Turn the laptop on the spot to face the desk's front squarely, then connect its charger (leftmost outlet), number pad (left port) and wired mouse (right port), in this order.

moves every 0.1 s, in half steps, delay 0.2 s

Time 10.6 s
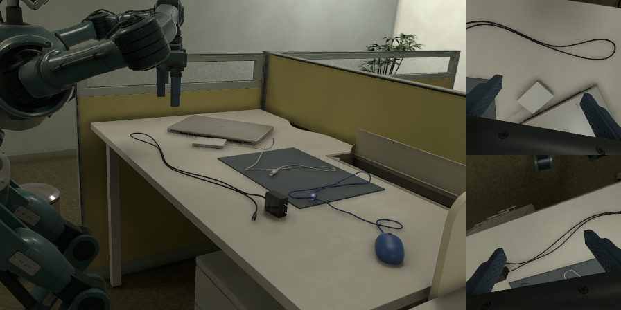C519 R459565552500600499458501591110e457522478 L451571643500600500459500591110e385529678

hold
B504501502
B513505508
B527510516
B540515523
B549519529
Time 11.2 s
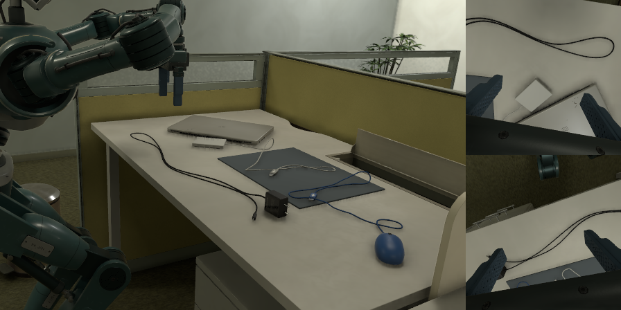C519 R463565558500600500456500590110e462522484 L452571648500600501457499590110e386529682

B556522533
B559523535
B559523535
B555521533
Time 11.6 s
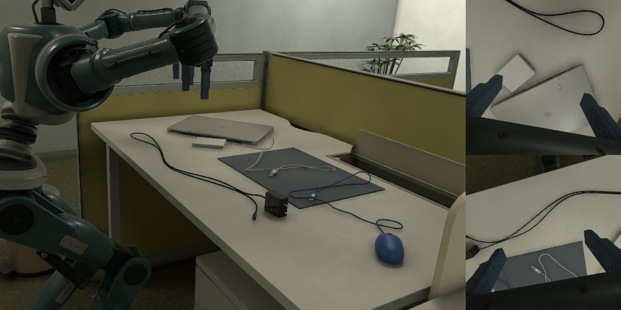C519 R479565586500600499448501585110e485522512 L460571675500600500449500586110e391529702

B547518528
B538514523
B526510516
B512505507
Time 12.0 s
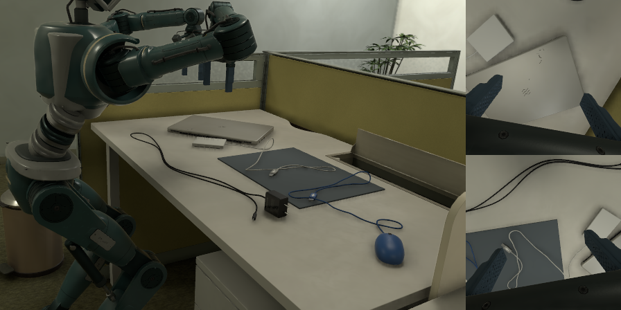C519 R491566612500600499441501581110e504522539 L465572699500600500442500581110e394529720

hold
hold
hold
hold
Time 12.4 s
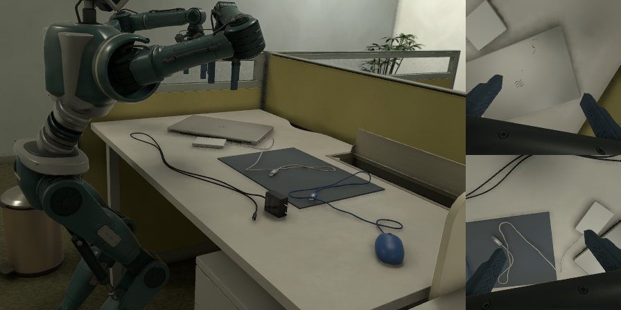C519 R493565616500600499440501580110e506522543 L465571703500600500441500581110e394529723

hold
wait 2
L496504505500502500500
L491510513501506502500e487488501
L483518525503510501500e473476503
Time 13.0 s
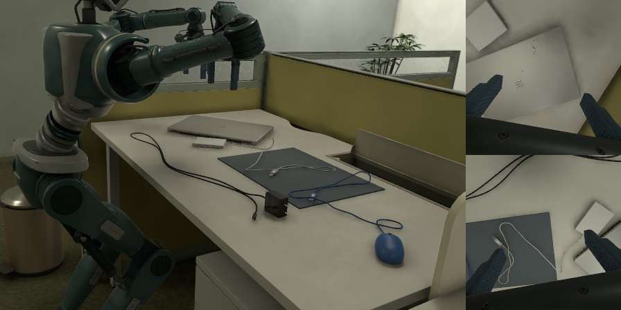C519 R493565616500600499440501580110e506522543 L466571703500600500441500581110e394529723

L476524532503514501500e466468503
L467530540500516500500e457468504
L463532543500516500500e454470503
L460532542497514499500e452474502
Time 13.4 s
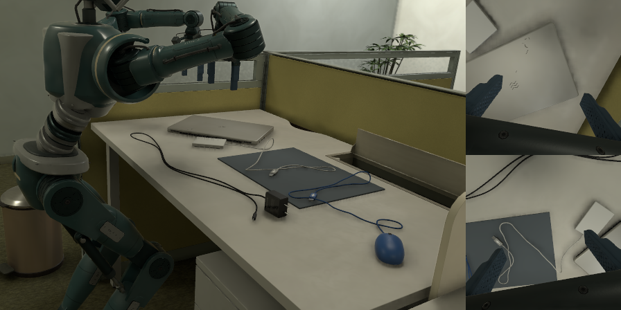C519 R493565616500600499440501580110e506522543 L462576708499600502448498585110e387523724

L463526535497510499500e462478500
L472520527497506499500e469484501
L484512515e483490499
L494504506500502500500
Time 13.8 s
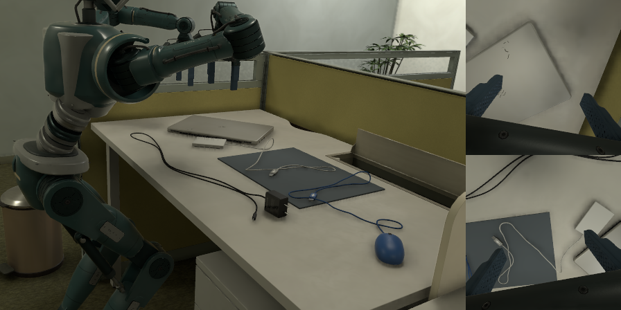C519 R493565616500600499440501580110e506522543 L454582716500600500456500590110e379519724

hold
hold
hold
R498510511500504500492 L500500500500500500460
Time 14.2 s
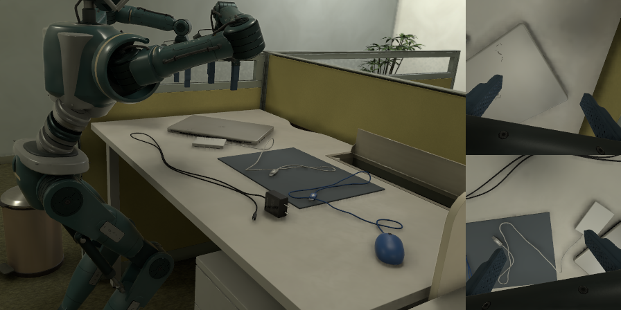C519 R493565616500600499440501580110e506522543 L452583718500600500457500590110e378518724

R494520528500510500500 L499500498500500500460
R491536549500520500500 L500500500500500500460
R488546562500528500500 L500500500500500500460
R486556571500534500500 L500500500500500500460
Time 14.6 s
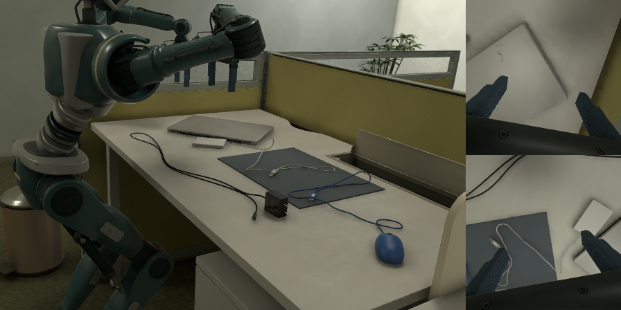C519 R492569621500600499446501584102e507522549 L452583718500600500457500590087e378518724

R484558575500538500500 L499500498500498500460
R484556575502542499500e502504577 L500500500500498500460
R485554574503542501500e498506575 L500500500500500500460
R485556574503540501500e495512577 L500500500500500500460
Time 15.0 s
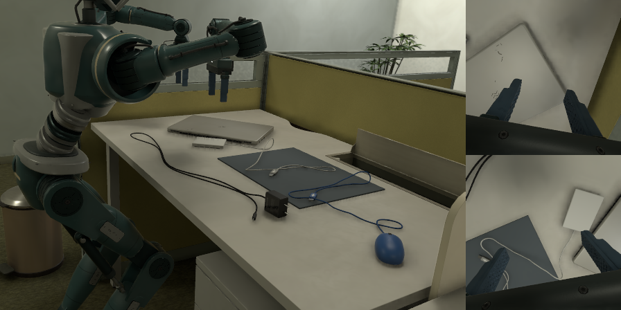C519 R488581637500600499471501596102e509524565 L452583718500600500456500590051e378518724

R485558576502540499500 L499502498500500500460
R484556575502536499500 L500500500500500500466
R487550568502532499500
R491538549501522502500
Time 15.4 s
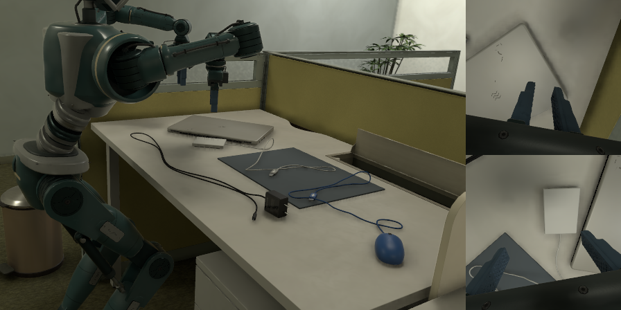C519 R485593652500600499499501600102e507527581 L452583718500600500456500590015e378518724

R494524532501514502500
R496512517
hold
hold
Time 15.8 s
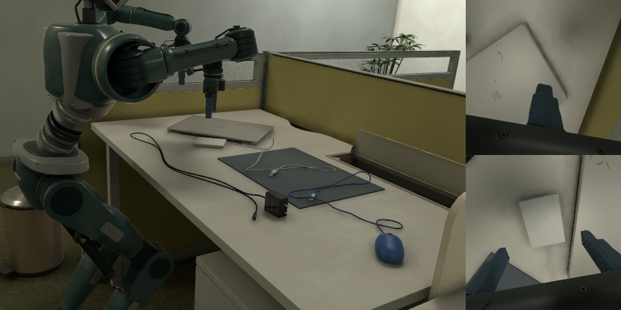C519 R483599660499600500511500599102e505530589 L452583718500600500456500590000e378518724

hold
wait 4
R499512498500500500497
R499526498500500500497
R499550498499502498500
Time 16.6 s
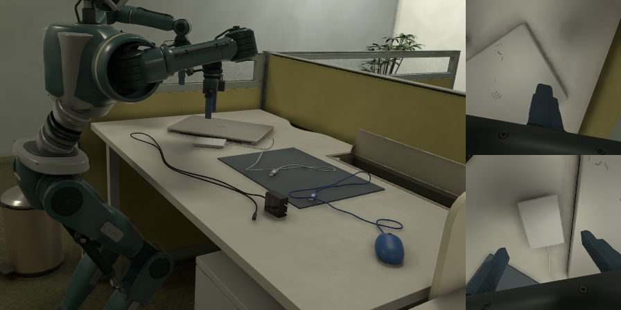C519 R483599660500600500510500599099e505531589 L452583718500600500456500590000e378518724

R499566498
R497578499
R499582498502502499500e500536512
R499572498e499530510
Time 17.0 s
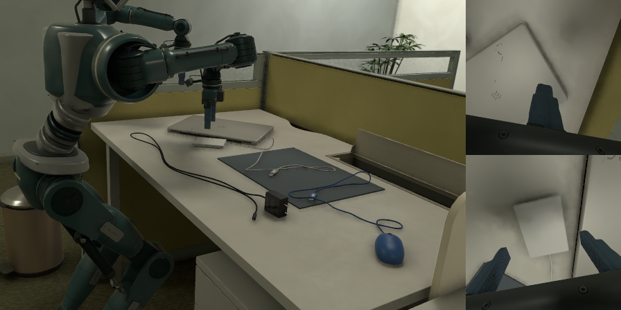C519 R483612659500600499511501599099e506537591 L452583718500600500456500590000e378518724

R500554500500500500495
R500538500500500500500
R500528500
R500516500
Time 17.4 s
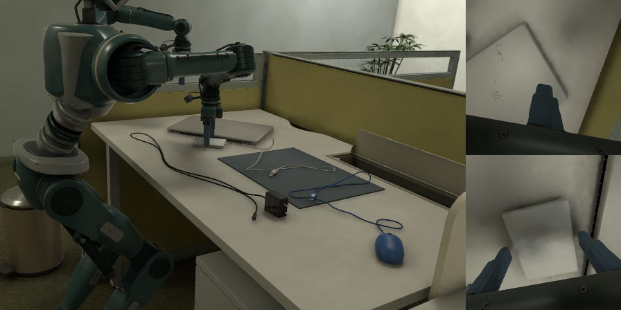C519 R483625659500600500512500599094e505543593 L452583718500600500456500590000e378518724

hold
hold
R500500500500500500482
hold
hold
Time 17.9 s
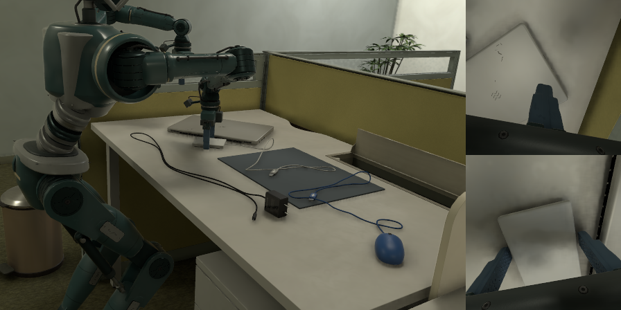C519 R483626659501600500512500599093e505544593 L452583718500600500456500590000e378518724

hold
hold
R500500500500500500492
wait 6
R500486496
R494476487
R482476461
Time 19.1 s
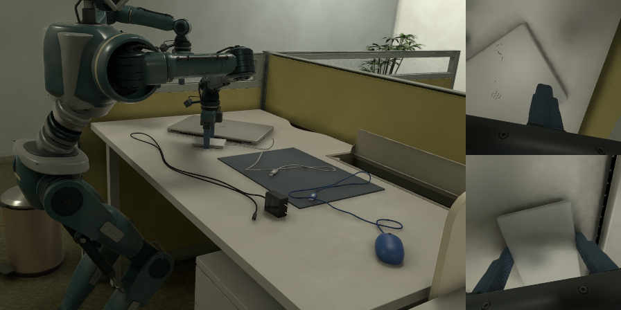C519 R483626659501600500512500599083e505543593 L452583718500600500456500590000e378518724

R472488435
R467496419
R464500418
R469508430
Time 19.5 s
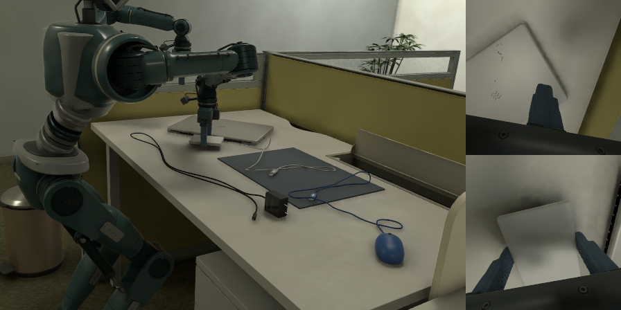C519 R479623649501600500512500599083e508540584 L452583718500600500456500590000e378518724

R477516446
R489518472e502502489
R495518489500500500515
hold
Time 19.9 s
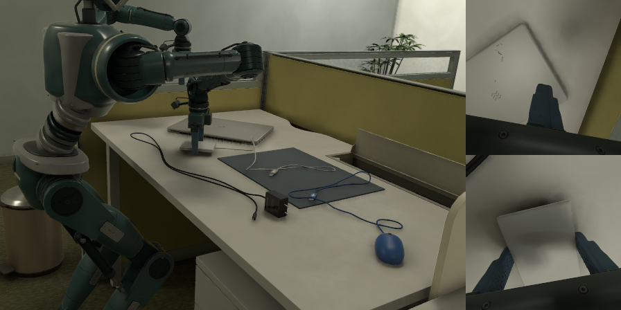C519 R473625636501600500512500599083e510540578 L452583718500600500456500590000e378518724

hold
R500502500
hold
hold
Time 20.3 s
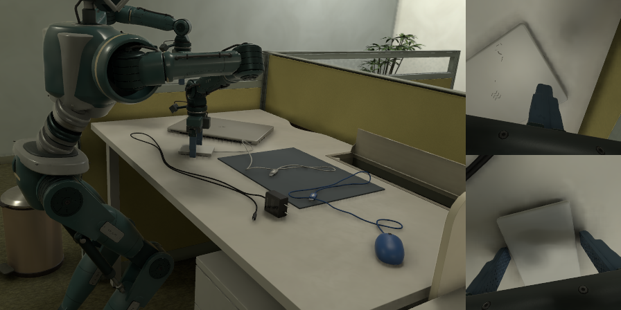C519 R473626636501600500512500599098e510540578 L452583718500600500456500590000e378518724

R500490500 L505508508502500499500
R500476500500500500460 L514516517504500500500
R501456502500498500460 L523528533507500500500
R503444508500494500460 L534538545512500500500
R513444527500488500460 L542550558514500500500e549516495
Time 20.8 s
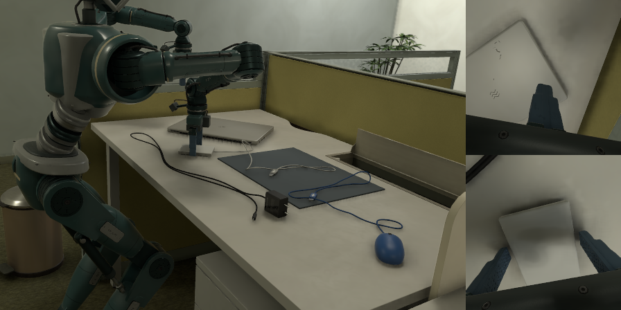C519 R473623635501600500512500599088e510538577 L454585720500600502456498590000e381520724

R524452551500484500460 L550556567519500500500e558518491
R532474572500480500460 L553556571522500500500
R537494583500478500460 L553558571522500500500
R539504587500478500460 L554558573522502500500
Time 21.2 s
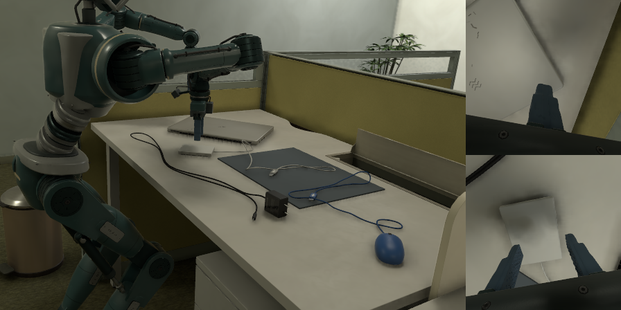C519 R476612643501600500503500600052e508533581 L464595732500599513456488589000e392524723

R538504585500480500461 L553556571521502499500e558556487
R533504574502482499500 L544548562518500498500
R526504559502486499500 L537540550515500497500
R519502540502492499500 L527528535512500500500
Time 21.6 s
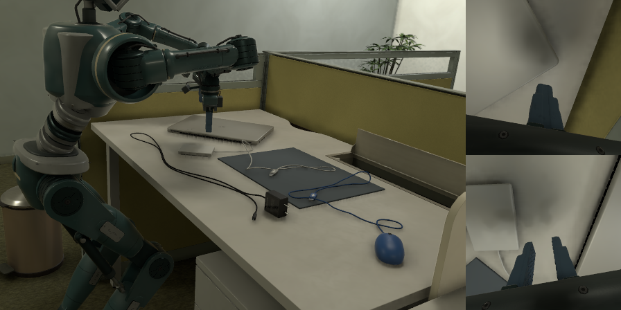C519 R484613661500600500488500599016e505537593 L475607747500596527457476587000e404535720

R513500527500494500500 L517518522
L508508512
L503502505
R500500500
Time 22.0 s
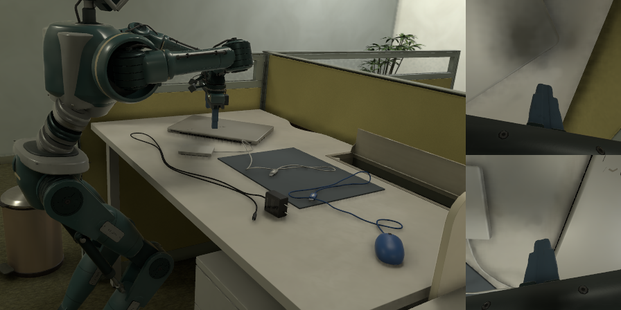C519 R488613669500600500481500598000e503539598 L479612754500595533457470585000e410540717

hold
R500502500 L500502500
R501510497 L499510503
R501522497 L499522503
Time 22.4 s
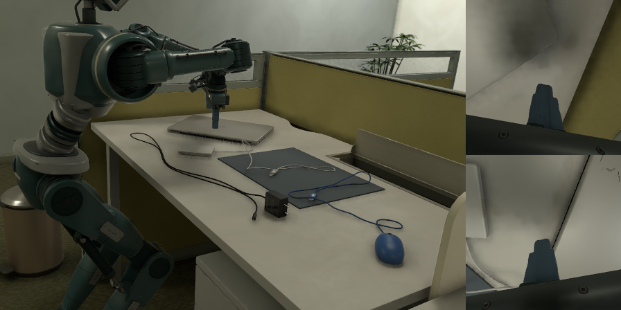C519 R488613669500600500481500598000e503539598 L480612754500594533457470585000e410540717

R502540499502502499500 L500540504502500499500
R500550500 L502550503
R500550500 L501550502
R502542503 L502540499
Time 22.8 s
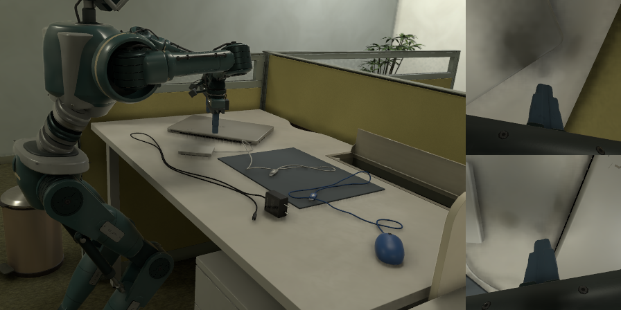C519 R488621668501600500482500598000e503543598 L480620755500594533456470585000e411544717

R502534503 L501532497
R499528503 L501528497
R499518503 L501528497
hold
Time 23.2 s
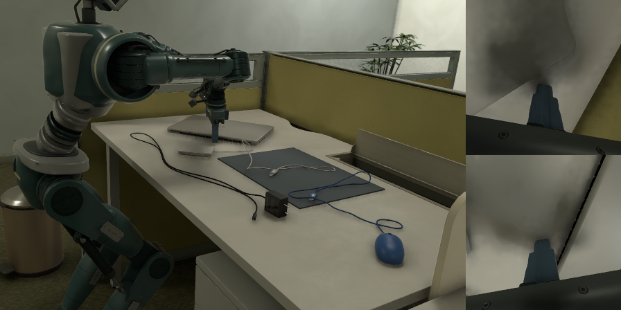C519 R488627669501600501482499598000e502547599 L480624755501594534456469584000e412548716

hold
R500502500 L495514492497500502500
R499490498 L490500488495500503500
R502486499e501484494 L487496487496500505500e494484506
R504488500 L486496490498500504500e501486502
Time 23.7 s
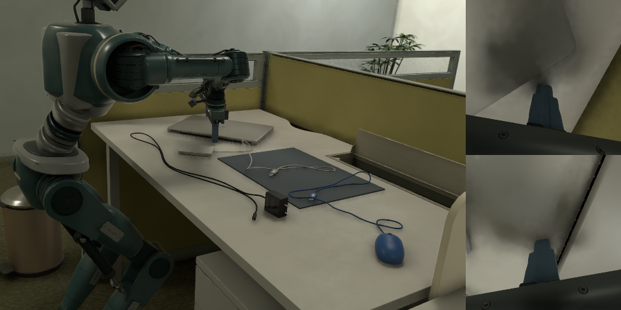C519 R488627669501600500482500598000e502546599 L480624754500594534456469585000e411547716

R512496504 L487498494498500504500
R522498508 L478500492495498508500
R530498509 L468500487495498510500
R536500508 L462500482496498512500
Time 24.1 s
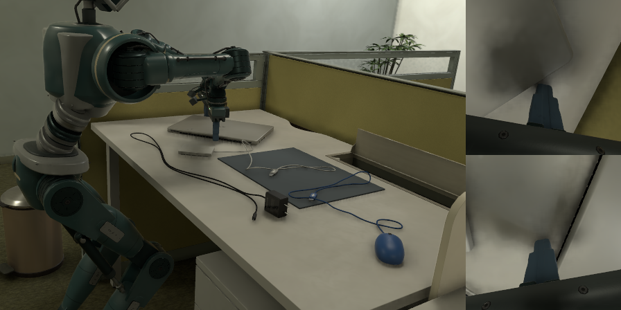C519 R490625669501600501482500598000e502545599 L477624752497595532457470585000e410545717

R541500505 L452502474493498512500
R547500506 L446504464490498511500e459498524
R551500510503500498500 L443502456490498506500e449494528
R556500514 L440504448489500502500e446486527
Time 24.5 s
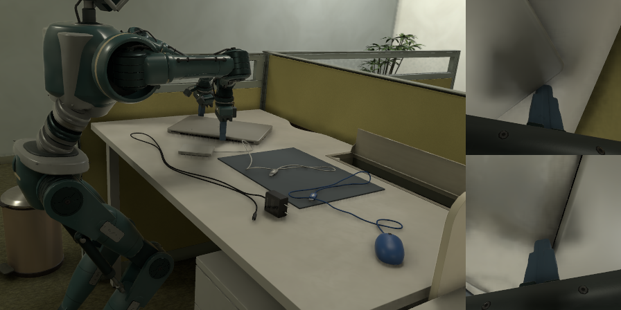C519 R497625670501600500482500598000e502546599 L468624748489595528458470586000e404543720

R558498520503500498500 L445502440489500498500
R556498524505500497500 L448504434486500497500
R551498527508500495500 L455504429484500494500
R550500530510500494500 L460504426483500492500
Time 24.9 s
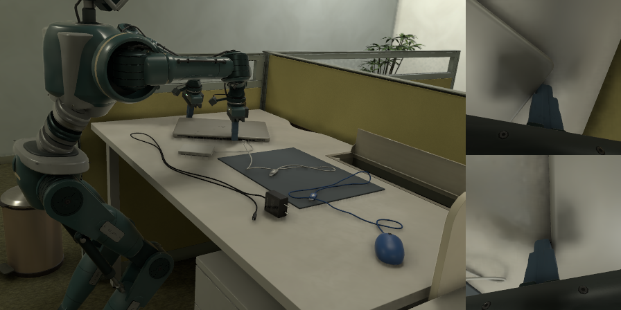C519 R509624674502600502482498598000e501549601 L457624737489597522458476588000e392540726

R548498534512500490500 L467502423482500490500
R545498537517500486500 L474502422483500492500e465496508
R540496541519500485500 L481502422486500493500e479494504
R538496544521500484500 L487502420488500493500
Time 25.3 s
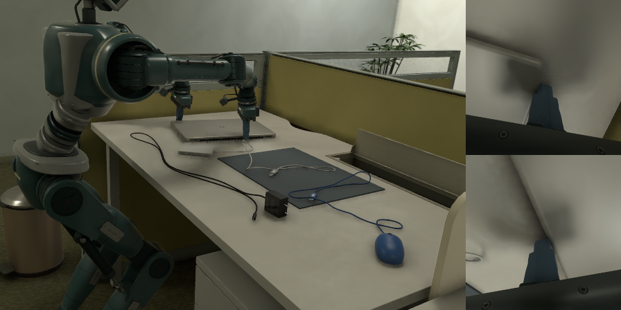C519 R519624680507599510482492598000e499551604 L449625722495599510457489590000e383539728

R533496548522500483500 L494502421490500495500
R528496551525500484500 L500500419492500495500
R523496554527500483500 L506500417
R518496555527500483500 L513500420497500499500
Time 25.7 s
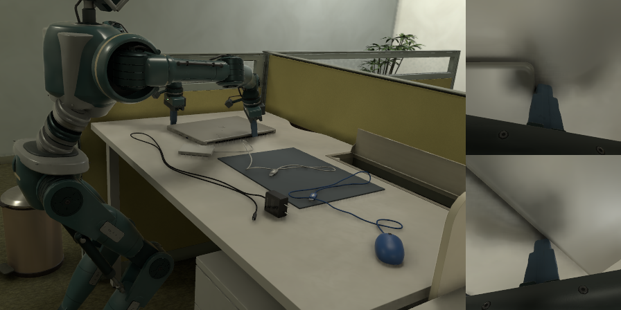C519 R527623689518595525480479596000e498552605 L446625706499600502457497590000e382540729

R512498552525500484500 L519500426497500499500e548498486
R508498550522498486500 L523502433e553496483
R503498541520498490500 L521500448
R502498532516498492500 L520500461
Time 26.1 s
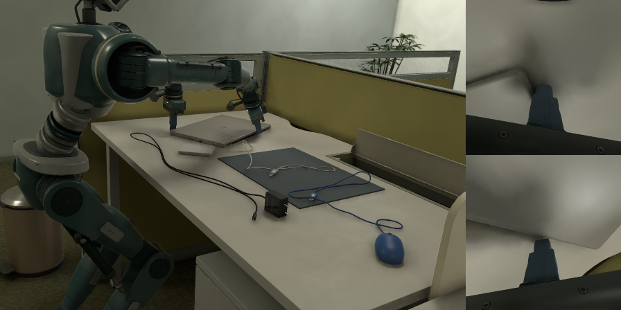C519 R531623700529586542477464590000e496555608 L448625689500600501457499590000e392539726

R500500522511500495500 L514500474
R495502515 L511500484
R495502508502500499500 L507500493
hold
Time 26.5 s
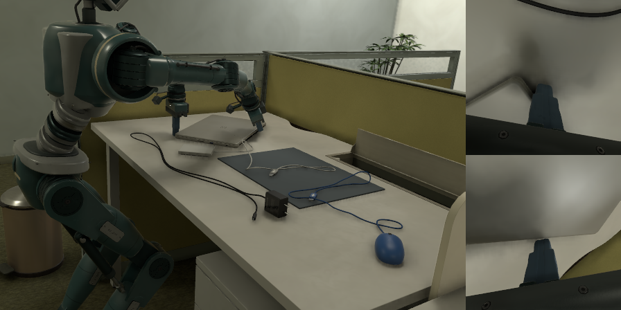C519 R532622706533580550474457586000e495556609 L452625682500600501457499590000e398540724

hold
hold
R500498493 L498490511
R503488486498500504500 L494478520502500496500
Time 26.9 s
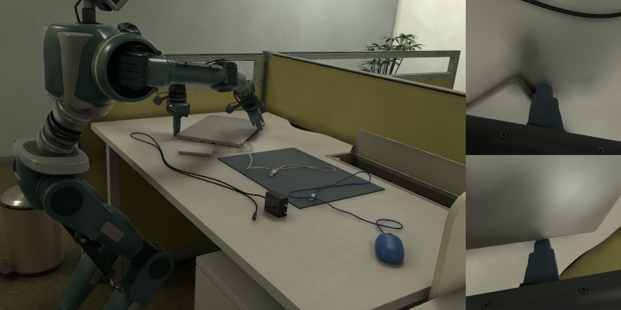C519 R531622707534579551474456586000e494556610 L452625681500600501457500590000e398540723

R507472481493500504500 L492454524506500494500
R506454480492500505500 L500436526507500493500
R493446471488500508500 L524442544509500492500
R478448462485500510500 L549460569510500489500e490478499
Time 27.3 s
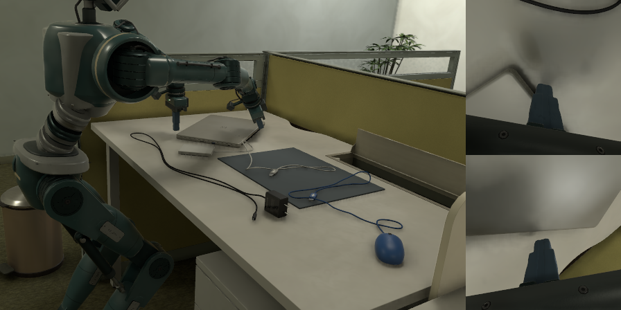C519 R532617704532582548475459588000e497552607 L451617686504600504457498590000e392535725

R461468447483500511500 L564482585511500488500e501490497
R448488434483500514500 L569492589511500488500e508500497
R445502426481500515500 L569500589513500487500e512508497
R445504426480500513500e519468459 L570498591515500486500e514510496
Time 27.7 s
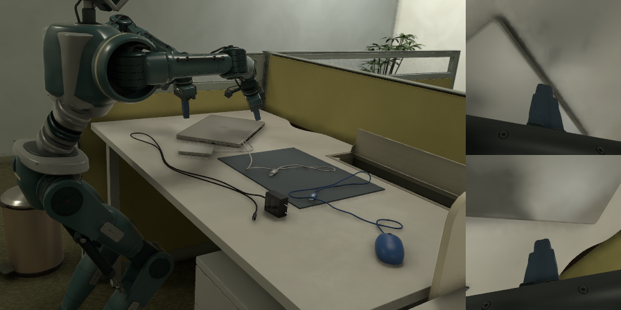C519 R525610693525589538478467592000e502543599 L463611701512599511457495590000e392533725

R443506425480500513500 L569500589515500486500e520512494
R441504424480500513500 L570498591514500484500e522510493
R441506424481500515500 L570500591514500484500
R443506425481500515500 L570498591514500484500
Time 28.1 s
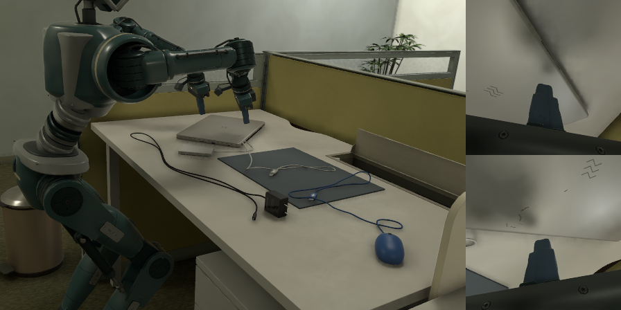C519 R513610677517595525480478595000e506537591 L478611720521596520456491589000e396535724

R443506425480500513500 L571498588513500487500
R443504425480500513500 L569498589513500487500
R444510427481500512500 L569498589513500487500e544526476
R448520434483500511500 L568502587513500487500e552530469
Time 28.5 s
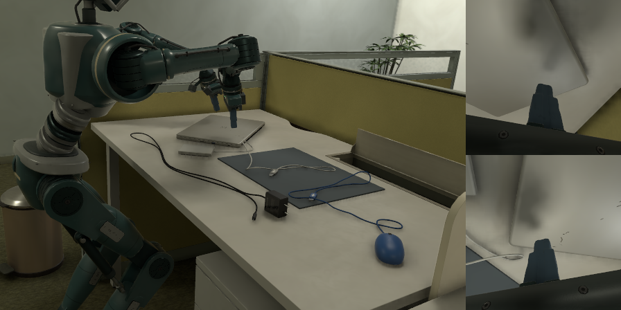C519 R502611662508599512481489598000e508535583 L493610739530591528455488588000e403540721

R461536451485500510500 L563518576511500488500
R477548472489500509500 L552536562510500489500
R488548489493500507500 L533548536507500493500
R496538498 L513550513506500494500
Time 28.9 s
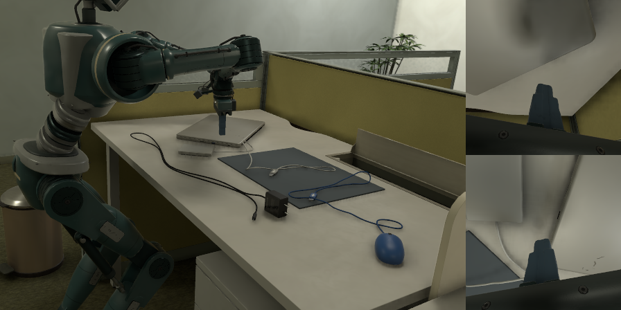C519 R493617651501600502482498598000e509537581 L505613755538586535454485587000e414549714

R498532501 L504546500
R501526502 L499538498
R506516501 L498520497501500502500
R510504501 L492508498500500504500
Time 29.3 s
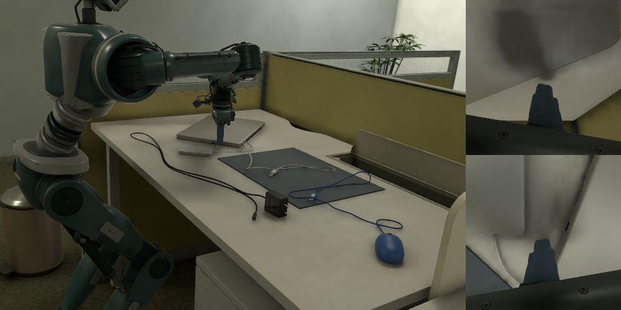C519 R493624651500600501482499598000e509541582 L507622757540584537453484587000e417556711

R517500501 L483500499498500508500
R526500500 L472500501498498511500
R536500501 L461500499498496516500
R544498502e500496500 L452502495497496518500
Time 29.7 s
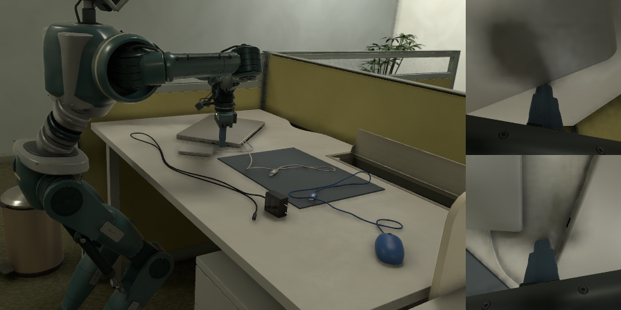C519 R496625651500600501482499598000e509542582 L503623757535586537454482587000e416555712

R554500506e499498503 L443500496496496524500
R562498512e499506503 L433502495495494529500
R572498520 L426504488494494535500
R578498529501500497500 L420506483492494536500e488478510
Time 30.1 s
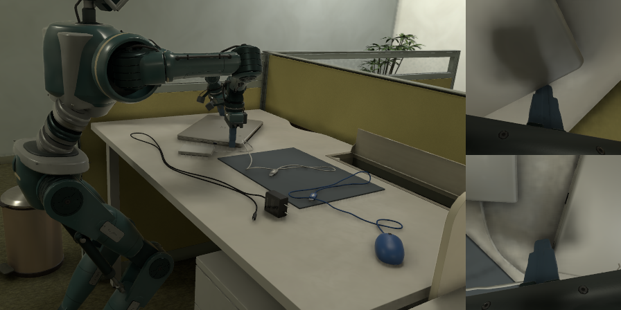C519 R507625652500600500482500598000e509542582 L492623756519591536454476586000e412552715

R577498539502500496500 L417506475491496534500
R576500544505500497500 L418504469489496531500
R570498550507500493500 L421504463490496525500
R565498553510500489500 L428504458490496518500
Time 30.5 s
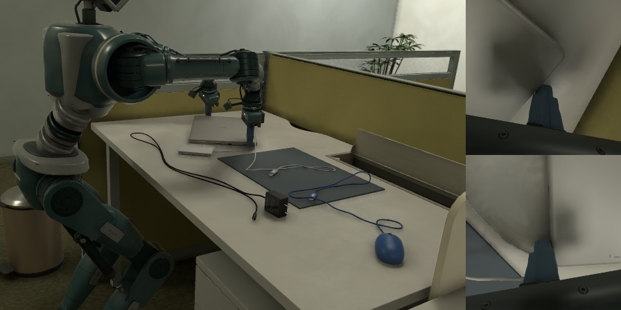C519 R523625659501600501482499598000e507546588 L475624752496595531458470586000e408547719

R558496553515500486500 L435504454490498511500e457478523
R549496554520500483500 L445502455491498504500
R539496549520500483500 L456502457
R529496541516500485500 L467502467494500499500
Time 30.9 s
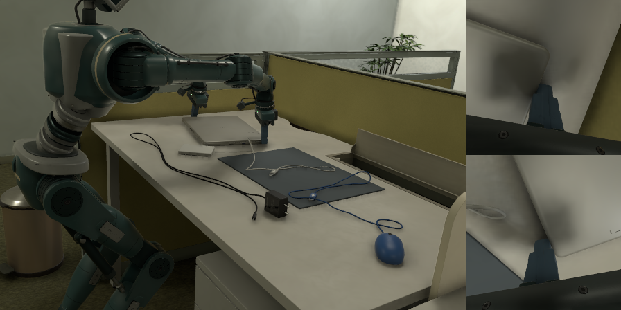C519 R536624669510599510482492598000e504550596 L461624743487596525459472587000e399543723

R517496530512498490500 L479502475
R509498521508498495500 L490502485496500498500
R503500512505500497500
L502502496
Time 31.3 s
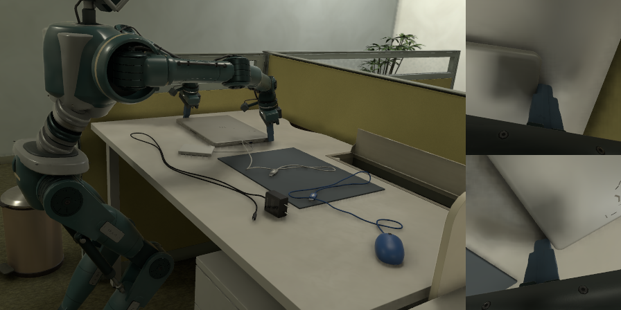C519 R540624675517597518480485597000e503551598 L455624738487597523458474587000e393542726

hold
hold
R496502505503500501500 L501500497
R498502508503500498500 L498500494
R499500510503498498500 L500502493497500499500
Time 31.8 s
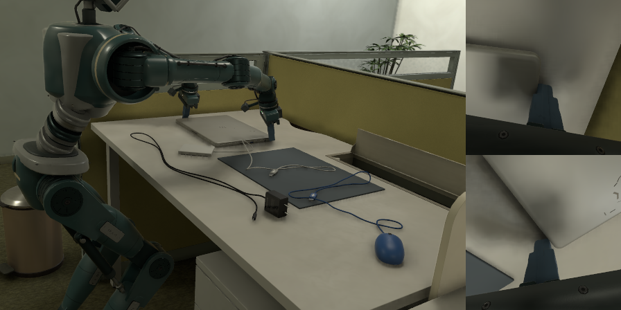C519 R541624676518596519481484597000e503551598 L455624738488597522458474587000e392542726

R498500508503498498500 L500502493
R497500507
R495500503 L503500501
R491496497501500502500 L511494510
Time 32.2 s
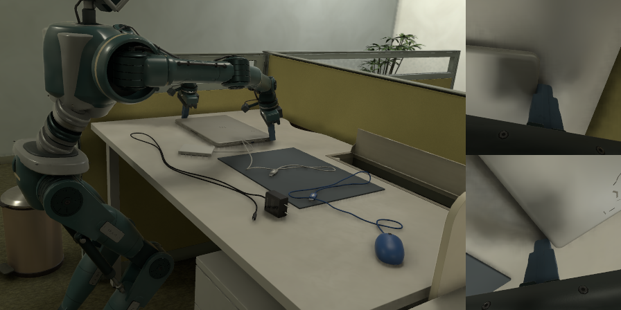C519 R542624677520596521480483596000e503551598 L454624736487597521458475587000e392542726

R485486488 L517482520
R483468480 L520456523499502498500
R483450478498502501500 L518432517498504497500e499472498
R482436479495510508500 L519416488493510497500e493458497
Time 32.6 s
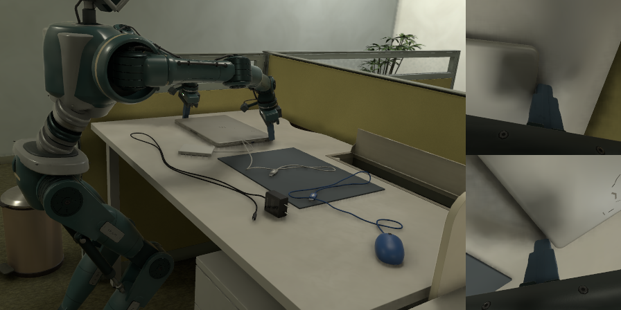C519 R540622676520596522480482596000e505548594 L456622739487597521458476587000e393541726

R480432480491518513540 L522416453488518496540
R472440475487524518540 L527430423485522495540
R463452469486526519540 L529446408484524494540
R456462464487526518540e500464486 L532454398484524494540
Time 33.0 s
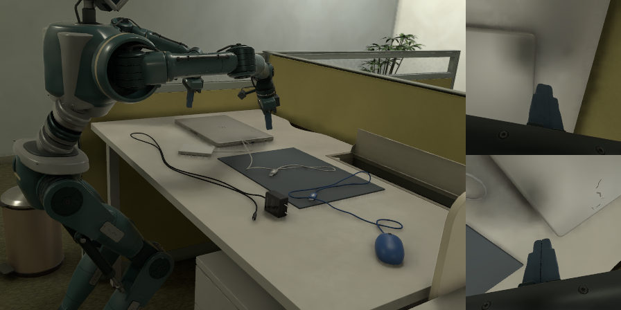C519 R536609671516597516489485598008e506540591 L460605733492598516466482592005e392533725

R454470461487524518540 L531458400484522494540e517480489
R456476464489520516500 L527464409485520495540e519482488
R462482470491516513500 L524470423488516496539e523488488
R470486476494512509500 L517478441492510498500
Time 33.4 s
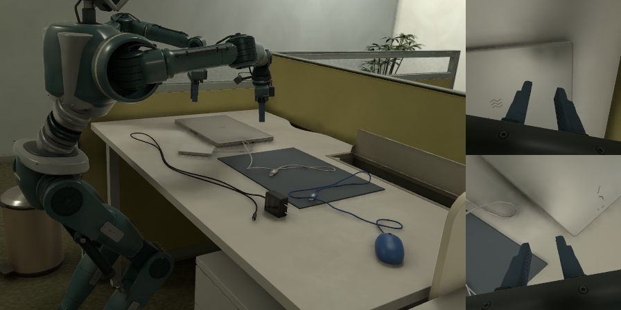C519 R527601663506600505509494599044e506533588 L467596713498600506482494598041e395529723

R480490484496508505500 L511484462494506499500
R489494490 L505494482
hold
R500500500498500501500 L500500500
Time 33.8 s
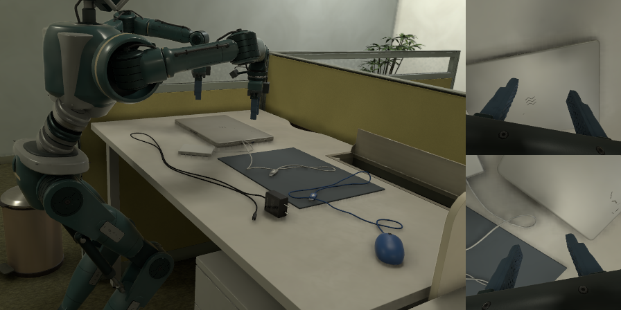C519 R521598659501600501517499599062e507531585 L470591702500600501489499599076e398528722

hold
hold
hold
hold
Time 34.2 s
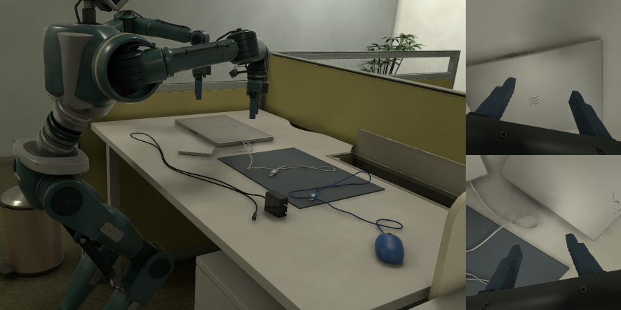C519 R521598659500600500517500599062e507531586 L470591702500600500489500599076e398528722

B499499497
B498496487
B497491472
B496486457
B494482446
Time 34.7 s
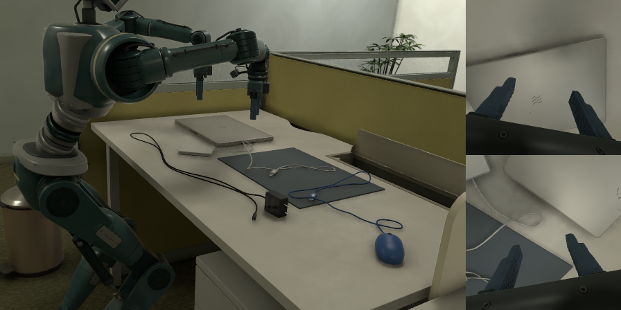C519 R524598652500600500521500598062e506531580 L474591697500600500492500600076e402528720

B493479436
B492477429
B492476425
B491476424
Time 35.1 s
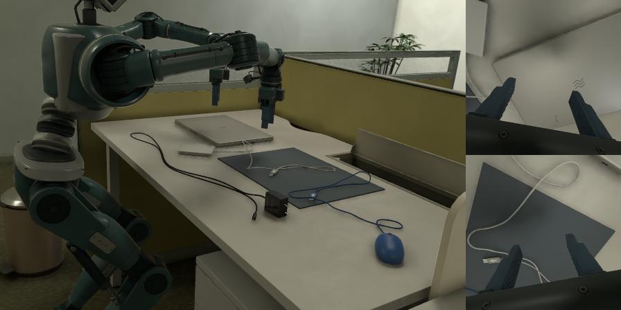C519 R534598619500600500538500593062e504531551 L493591672500600500510500599076e426528707

B491477425
B492478431
B493481438
B495484449
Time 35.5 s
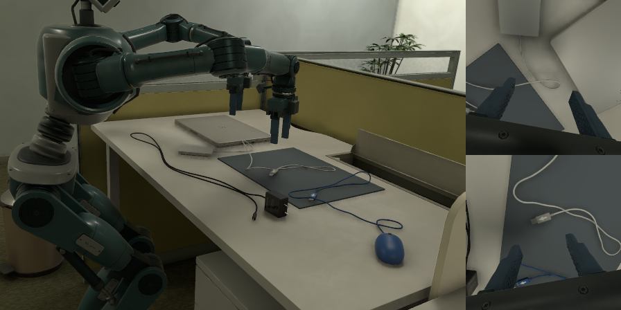C519 R537598578500600500557500582062e493532517 L508591638500600501531500595076e451528687

B496488462
B498492476
B499496489
B500496486
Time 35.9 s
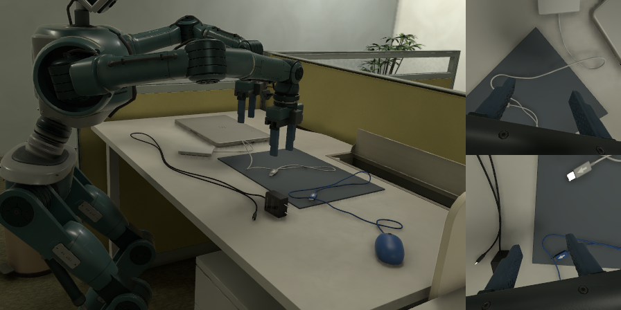C519 R535598555500600500566499575062e484532500 L514591618500600501542499591076e463528673

B501491471
B501484453
B501481445
B501483449
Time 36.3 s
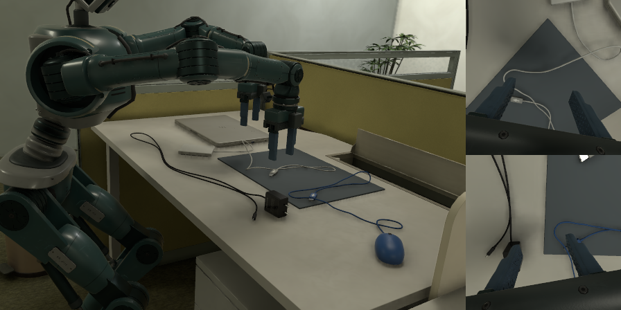C519 R534598540500600500572500570062e479531490 L518591606500600500549500587076e471528664

B501488464
B500494483
hold
hold
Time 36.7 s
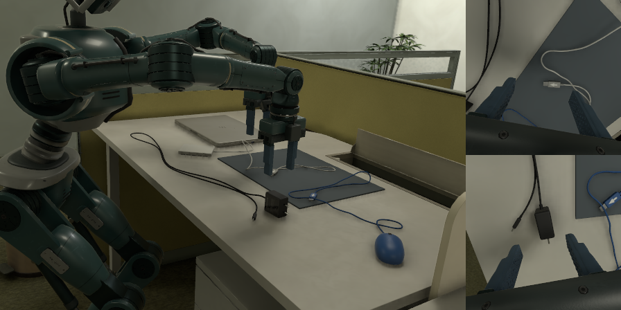C519 R530598519500600500579500561062e470532475 L521591585500600501559499581076e481528649

hold
hold
hold
hold
R502510499 L498498501496498500500
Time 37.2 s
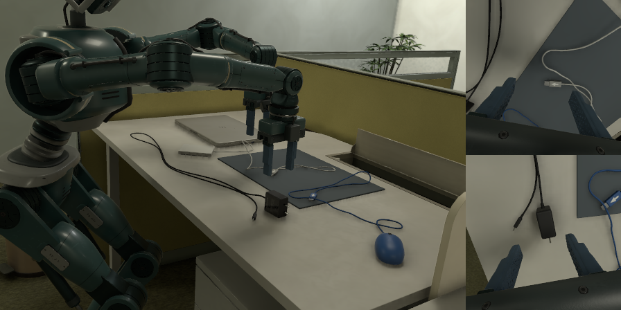C519 R530598520500600500579500561062e470532476 L521591586500600500559500581076e481528650

R506524498 L496496505492498503500
R509544496 L492494510488496503500
R513558494500502500500 L490492511482494505500
R511564495 L489490512475492506500
R509562496 L487488513471492507500
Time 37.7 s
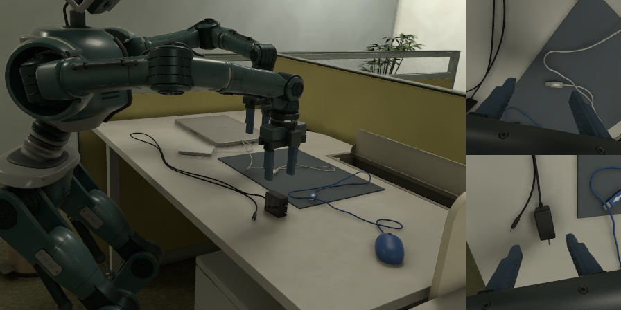C519 R531604519500600500579500561062e471536477 L520590588499600494557506582076e479530655

R506552498500500500500 L488486515471490507500
R503542498500500500478 L490486514469490508500
R502534499 L489488512469490508500
R500526500500500500460 L489488512469490508500
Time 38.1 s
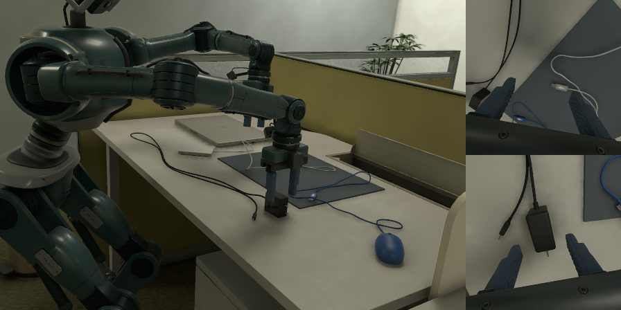C519 R533616519500600500580500561062e472542478 L517587590495596473550526582076e473534666

R500514500500500500460 L488486510469490508500
R500504500500500500460 L490486511469490508500
L490486511469492508500e466516536
L490484511469492508500
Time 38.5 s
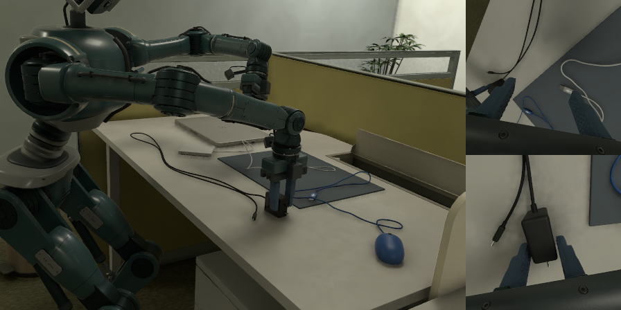C519 R533621518500600500579500561030e473544479 L515585593493587452543546578076e466539675

L489486512469490508500
L491486513469490508500
L491486513469490508500
L491484513469490508500
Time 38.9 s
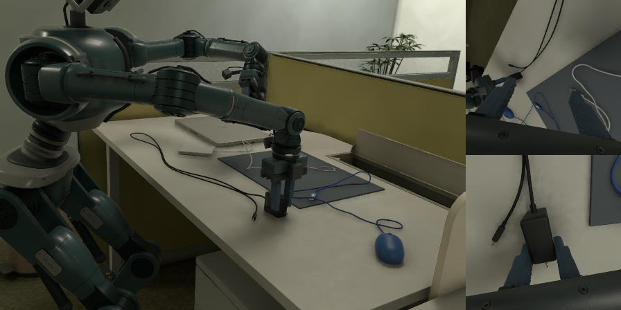C519 R533621518500600500579500561029e473544479 L513582595492574433535565568076e459543681

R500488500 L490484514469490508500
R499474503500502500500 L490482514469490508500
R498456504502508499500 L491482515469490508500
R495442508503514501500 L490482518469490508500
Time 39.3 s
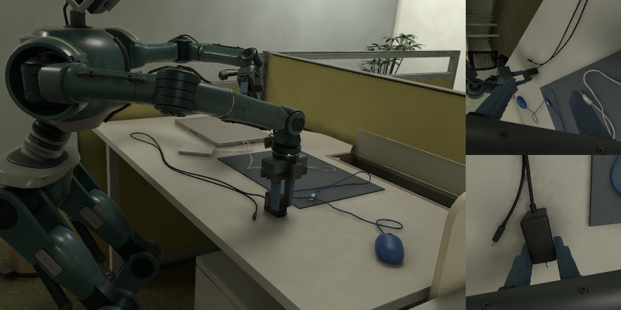C519 R533620518500600500580500561029e473543479 L511578598494557418526580554076e452547686

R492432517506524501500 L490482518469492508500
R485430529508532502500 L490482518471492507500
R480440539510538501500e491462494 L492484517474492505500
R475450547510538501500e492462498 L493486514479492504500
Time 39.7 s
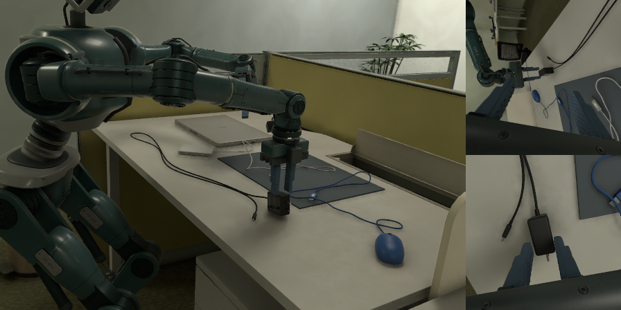C519 R532607521500600503587498550030e471536477 L509574601496537407518592536076e445550690

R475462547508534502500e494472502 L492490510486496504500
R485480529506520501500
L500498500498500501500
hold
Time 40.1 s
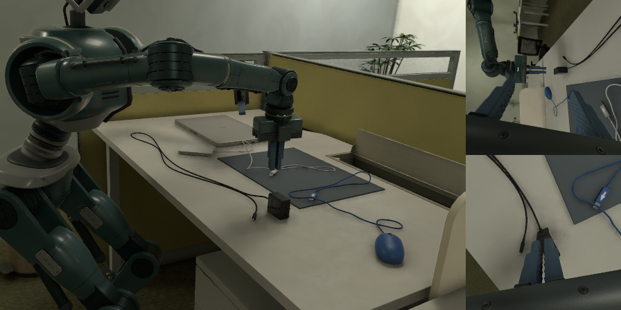C519 R527598530501600509596497526000e470531477 L507572604500524403514596524076e441551692

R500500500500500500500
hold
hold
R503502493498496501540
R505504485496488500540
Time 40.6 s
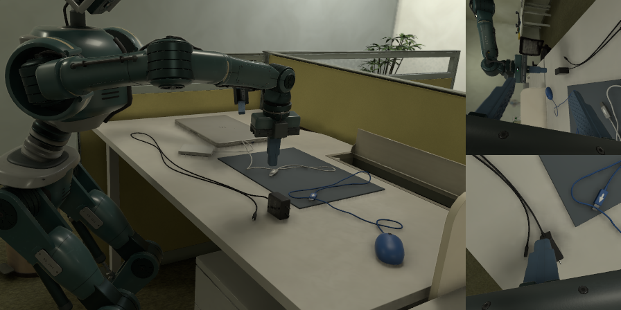C519 R527597530501600509597496525000e470531477 L508572604500524403514596524076e441551692

R507508477494480499540
R509508470493474500540
R511510465491472501540
R510510467490472499534
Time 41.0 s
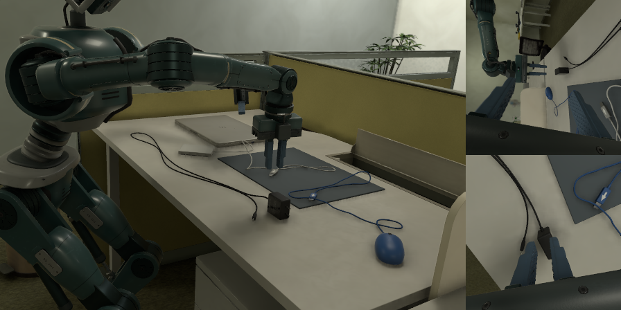C519 R528599526500600506593498537028e470532476 L508572604500524403514596524076e441551692

R507508474493478500500
R505504482496486500500
R503502491
hold
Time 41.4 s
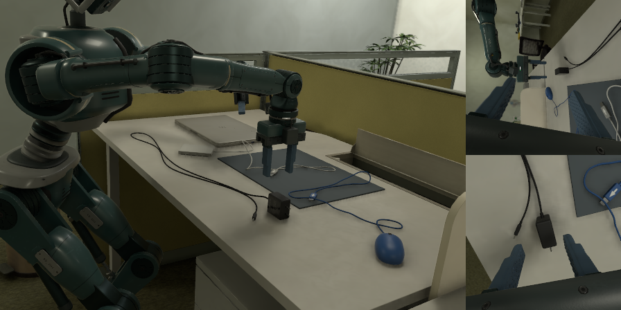C519 R530600520500600501586500551062e470533476 L508572604500524403514596524076e441551692

hold
hold
R500500500
hold
R503502501
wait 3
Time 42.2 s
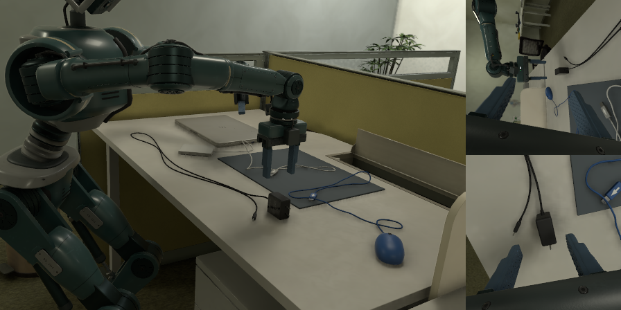C519 R531600520500600500586500552062e470533477 L508572604500524403514596524076e441551692

R504512495
R508530490500498500500
R513554482
R516568480499498498500
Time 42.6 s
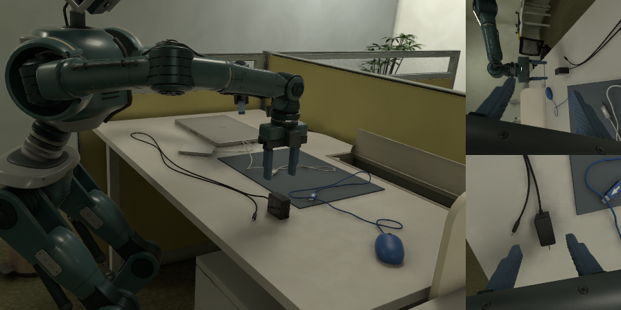C519 R531603519500600500585500552062e471535477 L508572604500524403514596524076e441551692

R514566484
R508556490500500500478
R504544495500500500500
R502534499
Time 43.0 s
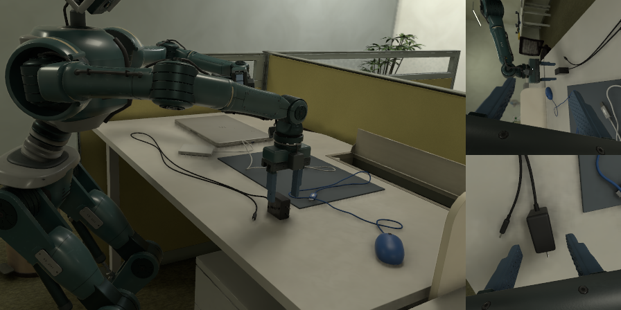C519 R534616516500600500585500553059e472542478 L508572604500524403514596524076e441551692

R500520500
hold
hold
R502498499500500500460
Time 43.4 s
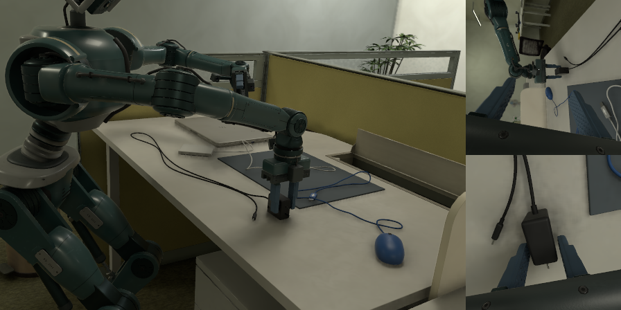C519 R534621516500600500585500553040e472545478 L508572604500524403514596524076e441551692

hold
hold
R498500501
hold
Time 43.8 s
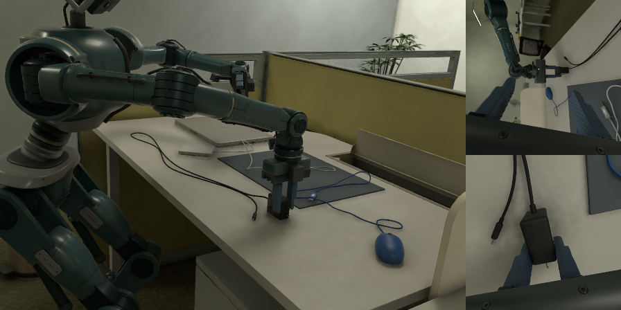C519 R534621516500600500585500553030e472545478 L508572604500524403514596524076e441551692

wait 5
R500498500
R500488500
R500474500500502500500
R498452504503508501500
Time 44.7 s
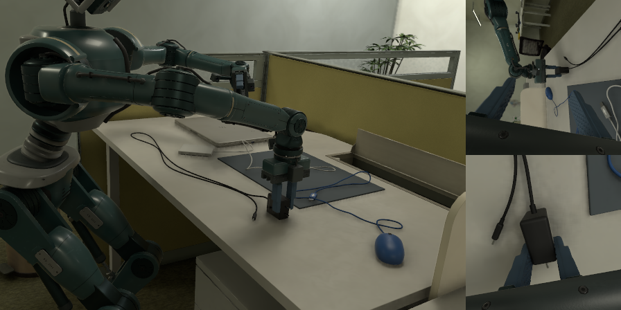C519 R534620516500600500585500553029e472544478 L508572604500524403514596524076e441551692

R495436510504516500500
R489422524507526500500e493456493
R480422539508534502500e490452495
R474434552510538501500e492458498
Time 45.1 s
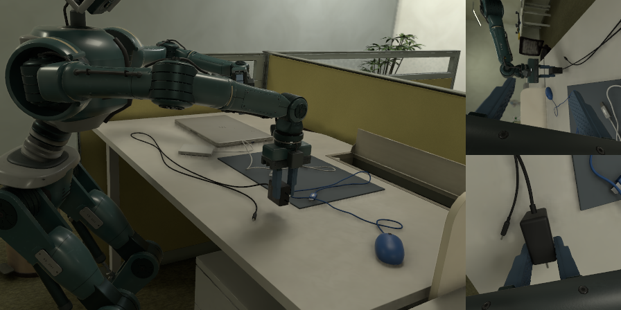C519 R533608518500600503590498543029e471538476 L508572604500524403514596524076e441551692

R470448560510540501500
R467458564512540500500
R467464567512540500500
R467468564512540500500
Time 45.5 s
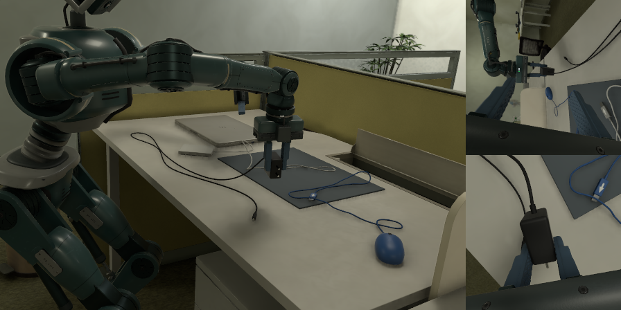C519 R527597530502600509599496516029e470530476 L508572604500524403514596524076e441551692

R468468565510540501500
R467466564511538502500
R467466567513540501500 L499500498
R467466567512540500500 L499502487
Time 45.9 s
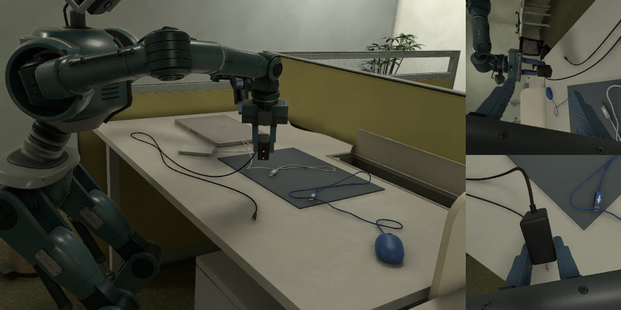C519 R520590543505599515599496488029e469525478 L508572604500524403514596524076e441551692

R466464569512540500500e497464525 L501506471
R466464569510536501500e496460531 L501512450498500501500
R469468563508530502500 L499516432e530526483
R475476549507522500500 L497518421e534540478
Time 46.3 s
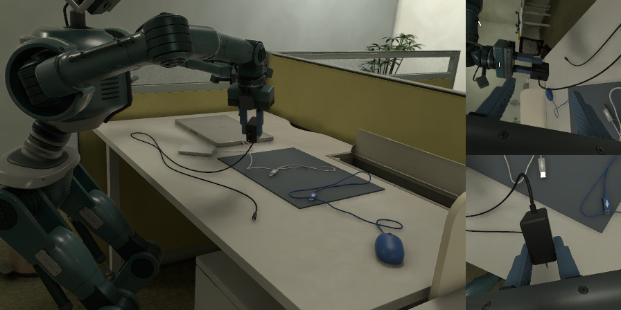C519 R513583557511597520592498460029e468518483 L508573598500524403514596524076e444552690

R483482532504516500500 L499518425497498499500e532536479
R491490515 L499512443e528528480
L501508464e516520488
L499504484
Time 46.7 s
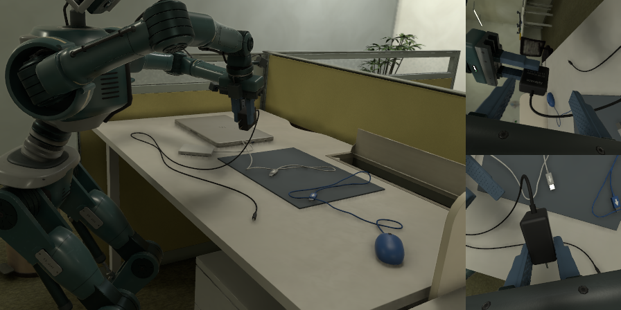C519 R509579565513597522586500449029e467514487 L507576583500522403513597522076e450559686

L498502494
hold
hold
L506498491
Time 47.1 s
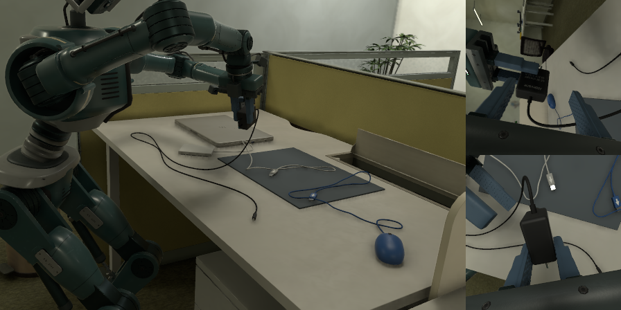C519 R509579565513597522586500450029e468514487 L507577581500522403513597522076e451560685

L513494482
L518492472e525518479
L519490466e529524474
L518494462498500501500e529526472
L515498460498500501484
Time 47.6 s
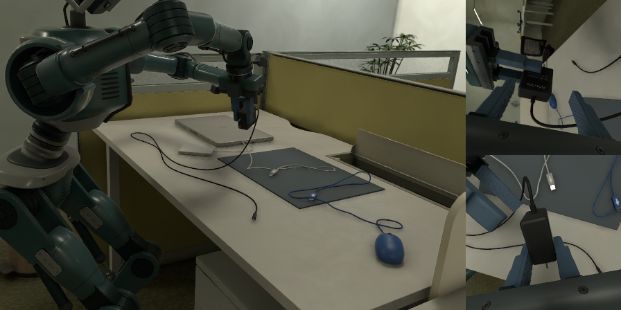C519 R509579565513597522586500450029e468514487 L510576577500522403514597522076e456563682

L509500466
L504502476
L500502488
hold
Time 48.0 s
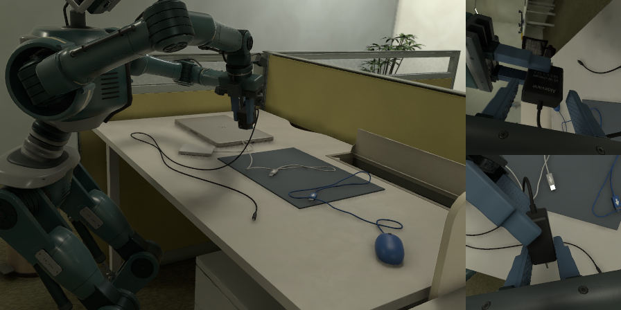C519 R509579565513597522586500450029e468514487 L513575569500522402513597521060e460566677

hold
L500500500500500500460
L500500500500500500460
L500500500500500500460
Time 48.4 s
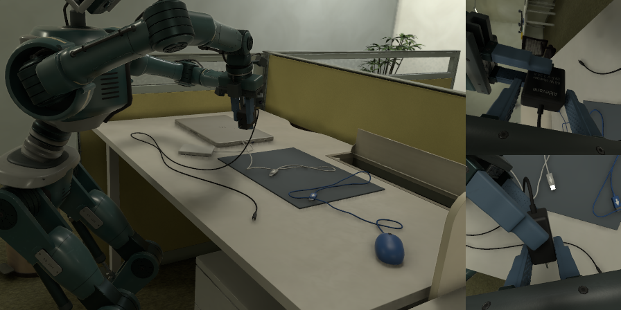C519 R509579565513597522586500450029e468514487 L512575568500522402513597522059e461566677

L500500500500500500490
L500500500500500500490
L500500500500500500490
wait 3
R500498500502500499500
hold
hold
R500500500500500500531
hold
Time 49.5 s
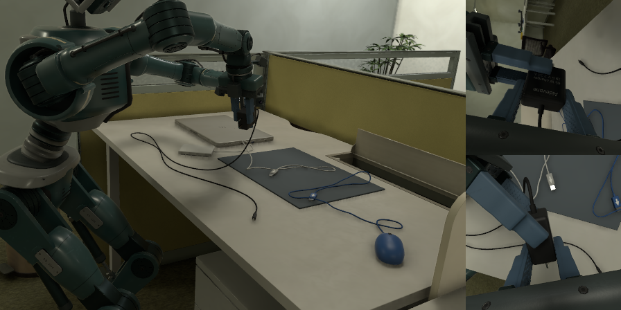C519 R509579565513597522586500450029e468514487 L512575568500522402513597522051e461566677

hold
hold
hold
hold
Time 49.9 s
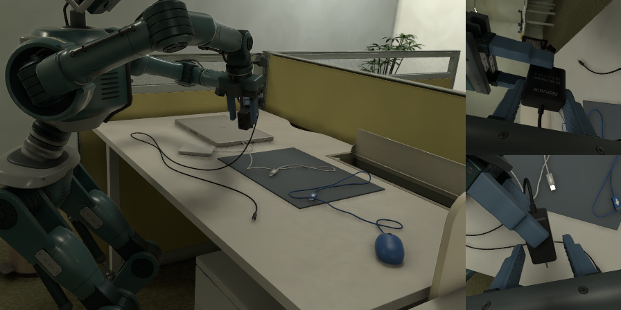C519 R509579565513597522586500450060e468514487 L512575568500522402513597522051e461566677

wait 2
R500498500
R498486497
R495470492
R485452474
R477446453498500501500
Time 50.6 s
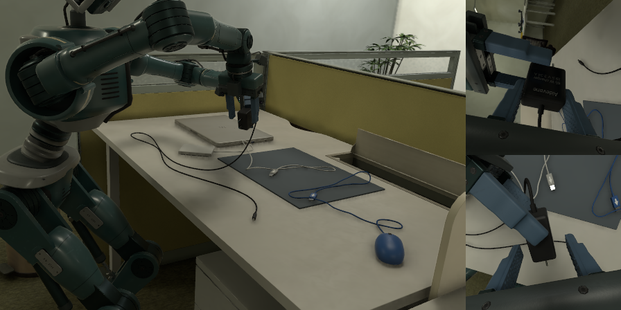C519 R508576564513597522586500450060e467513486 L512575568500522402513597522051e461566677

R465462427495500503500
R457490407490500506460 L499500503
R454514394488502508460 L497500514503498501500
R455526393488502508460e455504427 L495500529504496502500
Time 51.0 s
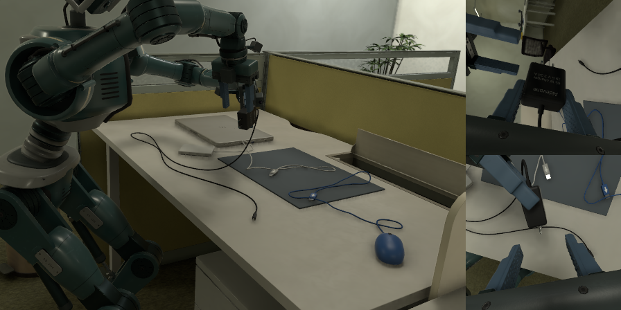C519 R502569550511598518586500449060e460510474 L512575569500522402513597522051e461566677

R455536396487500509460 L492502555508490505500
R457542399487500509460 L488504577510486505500
R458546401487500509467 L485504595516484506500
R457546404487500509500 L483506606517482508500
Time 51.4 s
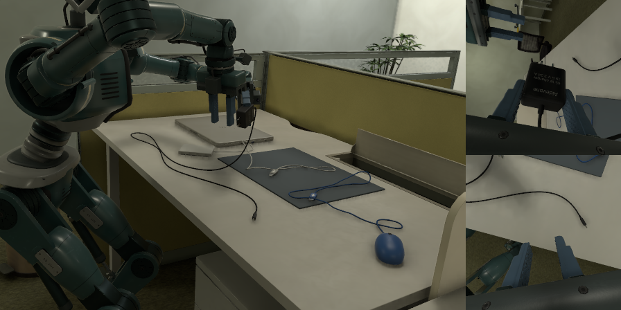C519 R493576528506599510586500449024e451512459 L511576579506527404509596528051e453562684

R462542411488500508500e456522450 L481506612520478509500
R466536422492500505500e456518457 L481506612520476509500
R476524444493500504500 L481506612521476510500
R486516464 L483506611523476509500
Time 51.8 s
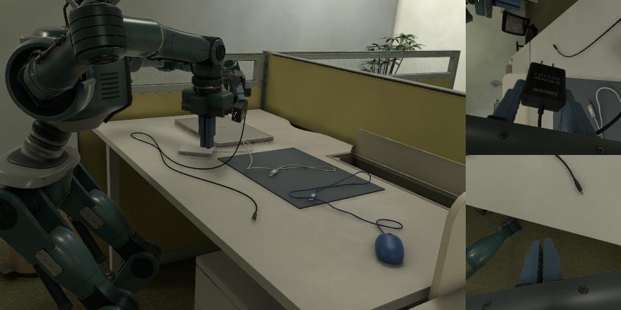C519 R485584510501600503586500449000e441517447 L507577602518541411498591541051e435553694

R494508483 L484506615523474509500
L481506615523474509500
L480508613524474511500
L482508613524474511500e432476501
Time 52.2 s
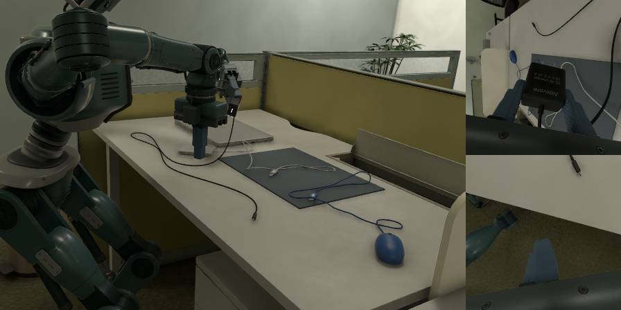C519 R483587505500600501586500449000e438519445 L503579625530556423483583553051e417544697

L482506616524474511500
L481504615524474511500
L479506616524474511500
L479506616523474509500
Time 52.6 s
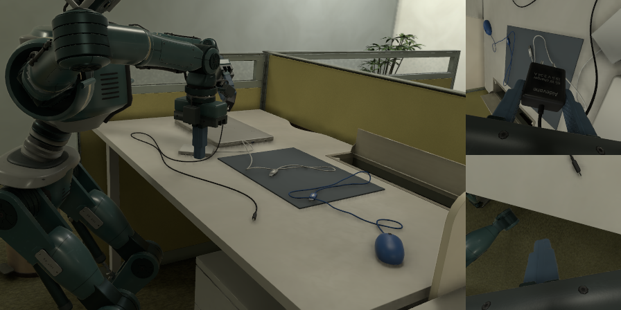C519 R483587505500600501586500449000e439519445 L499580649538571440466571562051e404539697

L480506617523474509500
L478504614520476509500
L478502614520478509500
L478504614520478509500
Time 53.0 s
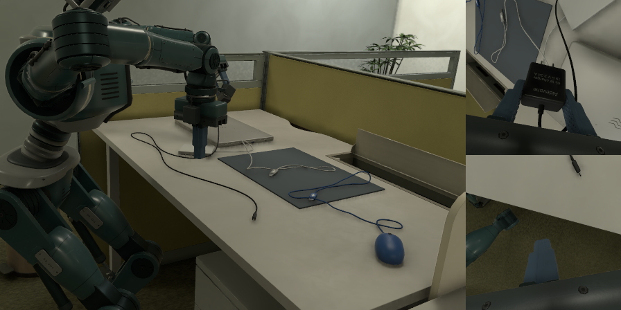C519 R483587505500600501586500449000e439519445 L495582674543581460450558564051e396534695

L482502602516482506500
L481502586513486506500
L486502564509490503500
L491500541507492503500
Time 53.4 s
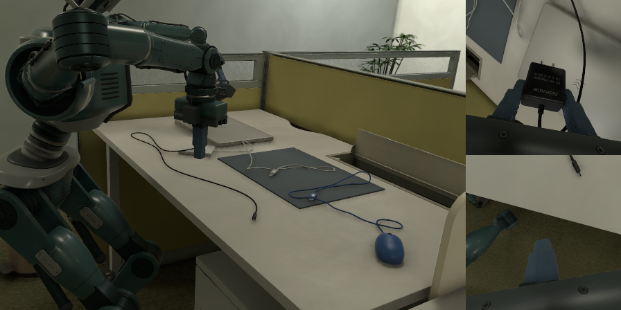C519 R483587505500600501586500449000e439519445 L491583695542587475439548563051e394531694

L496500519
hold
hold
hold
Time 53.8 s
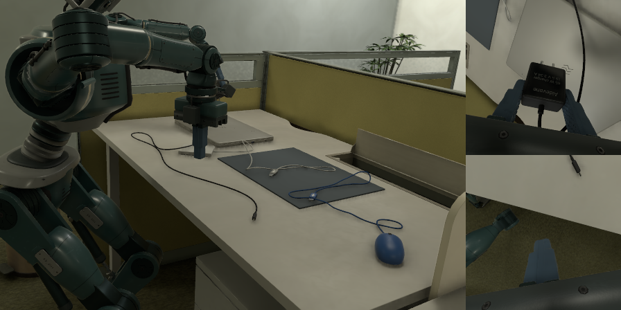C519 R483587505500600501586500449000e439519445 L490583701542588479436545562051e394530694

B500500499
B499497489
B497492472
B496488454
B495485444
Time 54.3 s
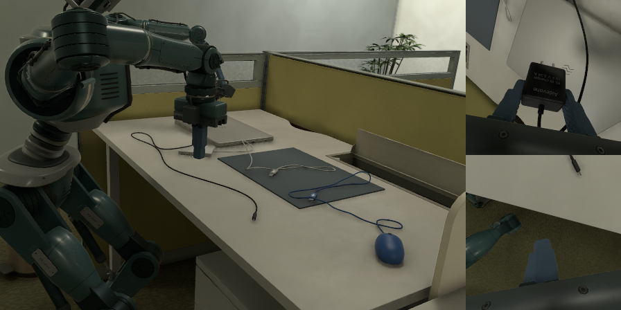C519 R481586503500600500585500447000e434519442 L492583698542588478437545563051e397530692

B495485445
B496488455
B497493472
B499498487
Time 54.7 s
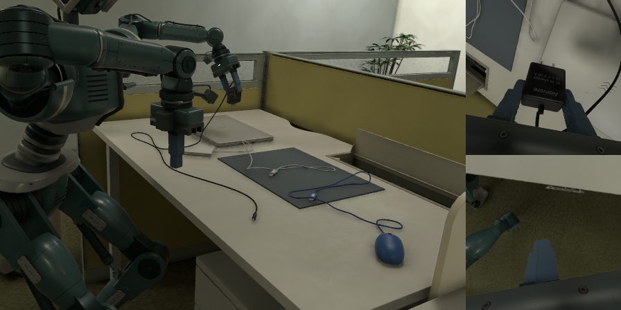C519 R468587484500600501576500435000e412519432 L509583675538588473447545572051e414530684

B502501489
B505502478
B507502463
B509502449
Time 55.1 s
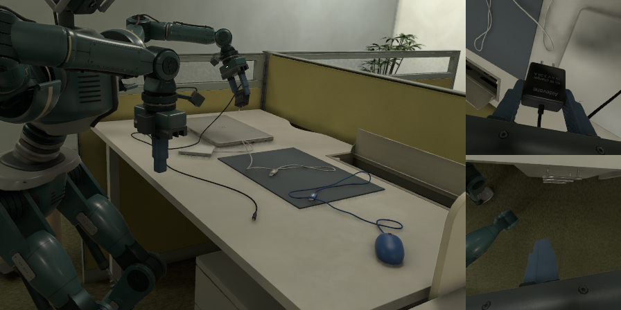C519 R464586480500600501572500431000e406519430 L514583669536588470451545575051e421530683

B511502439
B512502431
B514503425
L500498500 B514503423
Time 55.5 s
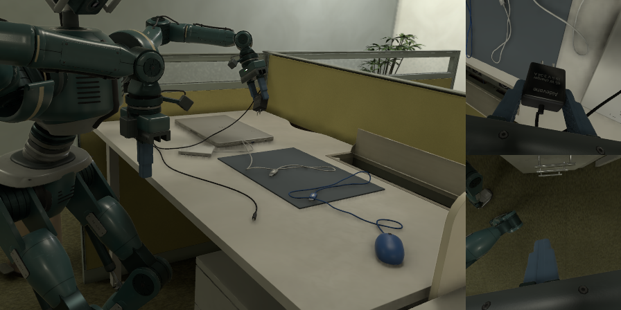C519 R455586468501600501561500421000e389519429 L534583647531588465463545581051e446530675

B514503422
B514503423
B513503427
B512502435
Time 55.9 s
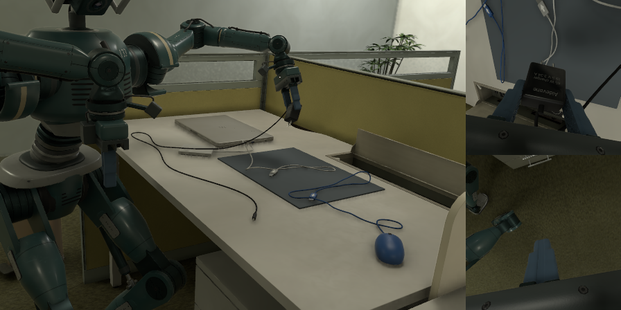C519 R440587455501600501542500409000e366519431 L557583612523588459482545588051e477530658

B510502446
B508502456
B505502468
B503501482
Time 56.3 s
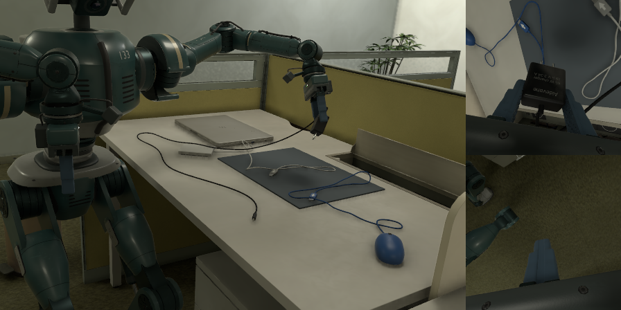C519 R425587447501600501525500403000e350519436 L569583580515589456498545589051e497530642

hold
hold
hold
hold
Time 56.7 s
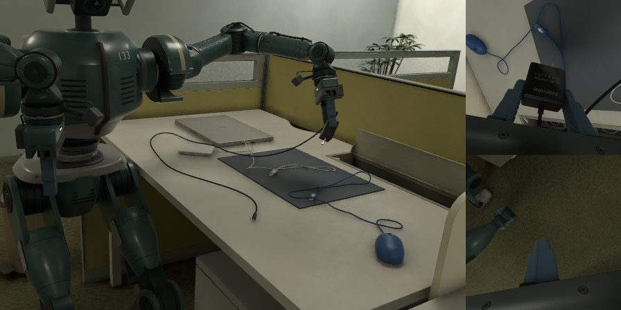C519 R421587445501600500520500402000e347519438 L571583572513588455502545589051e501530638

hold
L508504512502498499500
L517508527504494500500
L531512549509490496500
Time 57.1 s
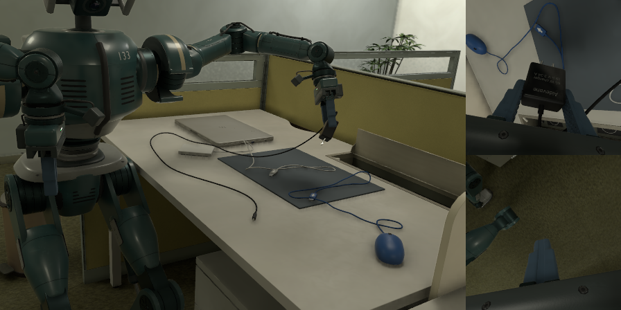C519 R422587446501600500520500402000e347519438 L571583573514589456502545589051e501530639

L542516566514484496500
L551520584517478494500
L557524592521476491500
L560524597523474492500
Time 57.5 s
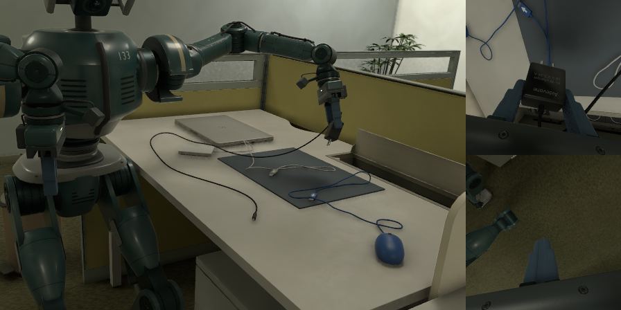C519 R422587446501600500520500402000e347519438 L579587586520592465493537593051e501529638

L562524596523472492500
L559522595525470491500
L559522595525470491500
L559520595525472491500
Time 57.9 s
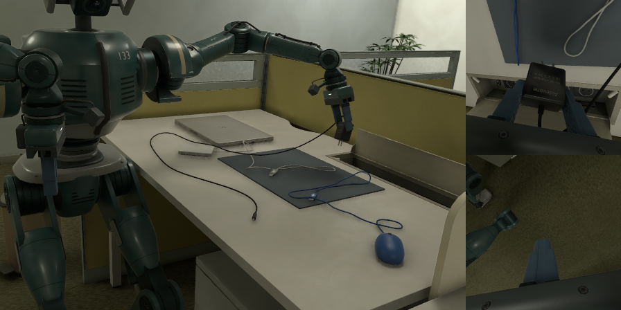C519 R422587446501600500520500402000e347519438 L592592606530594486476521595051e504529635

L559524595525472491500
L557534592522474490500
L553548582521474491500
L545564563517480494500
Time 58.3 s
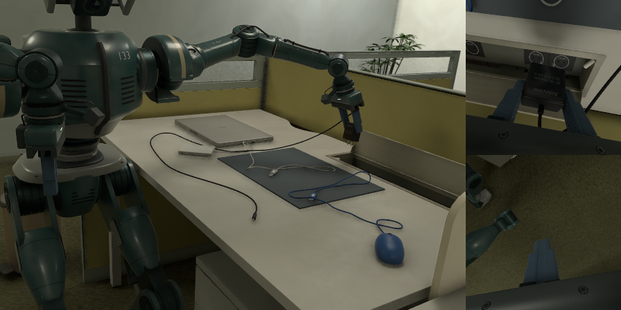C519 R422587446501600500520500402000e347519438 L604598626536593509458507591051e511532631

L534576542514486496500
L522574524508492497500
L515562509
L509546503
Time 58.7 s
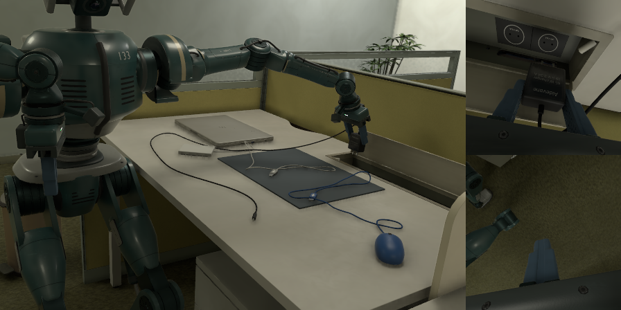C519 R422587446501600500520500402000e347519438 L612613636537590522448500586051e519542624

L507532503
hold
L500504500
hold
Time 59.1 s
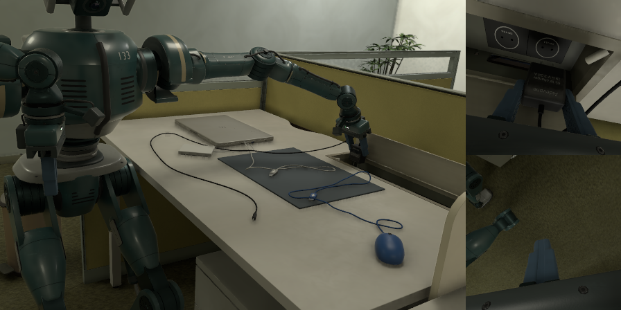C519 R422587446501600500520500402000e347519438 L613620637537590522448500585051e521547621

hold
L502510499502500496500
L503522498505500492500
L503534498505500490500
L503534498505500490500
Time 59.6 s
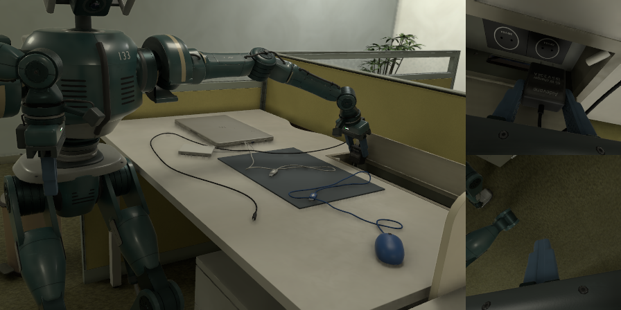C519 R422587446501600500520500402000e347519438 L613622637539589523448500585051e521547621

L502530499503500493500
L502522499
L500518500
L500514500502500499500
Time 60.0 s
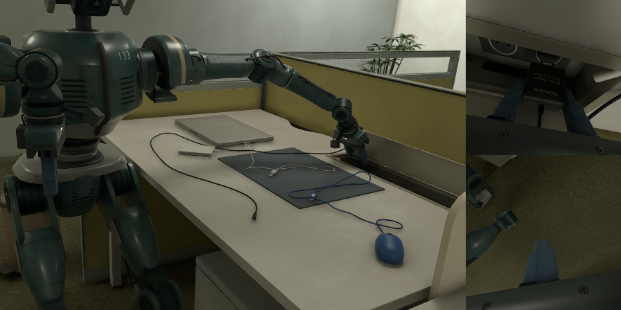C519 R422587446501600500520500402000e347519438 L614629637544586526448501585051e522549620

L500510500
L500510500
L500510500
L500508500
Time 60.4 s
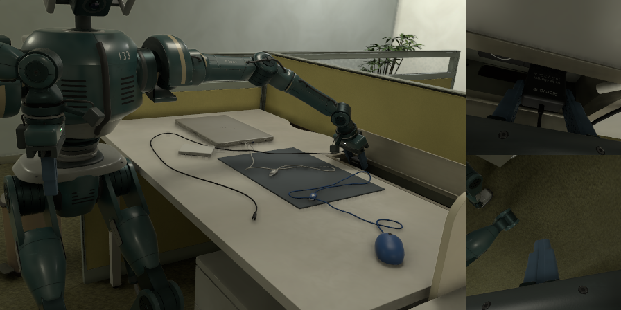C519 R422587446501600500520500402000e347519438 L614632637544586526448501585051e523551619

L499508498
L499508498
L499508498
L499510498
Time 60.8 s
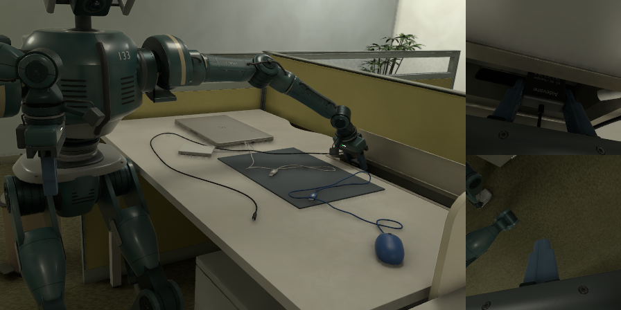C519 R422587446501600500520500402000e347519438 L614634637544586527448501585051e523552618

hold
hold
hold
L499508498
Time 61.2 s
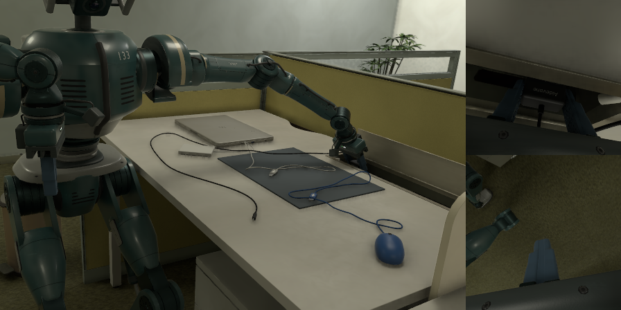C519 R421587446501600500520500402000e347519438 L614635637544586526448501585051e523553618

L498512497
L498518497498500504500
L497520495
L495522496499500506500
L494526494499500506500
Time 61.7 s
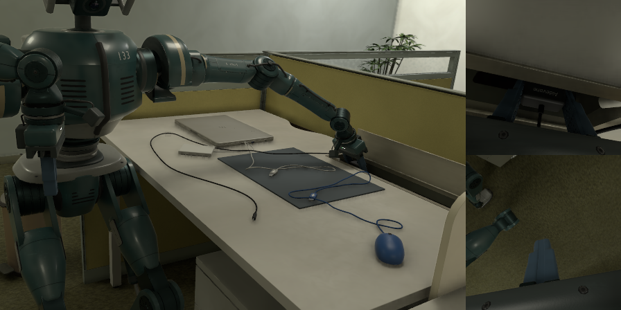C519 R421587446501600500520500402000e347519438 L614636637544586526448501585051e524554617

L493532493497498507500
L493536493498498508500
L492538491497500509500
L489540490498500511500
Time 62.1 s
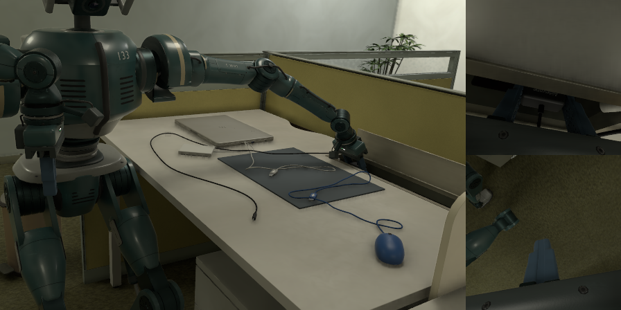C519 R421587445501600500520500402000e347519438 L614637637544586526448501585051e524556616

L489544490
L488544489
L488546489
hold
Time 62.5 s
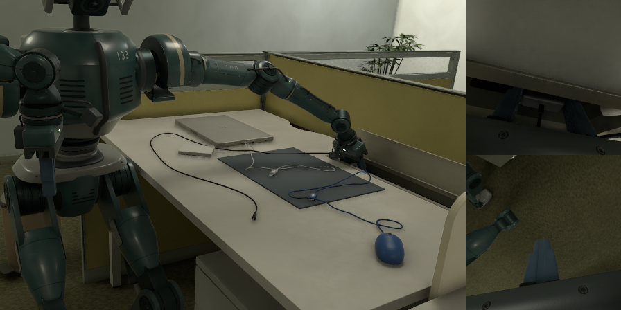C519 R421587445501600501520500402000e347519438 L614637637543587525448502585051e524557615

hold
L491540489
L492536491500500507500
L493528493502500506500
L496518493502500503500
L498510497501500502500
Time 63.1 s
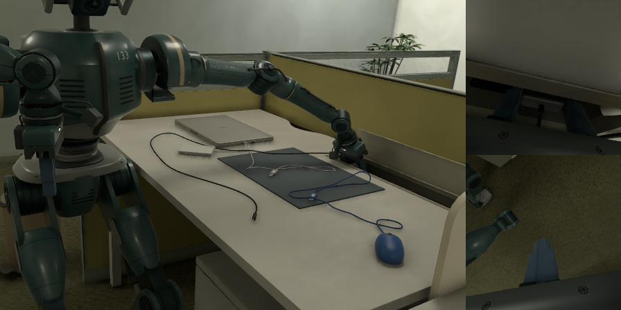C519 R421587445501600501520500402000e347519438 L614637637543587525448502585051e524556616

L501502497502500499500
L502498499
L502494499502500499500
hold
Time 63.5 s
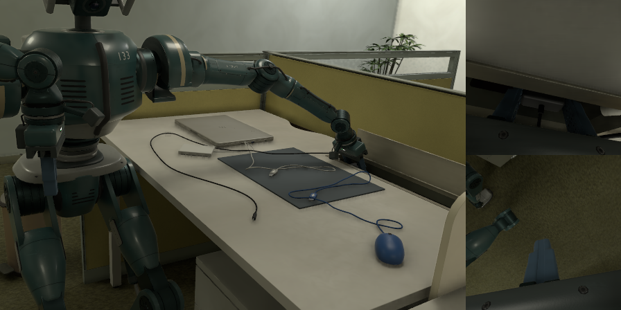C519 R422587446501600500520500402000e347519438 L614637637544586525448502585051e524555617

hold
L502496499501498497513
L502498499
L500500500502500499500
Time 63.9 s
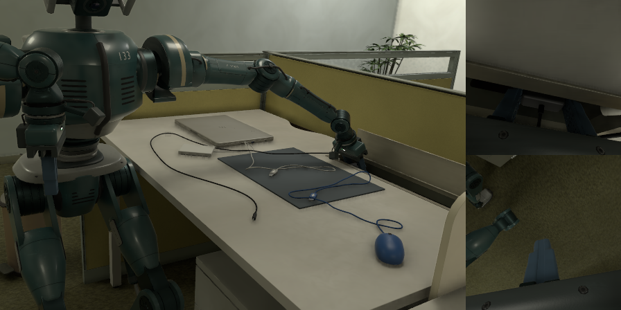C519 R422586446501600500520500402000e347519438 L614637637544586525448501585051e524555617

L500500500
L493490497
L487474494
L478456488
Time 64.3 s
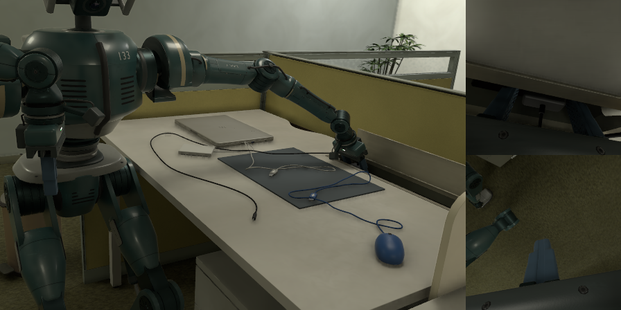C519 R422586446501600500520500402000e347519438 L614637637544586526448501585064e523553618

L471444481
L462430470502508503500
L454422461504518507500
L448422448506526510500e458432534
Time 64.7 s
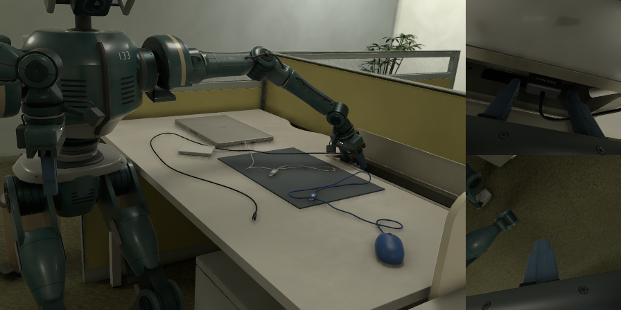C519 R422587446501600500520500402000e347519438 L609627634545586526448501586064e518540624

L445430440509532513500e457444530
L447442432510536515500
L449452428510536515500
L451464427510536515500
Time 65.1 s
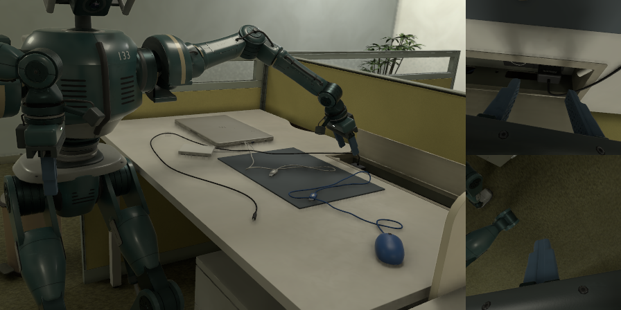C519 R421587446501600500520500402000e347519438 L598611623543587522466493594064e510528630

L449472428510536515500
L449482428508536516500
L449488428508536516500
L450494430510536515500
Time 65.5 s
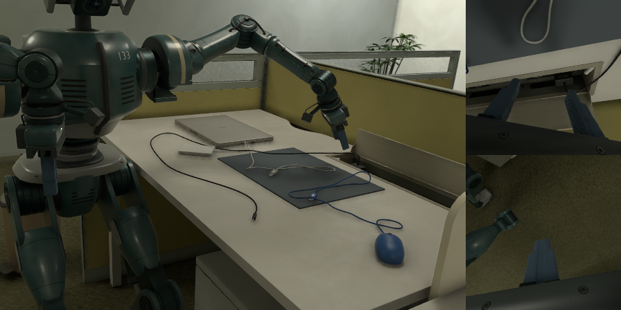C519 R422587446501600500520500402000e347519438 L588604608540590518493484598064e506522632

L450498430510536515500
L451502431510536515500
L452504433510534515500
L452504433509534513500
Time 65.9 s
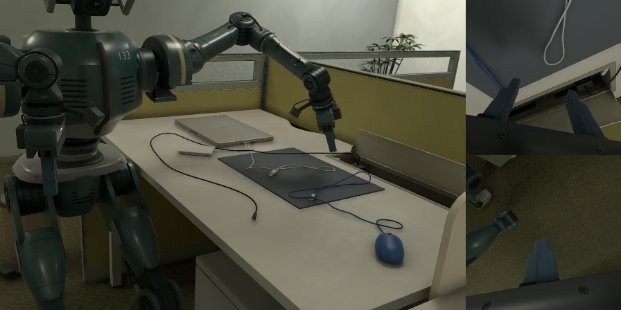C519 R421587446501600500520500402000e347519438 L577602593534593514521478595064e507522631

L452502433509536513500
L453502435510536515500
L451502434510534515500
L451502434509534513500
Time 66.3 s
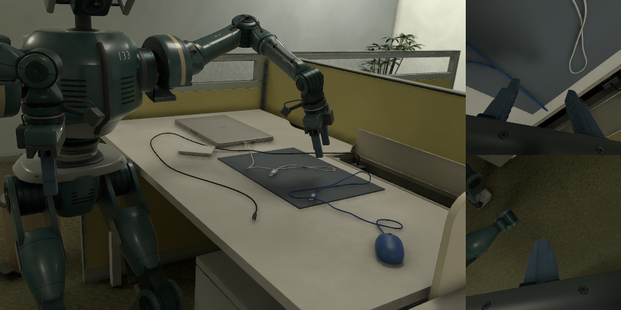C519 R421587446501600500520500402000e347519438 L567602579529595513546475585064e510525629

L453500435509536513472
L453502435510536515500
L452502433510536515500
L451502434510534515500
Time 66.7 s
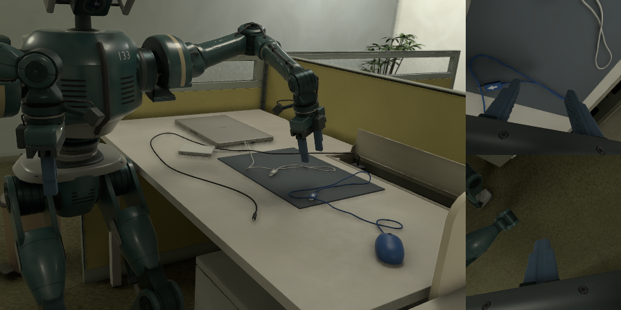C519 R421587446501600500520500402000e347519438 L557602565522597513569475568053e517533625

L451502434509534513500
L450502433509536513500
L449502431510536515500e534598431
L449502431511534514500
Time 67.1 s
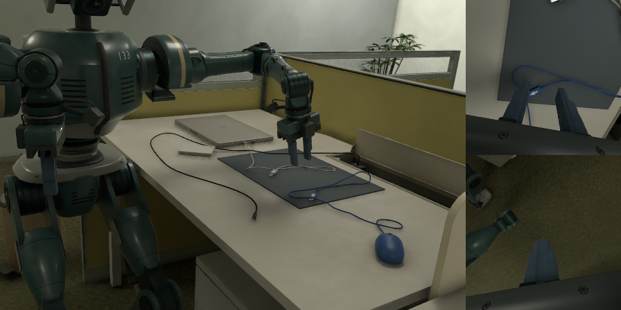C519 R422587446501600500520500402000e347519438 L547602552516598515586479546036e525551616

L447502429510534512500e525570410
L446504427509534513500e523540409
L445508426509536513500e523512417
L443518422510536515500e519504412
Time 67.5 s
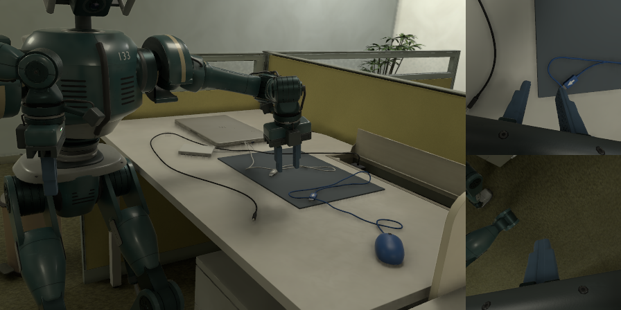C519 R422586446501600500520500402000e347519438 L536603537511598519597485522036e530566598

L443528422510534515500e515498409
L447534429509530513500e509498418
L455536441506526510500e505498433
L469532458503518508500e502492451
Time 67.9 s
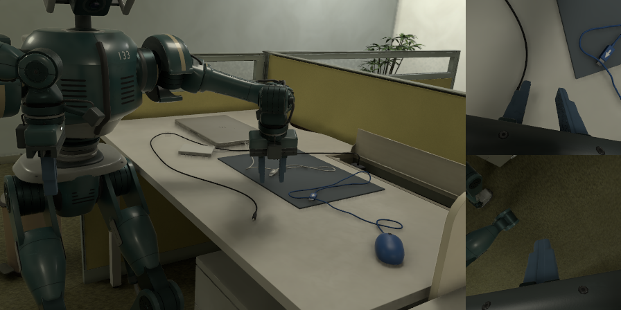C519 R422587446501600500520500402000e347519438 L524607521506597524600495495036e534566579

L481522474500512504500e502486470
L491510487
hold
L500500500500500500500
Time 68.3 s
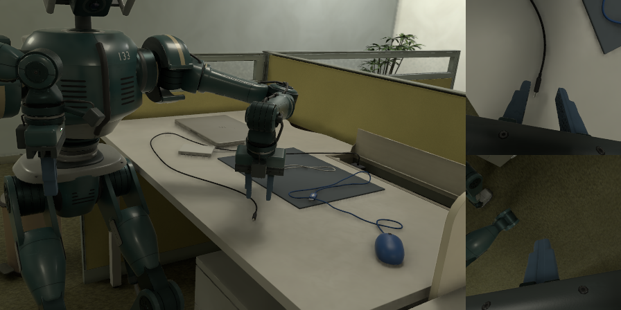C519 R422587446501600500520500402000e347519438 L518612513505597526599499483036e534564572

hold
L500502500500500500484
L499512503
L499524506501500502500e500498504
L497540507e500498504
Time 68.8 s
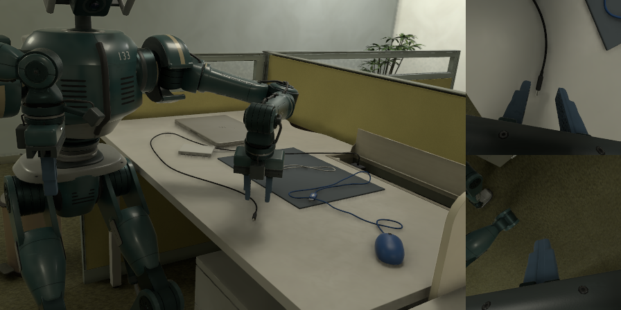C519 R422587446501600500520500402000e347519438 L518613513505597525599499483030e534564572

L496548505500502500500e500504507
L496544505500502500500e498510504
L498534504
L498526501
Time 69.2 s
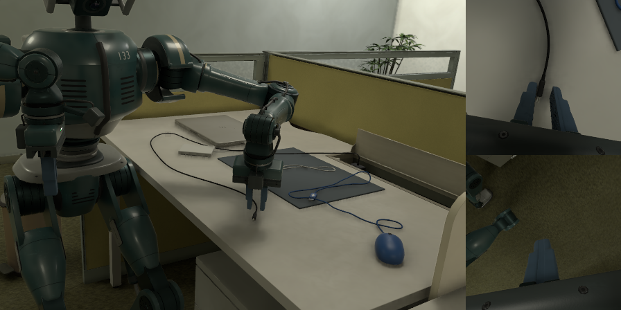C519 R422587446501600500520500402000e347519438 L517621514505597526598500482020e534565573

L500520500
L502512499
L502512499500500500480
hold
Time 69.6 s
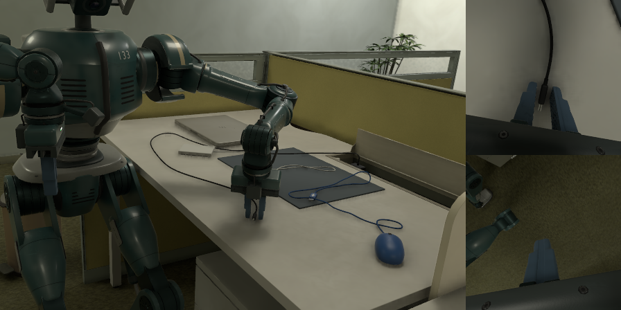C519 R421586446501600500520500402000e347519438 L517625514505596526598500482020e533566573

hold
hold
hold
hold
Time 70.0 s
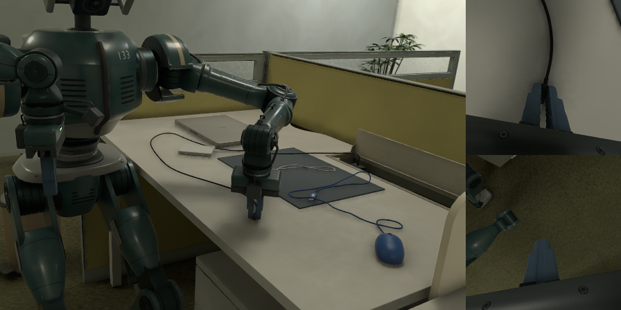C519 R421587446501600500520500402000e347519438 L517625514505596526598500482007e533566573

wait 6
L501500502
L501486502
L503458498500504500500
L512432492498510497500
L533422481497516495500e508456490
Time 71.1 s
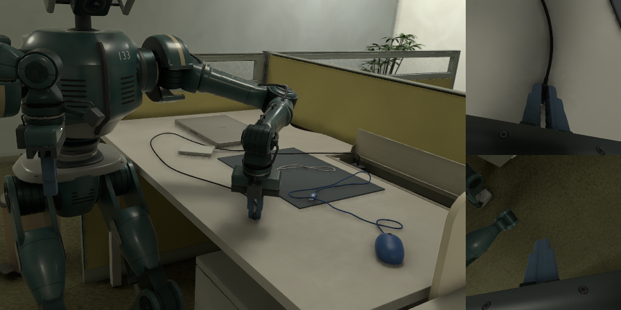C519 R422587446501600500520500402000e347519438 L518623514505596526598500482007e534565573

L558426468496522493500e508444483
L581444455496526493500
L595466448495528492500
L600484445495528489500
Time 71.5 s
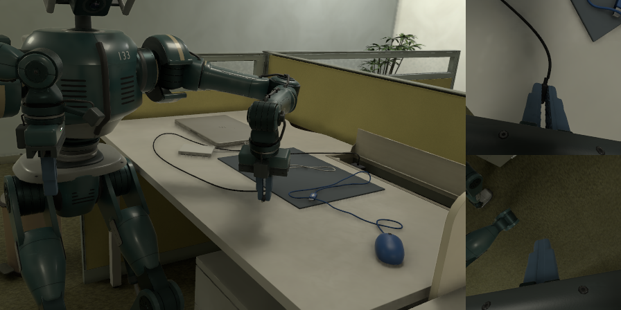C519 R422587446501600500520500402000e347519438 L526608509512597522595496469007e535556570

L604488443495530489500
L604488443495532489500
L604488443494532490500
L601488442492530488500
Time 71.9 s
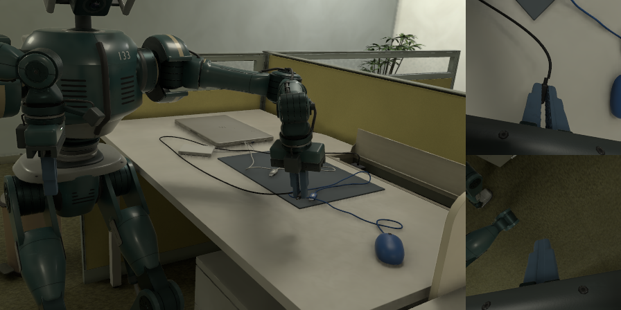C519 R421586446501600500520500402000e347519438 L547603498521596516586489450007e535554563

L601488442494528490500
L594490447495524492500
L580492454495520492500
L557494466496514493500
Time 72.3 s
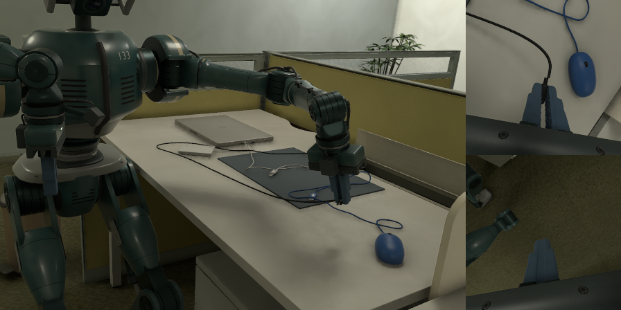C519 R422587446501600500520500402000e347519438 L568601486530595507573482434007e533552554

L536496479
L517500489499504498500
L507502496
hold
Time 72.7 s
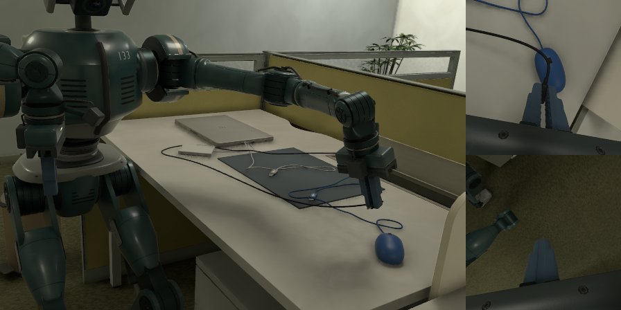C519 R422587446501600500520500402000e347519438 L579599480533594502567478429007e531551548

L500500500
B500500501
B498499507
B495498517
B492497530
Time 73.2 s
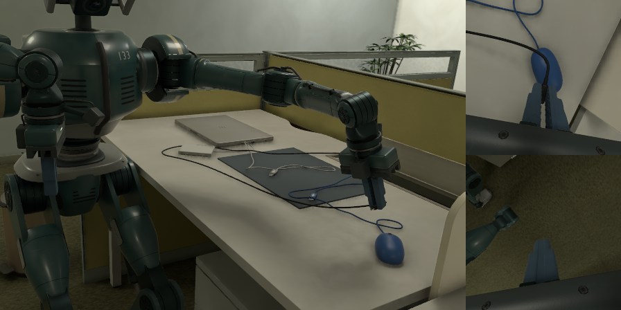C519 R422587446501600500521500402000e348519437 L579599480533594502567478429007e530551549

B489497543
B486495555
B483494564
B481493571
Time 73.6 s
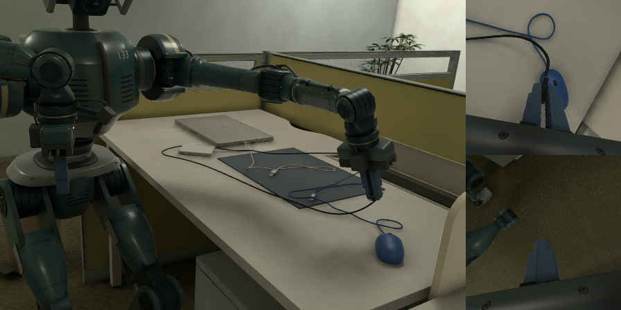C519 R429587450501600501530500405000e358519434 L582599499533594505573478436007e526551565

B480493576
B480492578
B480492579
B480492578
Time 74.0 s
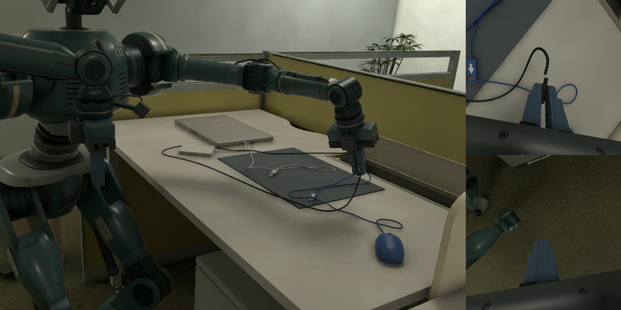C519 R442587462500600501549500413000e377519431 L582599542531594512585478452007e513551596

B481493573
B483493567
B485494560
B487495550
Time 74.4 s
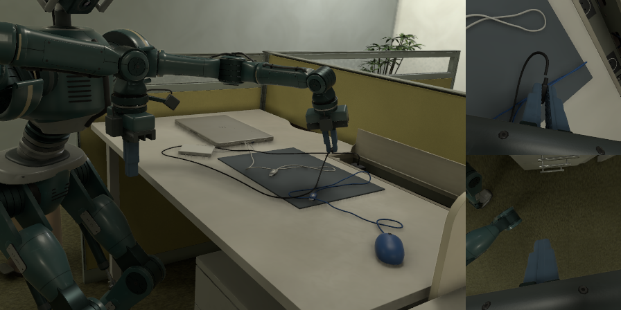C519 R453587476500600501567500426000e396519432 L572599586528594518593478472007e493551622

B490497538
B493498526
B497499513
B500501507
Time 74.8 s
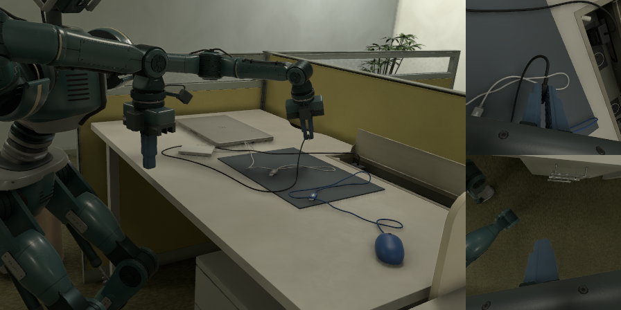C519 R459586487500600501577500436000e406519434 L561599611525594522596478485007e480551635

B503505513
B505509526
B507513540
B509516551
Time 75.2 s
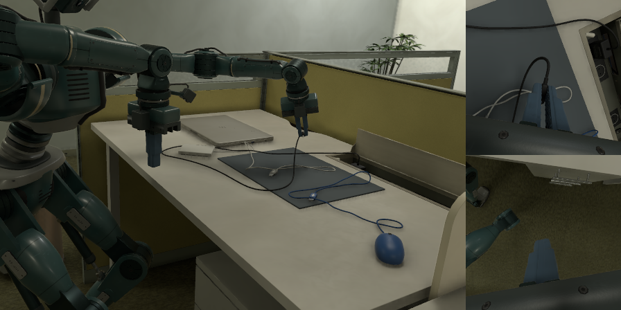C519 R462587490500600501579500439000e413519437 L560599618524594523597478489007e478551640

B510519561
B511522569
B512524574
B513526578
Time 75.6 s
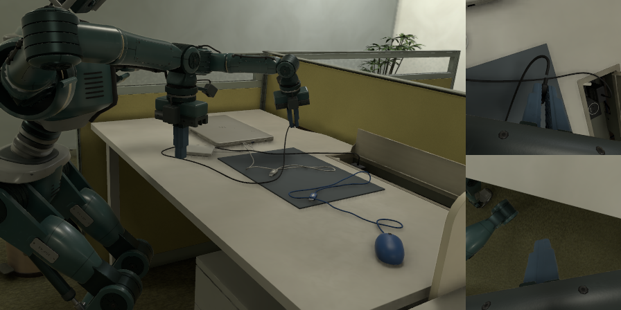C519 R477587510500600501588500452000e438519451 L554599652520594527597478504007e469551663

B513526579
B513526579
B512524576
B512522569
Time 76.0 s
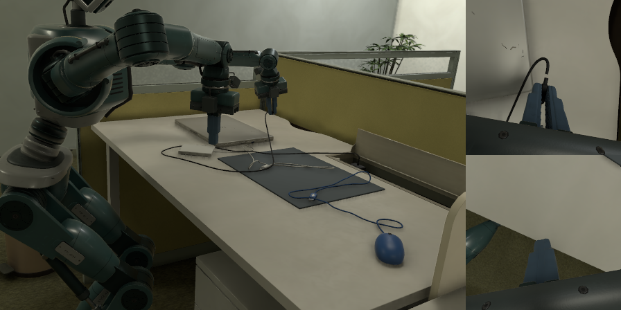C519 R493587543500600501596500473000e469519477 L536599698514594530594478526007e450551690

B511520563
B509517553
B507514542
B505510530
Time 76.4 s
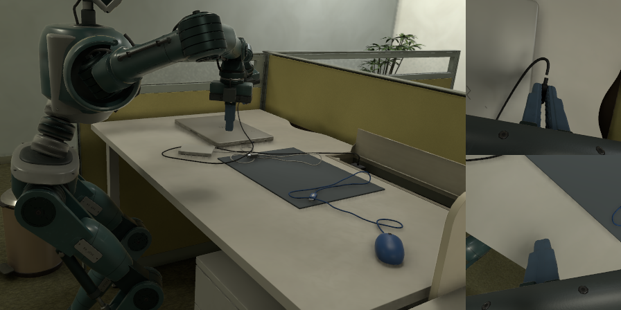C519 R501587573500600501600500492000e489519502 L512599734508594532587478544007e431551708

B503505517
hold
hold
hold
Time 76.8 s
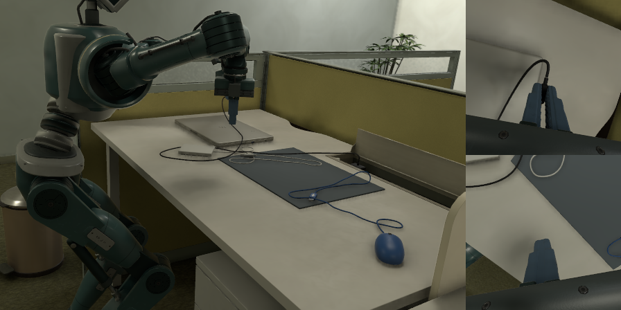C519 R502587586500600500600500500000e494519511 L501600747505594533583478551007e424551713

hold
hold
hold
R503502512502500499500 L497500502
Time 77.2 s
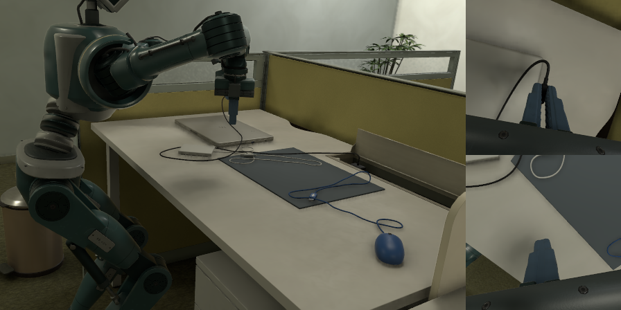C519 R502587585500600501600500500000e494519511 L501599746505594533584478550007e425551713

R508506531503502498500 L495502503
R511510555505504497500 L493506507
R514512574508504497500 L489506509
R521514591509504496500 L484506512
R524516604511506495500 L481508515
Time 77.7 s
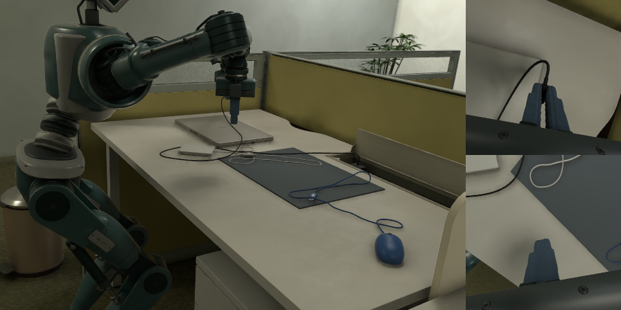C519 R504588593501600503600499498000e498518519 L500600747505594533584478550007e423552714

R524518608513508491500e518500588 L478512517
R524518608513508491500e514502584 L475512521
R524518608516508492500e511508583 L473512524
R525518610516508492500 L471516526
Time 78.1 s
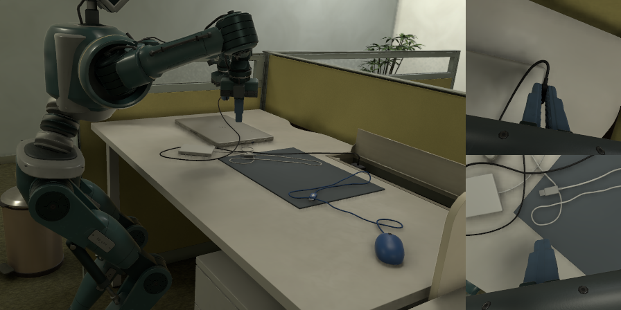C519 R508592614506599511600495493000e502519538 L496602750505594533584478550007e419553716

R527518609516508492500 L472522527
R526516607516508492500 L476524530
R527516609516510492500 L482526531
R526516607516510492500 L488528529502500499500
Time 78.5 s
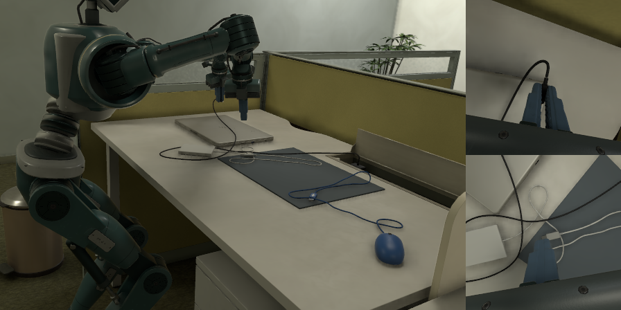C519 R513595637512597521599491487000e503523555 L490606756505594533584478550007e414555718

R526516607516508492500 L495528525
R526518607515508490500 L500526522
R526522607513508491500 L506522517
R525526603512506492500 L507520515
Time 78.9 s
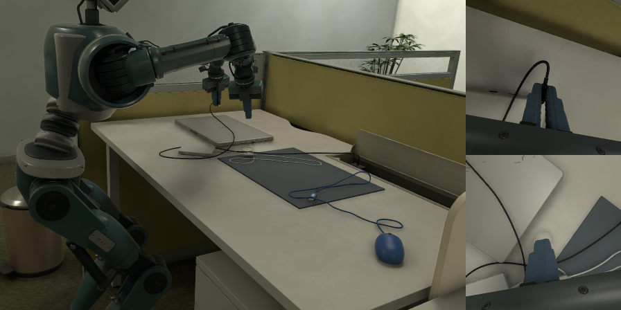C519 R518599660518593531597488479000e500530573 L488611762506594533583477550007e414557718

R523532588512506492500 L506516510
R519536571510506494500 L505512508
R514532548507504496500 L506508506
R509524530
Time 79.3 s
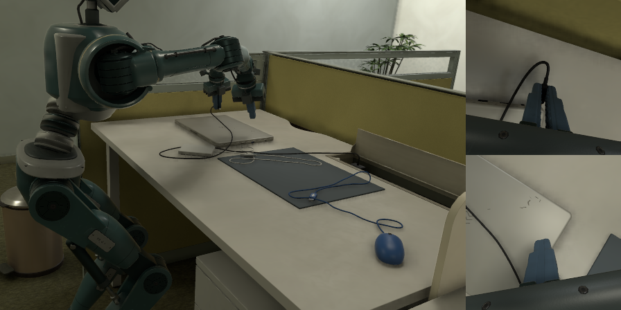C519 R522605680524590537595485474000e493540589 L489615765506594533583477550007e417558716

L501502502
R502504503502500499500
hold
R502500499
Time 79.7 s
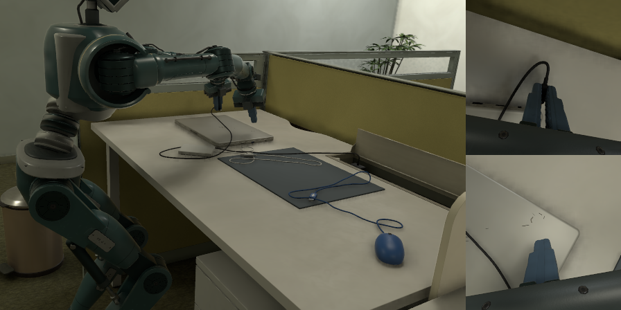C519 R524609685525589539595485472000e490544593 L490616765506594533583477550007e418559716

R500500500
R497510509503500498500 L497502499502496503500
R493522519507500496500 L495506496502494506500
R492534524509500496500 L492510495504492509500
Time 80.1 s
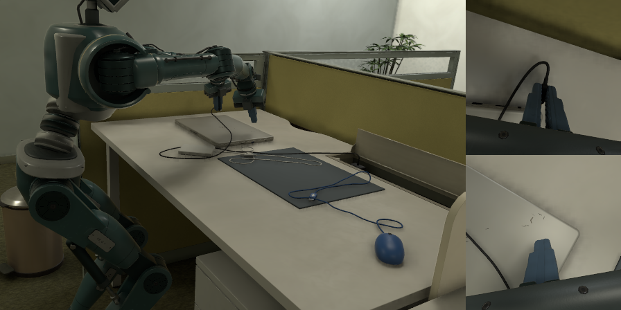C519 R524609685526588539595485472000e490545593 L490616765505594534583477550007e419559715

R493538526511500495500 L488512493506488513500
R493536519 L487514491505486516500
R498526508 L487516491505486516500
R500520500498500501500 L486514493505486516500
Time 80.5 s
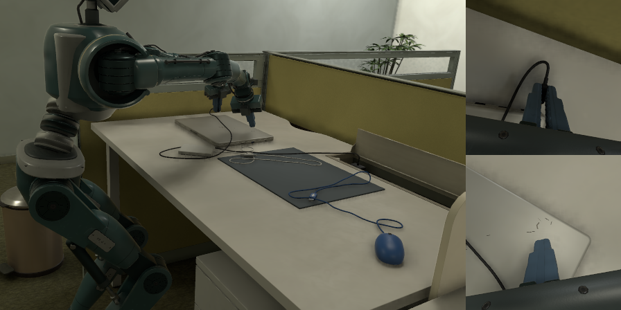C519 R522616691528585545594484471000e488550596 L488618764496593537581482556007e423559713

R498520497497500502500 L487514491505486516500
R497520495497500502500 L491512489506488513500
R497518495497500502500 L497510488504492509500
R497520495 L501510487
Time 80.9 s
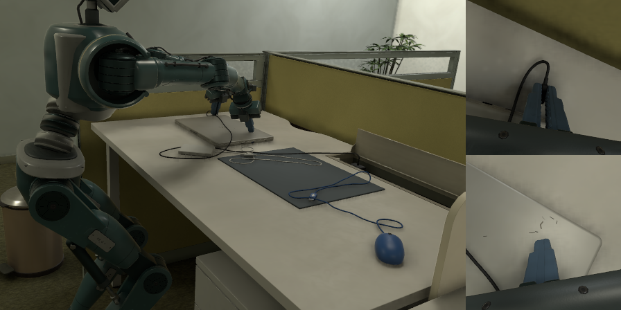C519 R522620691528585544594484471000e486553597 L485621762482590539577488563007e429561708

L509510487
L510508489
L508504490
L506502494
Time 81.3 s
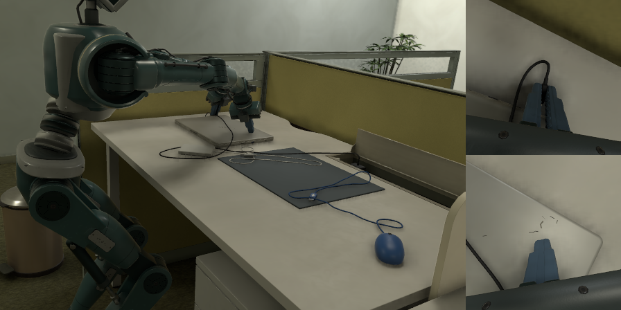C519 R522620691528585544594484471000e486553597 L486623760478589539575490565007e431562706

L506502494
L504500495
L503498493
hold
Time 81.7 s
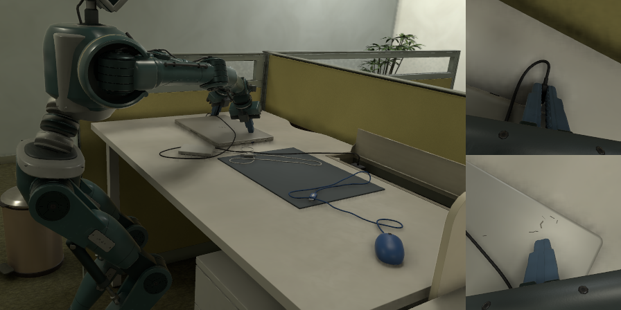C519 R522620691528585544594484471000e486553597 L486623759478589540575490565007e431562707

L503498493
R498520497497500502500 L501498494
L501498494
hold
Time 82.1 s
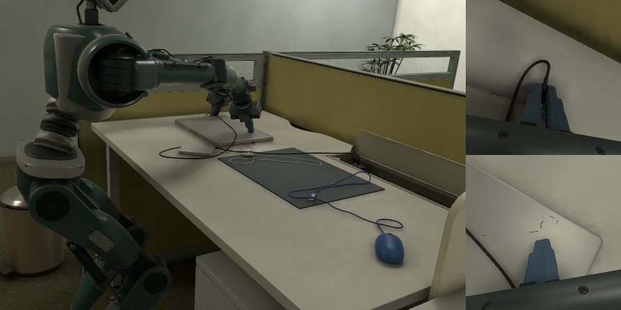C519 R522620690528585544594484471000e486553597 L486623758478589540575490565007e430562708

L502496496497502499500
L502498496492508495500
L505500497487514491500
L509502499485518488500
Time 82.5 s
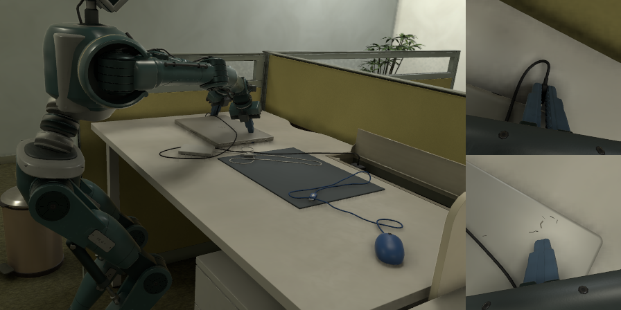C519 R522620690528585544594484471000e487553597 L485623758478589539576490564007e428562709

L512504500484518489500
L512506500484518489500
L512506500485518488500
R496520500 L514506496489512490500
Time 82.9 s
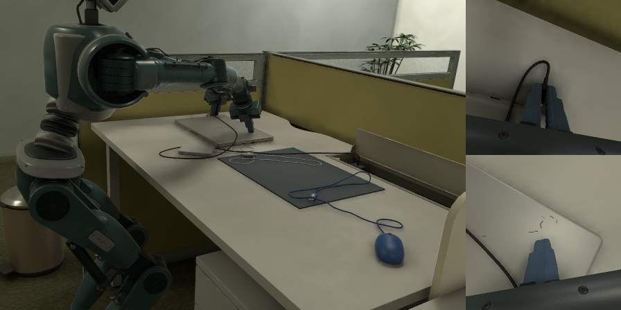C519 R522620690528585544594484471000e486553597 L486623758489594532582491556007e423562712

R494520502 L515504493
R492520505499498503500 L516504488496502498500
R490520506500498504500 L516504485
L516504485495502496500
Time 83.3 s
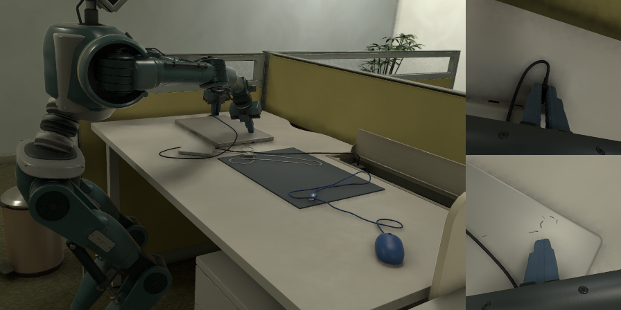C519 R522620690529586543594483471000e486553597 L487624759495596528585490551007e422562713

hold
hold
hold
R488522508 L515502483
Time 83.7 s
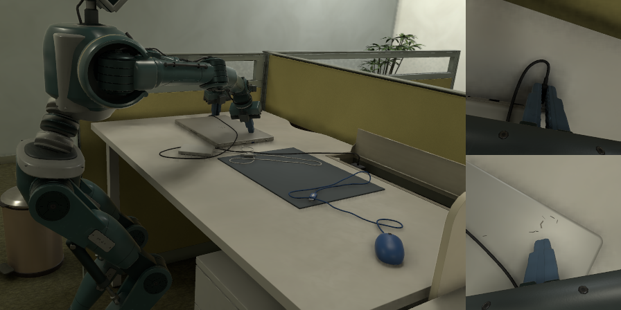C519 R522620690528586543594484471000e486553597 L487624758495596527585489552007e422562713

R487524509 L518502479495504496500
R485526510502498506500 L522502474492504495500
R483530511502496506500 L527502468490506495500
R480534513 L531500463488506493500
R476536515504496507500 L532500461488506493500
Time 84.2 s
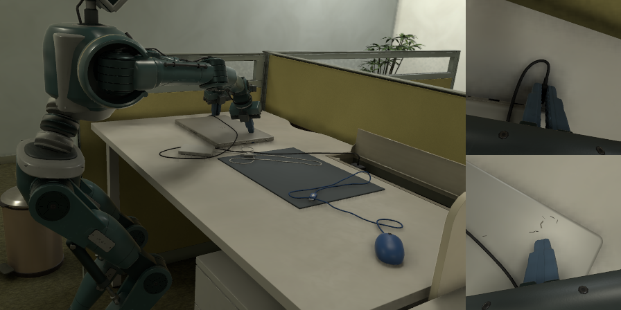C519 R522620690528586543594484471000e486553597 L488624758496596527585489551007e422562713

R473538517 L533500462
R471540518 L533500462488506493500
hold
hold
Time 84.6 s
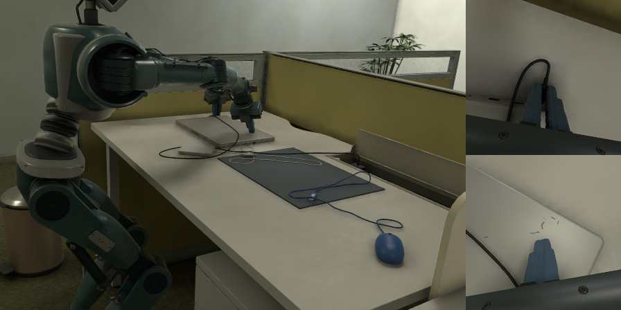C519 R523620690528585544594484471000e487553597 L488624757497596526585489551007e422562713

R472540516501494509500
R472540516
hold
hold
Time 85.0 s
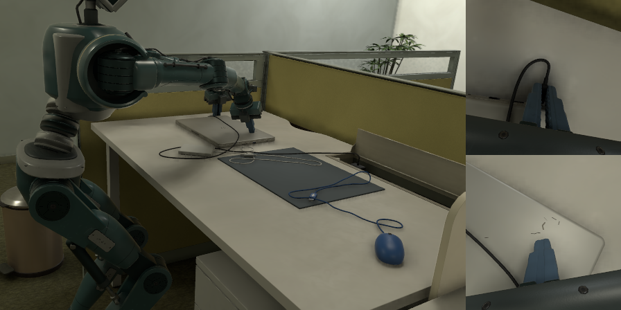C519 R523620690528585544594484471000e486553597 L489624756497597526585489551007e422562713

R474538515 L527500471492506495500
R477536512502496506500 L523500476493504497500
R481534507502498506500 L517500482494502499500e503490498
R486532504499498506500 L511500488497502499500
R491530501498498504500 L506500494500502500500
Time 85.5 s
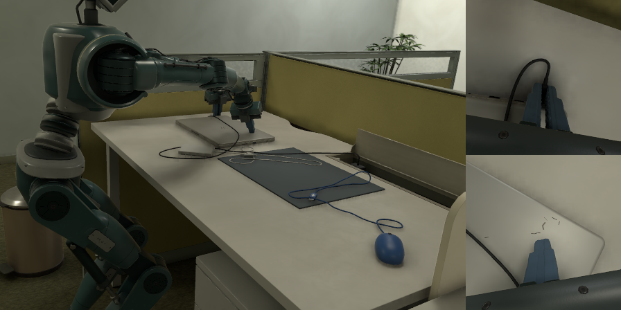C519 R523620690529585544594483471000e487553597 L489624756497596526585489551007e422562713

R496526498498500504500 L500500500501500502500
R498526494498500504500 L498500504501500502500
L496500505502500503500
R500524493497500502500
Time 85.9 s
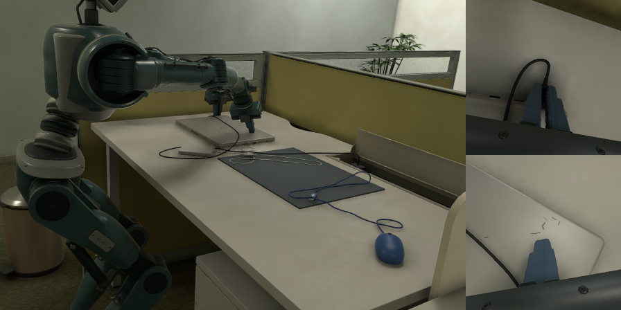C519 R523620690528585544594483471000e487553596 L489624756496596527585489551007e422561713

hold
hold
R500518496498500501500 L499500503500500500516
R501512497500500500500 L500500500
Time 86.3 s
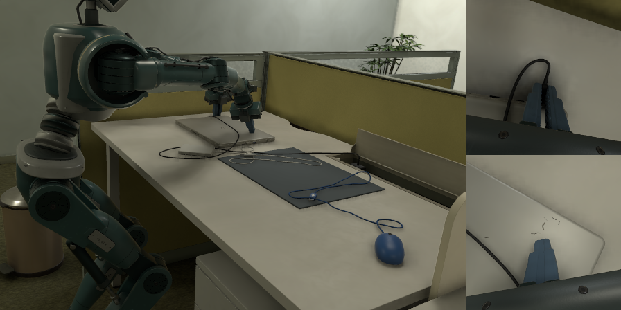C519 R523620690528585545594484471000e487553596 L489624756495596528586489551007e422561713

R502506499
R502500499
R502490499 L501494502
R502476499 L501484502
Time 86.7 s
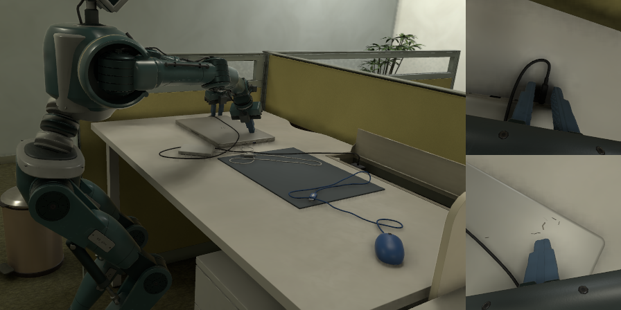C519 R523620690528585545594484471000e488552596 L489624756495596528586489551023e422561713

R500458496500504500500 L498474501
R499450487499508503500 L498466501
R499450469497518507500e516446478 L499454503498498501500
R497458454496528512500e517442475 L501442497497496499500
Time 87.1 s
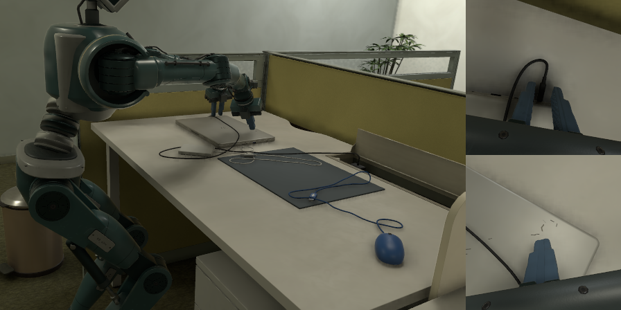C519 R523614689529585544594484469000e489547594 L488620756495596528586489551023e421559714

R497472443494534516500 L498440475494496499500
R496488438495534518500 L495448448493494497500
R497498440496534517500 L495462429492494498500
R497502440494536516500 L494472421492494498500
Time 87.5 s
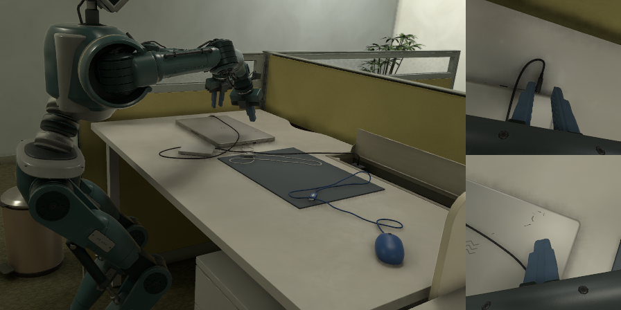C519 R522607679529589536587491452000e493537588 L488608753495597525584490553023e418555716

R497504443494536516500 L494482416492492498500
R496506446494534516500 L494486416489492498500e484494508
R496506446495534515500 L493486414489492498500e485494507
R495506444494536516540 L493484414489492498500
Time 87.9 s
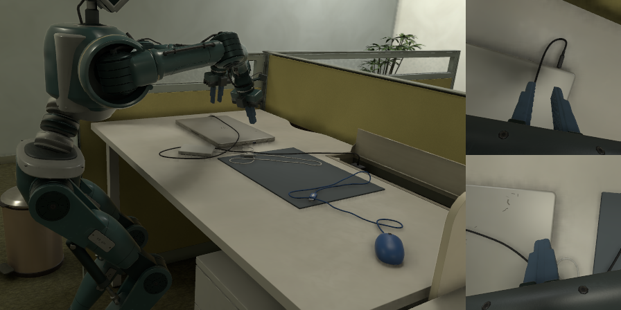C519 R522607667527593525573498431000e496533582 L487602737496598520581491558023e414554719

R496504446494536516540 L494486413489492498500
R495504448495534515540 L494486413490492499500
R496504446495534515535 L494484413490492499500
R495504444495534518500 L495484415491492497500
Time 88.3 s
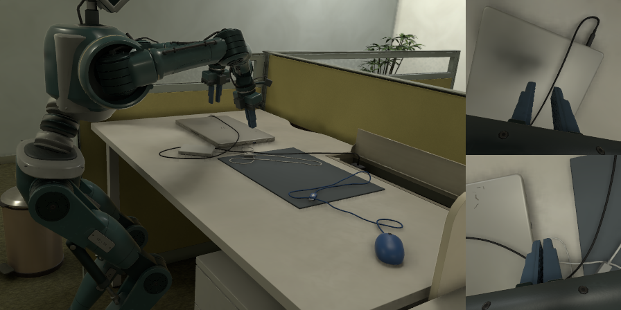C519 R521608656521597515552502415012e499530576 L485599719497599513578494563023e412554719

R495504444495534518500 L494484416491494497500
R494504442494534516500 L493484414492494498500
R494504439494536516500 L494484416490494499500
R494504439495534515500 L495486422492494498500
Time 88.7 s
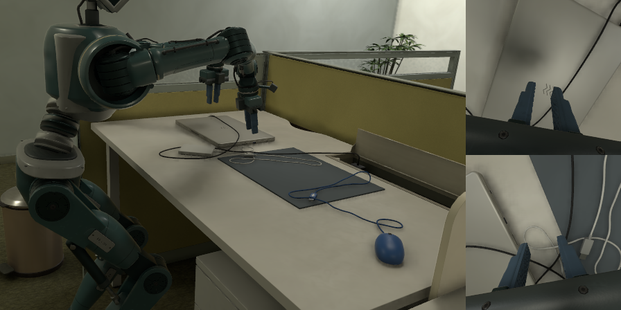C519 R520608644513599507529503404043e501529569 L484596701499600507574497567023e414555718

R494504442494532513500 L496488434494496499500
R494502447496526512500 L496490446494496499500e513496494
R496502460497520509500 L498494463
R497502473499512506500 L499496477
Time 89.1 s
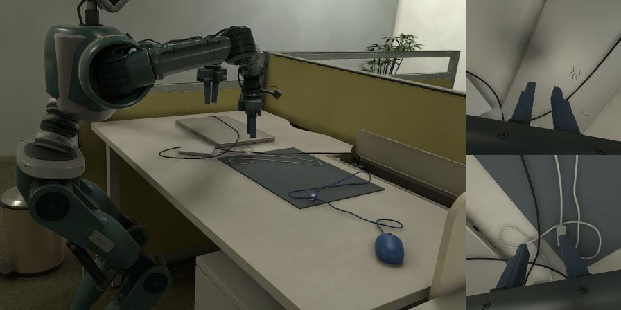C519 R519609631504600501505501400043e503528560 L483593685499600502572499570023e417555717

R497502488499506503500 L498498489498500501500
hold
R500500500
hold
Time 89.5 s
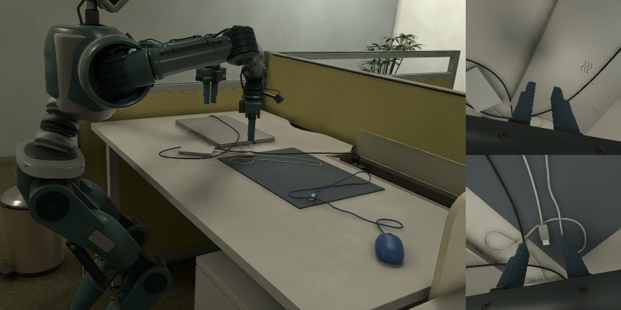C519 R518609626500600500497500400043e504528557 L482592681499600500571500570023e418555716

hold
R498500504 B500498500
R495500510 B500495500
R491500515 B501491500
R489500519 L502500499 B501488500
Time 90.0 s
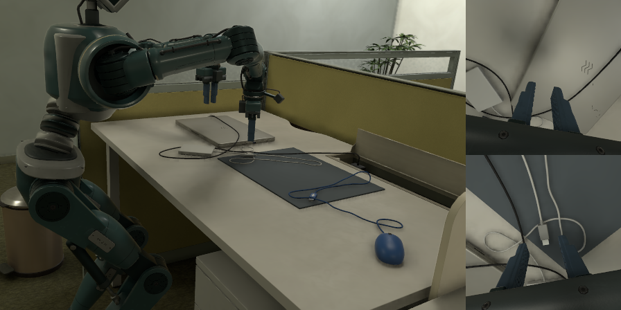C519 R518609627500600500497500400043e504528557 L482592681499600500571500570023e418555716

R488500522 B502487500
R488500522 B502487500
R487502520 B501488500
R489502516 B501491500
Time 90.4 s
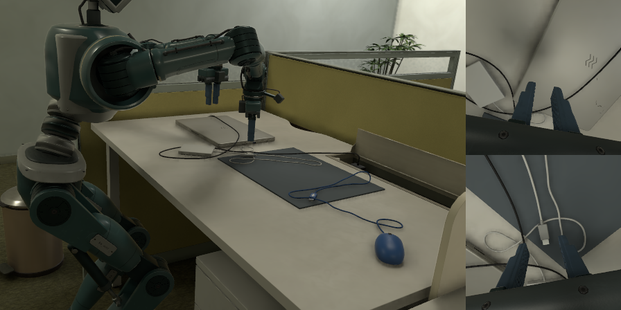C519 R518609626500600500497500400043e506528557 L485592677499600500571500570023e421555711

R494500509e496494512 B501494500
hold
hold
hold
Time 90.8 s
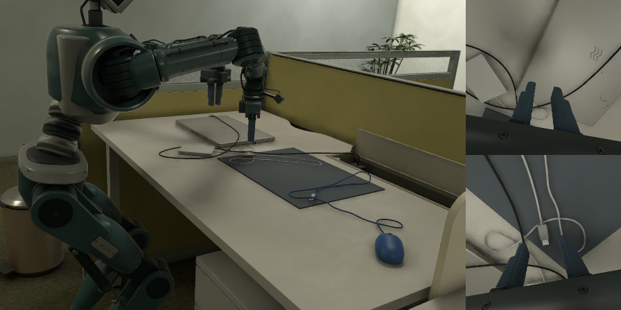C519 R518609626500600500497500400043e507527557 L487592674499600500571500570023e423555709

hold
hold
R494514502500502500486
R487530501
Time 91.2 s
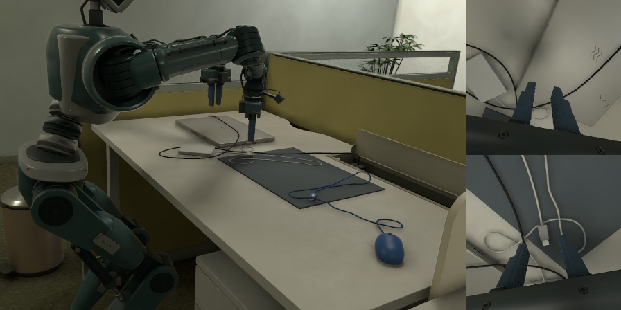C519 R518609626500600500497500400043e507527557 L487592674499600500571500570023e423555709

R479550501500504500500
R478560502500506500500
R482556502
R489544502500502500500
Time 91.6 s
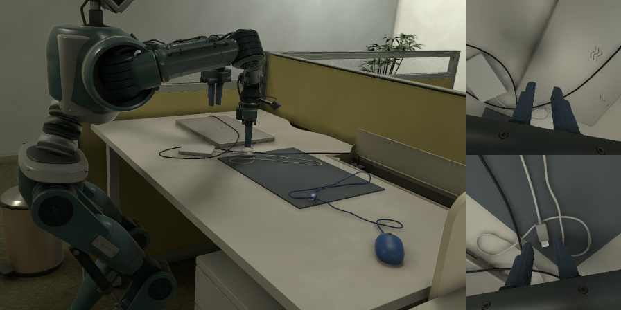C519 R515619627500600500494500400029e507531559 L487592674499600500571500570023e423555709

R496532500
R498524501
R500514500
hold
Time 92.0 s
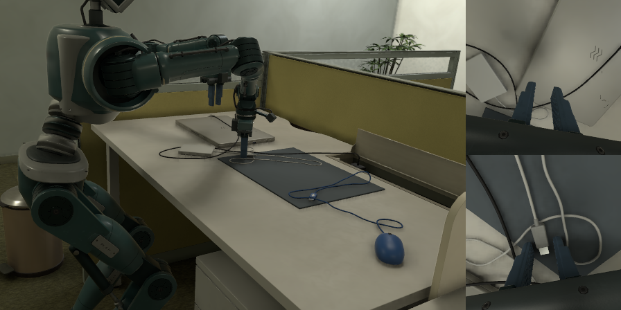C519 R513625627500600500493500400029e507535561 L487592674499600500571500570023e423555709

R500510500500500500471
hold
hold
hold
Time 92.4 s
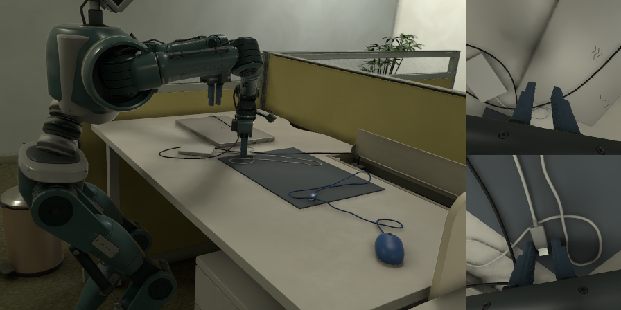C519 R513625626500600499493499400017e507535561 L487592673500600500571500570023e423555709

R500510504
hold
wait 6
R500502504 L506502498500504496517
R500492504 L513500494499508491500
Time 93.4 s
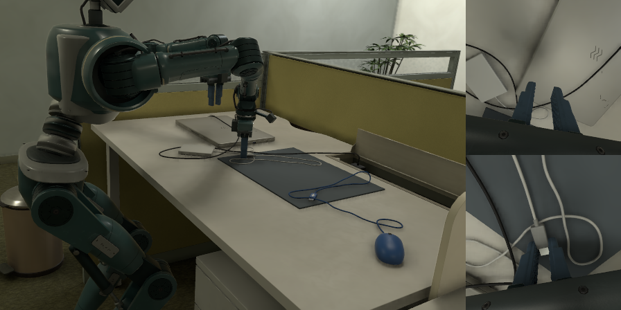C519 R513625626500600499493499400016e507535561 L487592674500600500571500570023e423555709

R500474504 L521500489497512485500
R500456500 L527498483496518479500
R499440498 L530500481495522474500
R500430500501500502500 L535500480495524470500
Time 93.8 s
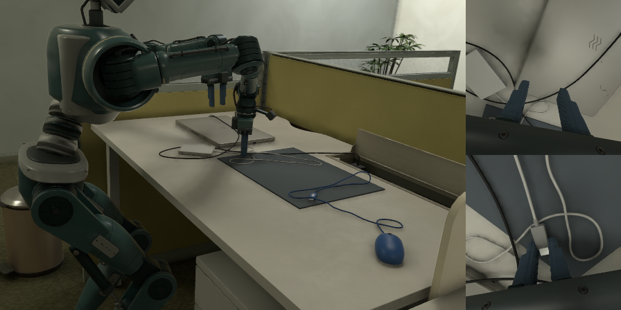C519 R513621627500600500493500400015e507532560 L491592671510600498576494564040e422556709

R499436503508498502500 L535500480495524470500
R500448504518496503500 L534498478494524468500
R500462504528496503500 L532496479495524470500
R500468504531496504500 L530498481495526470500
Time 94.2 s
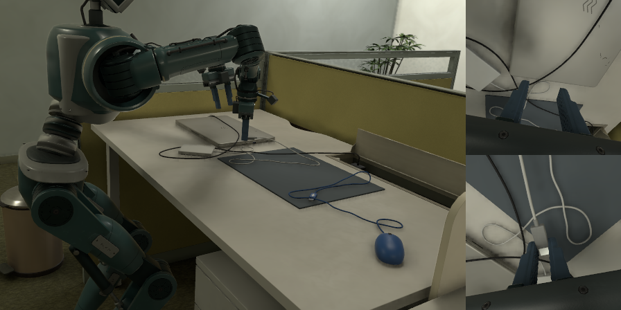C519 R513608627499600506495506400015e507526554 L498592667530595491584479551040e419559710

R500474504531494504500 L530496481494526468500
R500476504531494504500 L528496480494524468500
R501476502533494503500 L525496479495524470500
R504478500533494503500 L525496479495524470500
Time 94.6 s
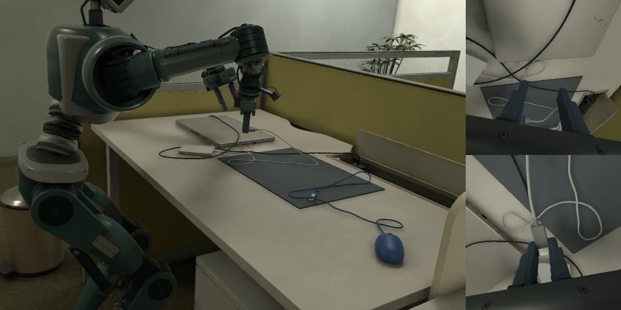C519 R513602628496596529498529404015e509527541 L504591663547586480585461536040e415562711

R504478500531494504500e502516444 L525496479497524469500
R503480498531494504500 L524496478496524467500
R502480496531494504500 L523496476494524468500
R503482493533494503500 L521496477495526470500
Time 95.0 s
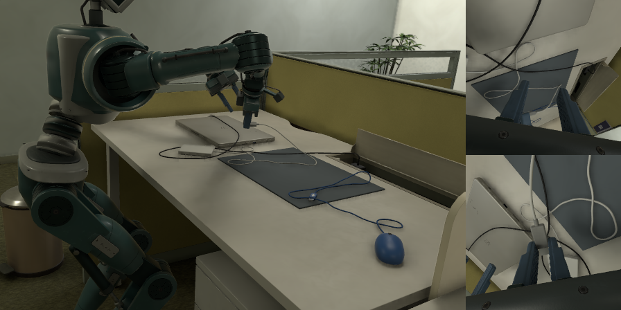C519 R514597628492587549501550413015e510530529 L509590658561573468579444523040e411567711

R505482492533494503500 L521496477495526470500
R505482492531494504500 L518494476495524470500
R505484492531494504500 L516494473495524470500
R505484490533494503500 L515494471495524470500
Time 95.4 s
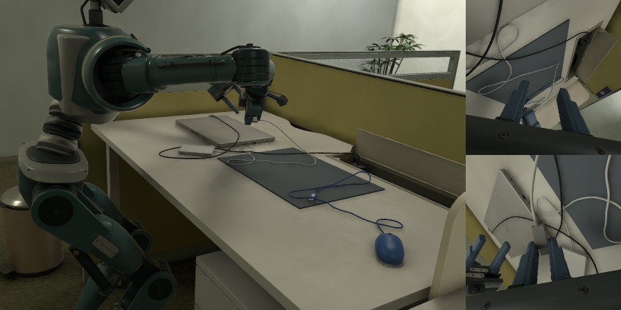C519 R515593627487573568502568427015e509538517 L513589653568557454569428512040e409572711

R506486487533494503500 L512494471495526470500
R506486487531494504500 L511494469494526468500
R506488487531494504500 L508496469494524468500
R507488486533494503500 L507496470497524469500
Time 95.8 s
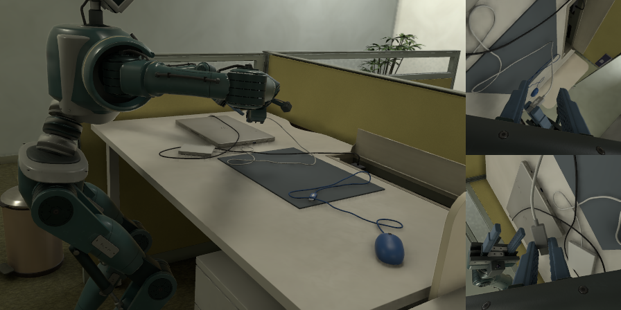C519 R515590625482555582503583445015e507549508 L516587647569540439553415504040e409578708

R508490483533494503500 L503494467497526469500
R508490483531494504500 L502494466495526470500
R508492483531494504500 L502496466495526470500
R507492481533494503500 L503496465496524467500
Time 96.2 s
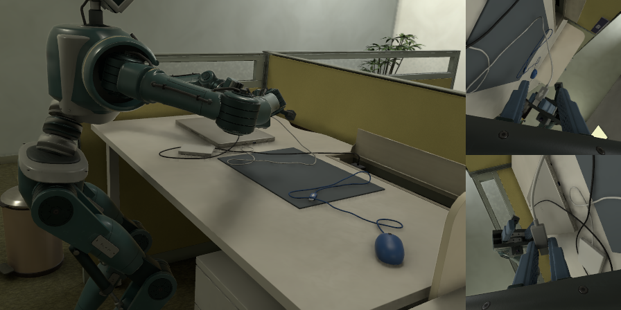C519 R517588621478534591502594465015e502561501 L517586640563523426533406499040e411587702

R506492480533494503500 L504496462496524467500
R508490478530494502500 L504496462495524470500
R507492481527496502500 L505496463497524473500
R506494484522498500500 L506496465498518478500
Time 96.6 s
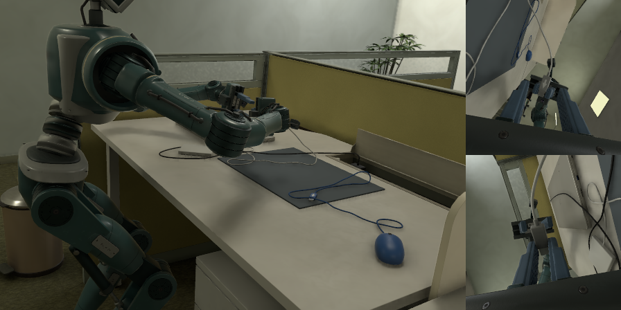C519 R519586617473512595501599487015e498572499 L518585633553506415511401499040e416597692

R504496488516498502500 L510496467499510487500e525504477
R502496492510498501500 L510500472e519500488
L507500486e511498495
L503502493500500500500e503500498
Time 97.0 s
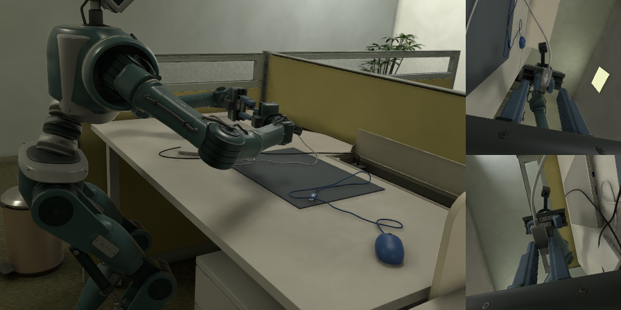C519 R520584614472500596500600500015e495577498 L520584626545500411500400500040e421599687

hold
hold
L507498493500502500500
L515496483500504500500
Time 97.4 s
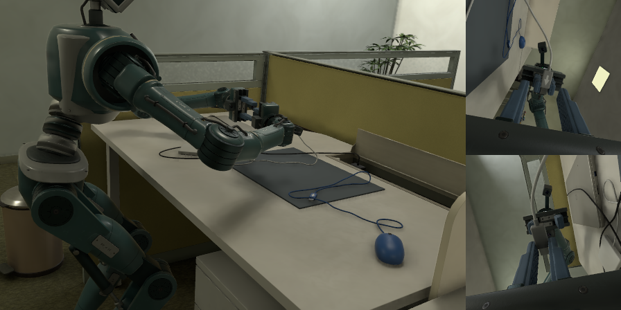C519 R520584614472500596500600500015e495577498 L520585625545500411500400500040e422599687

L520494473500506500500
L523492469500508500500
L522494467502508499500
L521496465502506499500
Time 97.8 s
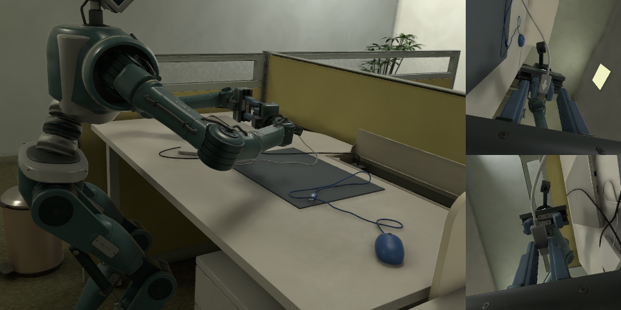C519 R520584614472500596500600500015e495577498 L524583621541500409500400500040e428597683

L516498469500506500500
L511498476
L506500487500502500500
hold
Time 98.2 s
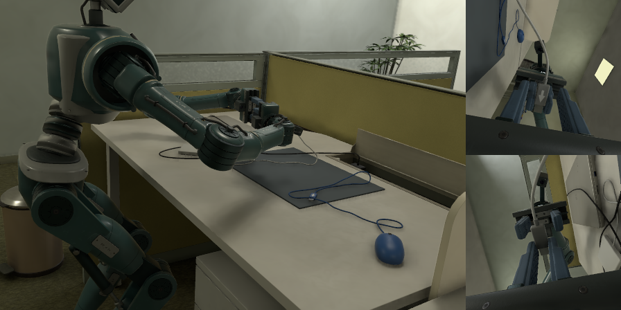C519 R520584614472500596500600500015e495577498 L527583614537500407499400500040e433596678

hold
L500500500500500500460
hold
hold
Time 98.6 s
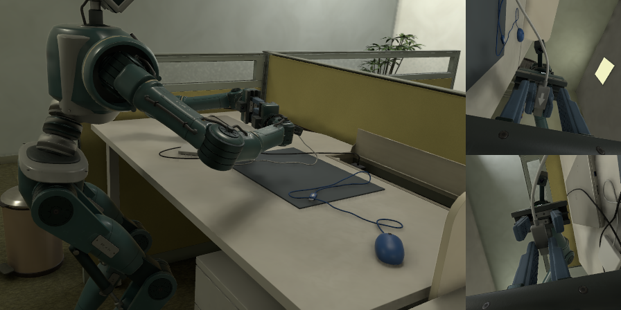C519 R520584614472500596500600500015e495577498 L527583614537500407499400500035e434596678

hold
hold
hold
hold
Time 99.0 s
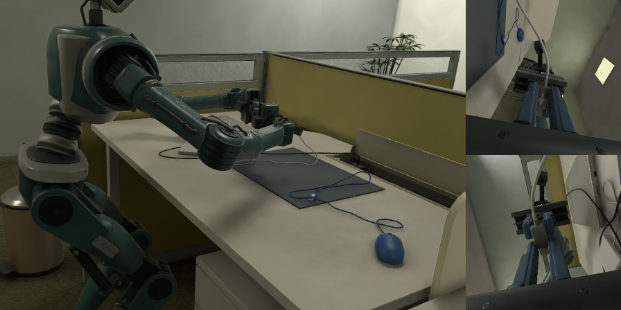C519 R520584614472500596500600500015e495577498 L527583614537500407499400499015e434596678

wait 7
R500500500500498500527
hold
hold
hold
hold
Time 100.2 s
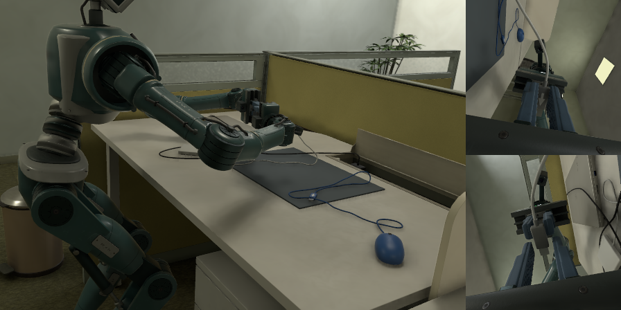C519 R520584614471500596500600500036e495577499 L527583614537500407499400500015e434596678

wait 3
R502500496
R504500488
R510500475
R514500463
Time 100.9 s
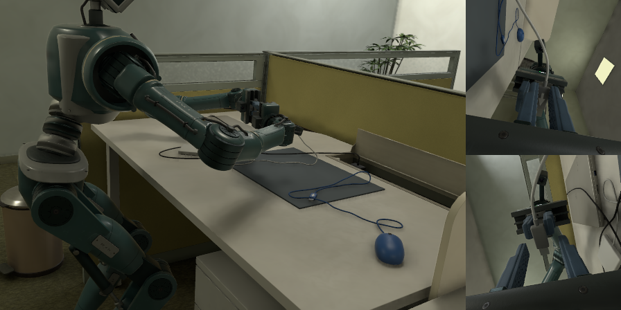C519 R520584614471500596500600500042e495577498 L527583614537500407499400500015e434596678

R526498459498500497500 L499500510
R539496465494496490500 L499502524
R547496489486494483500 L500504548502496503500e487492525
R545496519484492479500 L500508571505488511500e478486543
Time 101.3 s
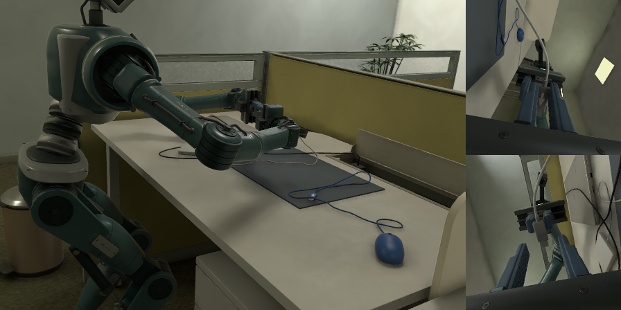C519 R524584607471502596502600499042e495575496 L527583615537500407499400500015e433596679

R530498540483492478500 L500508593506482517500e466480555
R511504550483492478500 L502510603510476522500
R496508553485492476500 L502512603512474526500
R487510551485492476500 L501514602513472527500
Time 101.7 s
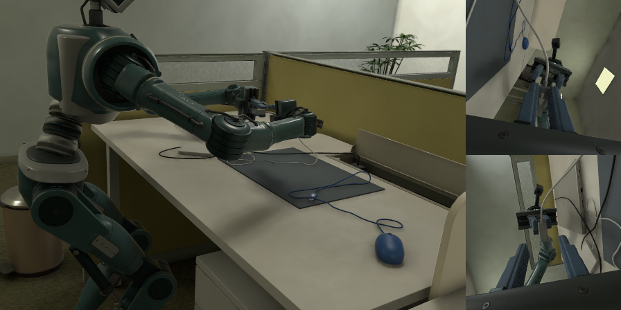C519 R532584611466517593518598488042e501571505 L527584631545507411509400496015e427592689

R484510549483492478460 L502512599511472528500
R483510547483492478460 L501510594510472527500e471458547
R484508546483492478462 L499512591512474526500
R486508545483492478500 L500512593513474527500
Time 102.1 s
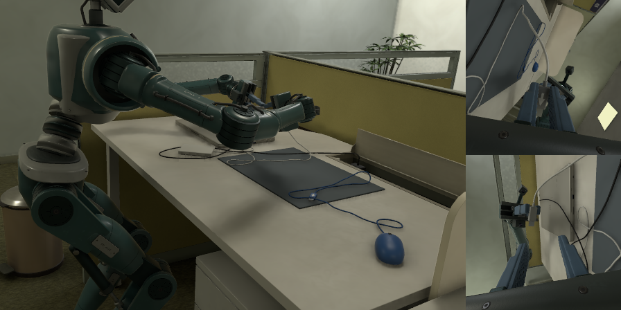C519 R529586621465533588535591479034e506567513 L528587652559525423530405492015e420585699

R485508543485492476500 L498512589513474527500
R487510542485492476500 L497512588513472527500
R487510542483490478500 L495514584512472526500
R487510542483492478500 L492512584510472527500e488458522
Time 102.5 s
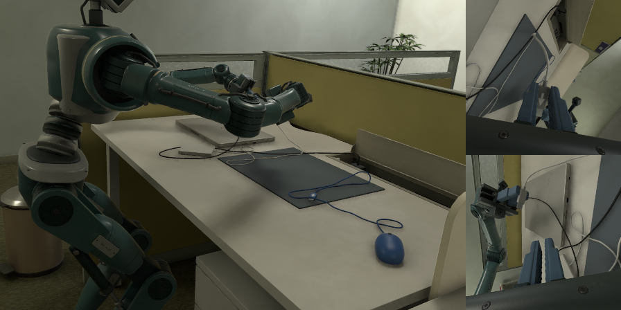C519 R526588631467549581551581472000e509562521 L528590671566543438549413491015e416576706

R487508542483492478500e511466547 L487512584511472528500
R487508542485492476500e510464548 L483512585513472527500
R488508541485492476500 L479514582513474527500
R488510541483492478500 L476514582513474527500
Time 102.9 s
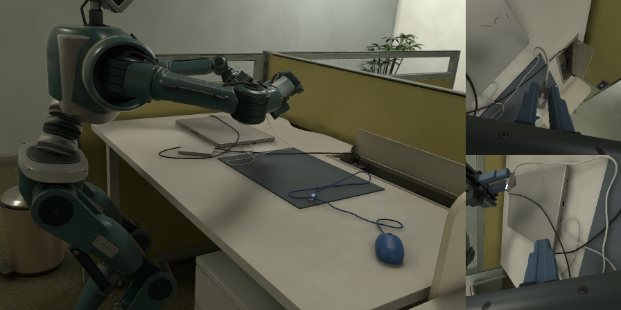C519 R523590639471563572565568467000e512555531 L526592688566561456567425497015e414568710

R487508542483492478500 L473514579513472527500
R487508542483492478500 L467514578513472527500
R488506541483492478500 L464514578511472528500
R488506541483490478500 L461514577511474528500
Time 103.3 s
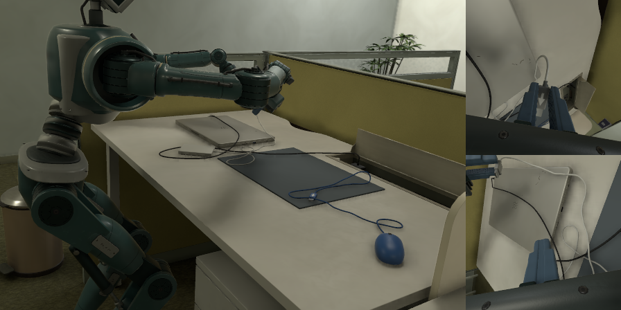C519 R521592648478575563578552464000e512549543 L520595705559576475580440505015e413563712

R487508542485490476500 L456514576512474526500
R488512544485492476500 L452514576513472527500e496478505
R489516543485492476500 L447514577513472527500e496478505
R492522543483492478500 L446514575513472527500e498476504
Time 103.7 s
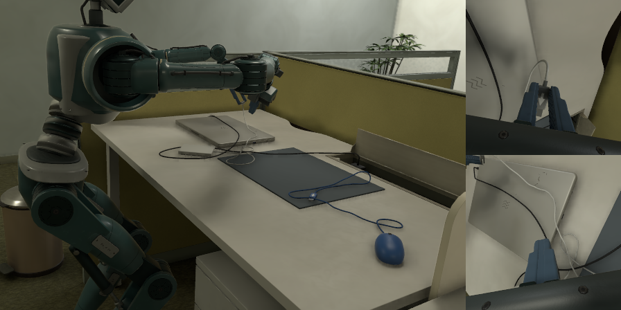C519 R518594657488585552587534465000e510544556 L512598721546588492588455517015e412559713

R494526542483492478500 L442518576511472528500e498484501
R494532542485492476500 L438520578511474528500
R497536540485492476500 L436524579511474528500
R499540539486492478500 L436530582513474527500
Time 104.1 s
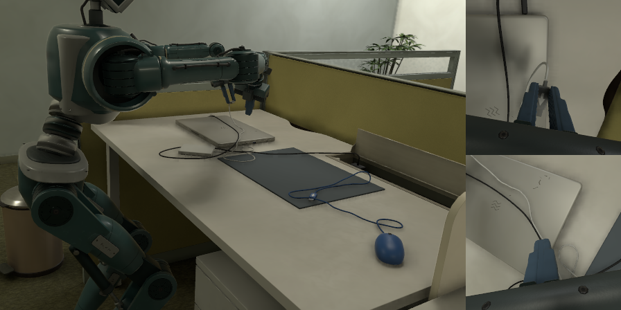C519 R516598666500591541593515468000e504542571 L500602738528596507590472533015e412555713

R498538534485492481500 L442540576512474526500
R498534530488494484500 L450552563510480520500
R498526523491496487500 L464552544507486515500
R498518516495498492500 L480542525
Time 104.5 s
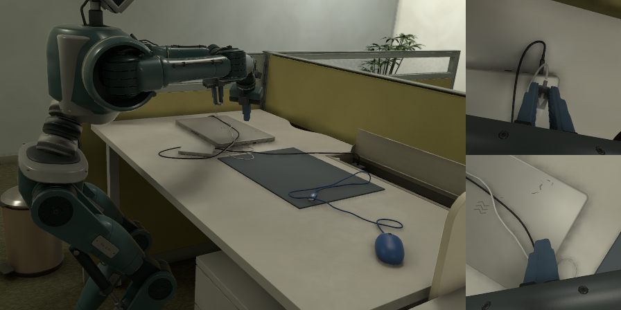C519 R516606673511594532596498473000e496544584 L487609754507598518587485548015e415556712

R499510510498498494500 L495528510
L499512503
R500500500500500500500
hold
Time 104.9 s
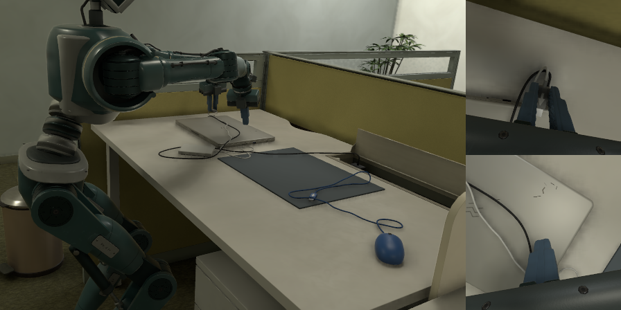C519 R516610677517594529596491475000e493546587 L484617759501598520585488551015e417558711

R500500500
L493500497501498502500
L483500492503496505500
L470498486504492509500
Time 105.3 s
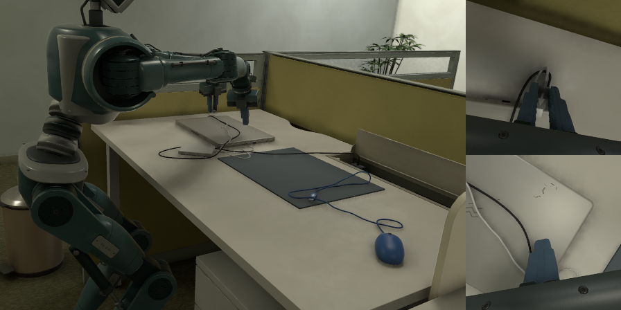C519 R516610676516594529596491474000e493546587 L484617758502598521585488551015e416558711

L457496480504488514500
L446494475505486518500
L445494474505484518500e472490511
L454500480505486516500e479488509
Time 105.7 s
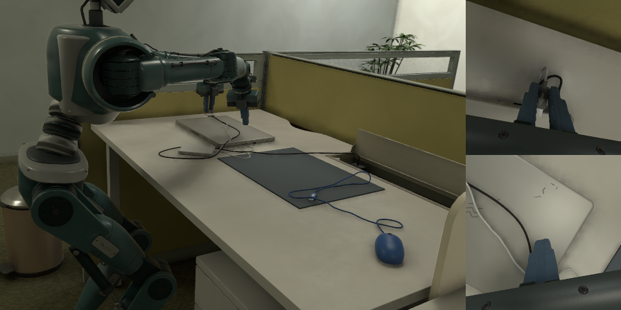C519 R516610676516594529596491474000e493546587 L477616755493597524582493556015e410558714

L470510491506488513500e497496502
L486520500505492511500e511508495
L500522507504494507500
L504518507502496503500
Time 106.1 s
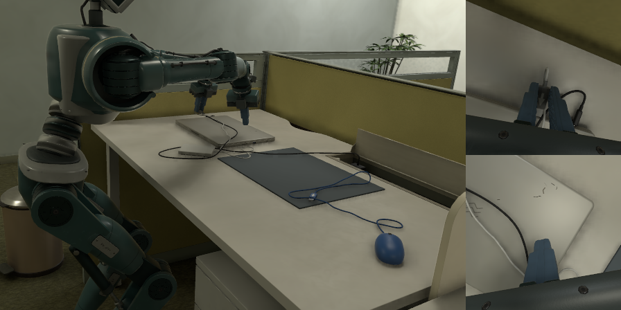C519 R516610676516594529596491474000e493546587 L468617752480594526577499564015e408557714

hold
hold
hold
L500502500499500498500
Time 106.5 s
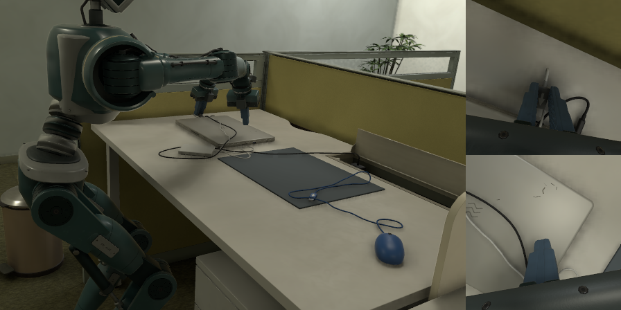C519 R516610676516594529596491474000e493546587 L469620753477594527576500565015e411559713

L502504499495502496500
L501506497494502494500
L502506496493502493500
L502508496493502493500
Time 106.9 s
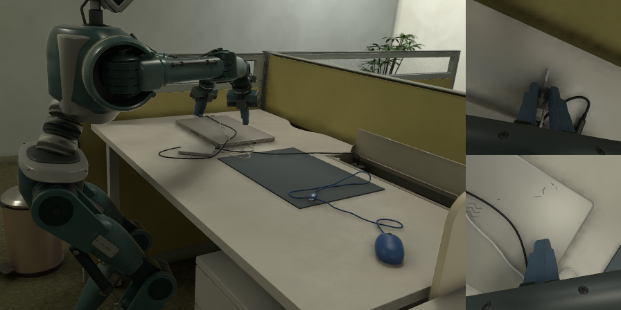C519 R516610676516594529596491474000e493546588 L469621753479595525576500565015e410559714

L502508496492502495500
L504506500492502495500
L511504502494504494500
L514504507
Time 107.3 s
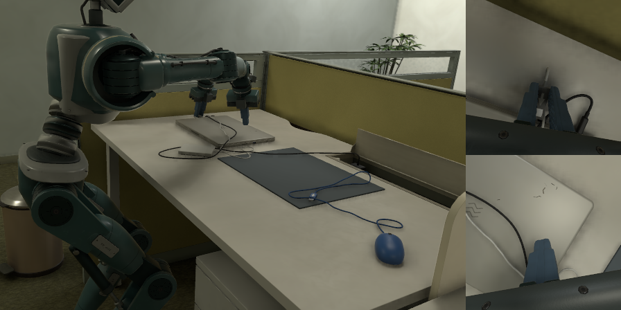C519 R516610676516594529596491474000e493546587 L469622752484597520577500564015e409559714

L517502508499502498500
L518500510
L518500510499502498500
L516502511
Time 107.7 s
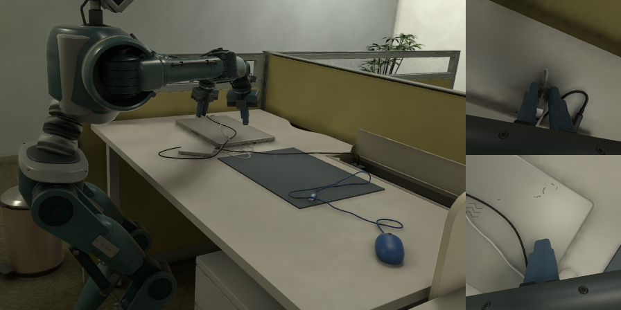C519 R516610676516594529596491474000e493546587 L473623754486597519578500563015e412560713

L516502511
hold
L504500502500500500500
hold
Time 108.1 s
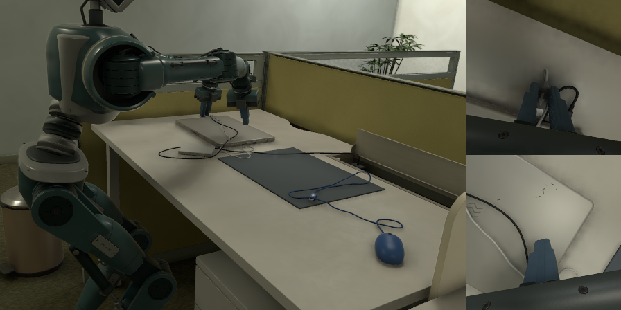C519 R516610676516594529596491474000e493546587 L476623755486597518578500562015e417560711

hold
R507512503503500498500 L496500498502500503500
R513526509505500497500 L494500494506498506500
R515540509507502496500 L489498490510496508500
R515542509508502495500 L485498488514496510500
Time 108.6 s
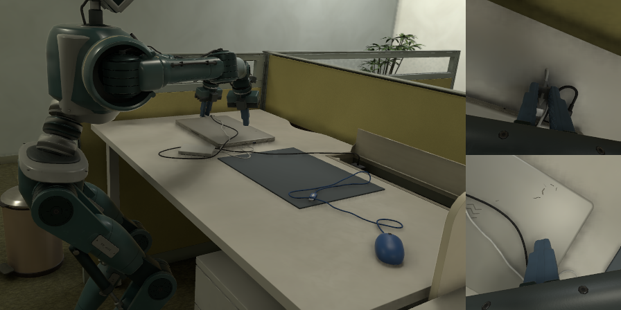C519 R517612677517594531596491474000e493547588 L475623755484597520578500562015e417560711

R510538505 L487498487513496509500
R507528503 L491500489509498506500
R500522500 L496502491
R501518497497500499500 L502500492
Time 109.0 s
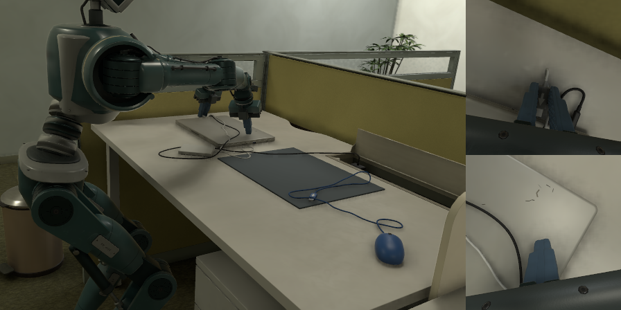C519 R519620679520592534596490473000e492552588 L473622753478594527577499564015e414560712

R498520494496500500500 L506500494
R498526494494500502500 L506502494498500501500
R498528494495500503500 L504500495
R497528495 L504500495
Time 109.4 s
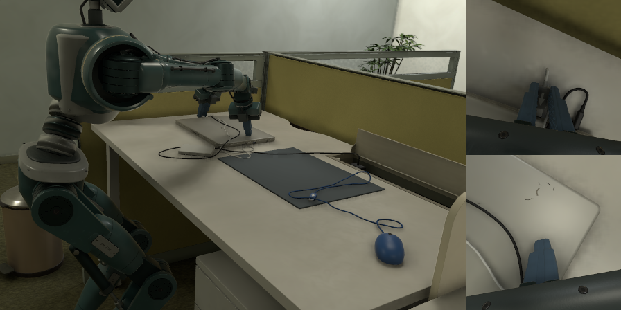C519 R519621678520592533596489473000e491553589 L472622752477593528576499565015e415560712

L504500495
L504498495
L504498495
L501496497
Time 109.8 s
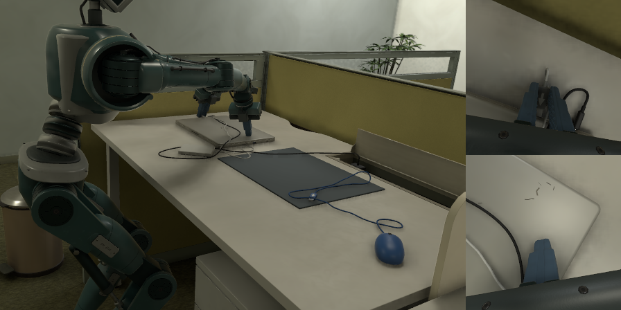C519 R519621678520592533596489473000e491553589 L472622751477593528576499564015e414560712

hold
L501494497
L502496499492506495500
L504498500487510491500
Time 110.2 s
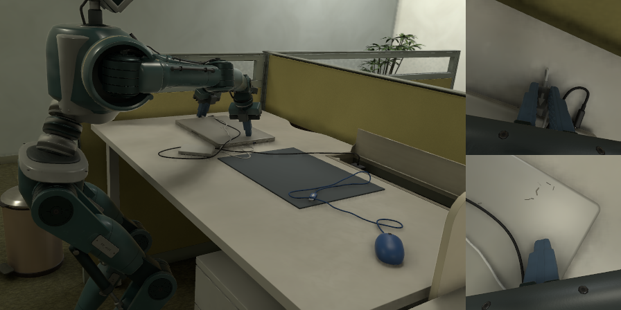C519 R519621678520592533596489473000e491553589 L472622751477593528577499564015e414560712

L507502503485512488500
L509502503485514488500
L511504502484514489500
L511506502484512489500
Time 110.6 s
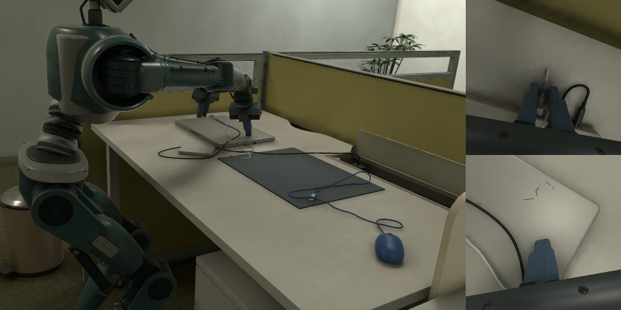C519 R519621678520592533596489473000e491553589 L472623751485597521582500558015e411560713

R494528499 L512504500489506490500
R493528500498498504500 L511502495494502494500
R492528503 L512500490
R491528504500498504500 L516500488495502496500
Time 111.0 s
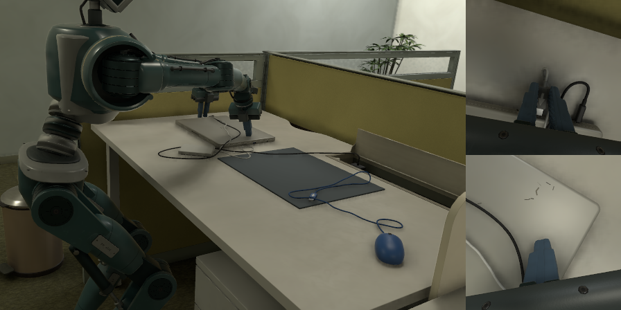C519 R519621678520592532596489473000e491553589 L473624751491598515585500553015e410561713

R489528505
L514500489
L512500490496500498500
hold
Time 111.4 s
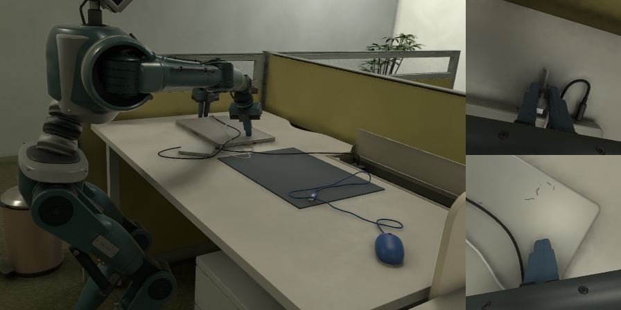C519 R519621678520592533596489473000e491553589 L474624751491599515585499553015e410561713

hold
R487530506 L514500489
R485530510500498504500 L515500486495502496500
R480534513502498506500 L517500482
R476536515503496508500 L519500481492502495500
R476538518505496508500 L521500477490502495500
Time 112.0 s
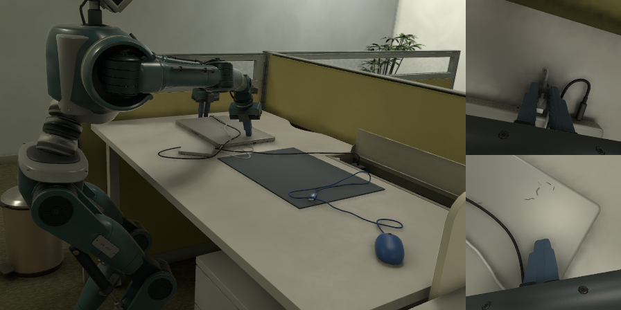C519 R519621678520592533596489473000e491553589 L474624751492598515585499553015e410561713

R474538519 L525500472
L528500470488504493500
L529500467
L529500467
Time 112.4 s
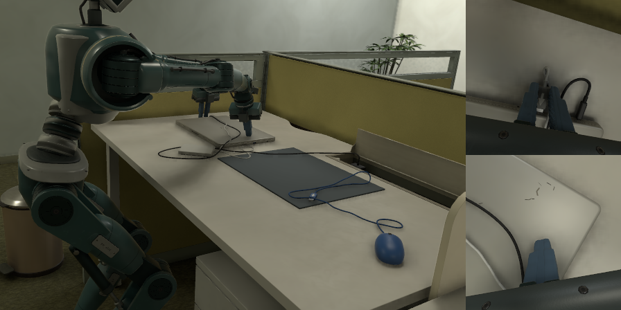C519 R519621678519592533596490473000e491554589 L474624750492599515585499553015e410561713

L529500467488504493500
hold
hold
hold
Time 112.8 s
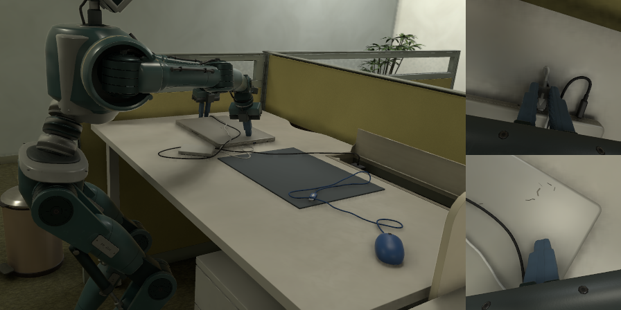C519 R519621678519592533596490473000e491554589 L475624750492599514585499553015e410561713

L527500468488504493500
L529500467
L532500465
L534500464487506491500
L534500464
L531500466
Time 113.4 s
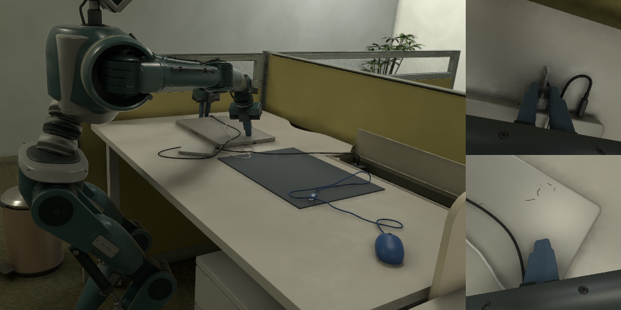C519 R519621678520592533596489473000e491554589 L475624749492599514585499553015e410561713

hold
hold
L529498467491504497500
L529498467493504497500
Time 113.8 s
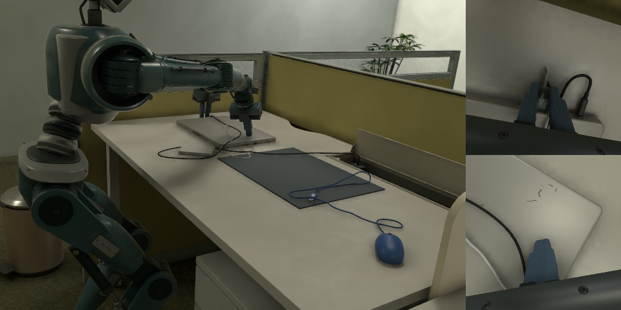C519 R520621678520592533596489473000e491554589 L476624749493599514585498552015e410561713

L529500467490504495500
L529500467485504491500
L528502470481502489500
L528502470481502489500
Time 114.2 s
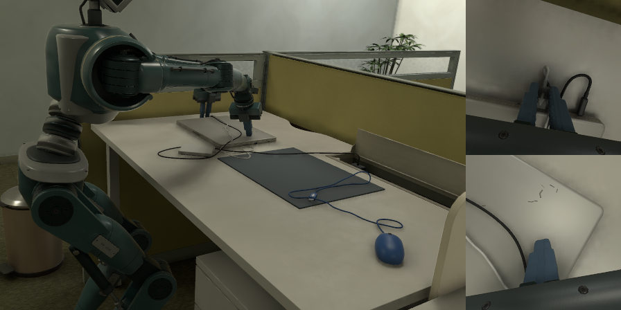C519 R520621678520592533596489473000e491554589 L476623748493599514585499552015e411561713

L527502471487504491500
L527500471492504495500
R470538517
L527502471492504495500
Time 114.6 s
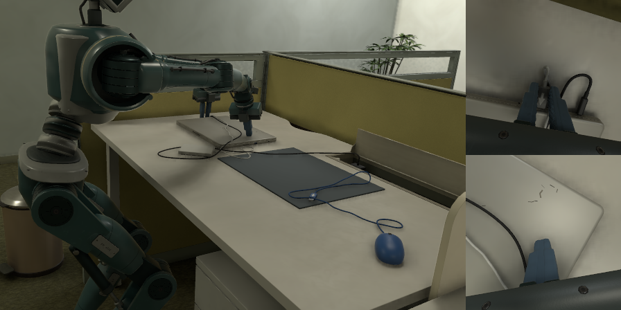C519 R520621678520592533596489473000e491554589 L476623748494599512585499552015e410561713

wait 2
R474538515 L524502475492502495500
R475536513503496508500 L521502477493502497500
R479534509500496507500 L517500482496502498500
R484530505499498506500 L511500488498500501500e504492500
R489528502498500504500 L506500494501500502500
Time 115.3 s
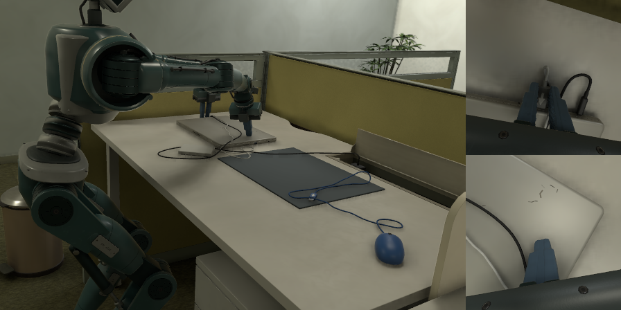C519 R520621678520592534596489473000e491554589 L476623748493599513585499552015e410561713

R493526497 L502500499502498503500
R497524495498500504500 L498500501502498503500
L497500502
R498524494497500502500
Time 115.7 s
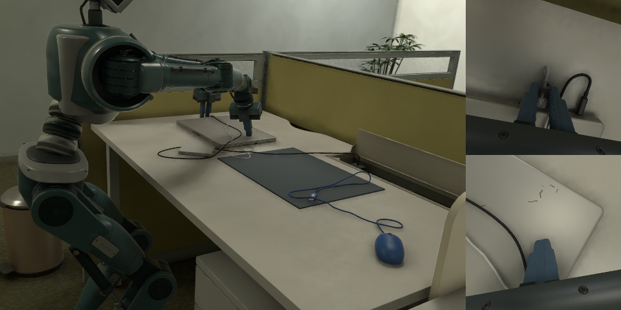C519 R520621678520592533596489473000e491553589 L476623748492599514585499553015e411560713

hold
hold
R500518496498500501500 L499500503501500502516
R499512498 L500500500500500500500
R499506498498500501500
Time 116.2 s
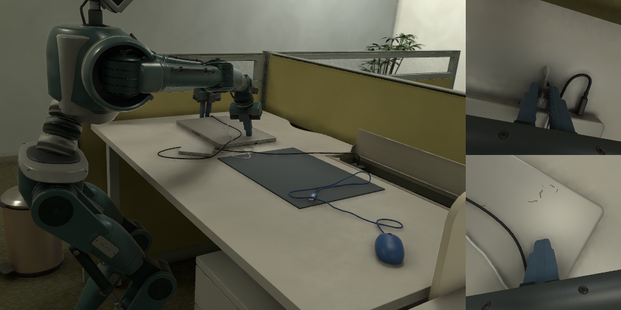C519 R520621678520592533596489473000e491553589 L476623748492599515585499553015e411560713

R500500500
R500486500 L501498502
R501468497 L498488501
R502444484500502500500 L498478501
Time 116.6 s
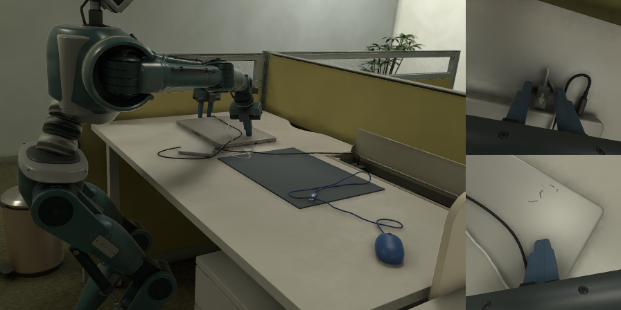C519 R520620678519593533596490473000e491553589 L476623748492599514585499553031e410560713

R504432466498504501500 L499472503
R509442437498504504500 L499462503
R514462410498504504540 L500454500
R516480392496506505540 L507446488501500497500
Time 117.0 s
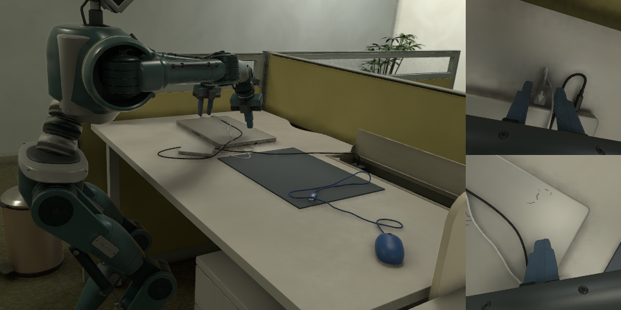C519 R520609674520593532595490472000e498543581 L475618749492599515585499553031e410558714

R516492385496506505540e545466395 L516446473500500496500
R518498384496506505540 L526460455498500497500
R518500384496506505540 L536478441498500497469
R518502384494508506538 L541488434497500495500
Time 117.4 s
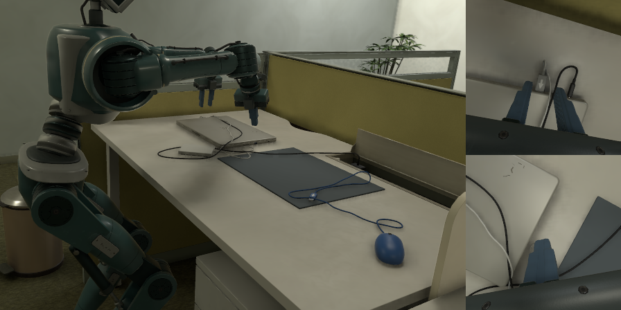C519 R524605651518594529594492468000e508536559 L477607745494599515585498553031e409554714

R516500385493508504500 L541492434497500495500e517496494
R516500385493508504500 L541496431497500495500e523498492
R516500385494506506500 L542496432497500495500e522500490
R518500384494506506500 L541496431497500495500e528504489
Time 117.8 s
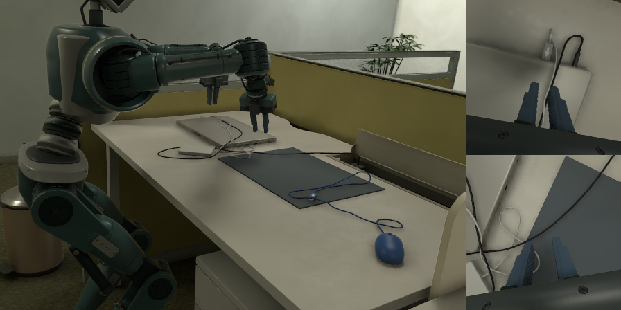C519 R527604628517595525593493463035e511534538 L486604732497599513585496553006e413554713

R516500385494508506500 L539496432497500495500e526504488
R516498385493508504500 L539496432497500495500e527502487
R518498387493508504500 L541496434497500495500
R518498387494508506500e470500412 L541494434496500493500
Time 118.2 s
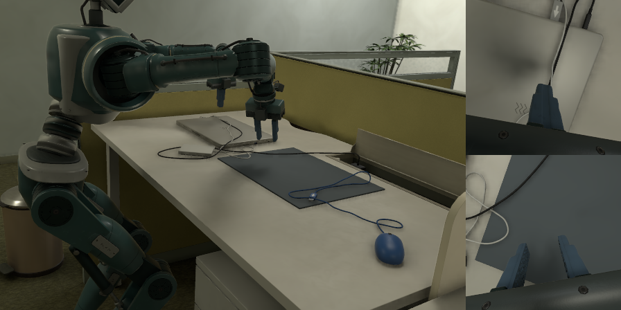C519 R531604603514597521591496458042e509533517 L494603717501599511585494553000e419555711

R518498387496508505500 L541494434496500493500
R515498386496508505500 L541496434498500494500
R515500386493508504500 L541496434498500494500
R516498385493508504500 L541494431496500493500
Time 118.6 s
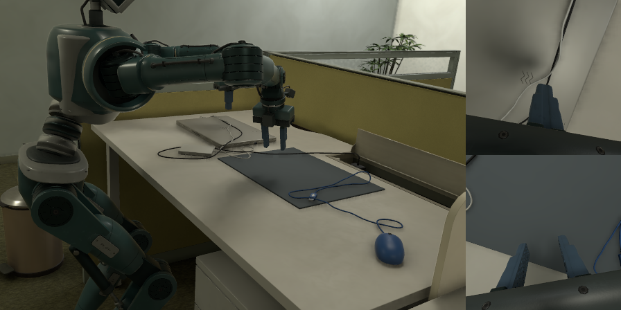C519 R535603580512598517589497454042e501535499 L502602703505600508584492553000e426555707

R518498387494508506500 L541494434496500493500
R518498387494508506500 L541496434497500495500
R516498385493508504500e451510446 L541496434497500495500
R516498385493508504500 L539494432497500492500
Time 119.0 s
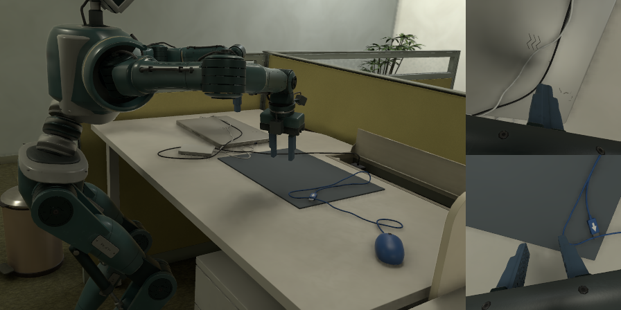C519 R538603556509599513586499449042e492539484 L511601689509599506584489553000e434556701

R516498388496508505500 L539494435497500492500e535492470
R515498386494508506500 L541494434497500495500
R516498388493508504500 L541494434497500495500
R516498388495508503500 L541494434498500494500
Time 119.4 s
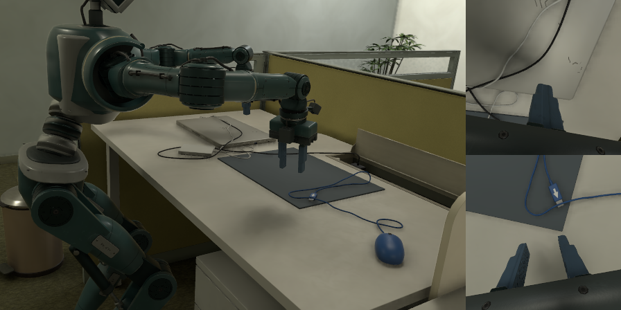C519 R542602532507599509583500444042e482542475 L519600675513599504583486553000e442555695

R516498385495506503500 L541494434498500494500
R516496388495506503500 L539494432497500495500
R516498388493506504500 L541496434497500495500
R516502388496508505500 L541494434498500494500
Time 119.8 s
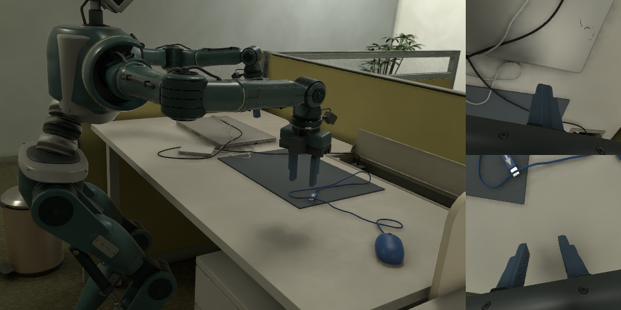C519 R545601508504600506580500440042e475545470 L528598661517599503583484554000e450555685

R515506386496508505500 L541494434498500494500
R516512388495506503500 L536494437497500495500
R516518392495504503500 L534496442
R516526402497504502500 L529496453498500497500
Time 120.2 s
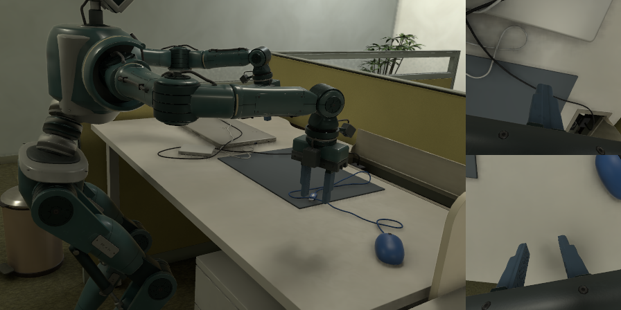C519 R549602484501600503577501436042e474546470 L536597647520598501582482554000e456554674

R513528416496504500500 L523496462
R510520441 L515496476501500497500
R507512462 L511498484
R504506483 L505500492499500498500
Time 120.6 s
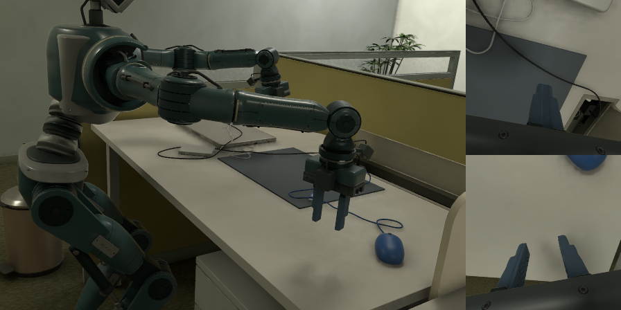C519 R551607465500600500575501434042e477546472 L542596637522598500582481554000e460553665

R501502494
hold
hold
hold
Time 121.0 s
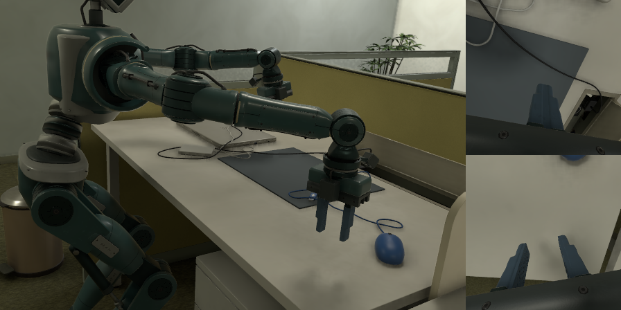C519 R552608461500600500575500434042e478546472 L542596636523597500582481554000e460553664

B500503504
B499509511
B499516519
B499522525
B498528531
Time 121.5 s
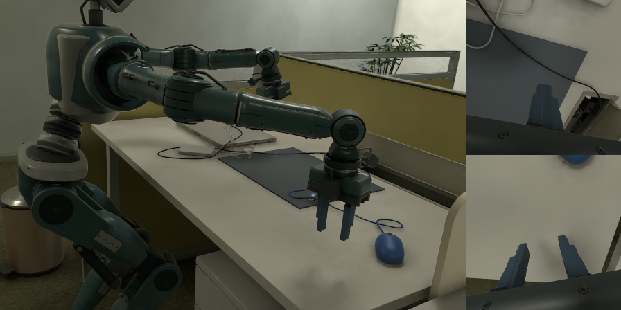C519 R553608466500600500576500435042e480546477 L540596641523597500581481556000e456553669

B497532536
B497534540
L500500500 B497535541
B497536542
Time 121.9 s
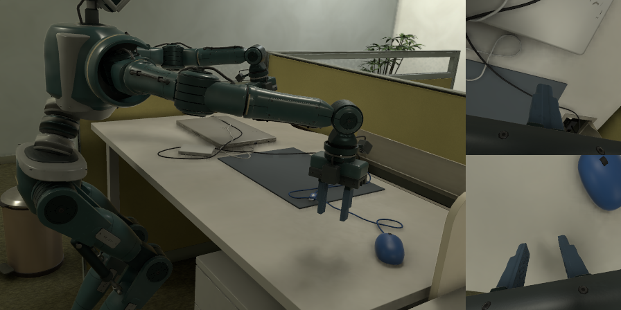C519 R558608492500600500582500443042e483546497 L528596664523597502575481563000e441553685

R500500500 B497535541
B498532538
B498528533
B498524527
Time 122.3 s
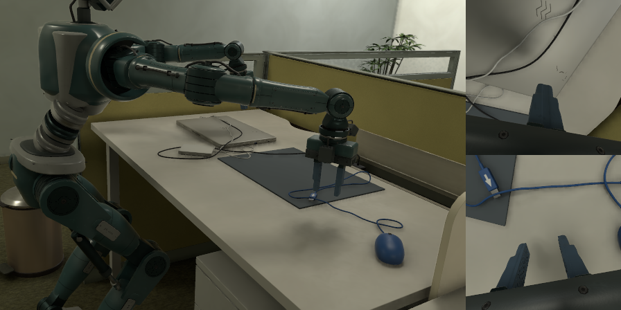C519 R560608525500600500588500453042e486546520 L510596692523597505567481572000e421553702

B499518521
B499512514
B500505506
hold
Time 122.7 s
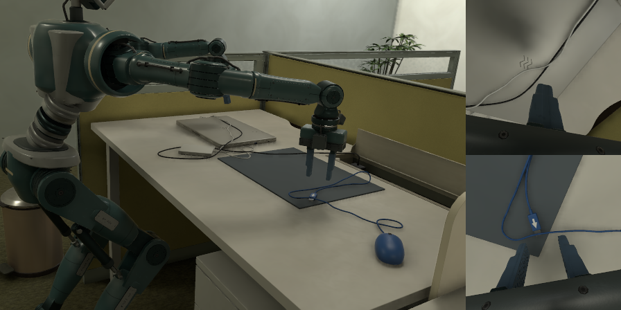C519 R559608545500600500591500460042e486546533 L497596708522597506561481577000e409553710

hold
hold
hold
R499514503500500500486
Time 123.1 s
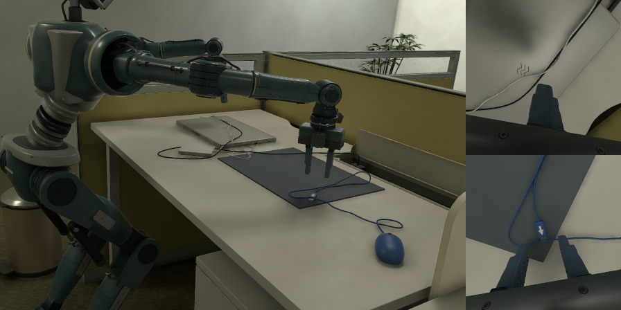C519 R559608546500600500592500460042e486546533 L496596709522597507561481577000e409553710

R498532504
R497552507500498500500
R498564508
R499560506500498500500
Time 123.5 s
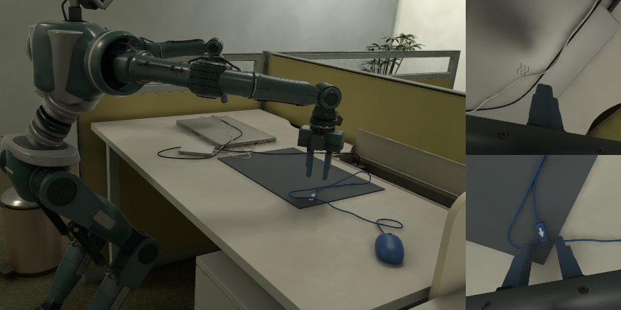C519 R559613547500600500592500460028e486546534 L496596709522597507561481577000e409553710

R499546503
R499532503
R501524502
R500514500
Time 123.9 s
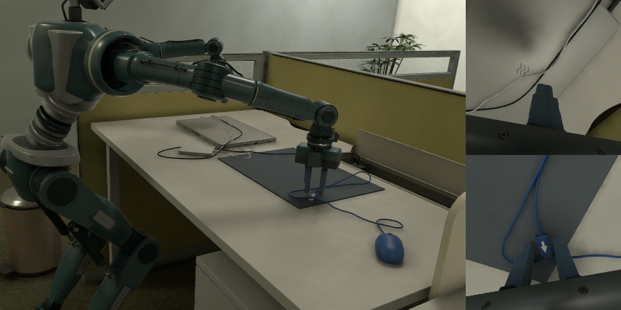C519 R559624548500600500592500461028e488548536 L496596709522597507561481577000e409553711

R500508500500500500472
hold
hold
hold
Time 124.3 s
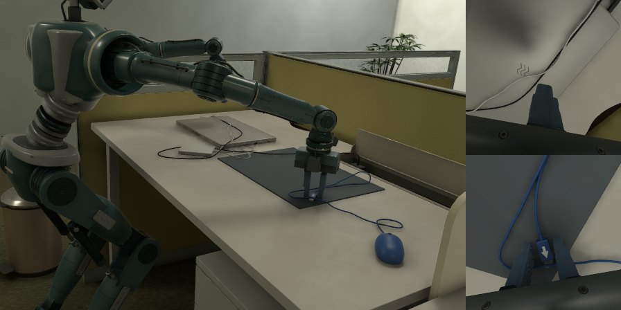C519 R559625548499600500592500461020e488548537 L496596709522597507561481577000e409553711

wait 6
R502504499 L502502499
R501498502
R504494514 L499504498
R509490525
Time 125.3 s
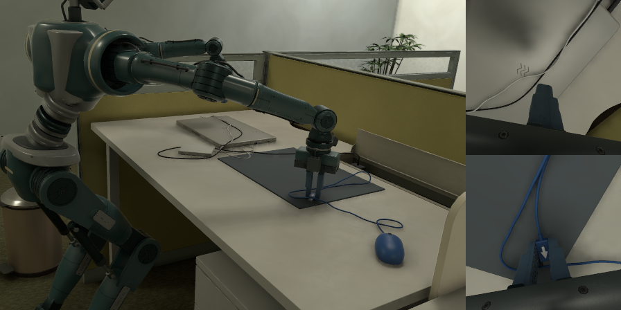C519 R559625548500600500592500461015e488548536 L496596709522597507561481577000e409553711

R512476530 L497504502
R513462527 L498504501
R511442524500508500500 L497504499
R509426525500518500500 L497504499
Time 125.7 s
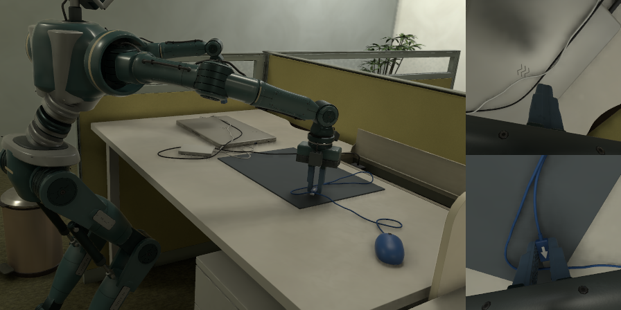C519 R561621553500600500592500461015e489547539 L496597709522597507561481577000e409553711

R504422533500528500500 L496506500
R502430544500536500500 L496506500
R497454559500540500500 L496508500
R495476570500540500500 L496508498
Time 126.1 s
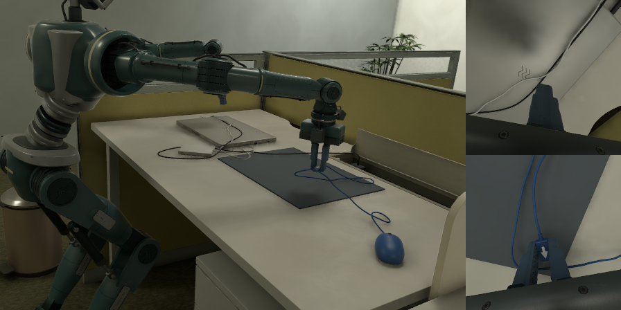C519 R562605560500600500583500445015e490544539 L495598709522597507561481577000e408554712

R492492572501540502500e512486523 L496510498
R490500570501540502500 L497510499
R492502569500540500500 L496510500
R491504568500540500500 L497510499
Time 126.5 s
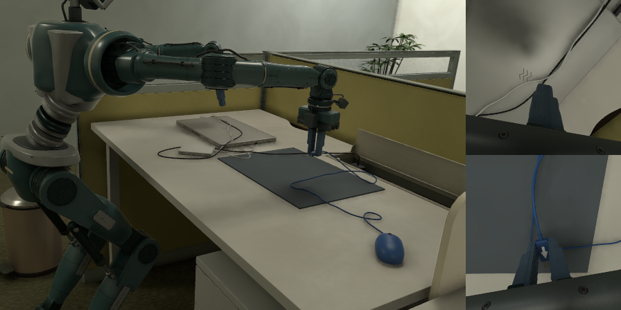C519 R560602575500600500564500423015e492542544 L494600709522597507561481577000e407556713

R493502566502540499500 L497512499
R492502565502540499500 L497512499
R492502565501540502500 L498512501
R492502565501540502500 L500514500
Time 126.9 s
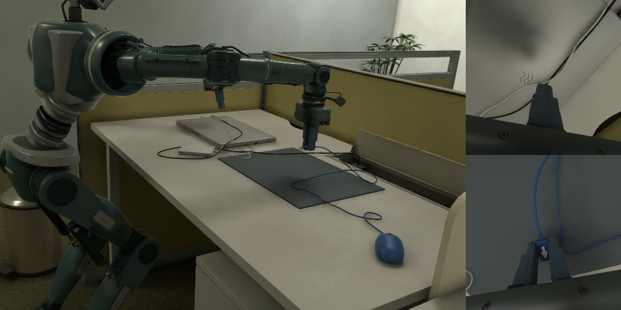C519 R559603589500600500539500408015e495541549 L493602709522597507561481577000e407557713

R492502562500540500500 L502514499
R492502562500540500500 L502514499
R494502561500540500500 L503512501
R492502562500540500500 L503512501
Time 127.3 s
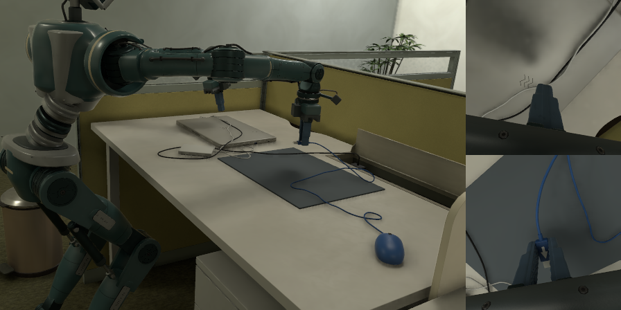C519 R557603602500600500511500401015e498540556 L494605708522597507561481577000e407558713

R492500562502540499500 L503510501
R491500563502540499500 L503510501
R491502563501540502500e509490547 L504508502
R492502565501540502500 L506508501
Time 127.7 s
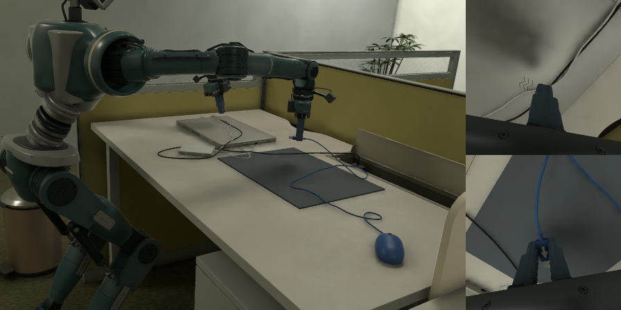C519 R555603615500600500482500402015e500539564 L494607709522597507561481577000e407559712

R494500565500540500500 L504508500
R493502566500540500500 L504508500
R491502568500540500500 L503508501
R489502569500538500500 L503506501
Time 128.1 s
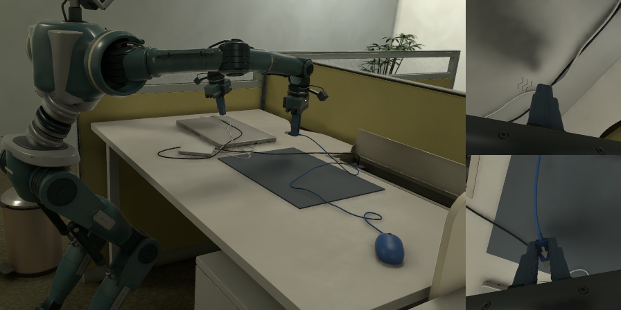C519 R553604629500600500455500411015e501538576 L495609709522597507561481577000e408560711

R489506571500538500500 L503504501
R485514574500540500500 L503504501
R480524572500540500500 L503504501
R475534568502538499500 L503504501
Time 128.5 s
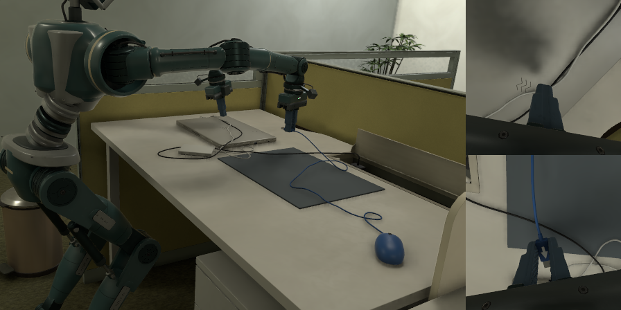C519 R551605644500600500431500427016e501539589 L496610709522597507561481577000e408560710

R472544561502534499500
R473544551500526500500 L502502499
R477536538500516500500 L502502499
R484524527
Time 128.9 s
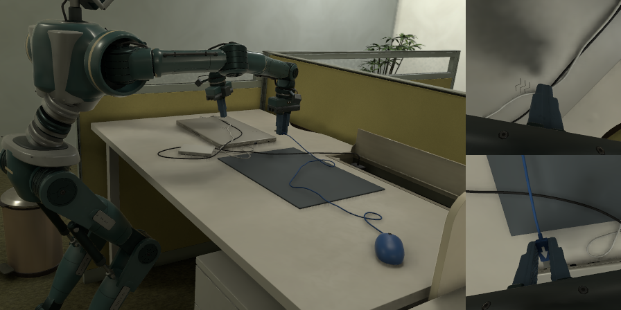C519 R545614657500600500416500446016e500543599 L496611709522597507561481577000e409560710

R493512512
R498504504
hold
R500500500
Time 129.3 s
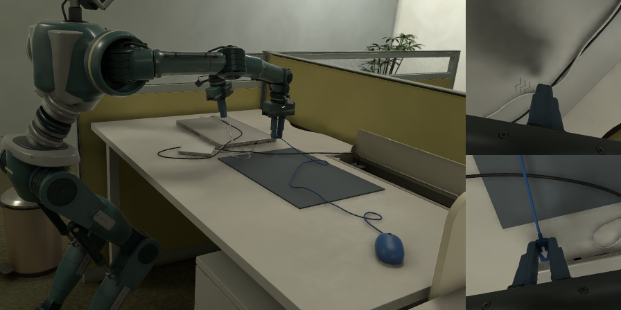C519 R543617660500600500414500448016e499545601 L496611709522597507561481577000e409561710

hold
hold
R502500499
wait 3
R491504497497502499500 L497510507
R482510495493506497500 L493520512499502503500
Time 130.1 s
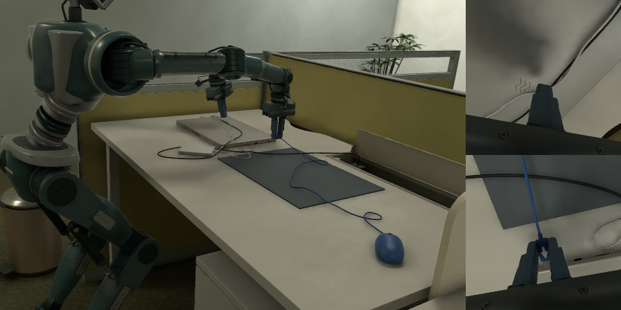C519 R543617660500600500414500448016e499545601 L496611709522597507561481577000e409560710

R473516491490510495500 L490530514
R465520489487512494500 L491532513499500503500
R459522488484512494500 L494530509
R459522491484512494500 L498524504
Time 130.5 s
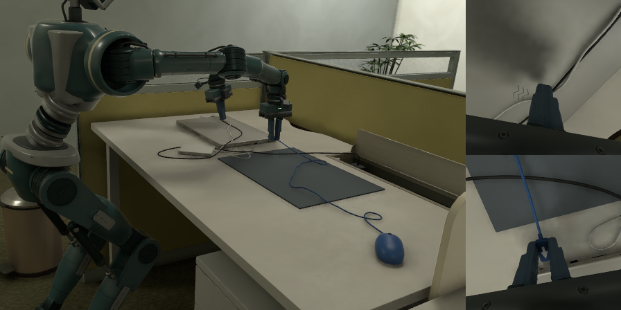C519 R539620659503600494412500453016e500544600 L495615711521598506562482577000e408563710

R465520497490510495500 L498518501501500502500
R472516501493508497500 L496518500
R481512507494504499500 L494520499499500503500
R487510513 L493524500
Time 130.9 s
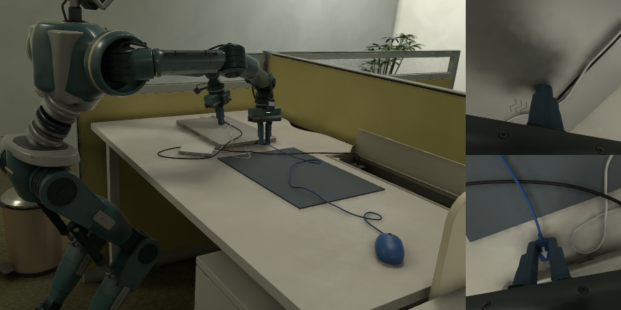C519 R531624657507599485408500460016e499543601 L494620712520598506562482577000e408564709

R493506514 L493526500499500506500
R495502510
hold
R495500510
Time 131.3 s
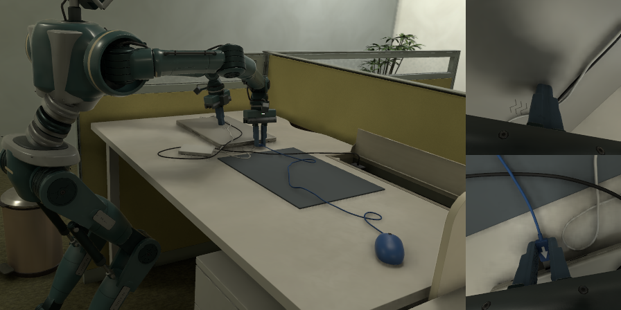C519 R529625658507598482408500461016e499544604 L494620712520598507562482577000e408564709

hold
R495498508
R495498508 L496526498
R494496506
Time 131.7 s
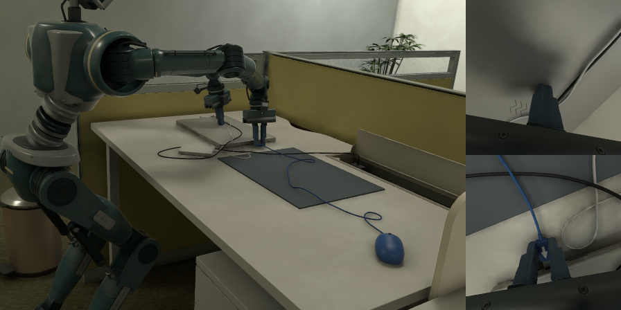C519 R529625659507598482408500461015e498544604 L494620712519598507562482577000e408564709

R494496506
R494496506
R494498506
R495496503504498502500
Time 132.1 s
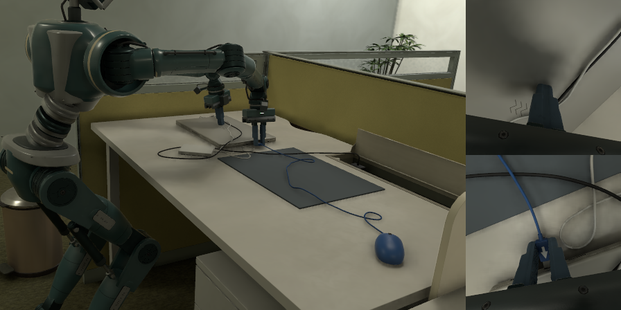C519 R528624659507598483408500461015e499543603 L494620712519598507562482577000e408564709

R496498505508494505500
R500500507513488509500
R501502509516486511500
R503504508518486510500
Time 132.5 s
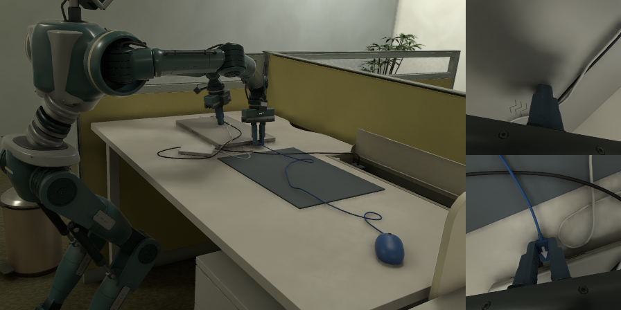C519 R528625659507599485409500459015e499543601 L494620712519598507562483576000e408564709

R504506509518486510500
R505506511517486508500
R501504513513492506500 L500526496
R498502516509496503500 L500528493496500500500
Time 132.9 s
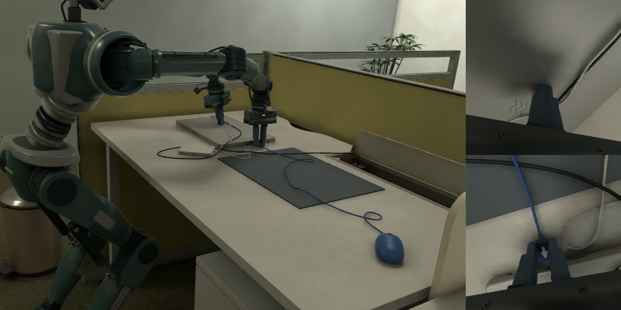C519 R528626659500600497413499451015e500545596 L494620712519598507562483576000e409564709

R496500519 L501528490
R495500522506500501500 L502528489494502499500
hold
R495500518
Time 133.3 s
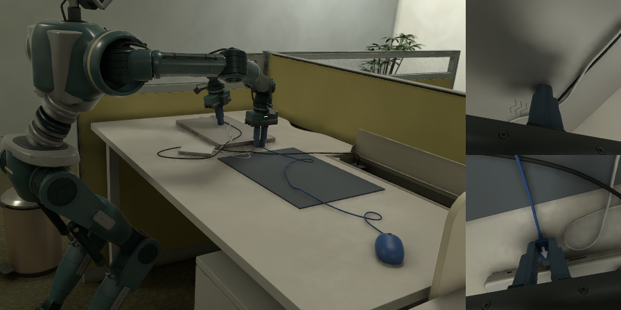C519 R528626660499600501414499448015e501546595 L494620712519598507562482577000e408565709

L503528486
hold
R495498518
R493498519 L504528483
R491498523507498503500 L504530481493502500500
R488496526509498503500 L507532477490502499500
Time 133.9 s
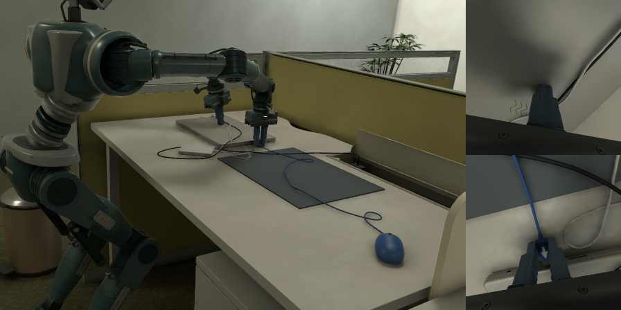C519 R528626661499600501414500449015e501546596 L494620712519598507562482576000e408565709

R486496530510498505500 L508536471489504498500
R484494534510498505500
R482492538512496504500e500496507 L508538469489504498500
R479492542513496506500e498492508
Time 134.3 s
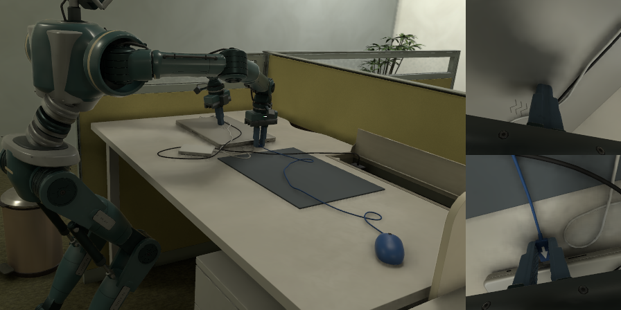C519 R528626661499600502414500449015e501546595 L494620712519598507562483576000e408565709

R477490546514496507500e498496508 L508538469489502498500
R475490547
R476490544
R477490541513496506500
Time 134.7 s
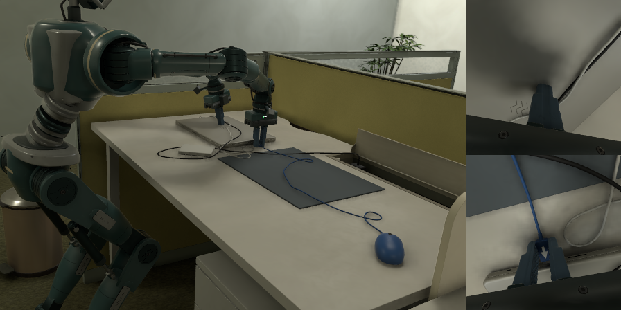C519 R528626662499600503414500449015e500545596 L494620713519598507562483576000e408565709

hold
hold
hold
hold
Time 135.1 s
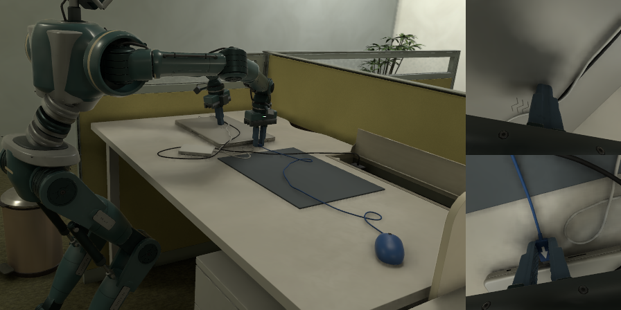C519 R527626662499600503414501449015e500545596 L494620712519598507562483576000e408565709

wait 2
R481490534 L508536471
R484492527508496505500 L508532476492502498500
R490494518502496503500 L506526480
R495496510499496503500 L505520485494502499500
R498498504499496503500 L502514492496502498500
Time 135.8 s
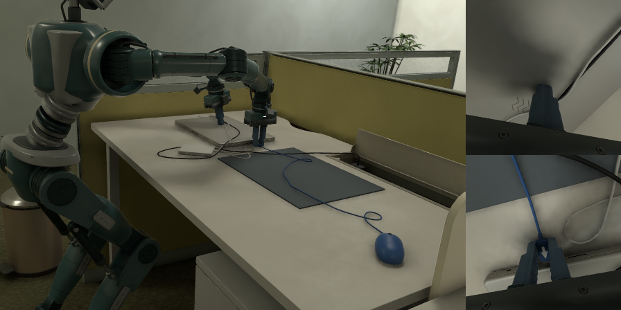C519 R527626663499600502414501449015e500545597 L494620712519598507562483576000e408565709

R499498503 L501510497499500498500
R498498501500498500500 L500508500
L499504503500500500500
L498492504501500502500
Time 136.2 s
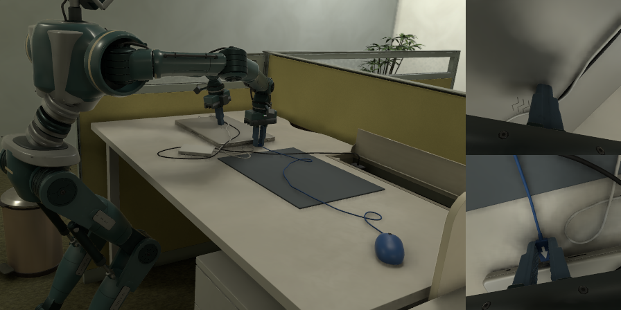C519 R527626663499600501415500448015e500545597 L494620712519598507562482576000e408565709

L493480512502500503500
L477476531504500509500e497474514
L459480550508500516500e491476520
L443488570512500523500
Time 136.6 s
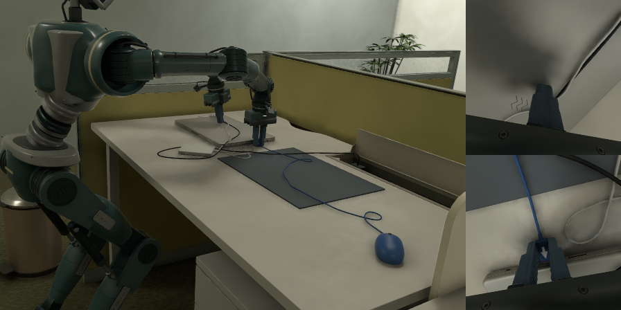C519 R527626663499600501415500447015e500545597 L492617715515598509563483576000e408562710

L435494580516500528500
L431496585518500529500
R500498500501500502500 L431496582518500529500
L436500579516500528500
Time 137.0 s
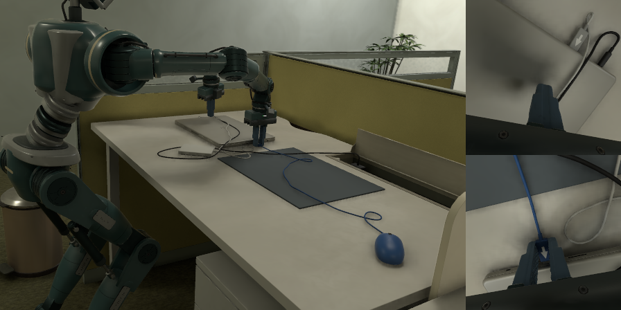C519 R527626663499600501415500447015e500545597 L479615731497598519566487574000e405559714

L444508569512500523500
L463524543510500515500
L480536520505498508500
L494538506503500505500
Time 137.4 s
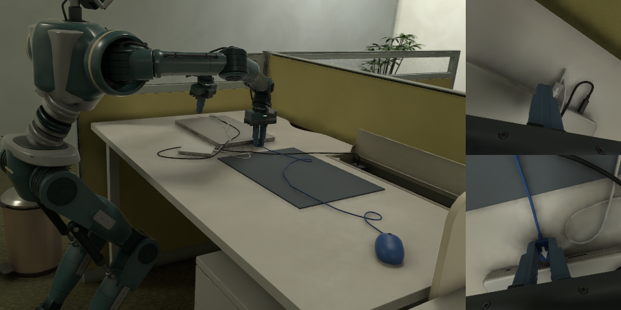C519 R527626663499600501415500447015e500545597 L468616745482594528567491573000e404559716

L500530500
L504518495
L505506492
L507500488
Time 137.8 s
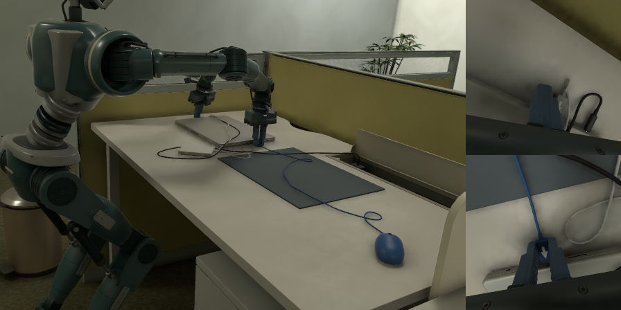C519 R527626663499600501415500447015e500545597 L467623745480593530568491573000e405562714

L507500488
hold
L502500499
hold
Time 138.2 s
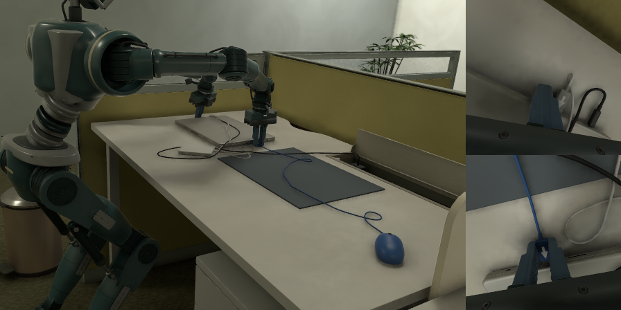C519 R527626663499600501415500447015e500545597 L469623743480593530568491573000e406562712

hold
R498498504 L502500496499500498500
R495498508503500501500 L505500492
R494496513506500501500 L508502490496500498500
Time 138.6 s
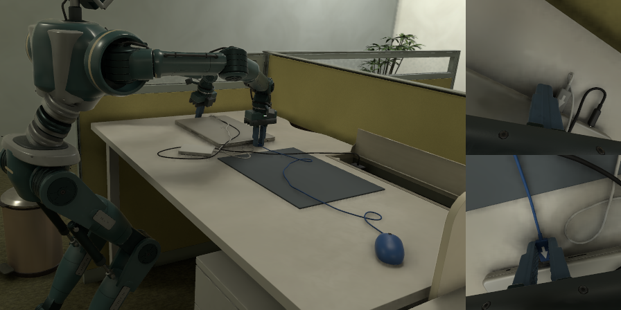C519 R527626663499600501415500447015e500545597 L469623743480593530568491573000e406562712

R489496519507500503500 L512502485495502496500
R486494526509498503500 L515504479494502494500
R482492531510498505500 L519504474492504495500
R478492536513498506500 L523506466491504494500
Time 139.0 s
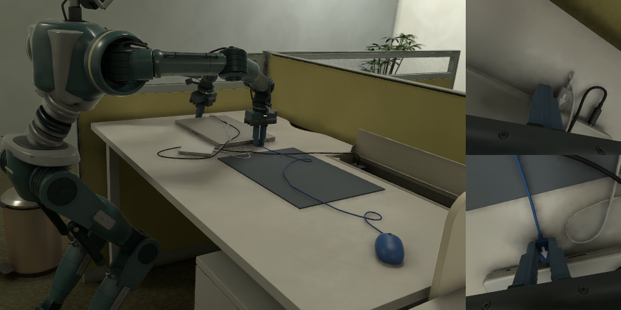C519 R528626663499600502415500448015e500545597 L469623743481594528567491574000e406562712

R474490541514498507500 L527506461491506494500
R470490543514496507500 L528506458490506492500
R470490546514496507500 L530506457
hold
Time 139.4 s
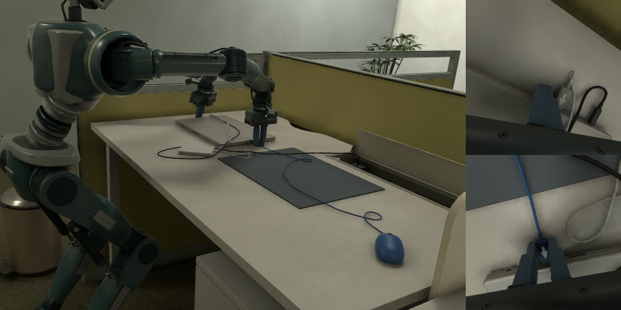C519 R528626664499600503414501448015e500545597 L469623743481594528567492574000e406562712

L530506457
hold
hold
R470490538
hold
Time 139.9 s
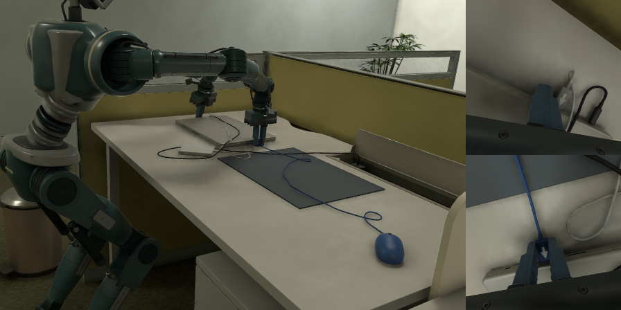C519 R528626664499600503414501448015e500545597 L469623743481594528567492574000e407562712

R467490538
R464490537513498509500
R463490538
R463490538
R463490538
R464490540513496509500
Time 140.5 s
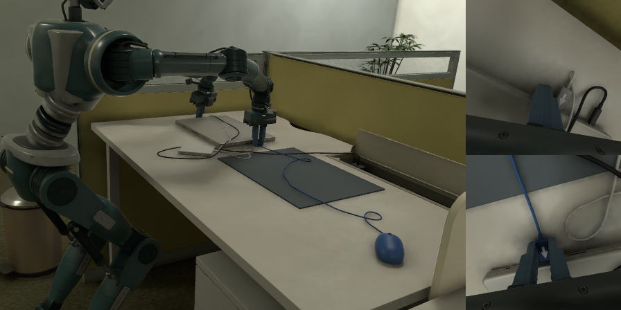C519 R527626664500600503414501449015e500545597 L469623743481594528567492574000e407562712

hold
hold
R470492538513496509500 L525506458
R472492534 L525506460491506494500
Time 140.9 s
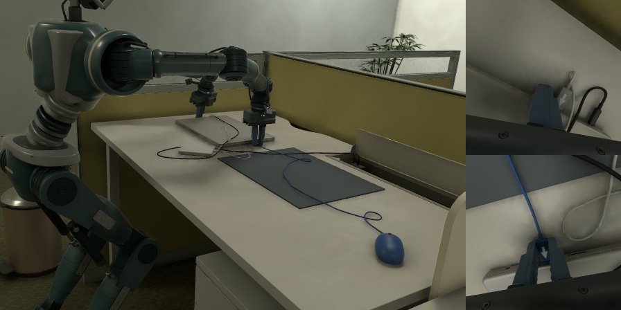C519 R527626663500600502414501450015e500545597 L469623743481594528567491574000e407562712

R476494530509496506500 L522504467492504495500
R482494524506496506500 L517504475496504498500
R485496517503496505500 L514502481496504498500
R490496511502496503500 L510502486497502499500
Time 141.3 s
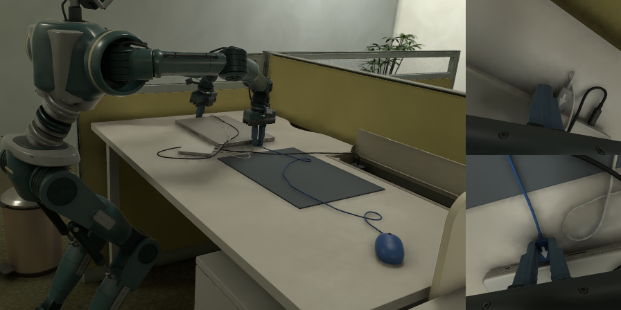C519 R527626663500600502414501449015e500545597 L469623743481594528567491574000e407562711

R494498506501496502500 L506502494499500498500
R498500501499498503500 L503500501500500500500
R501500497498498501500 L501500502500500500500
R502500496 L500500504
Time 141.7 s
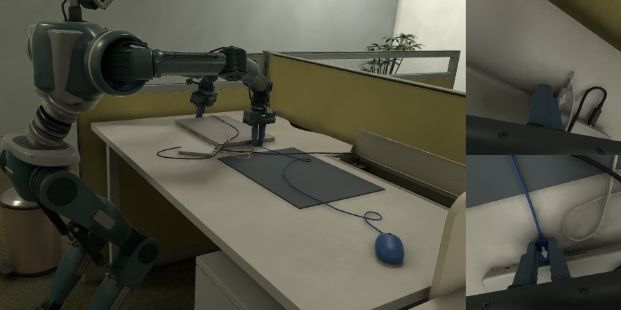C519 R527626663499600501414500448015e500545598 L469623744480594529567492573000e408562711

L499500503502500499500
hold
hold
hold
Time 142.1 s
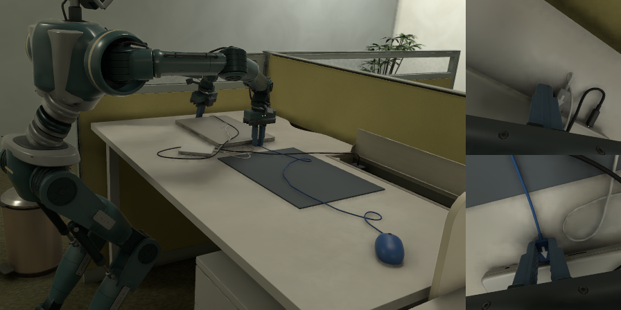C519 R527626663499600501415500448015e500545598 L469623744480593530567491573000e407562711

R501500497500500500516 L499500503
R499500498 L499498506
L500492504
R498498501 L499482503e498484508
R500490500 L500470500
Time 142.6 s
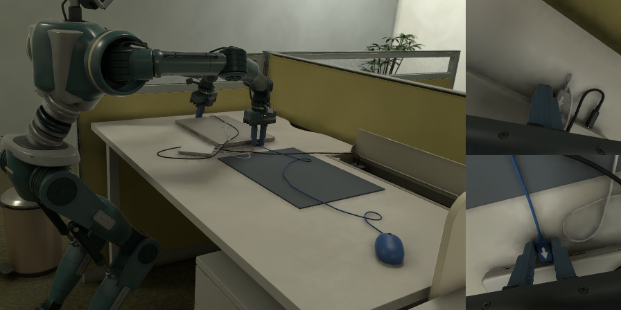C519 R527626663499600501415500448031e500545597 L469622745480593530567491573000e407562711

R500478500 L502460499500500500540
R500460500 L508446490500500500540
R499444498500500500540 L511436484500500500540
R492426491500500500540 L517426470500500500540
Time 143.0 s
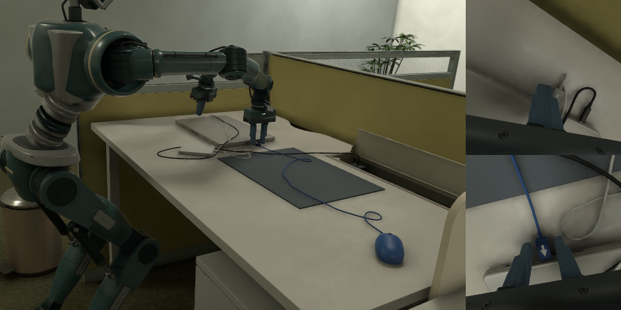C519 R527623663499600501415500448031e500543596 L469616745480593530567491573005e407557713

R482416479498500501540 L521426463500500500540
R467416459500500500540 L527426457500500500540
R456426443500500500540 L527434457500500500540
R454440439501500502540 L525444460500500500540
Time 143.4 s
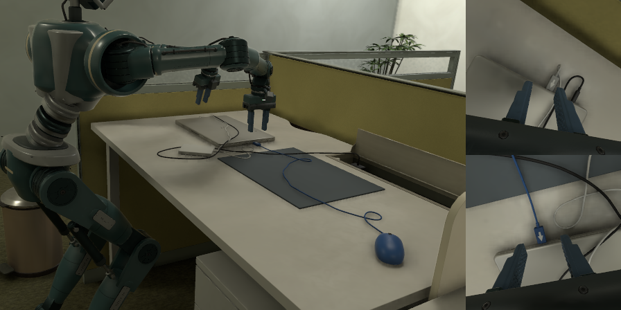C519 R524607660499600500415499448058e501534588 L473601738480593530567491573041e410550709

R458454449499500503539e492472436 L519454466500500500540
R470470465 L514468477500500500540
R480480477 L510482486500500500538
R491490489 L506492494
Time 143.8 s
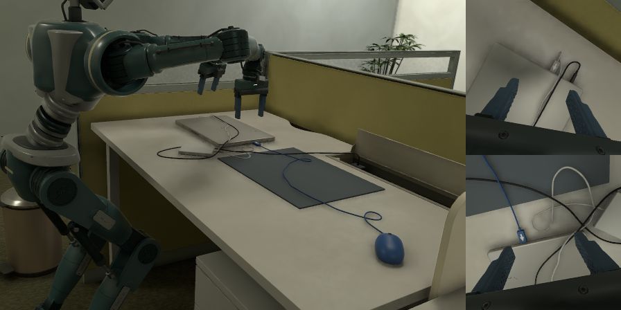C519 R515595649499600501415500448094e499528575 L478589731480593530567491573077e415544702

hold
hold
hold
hold
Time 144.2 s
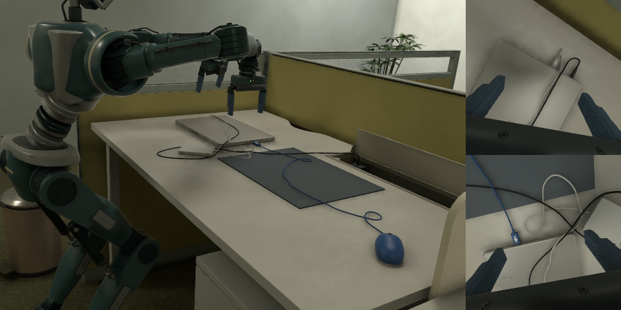C519 R513593647499600501415499448110e499528573 L479588729480593530567491573110e415543701

hold
hold
hold
hold
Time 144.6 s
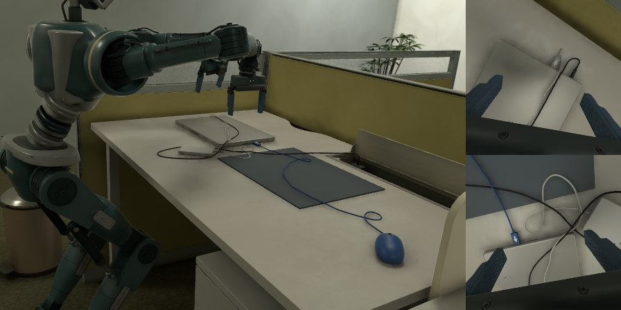C519 R513593647499600500415499448110e499528573 L479588729480593530567491573110e415543701

hold
hold
hold
hold
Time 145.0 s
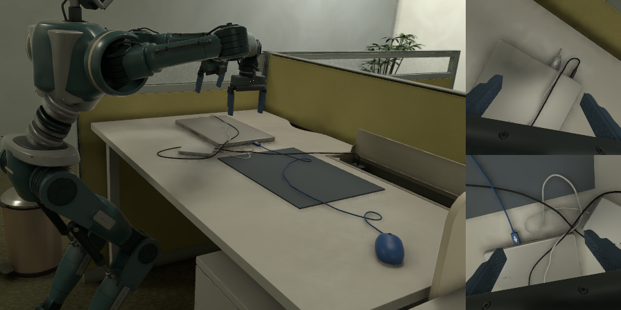C519 R513593647498600500415499448110e499528573 L479588729480593530567491573110e415543701

done
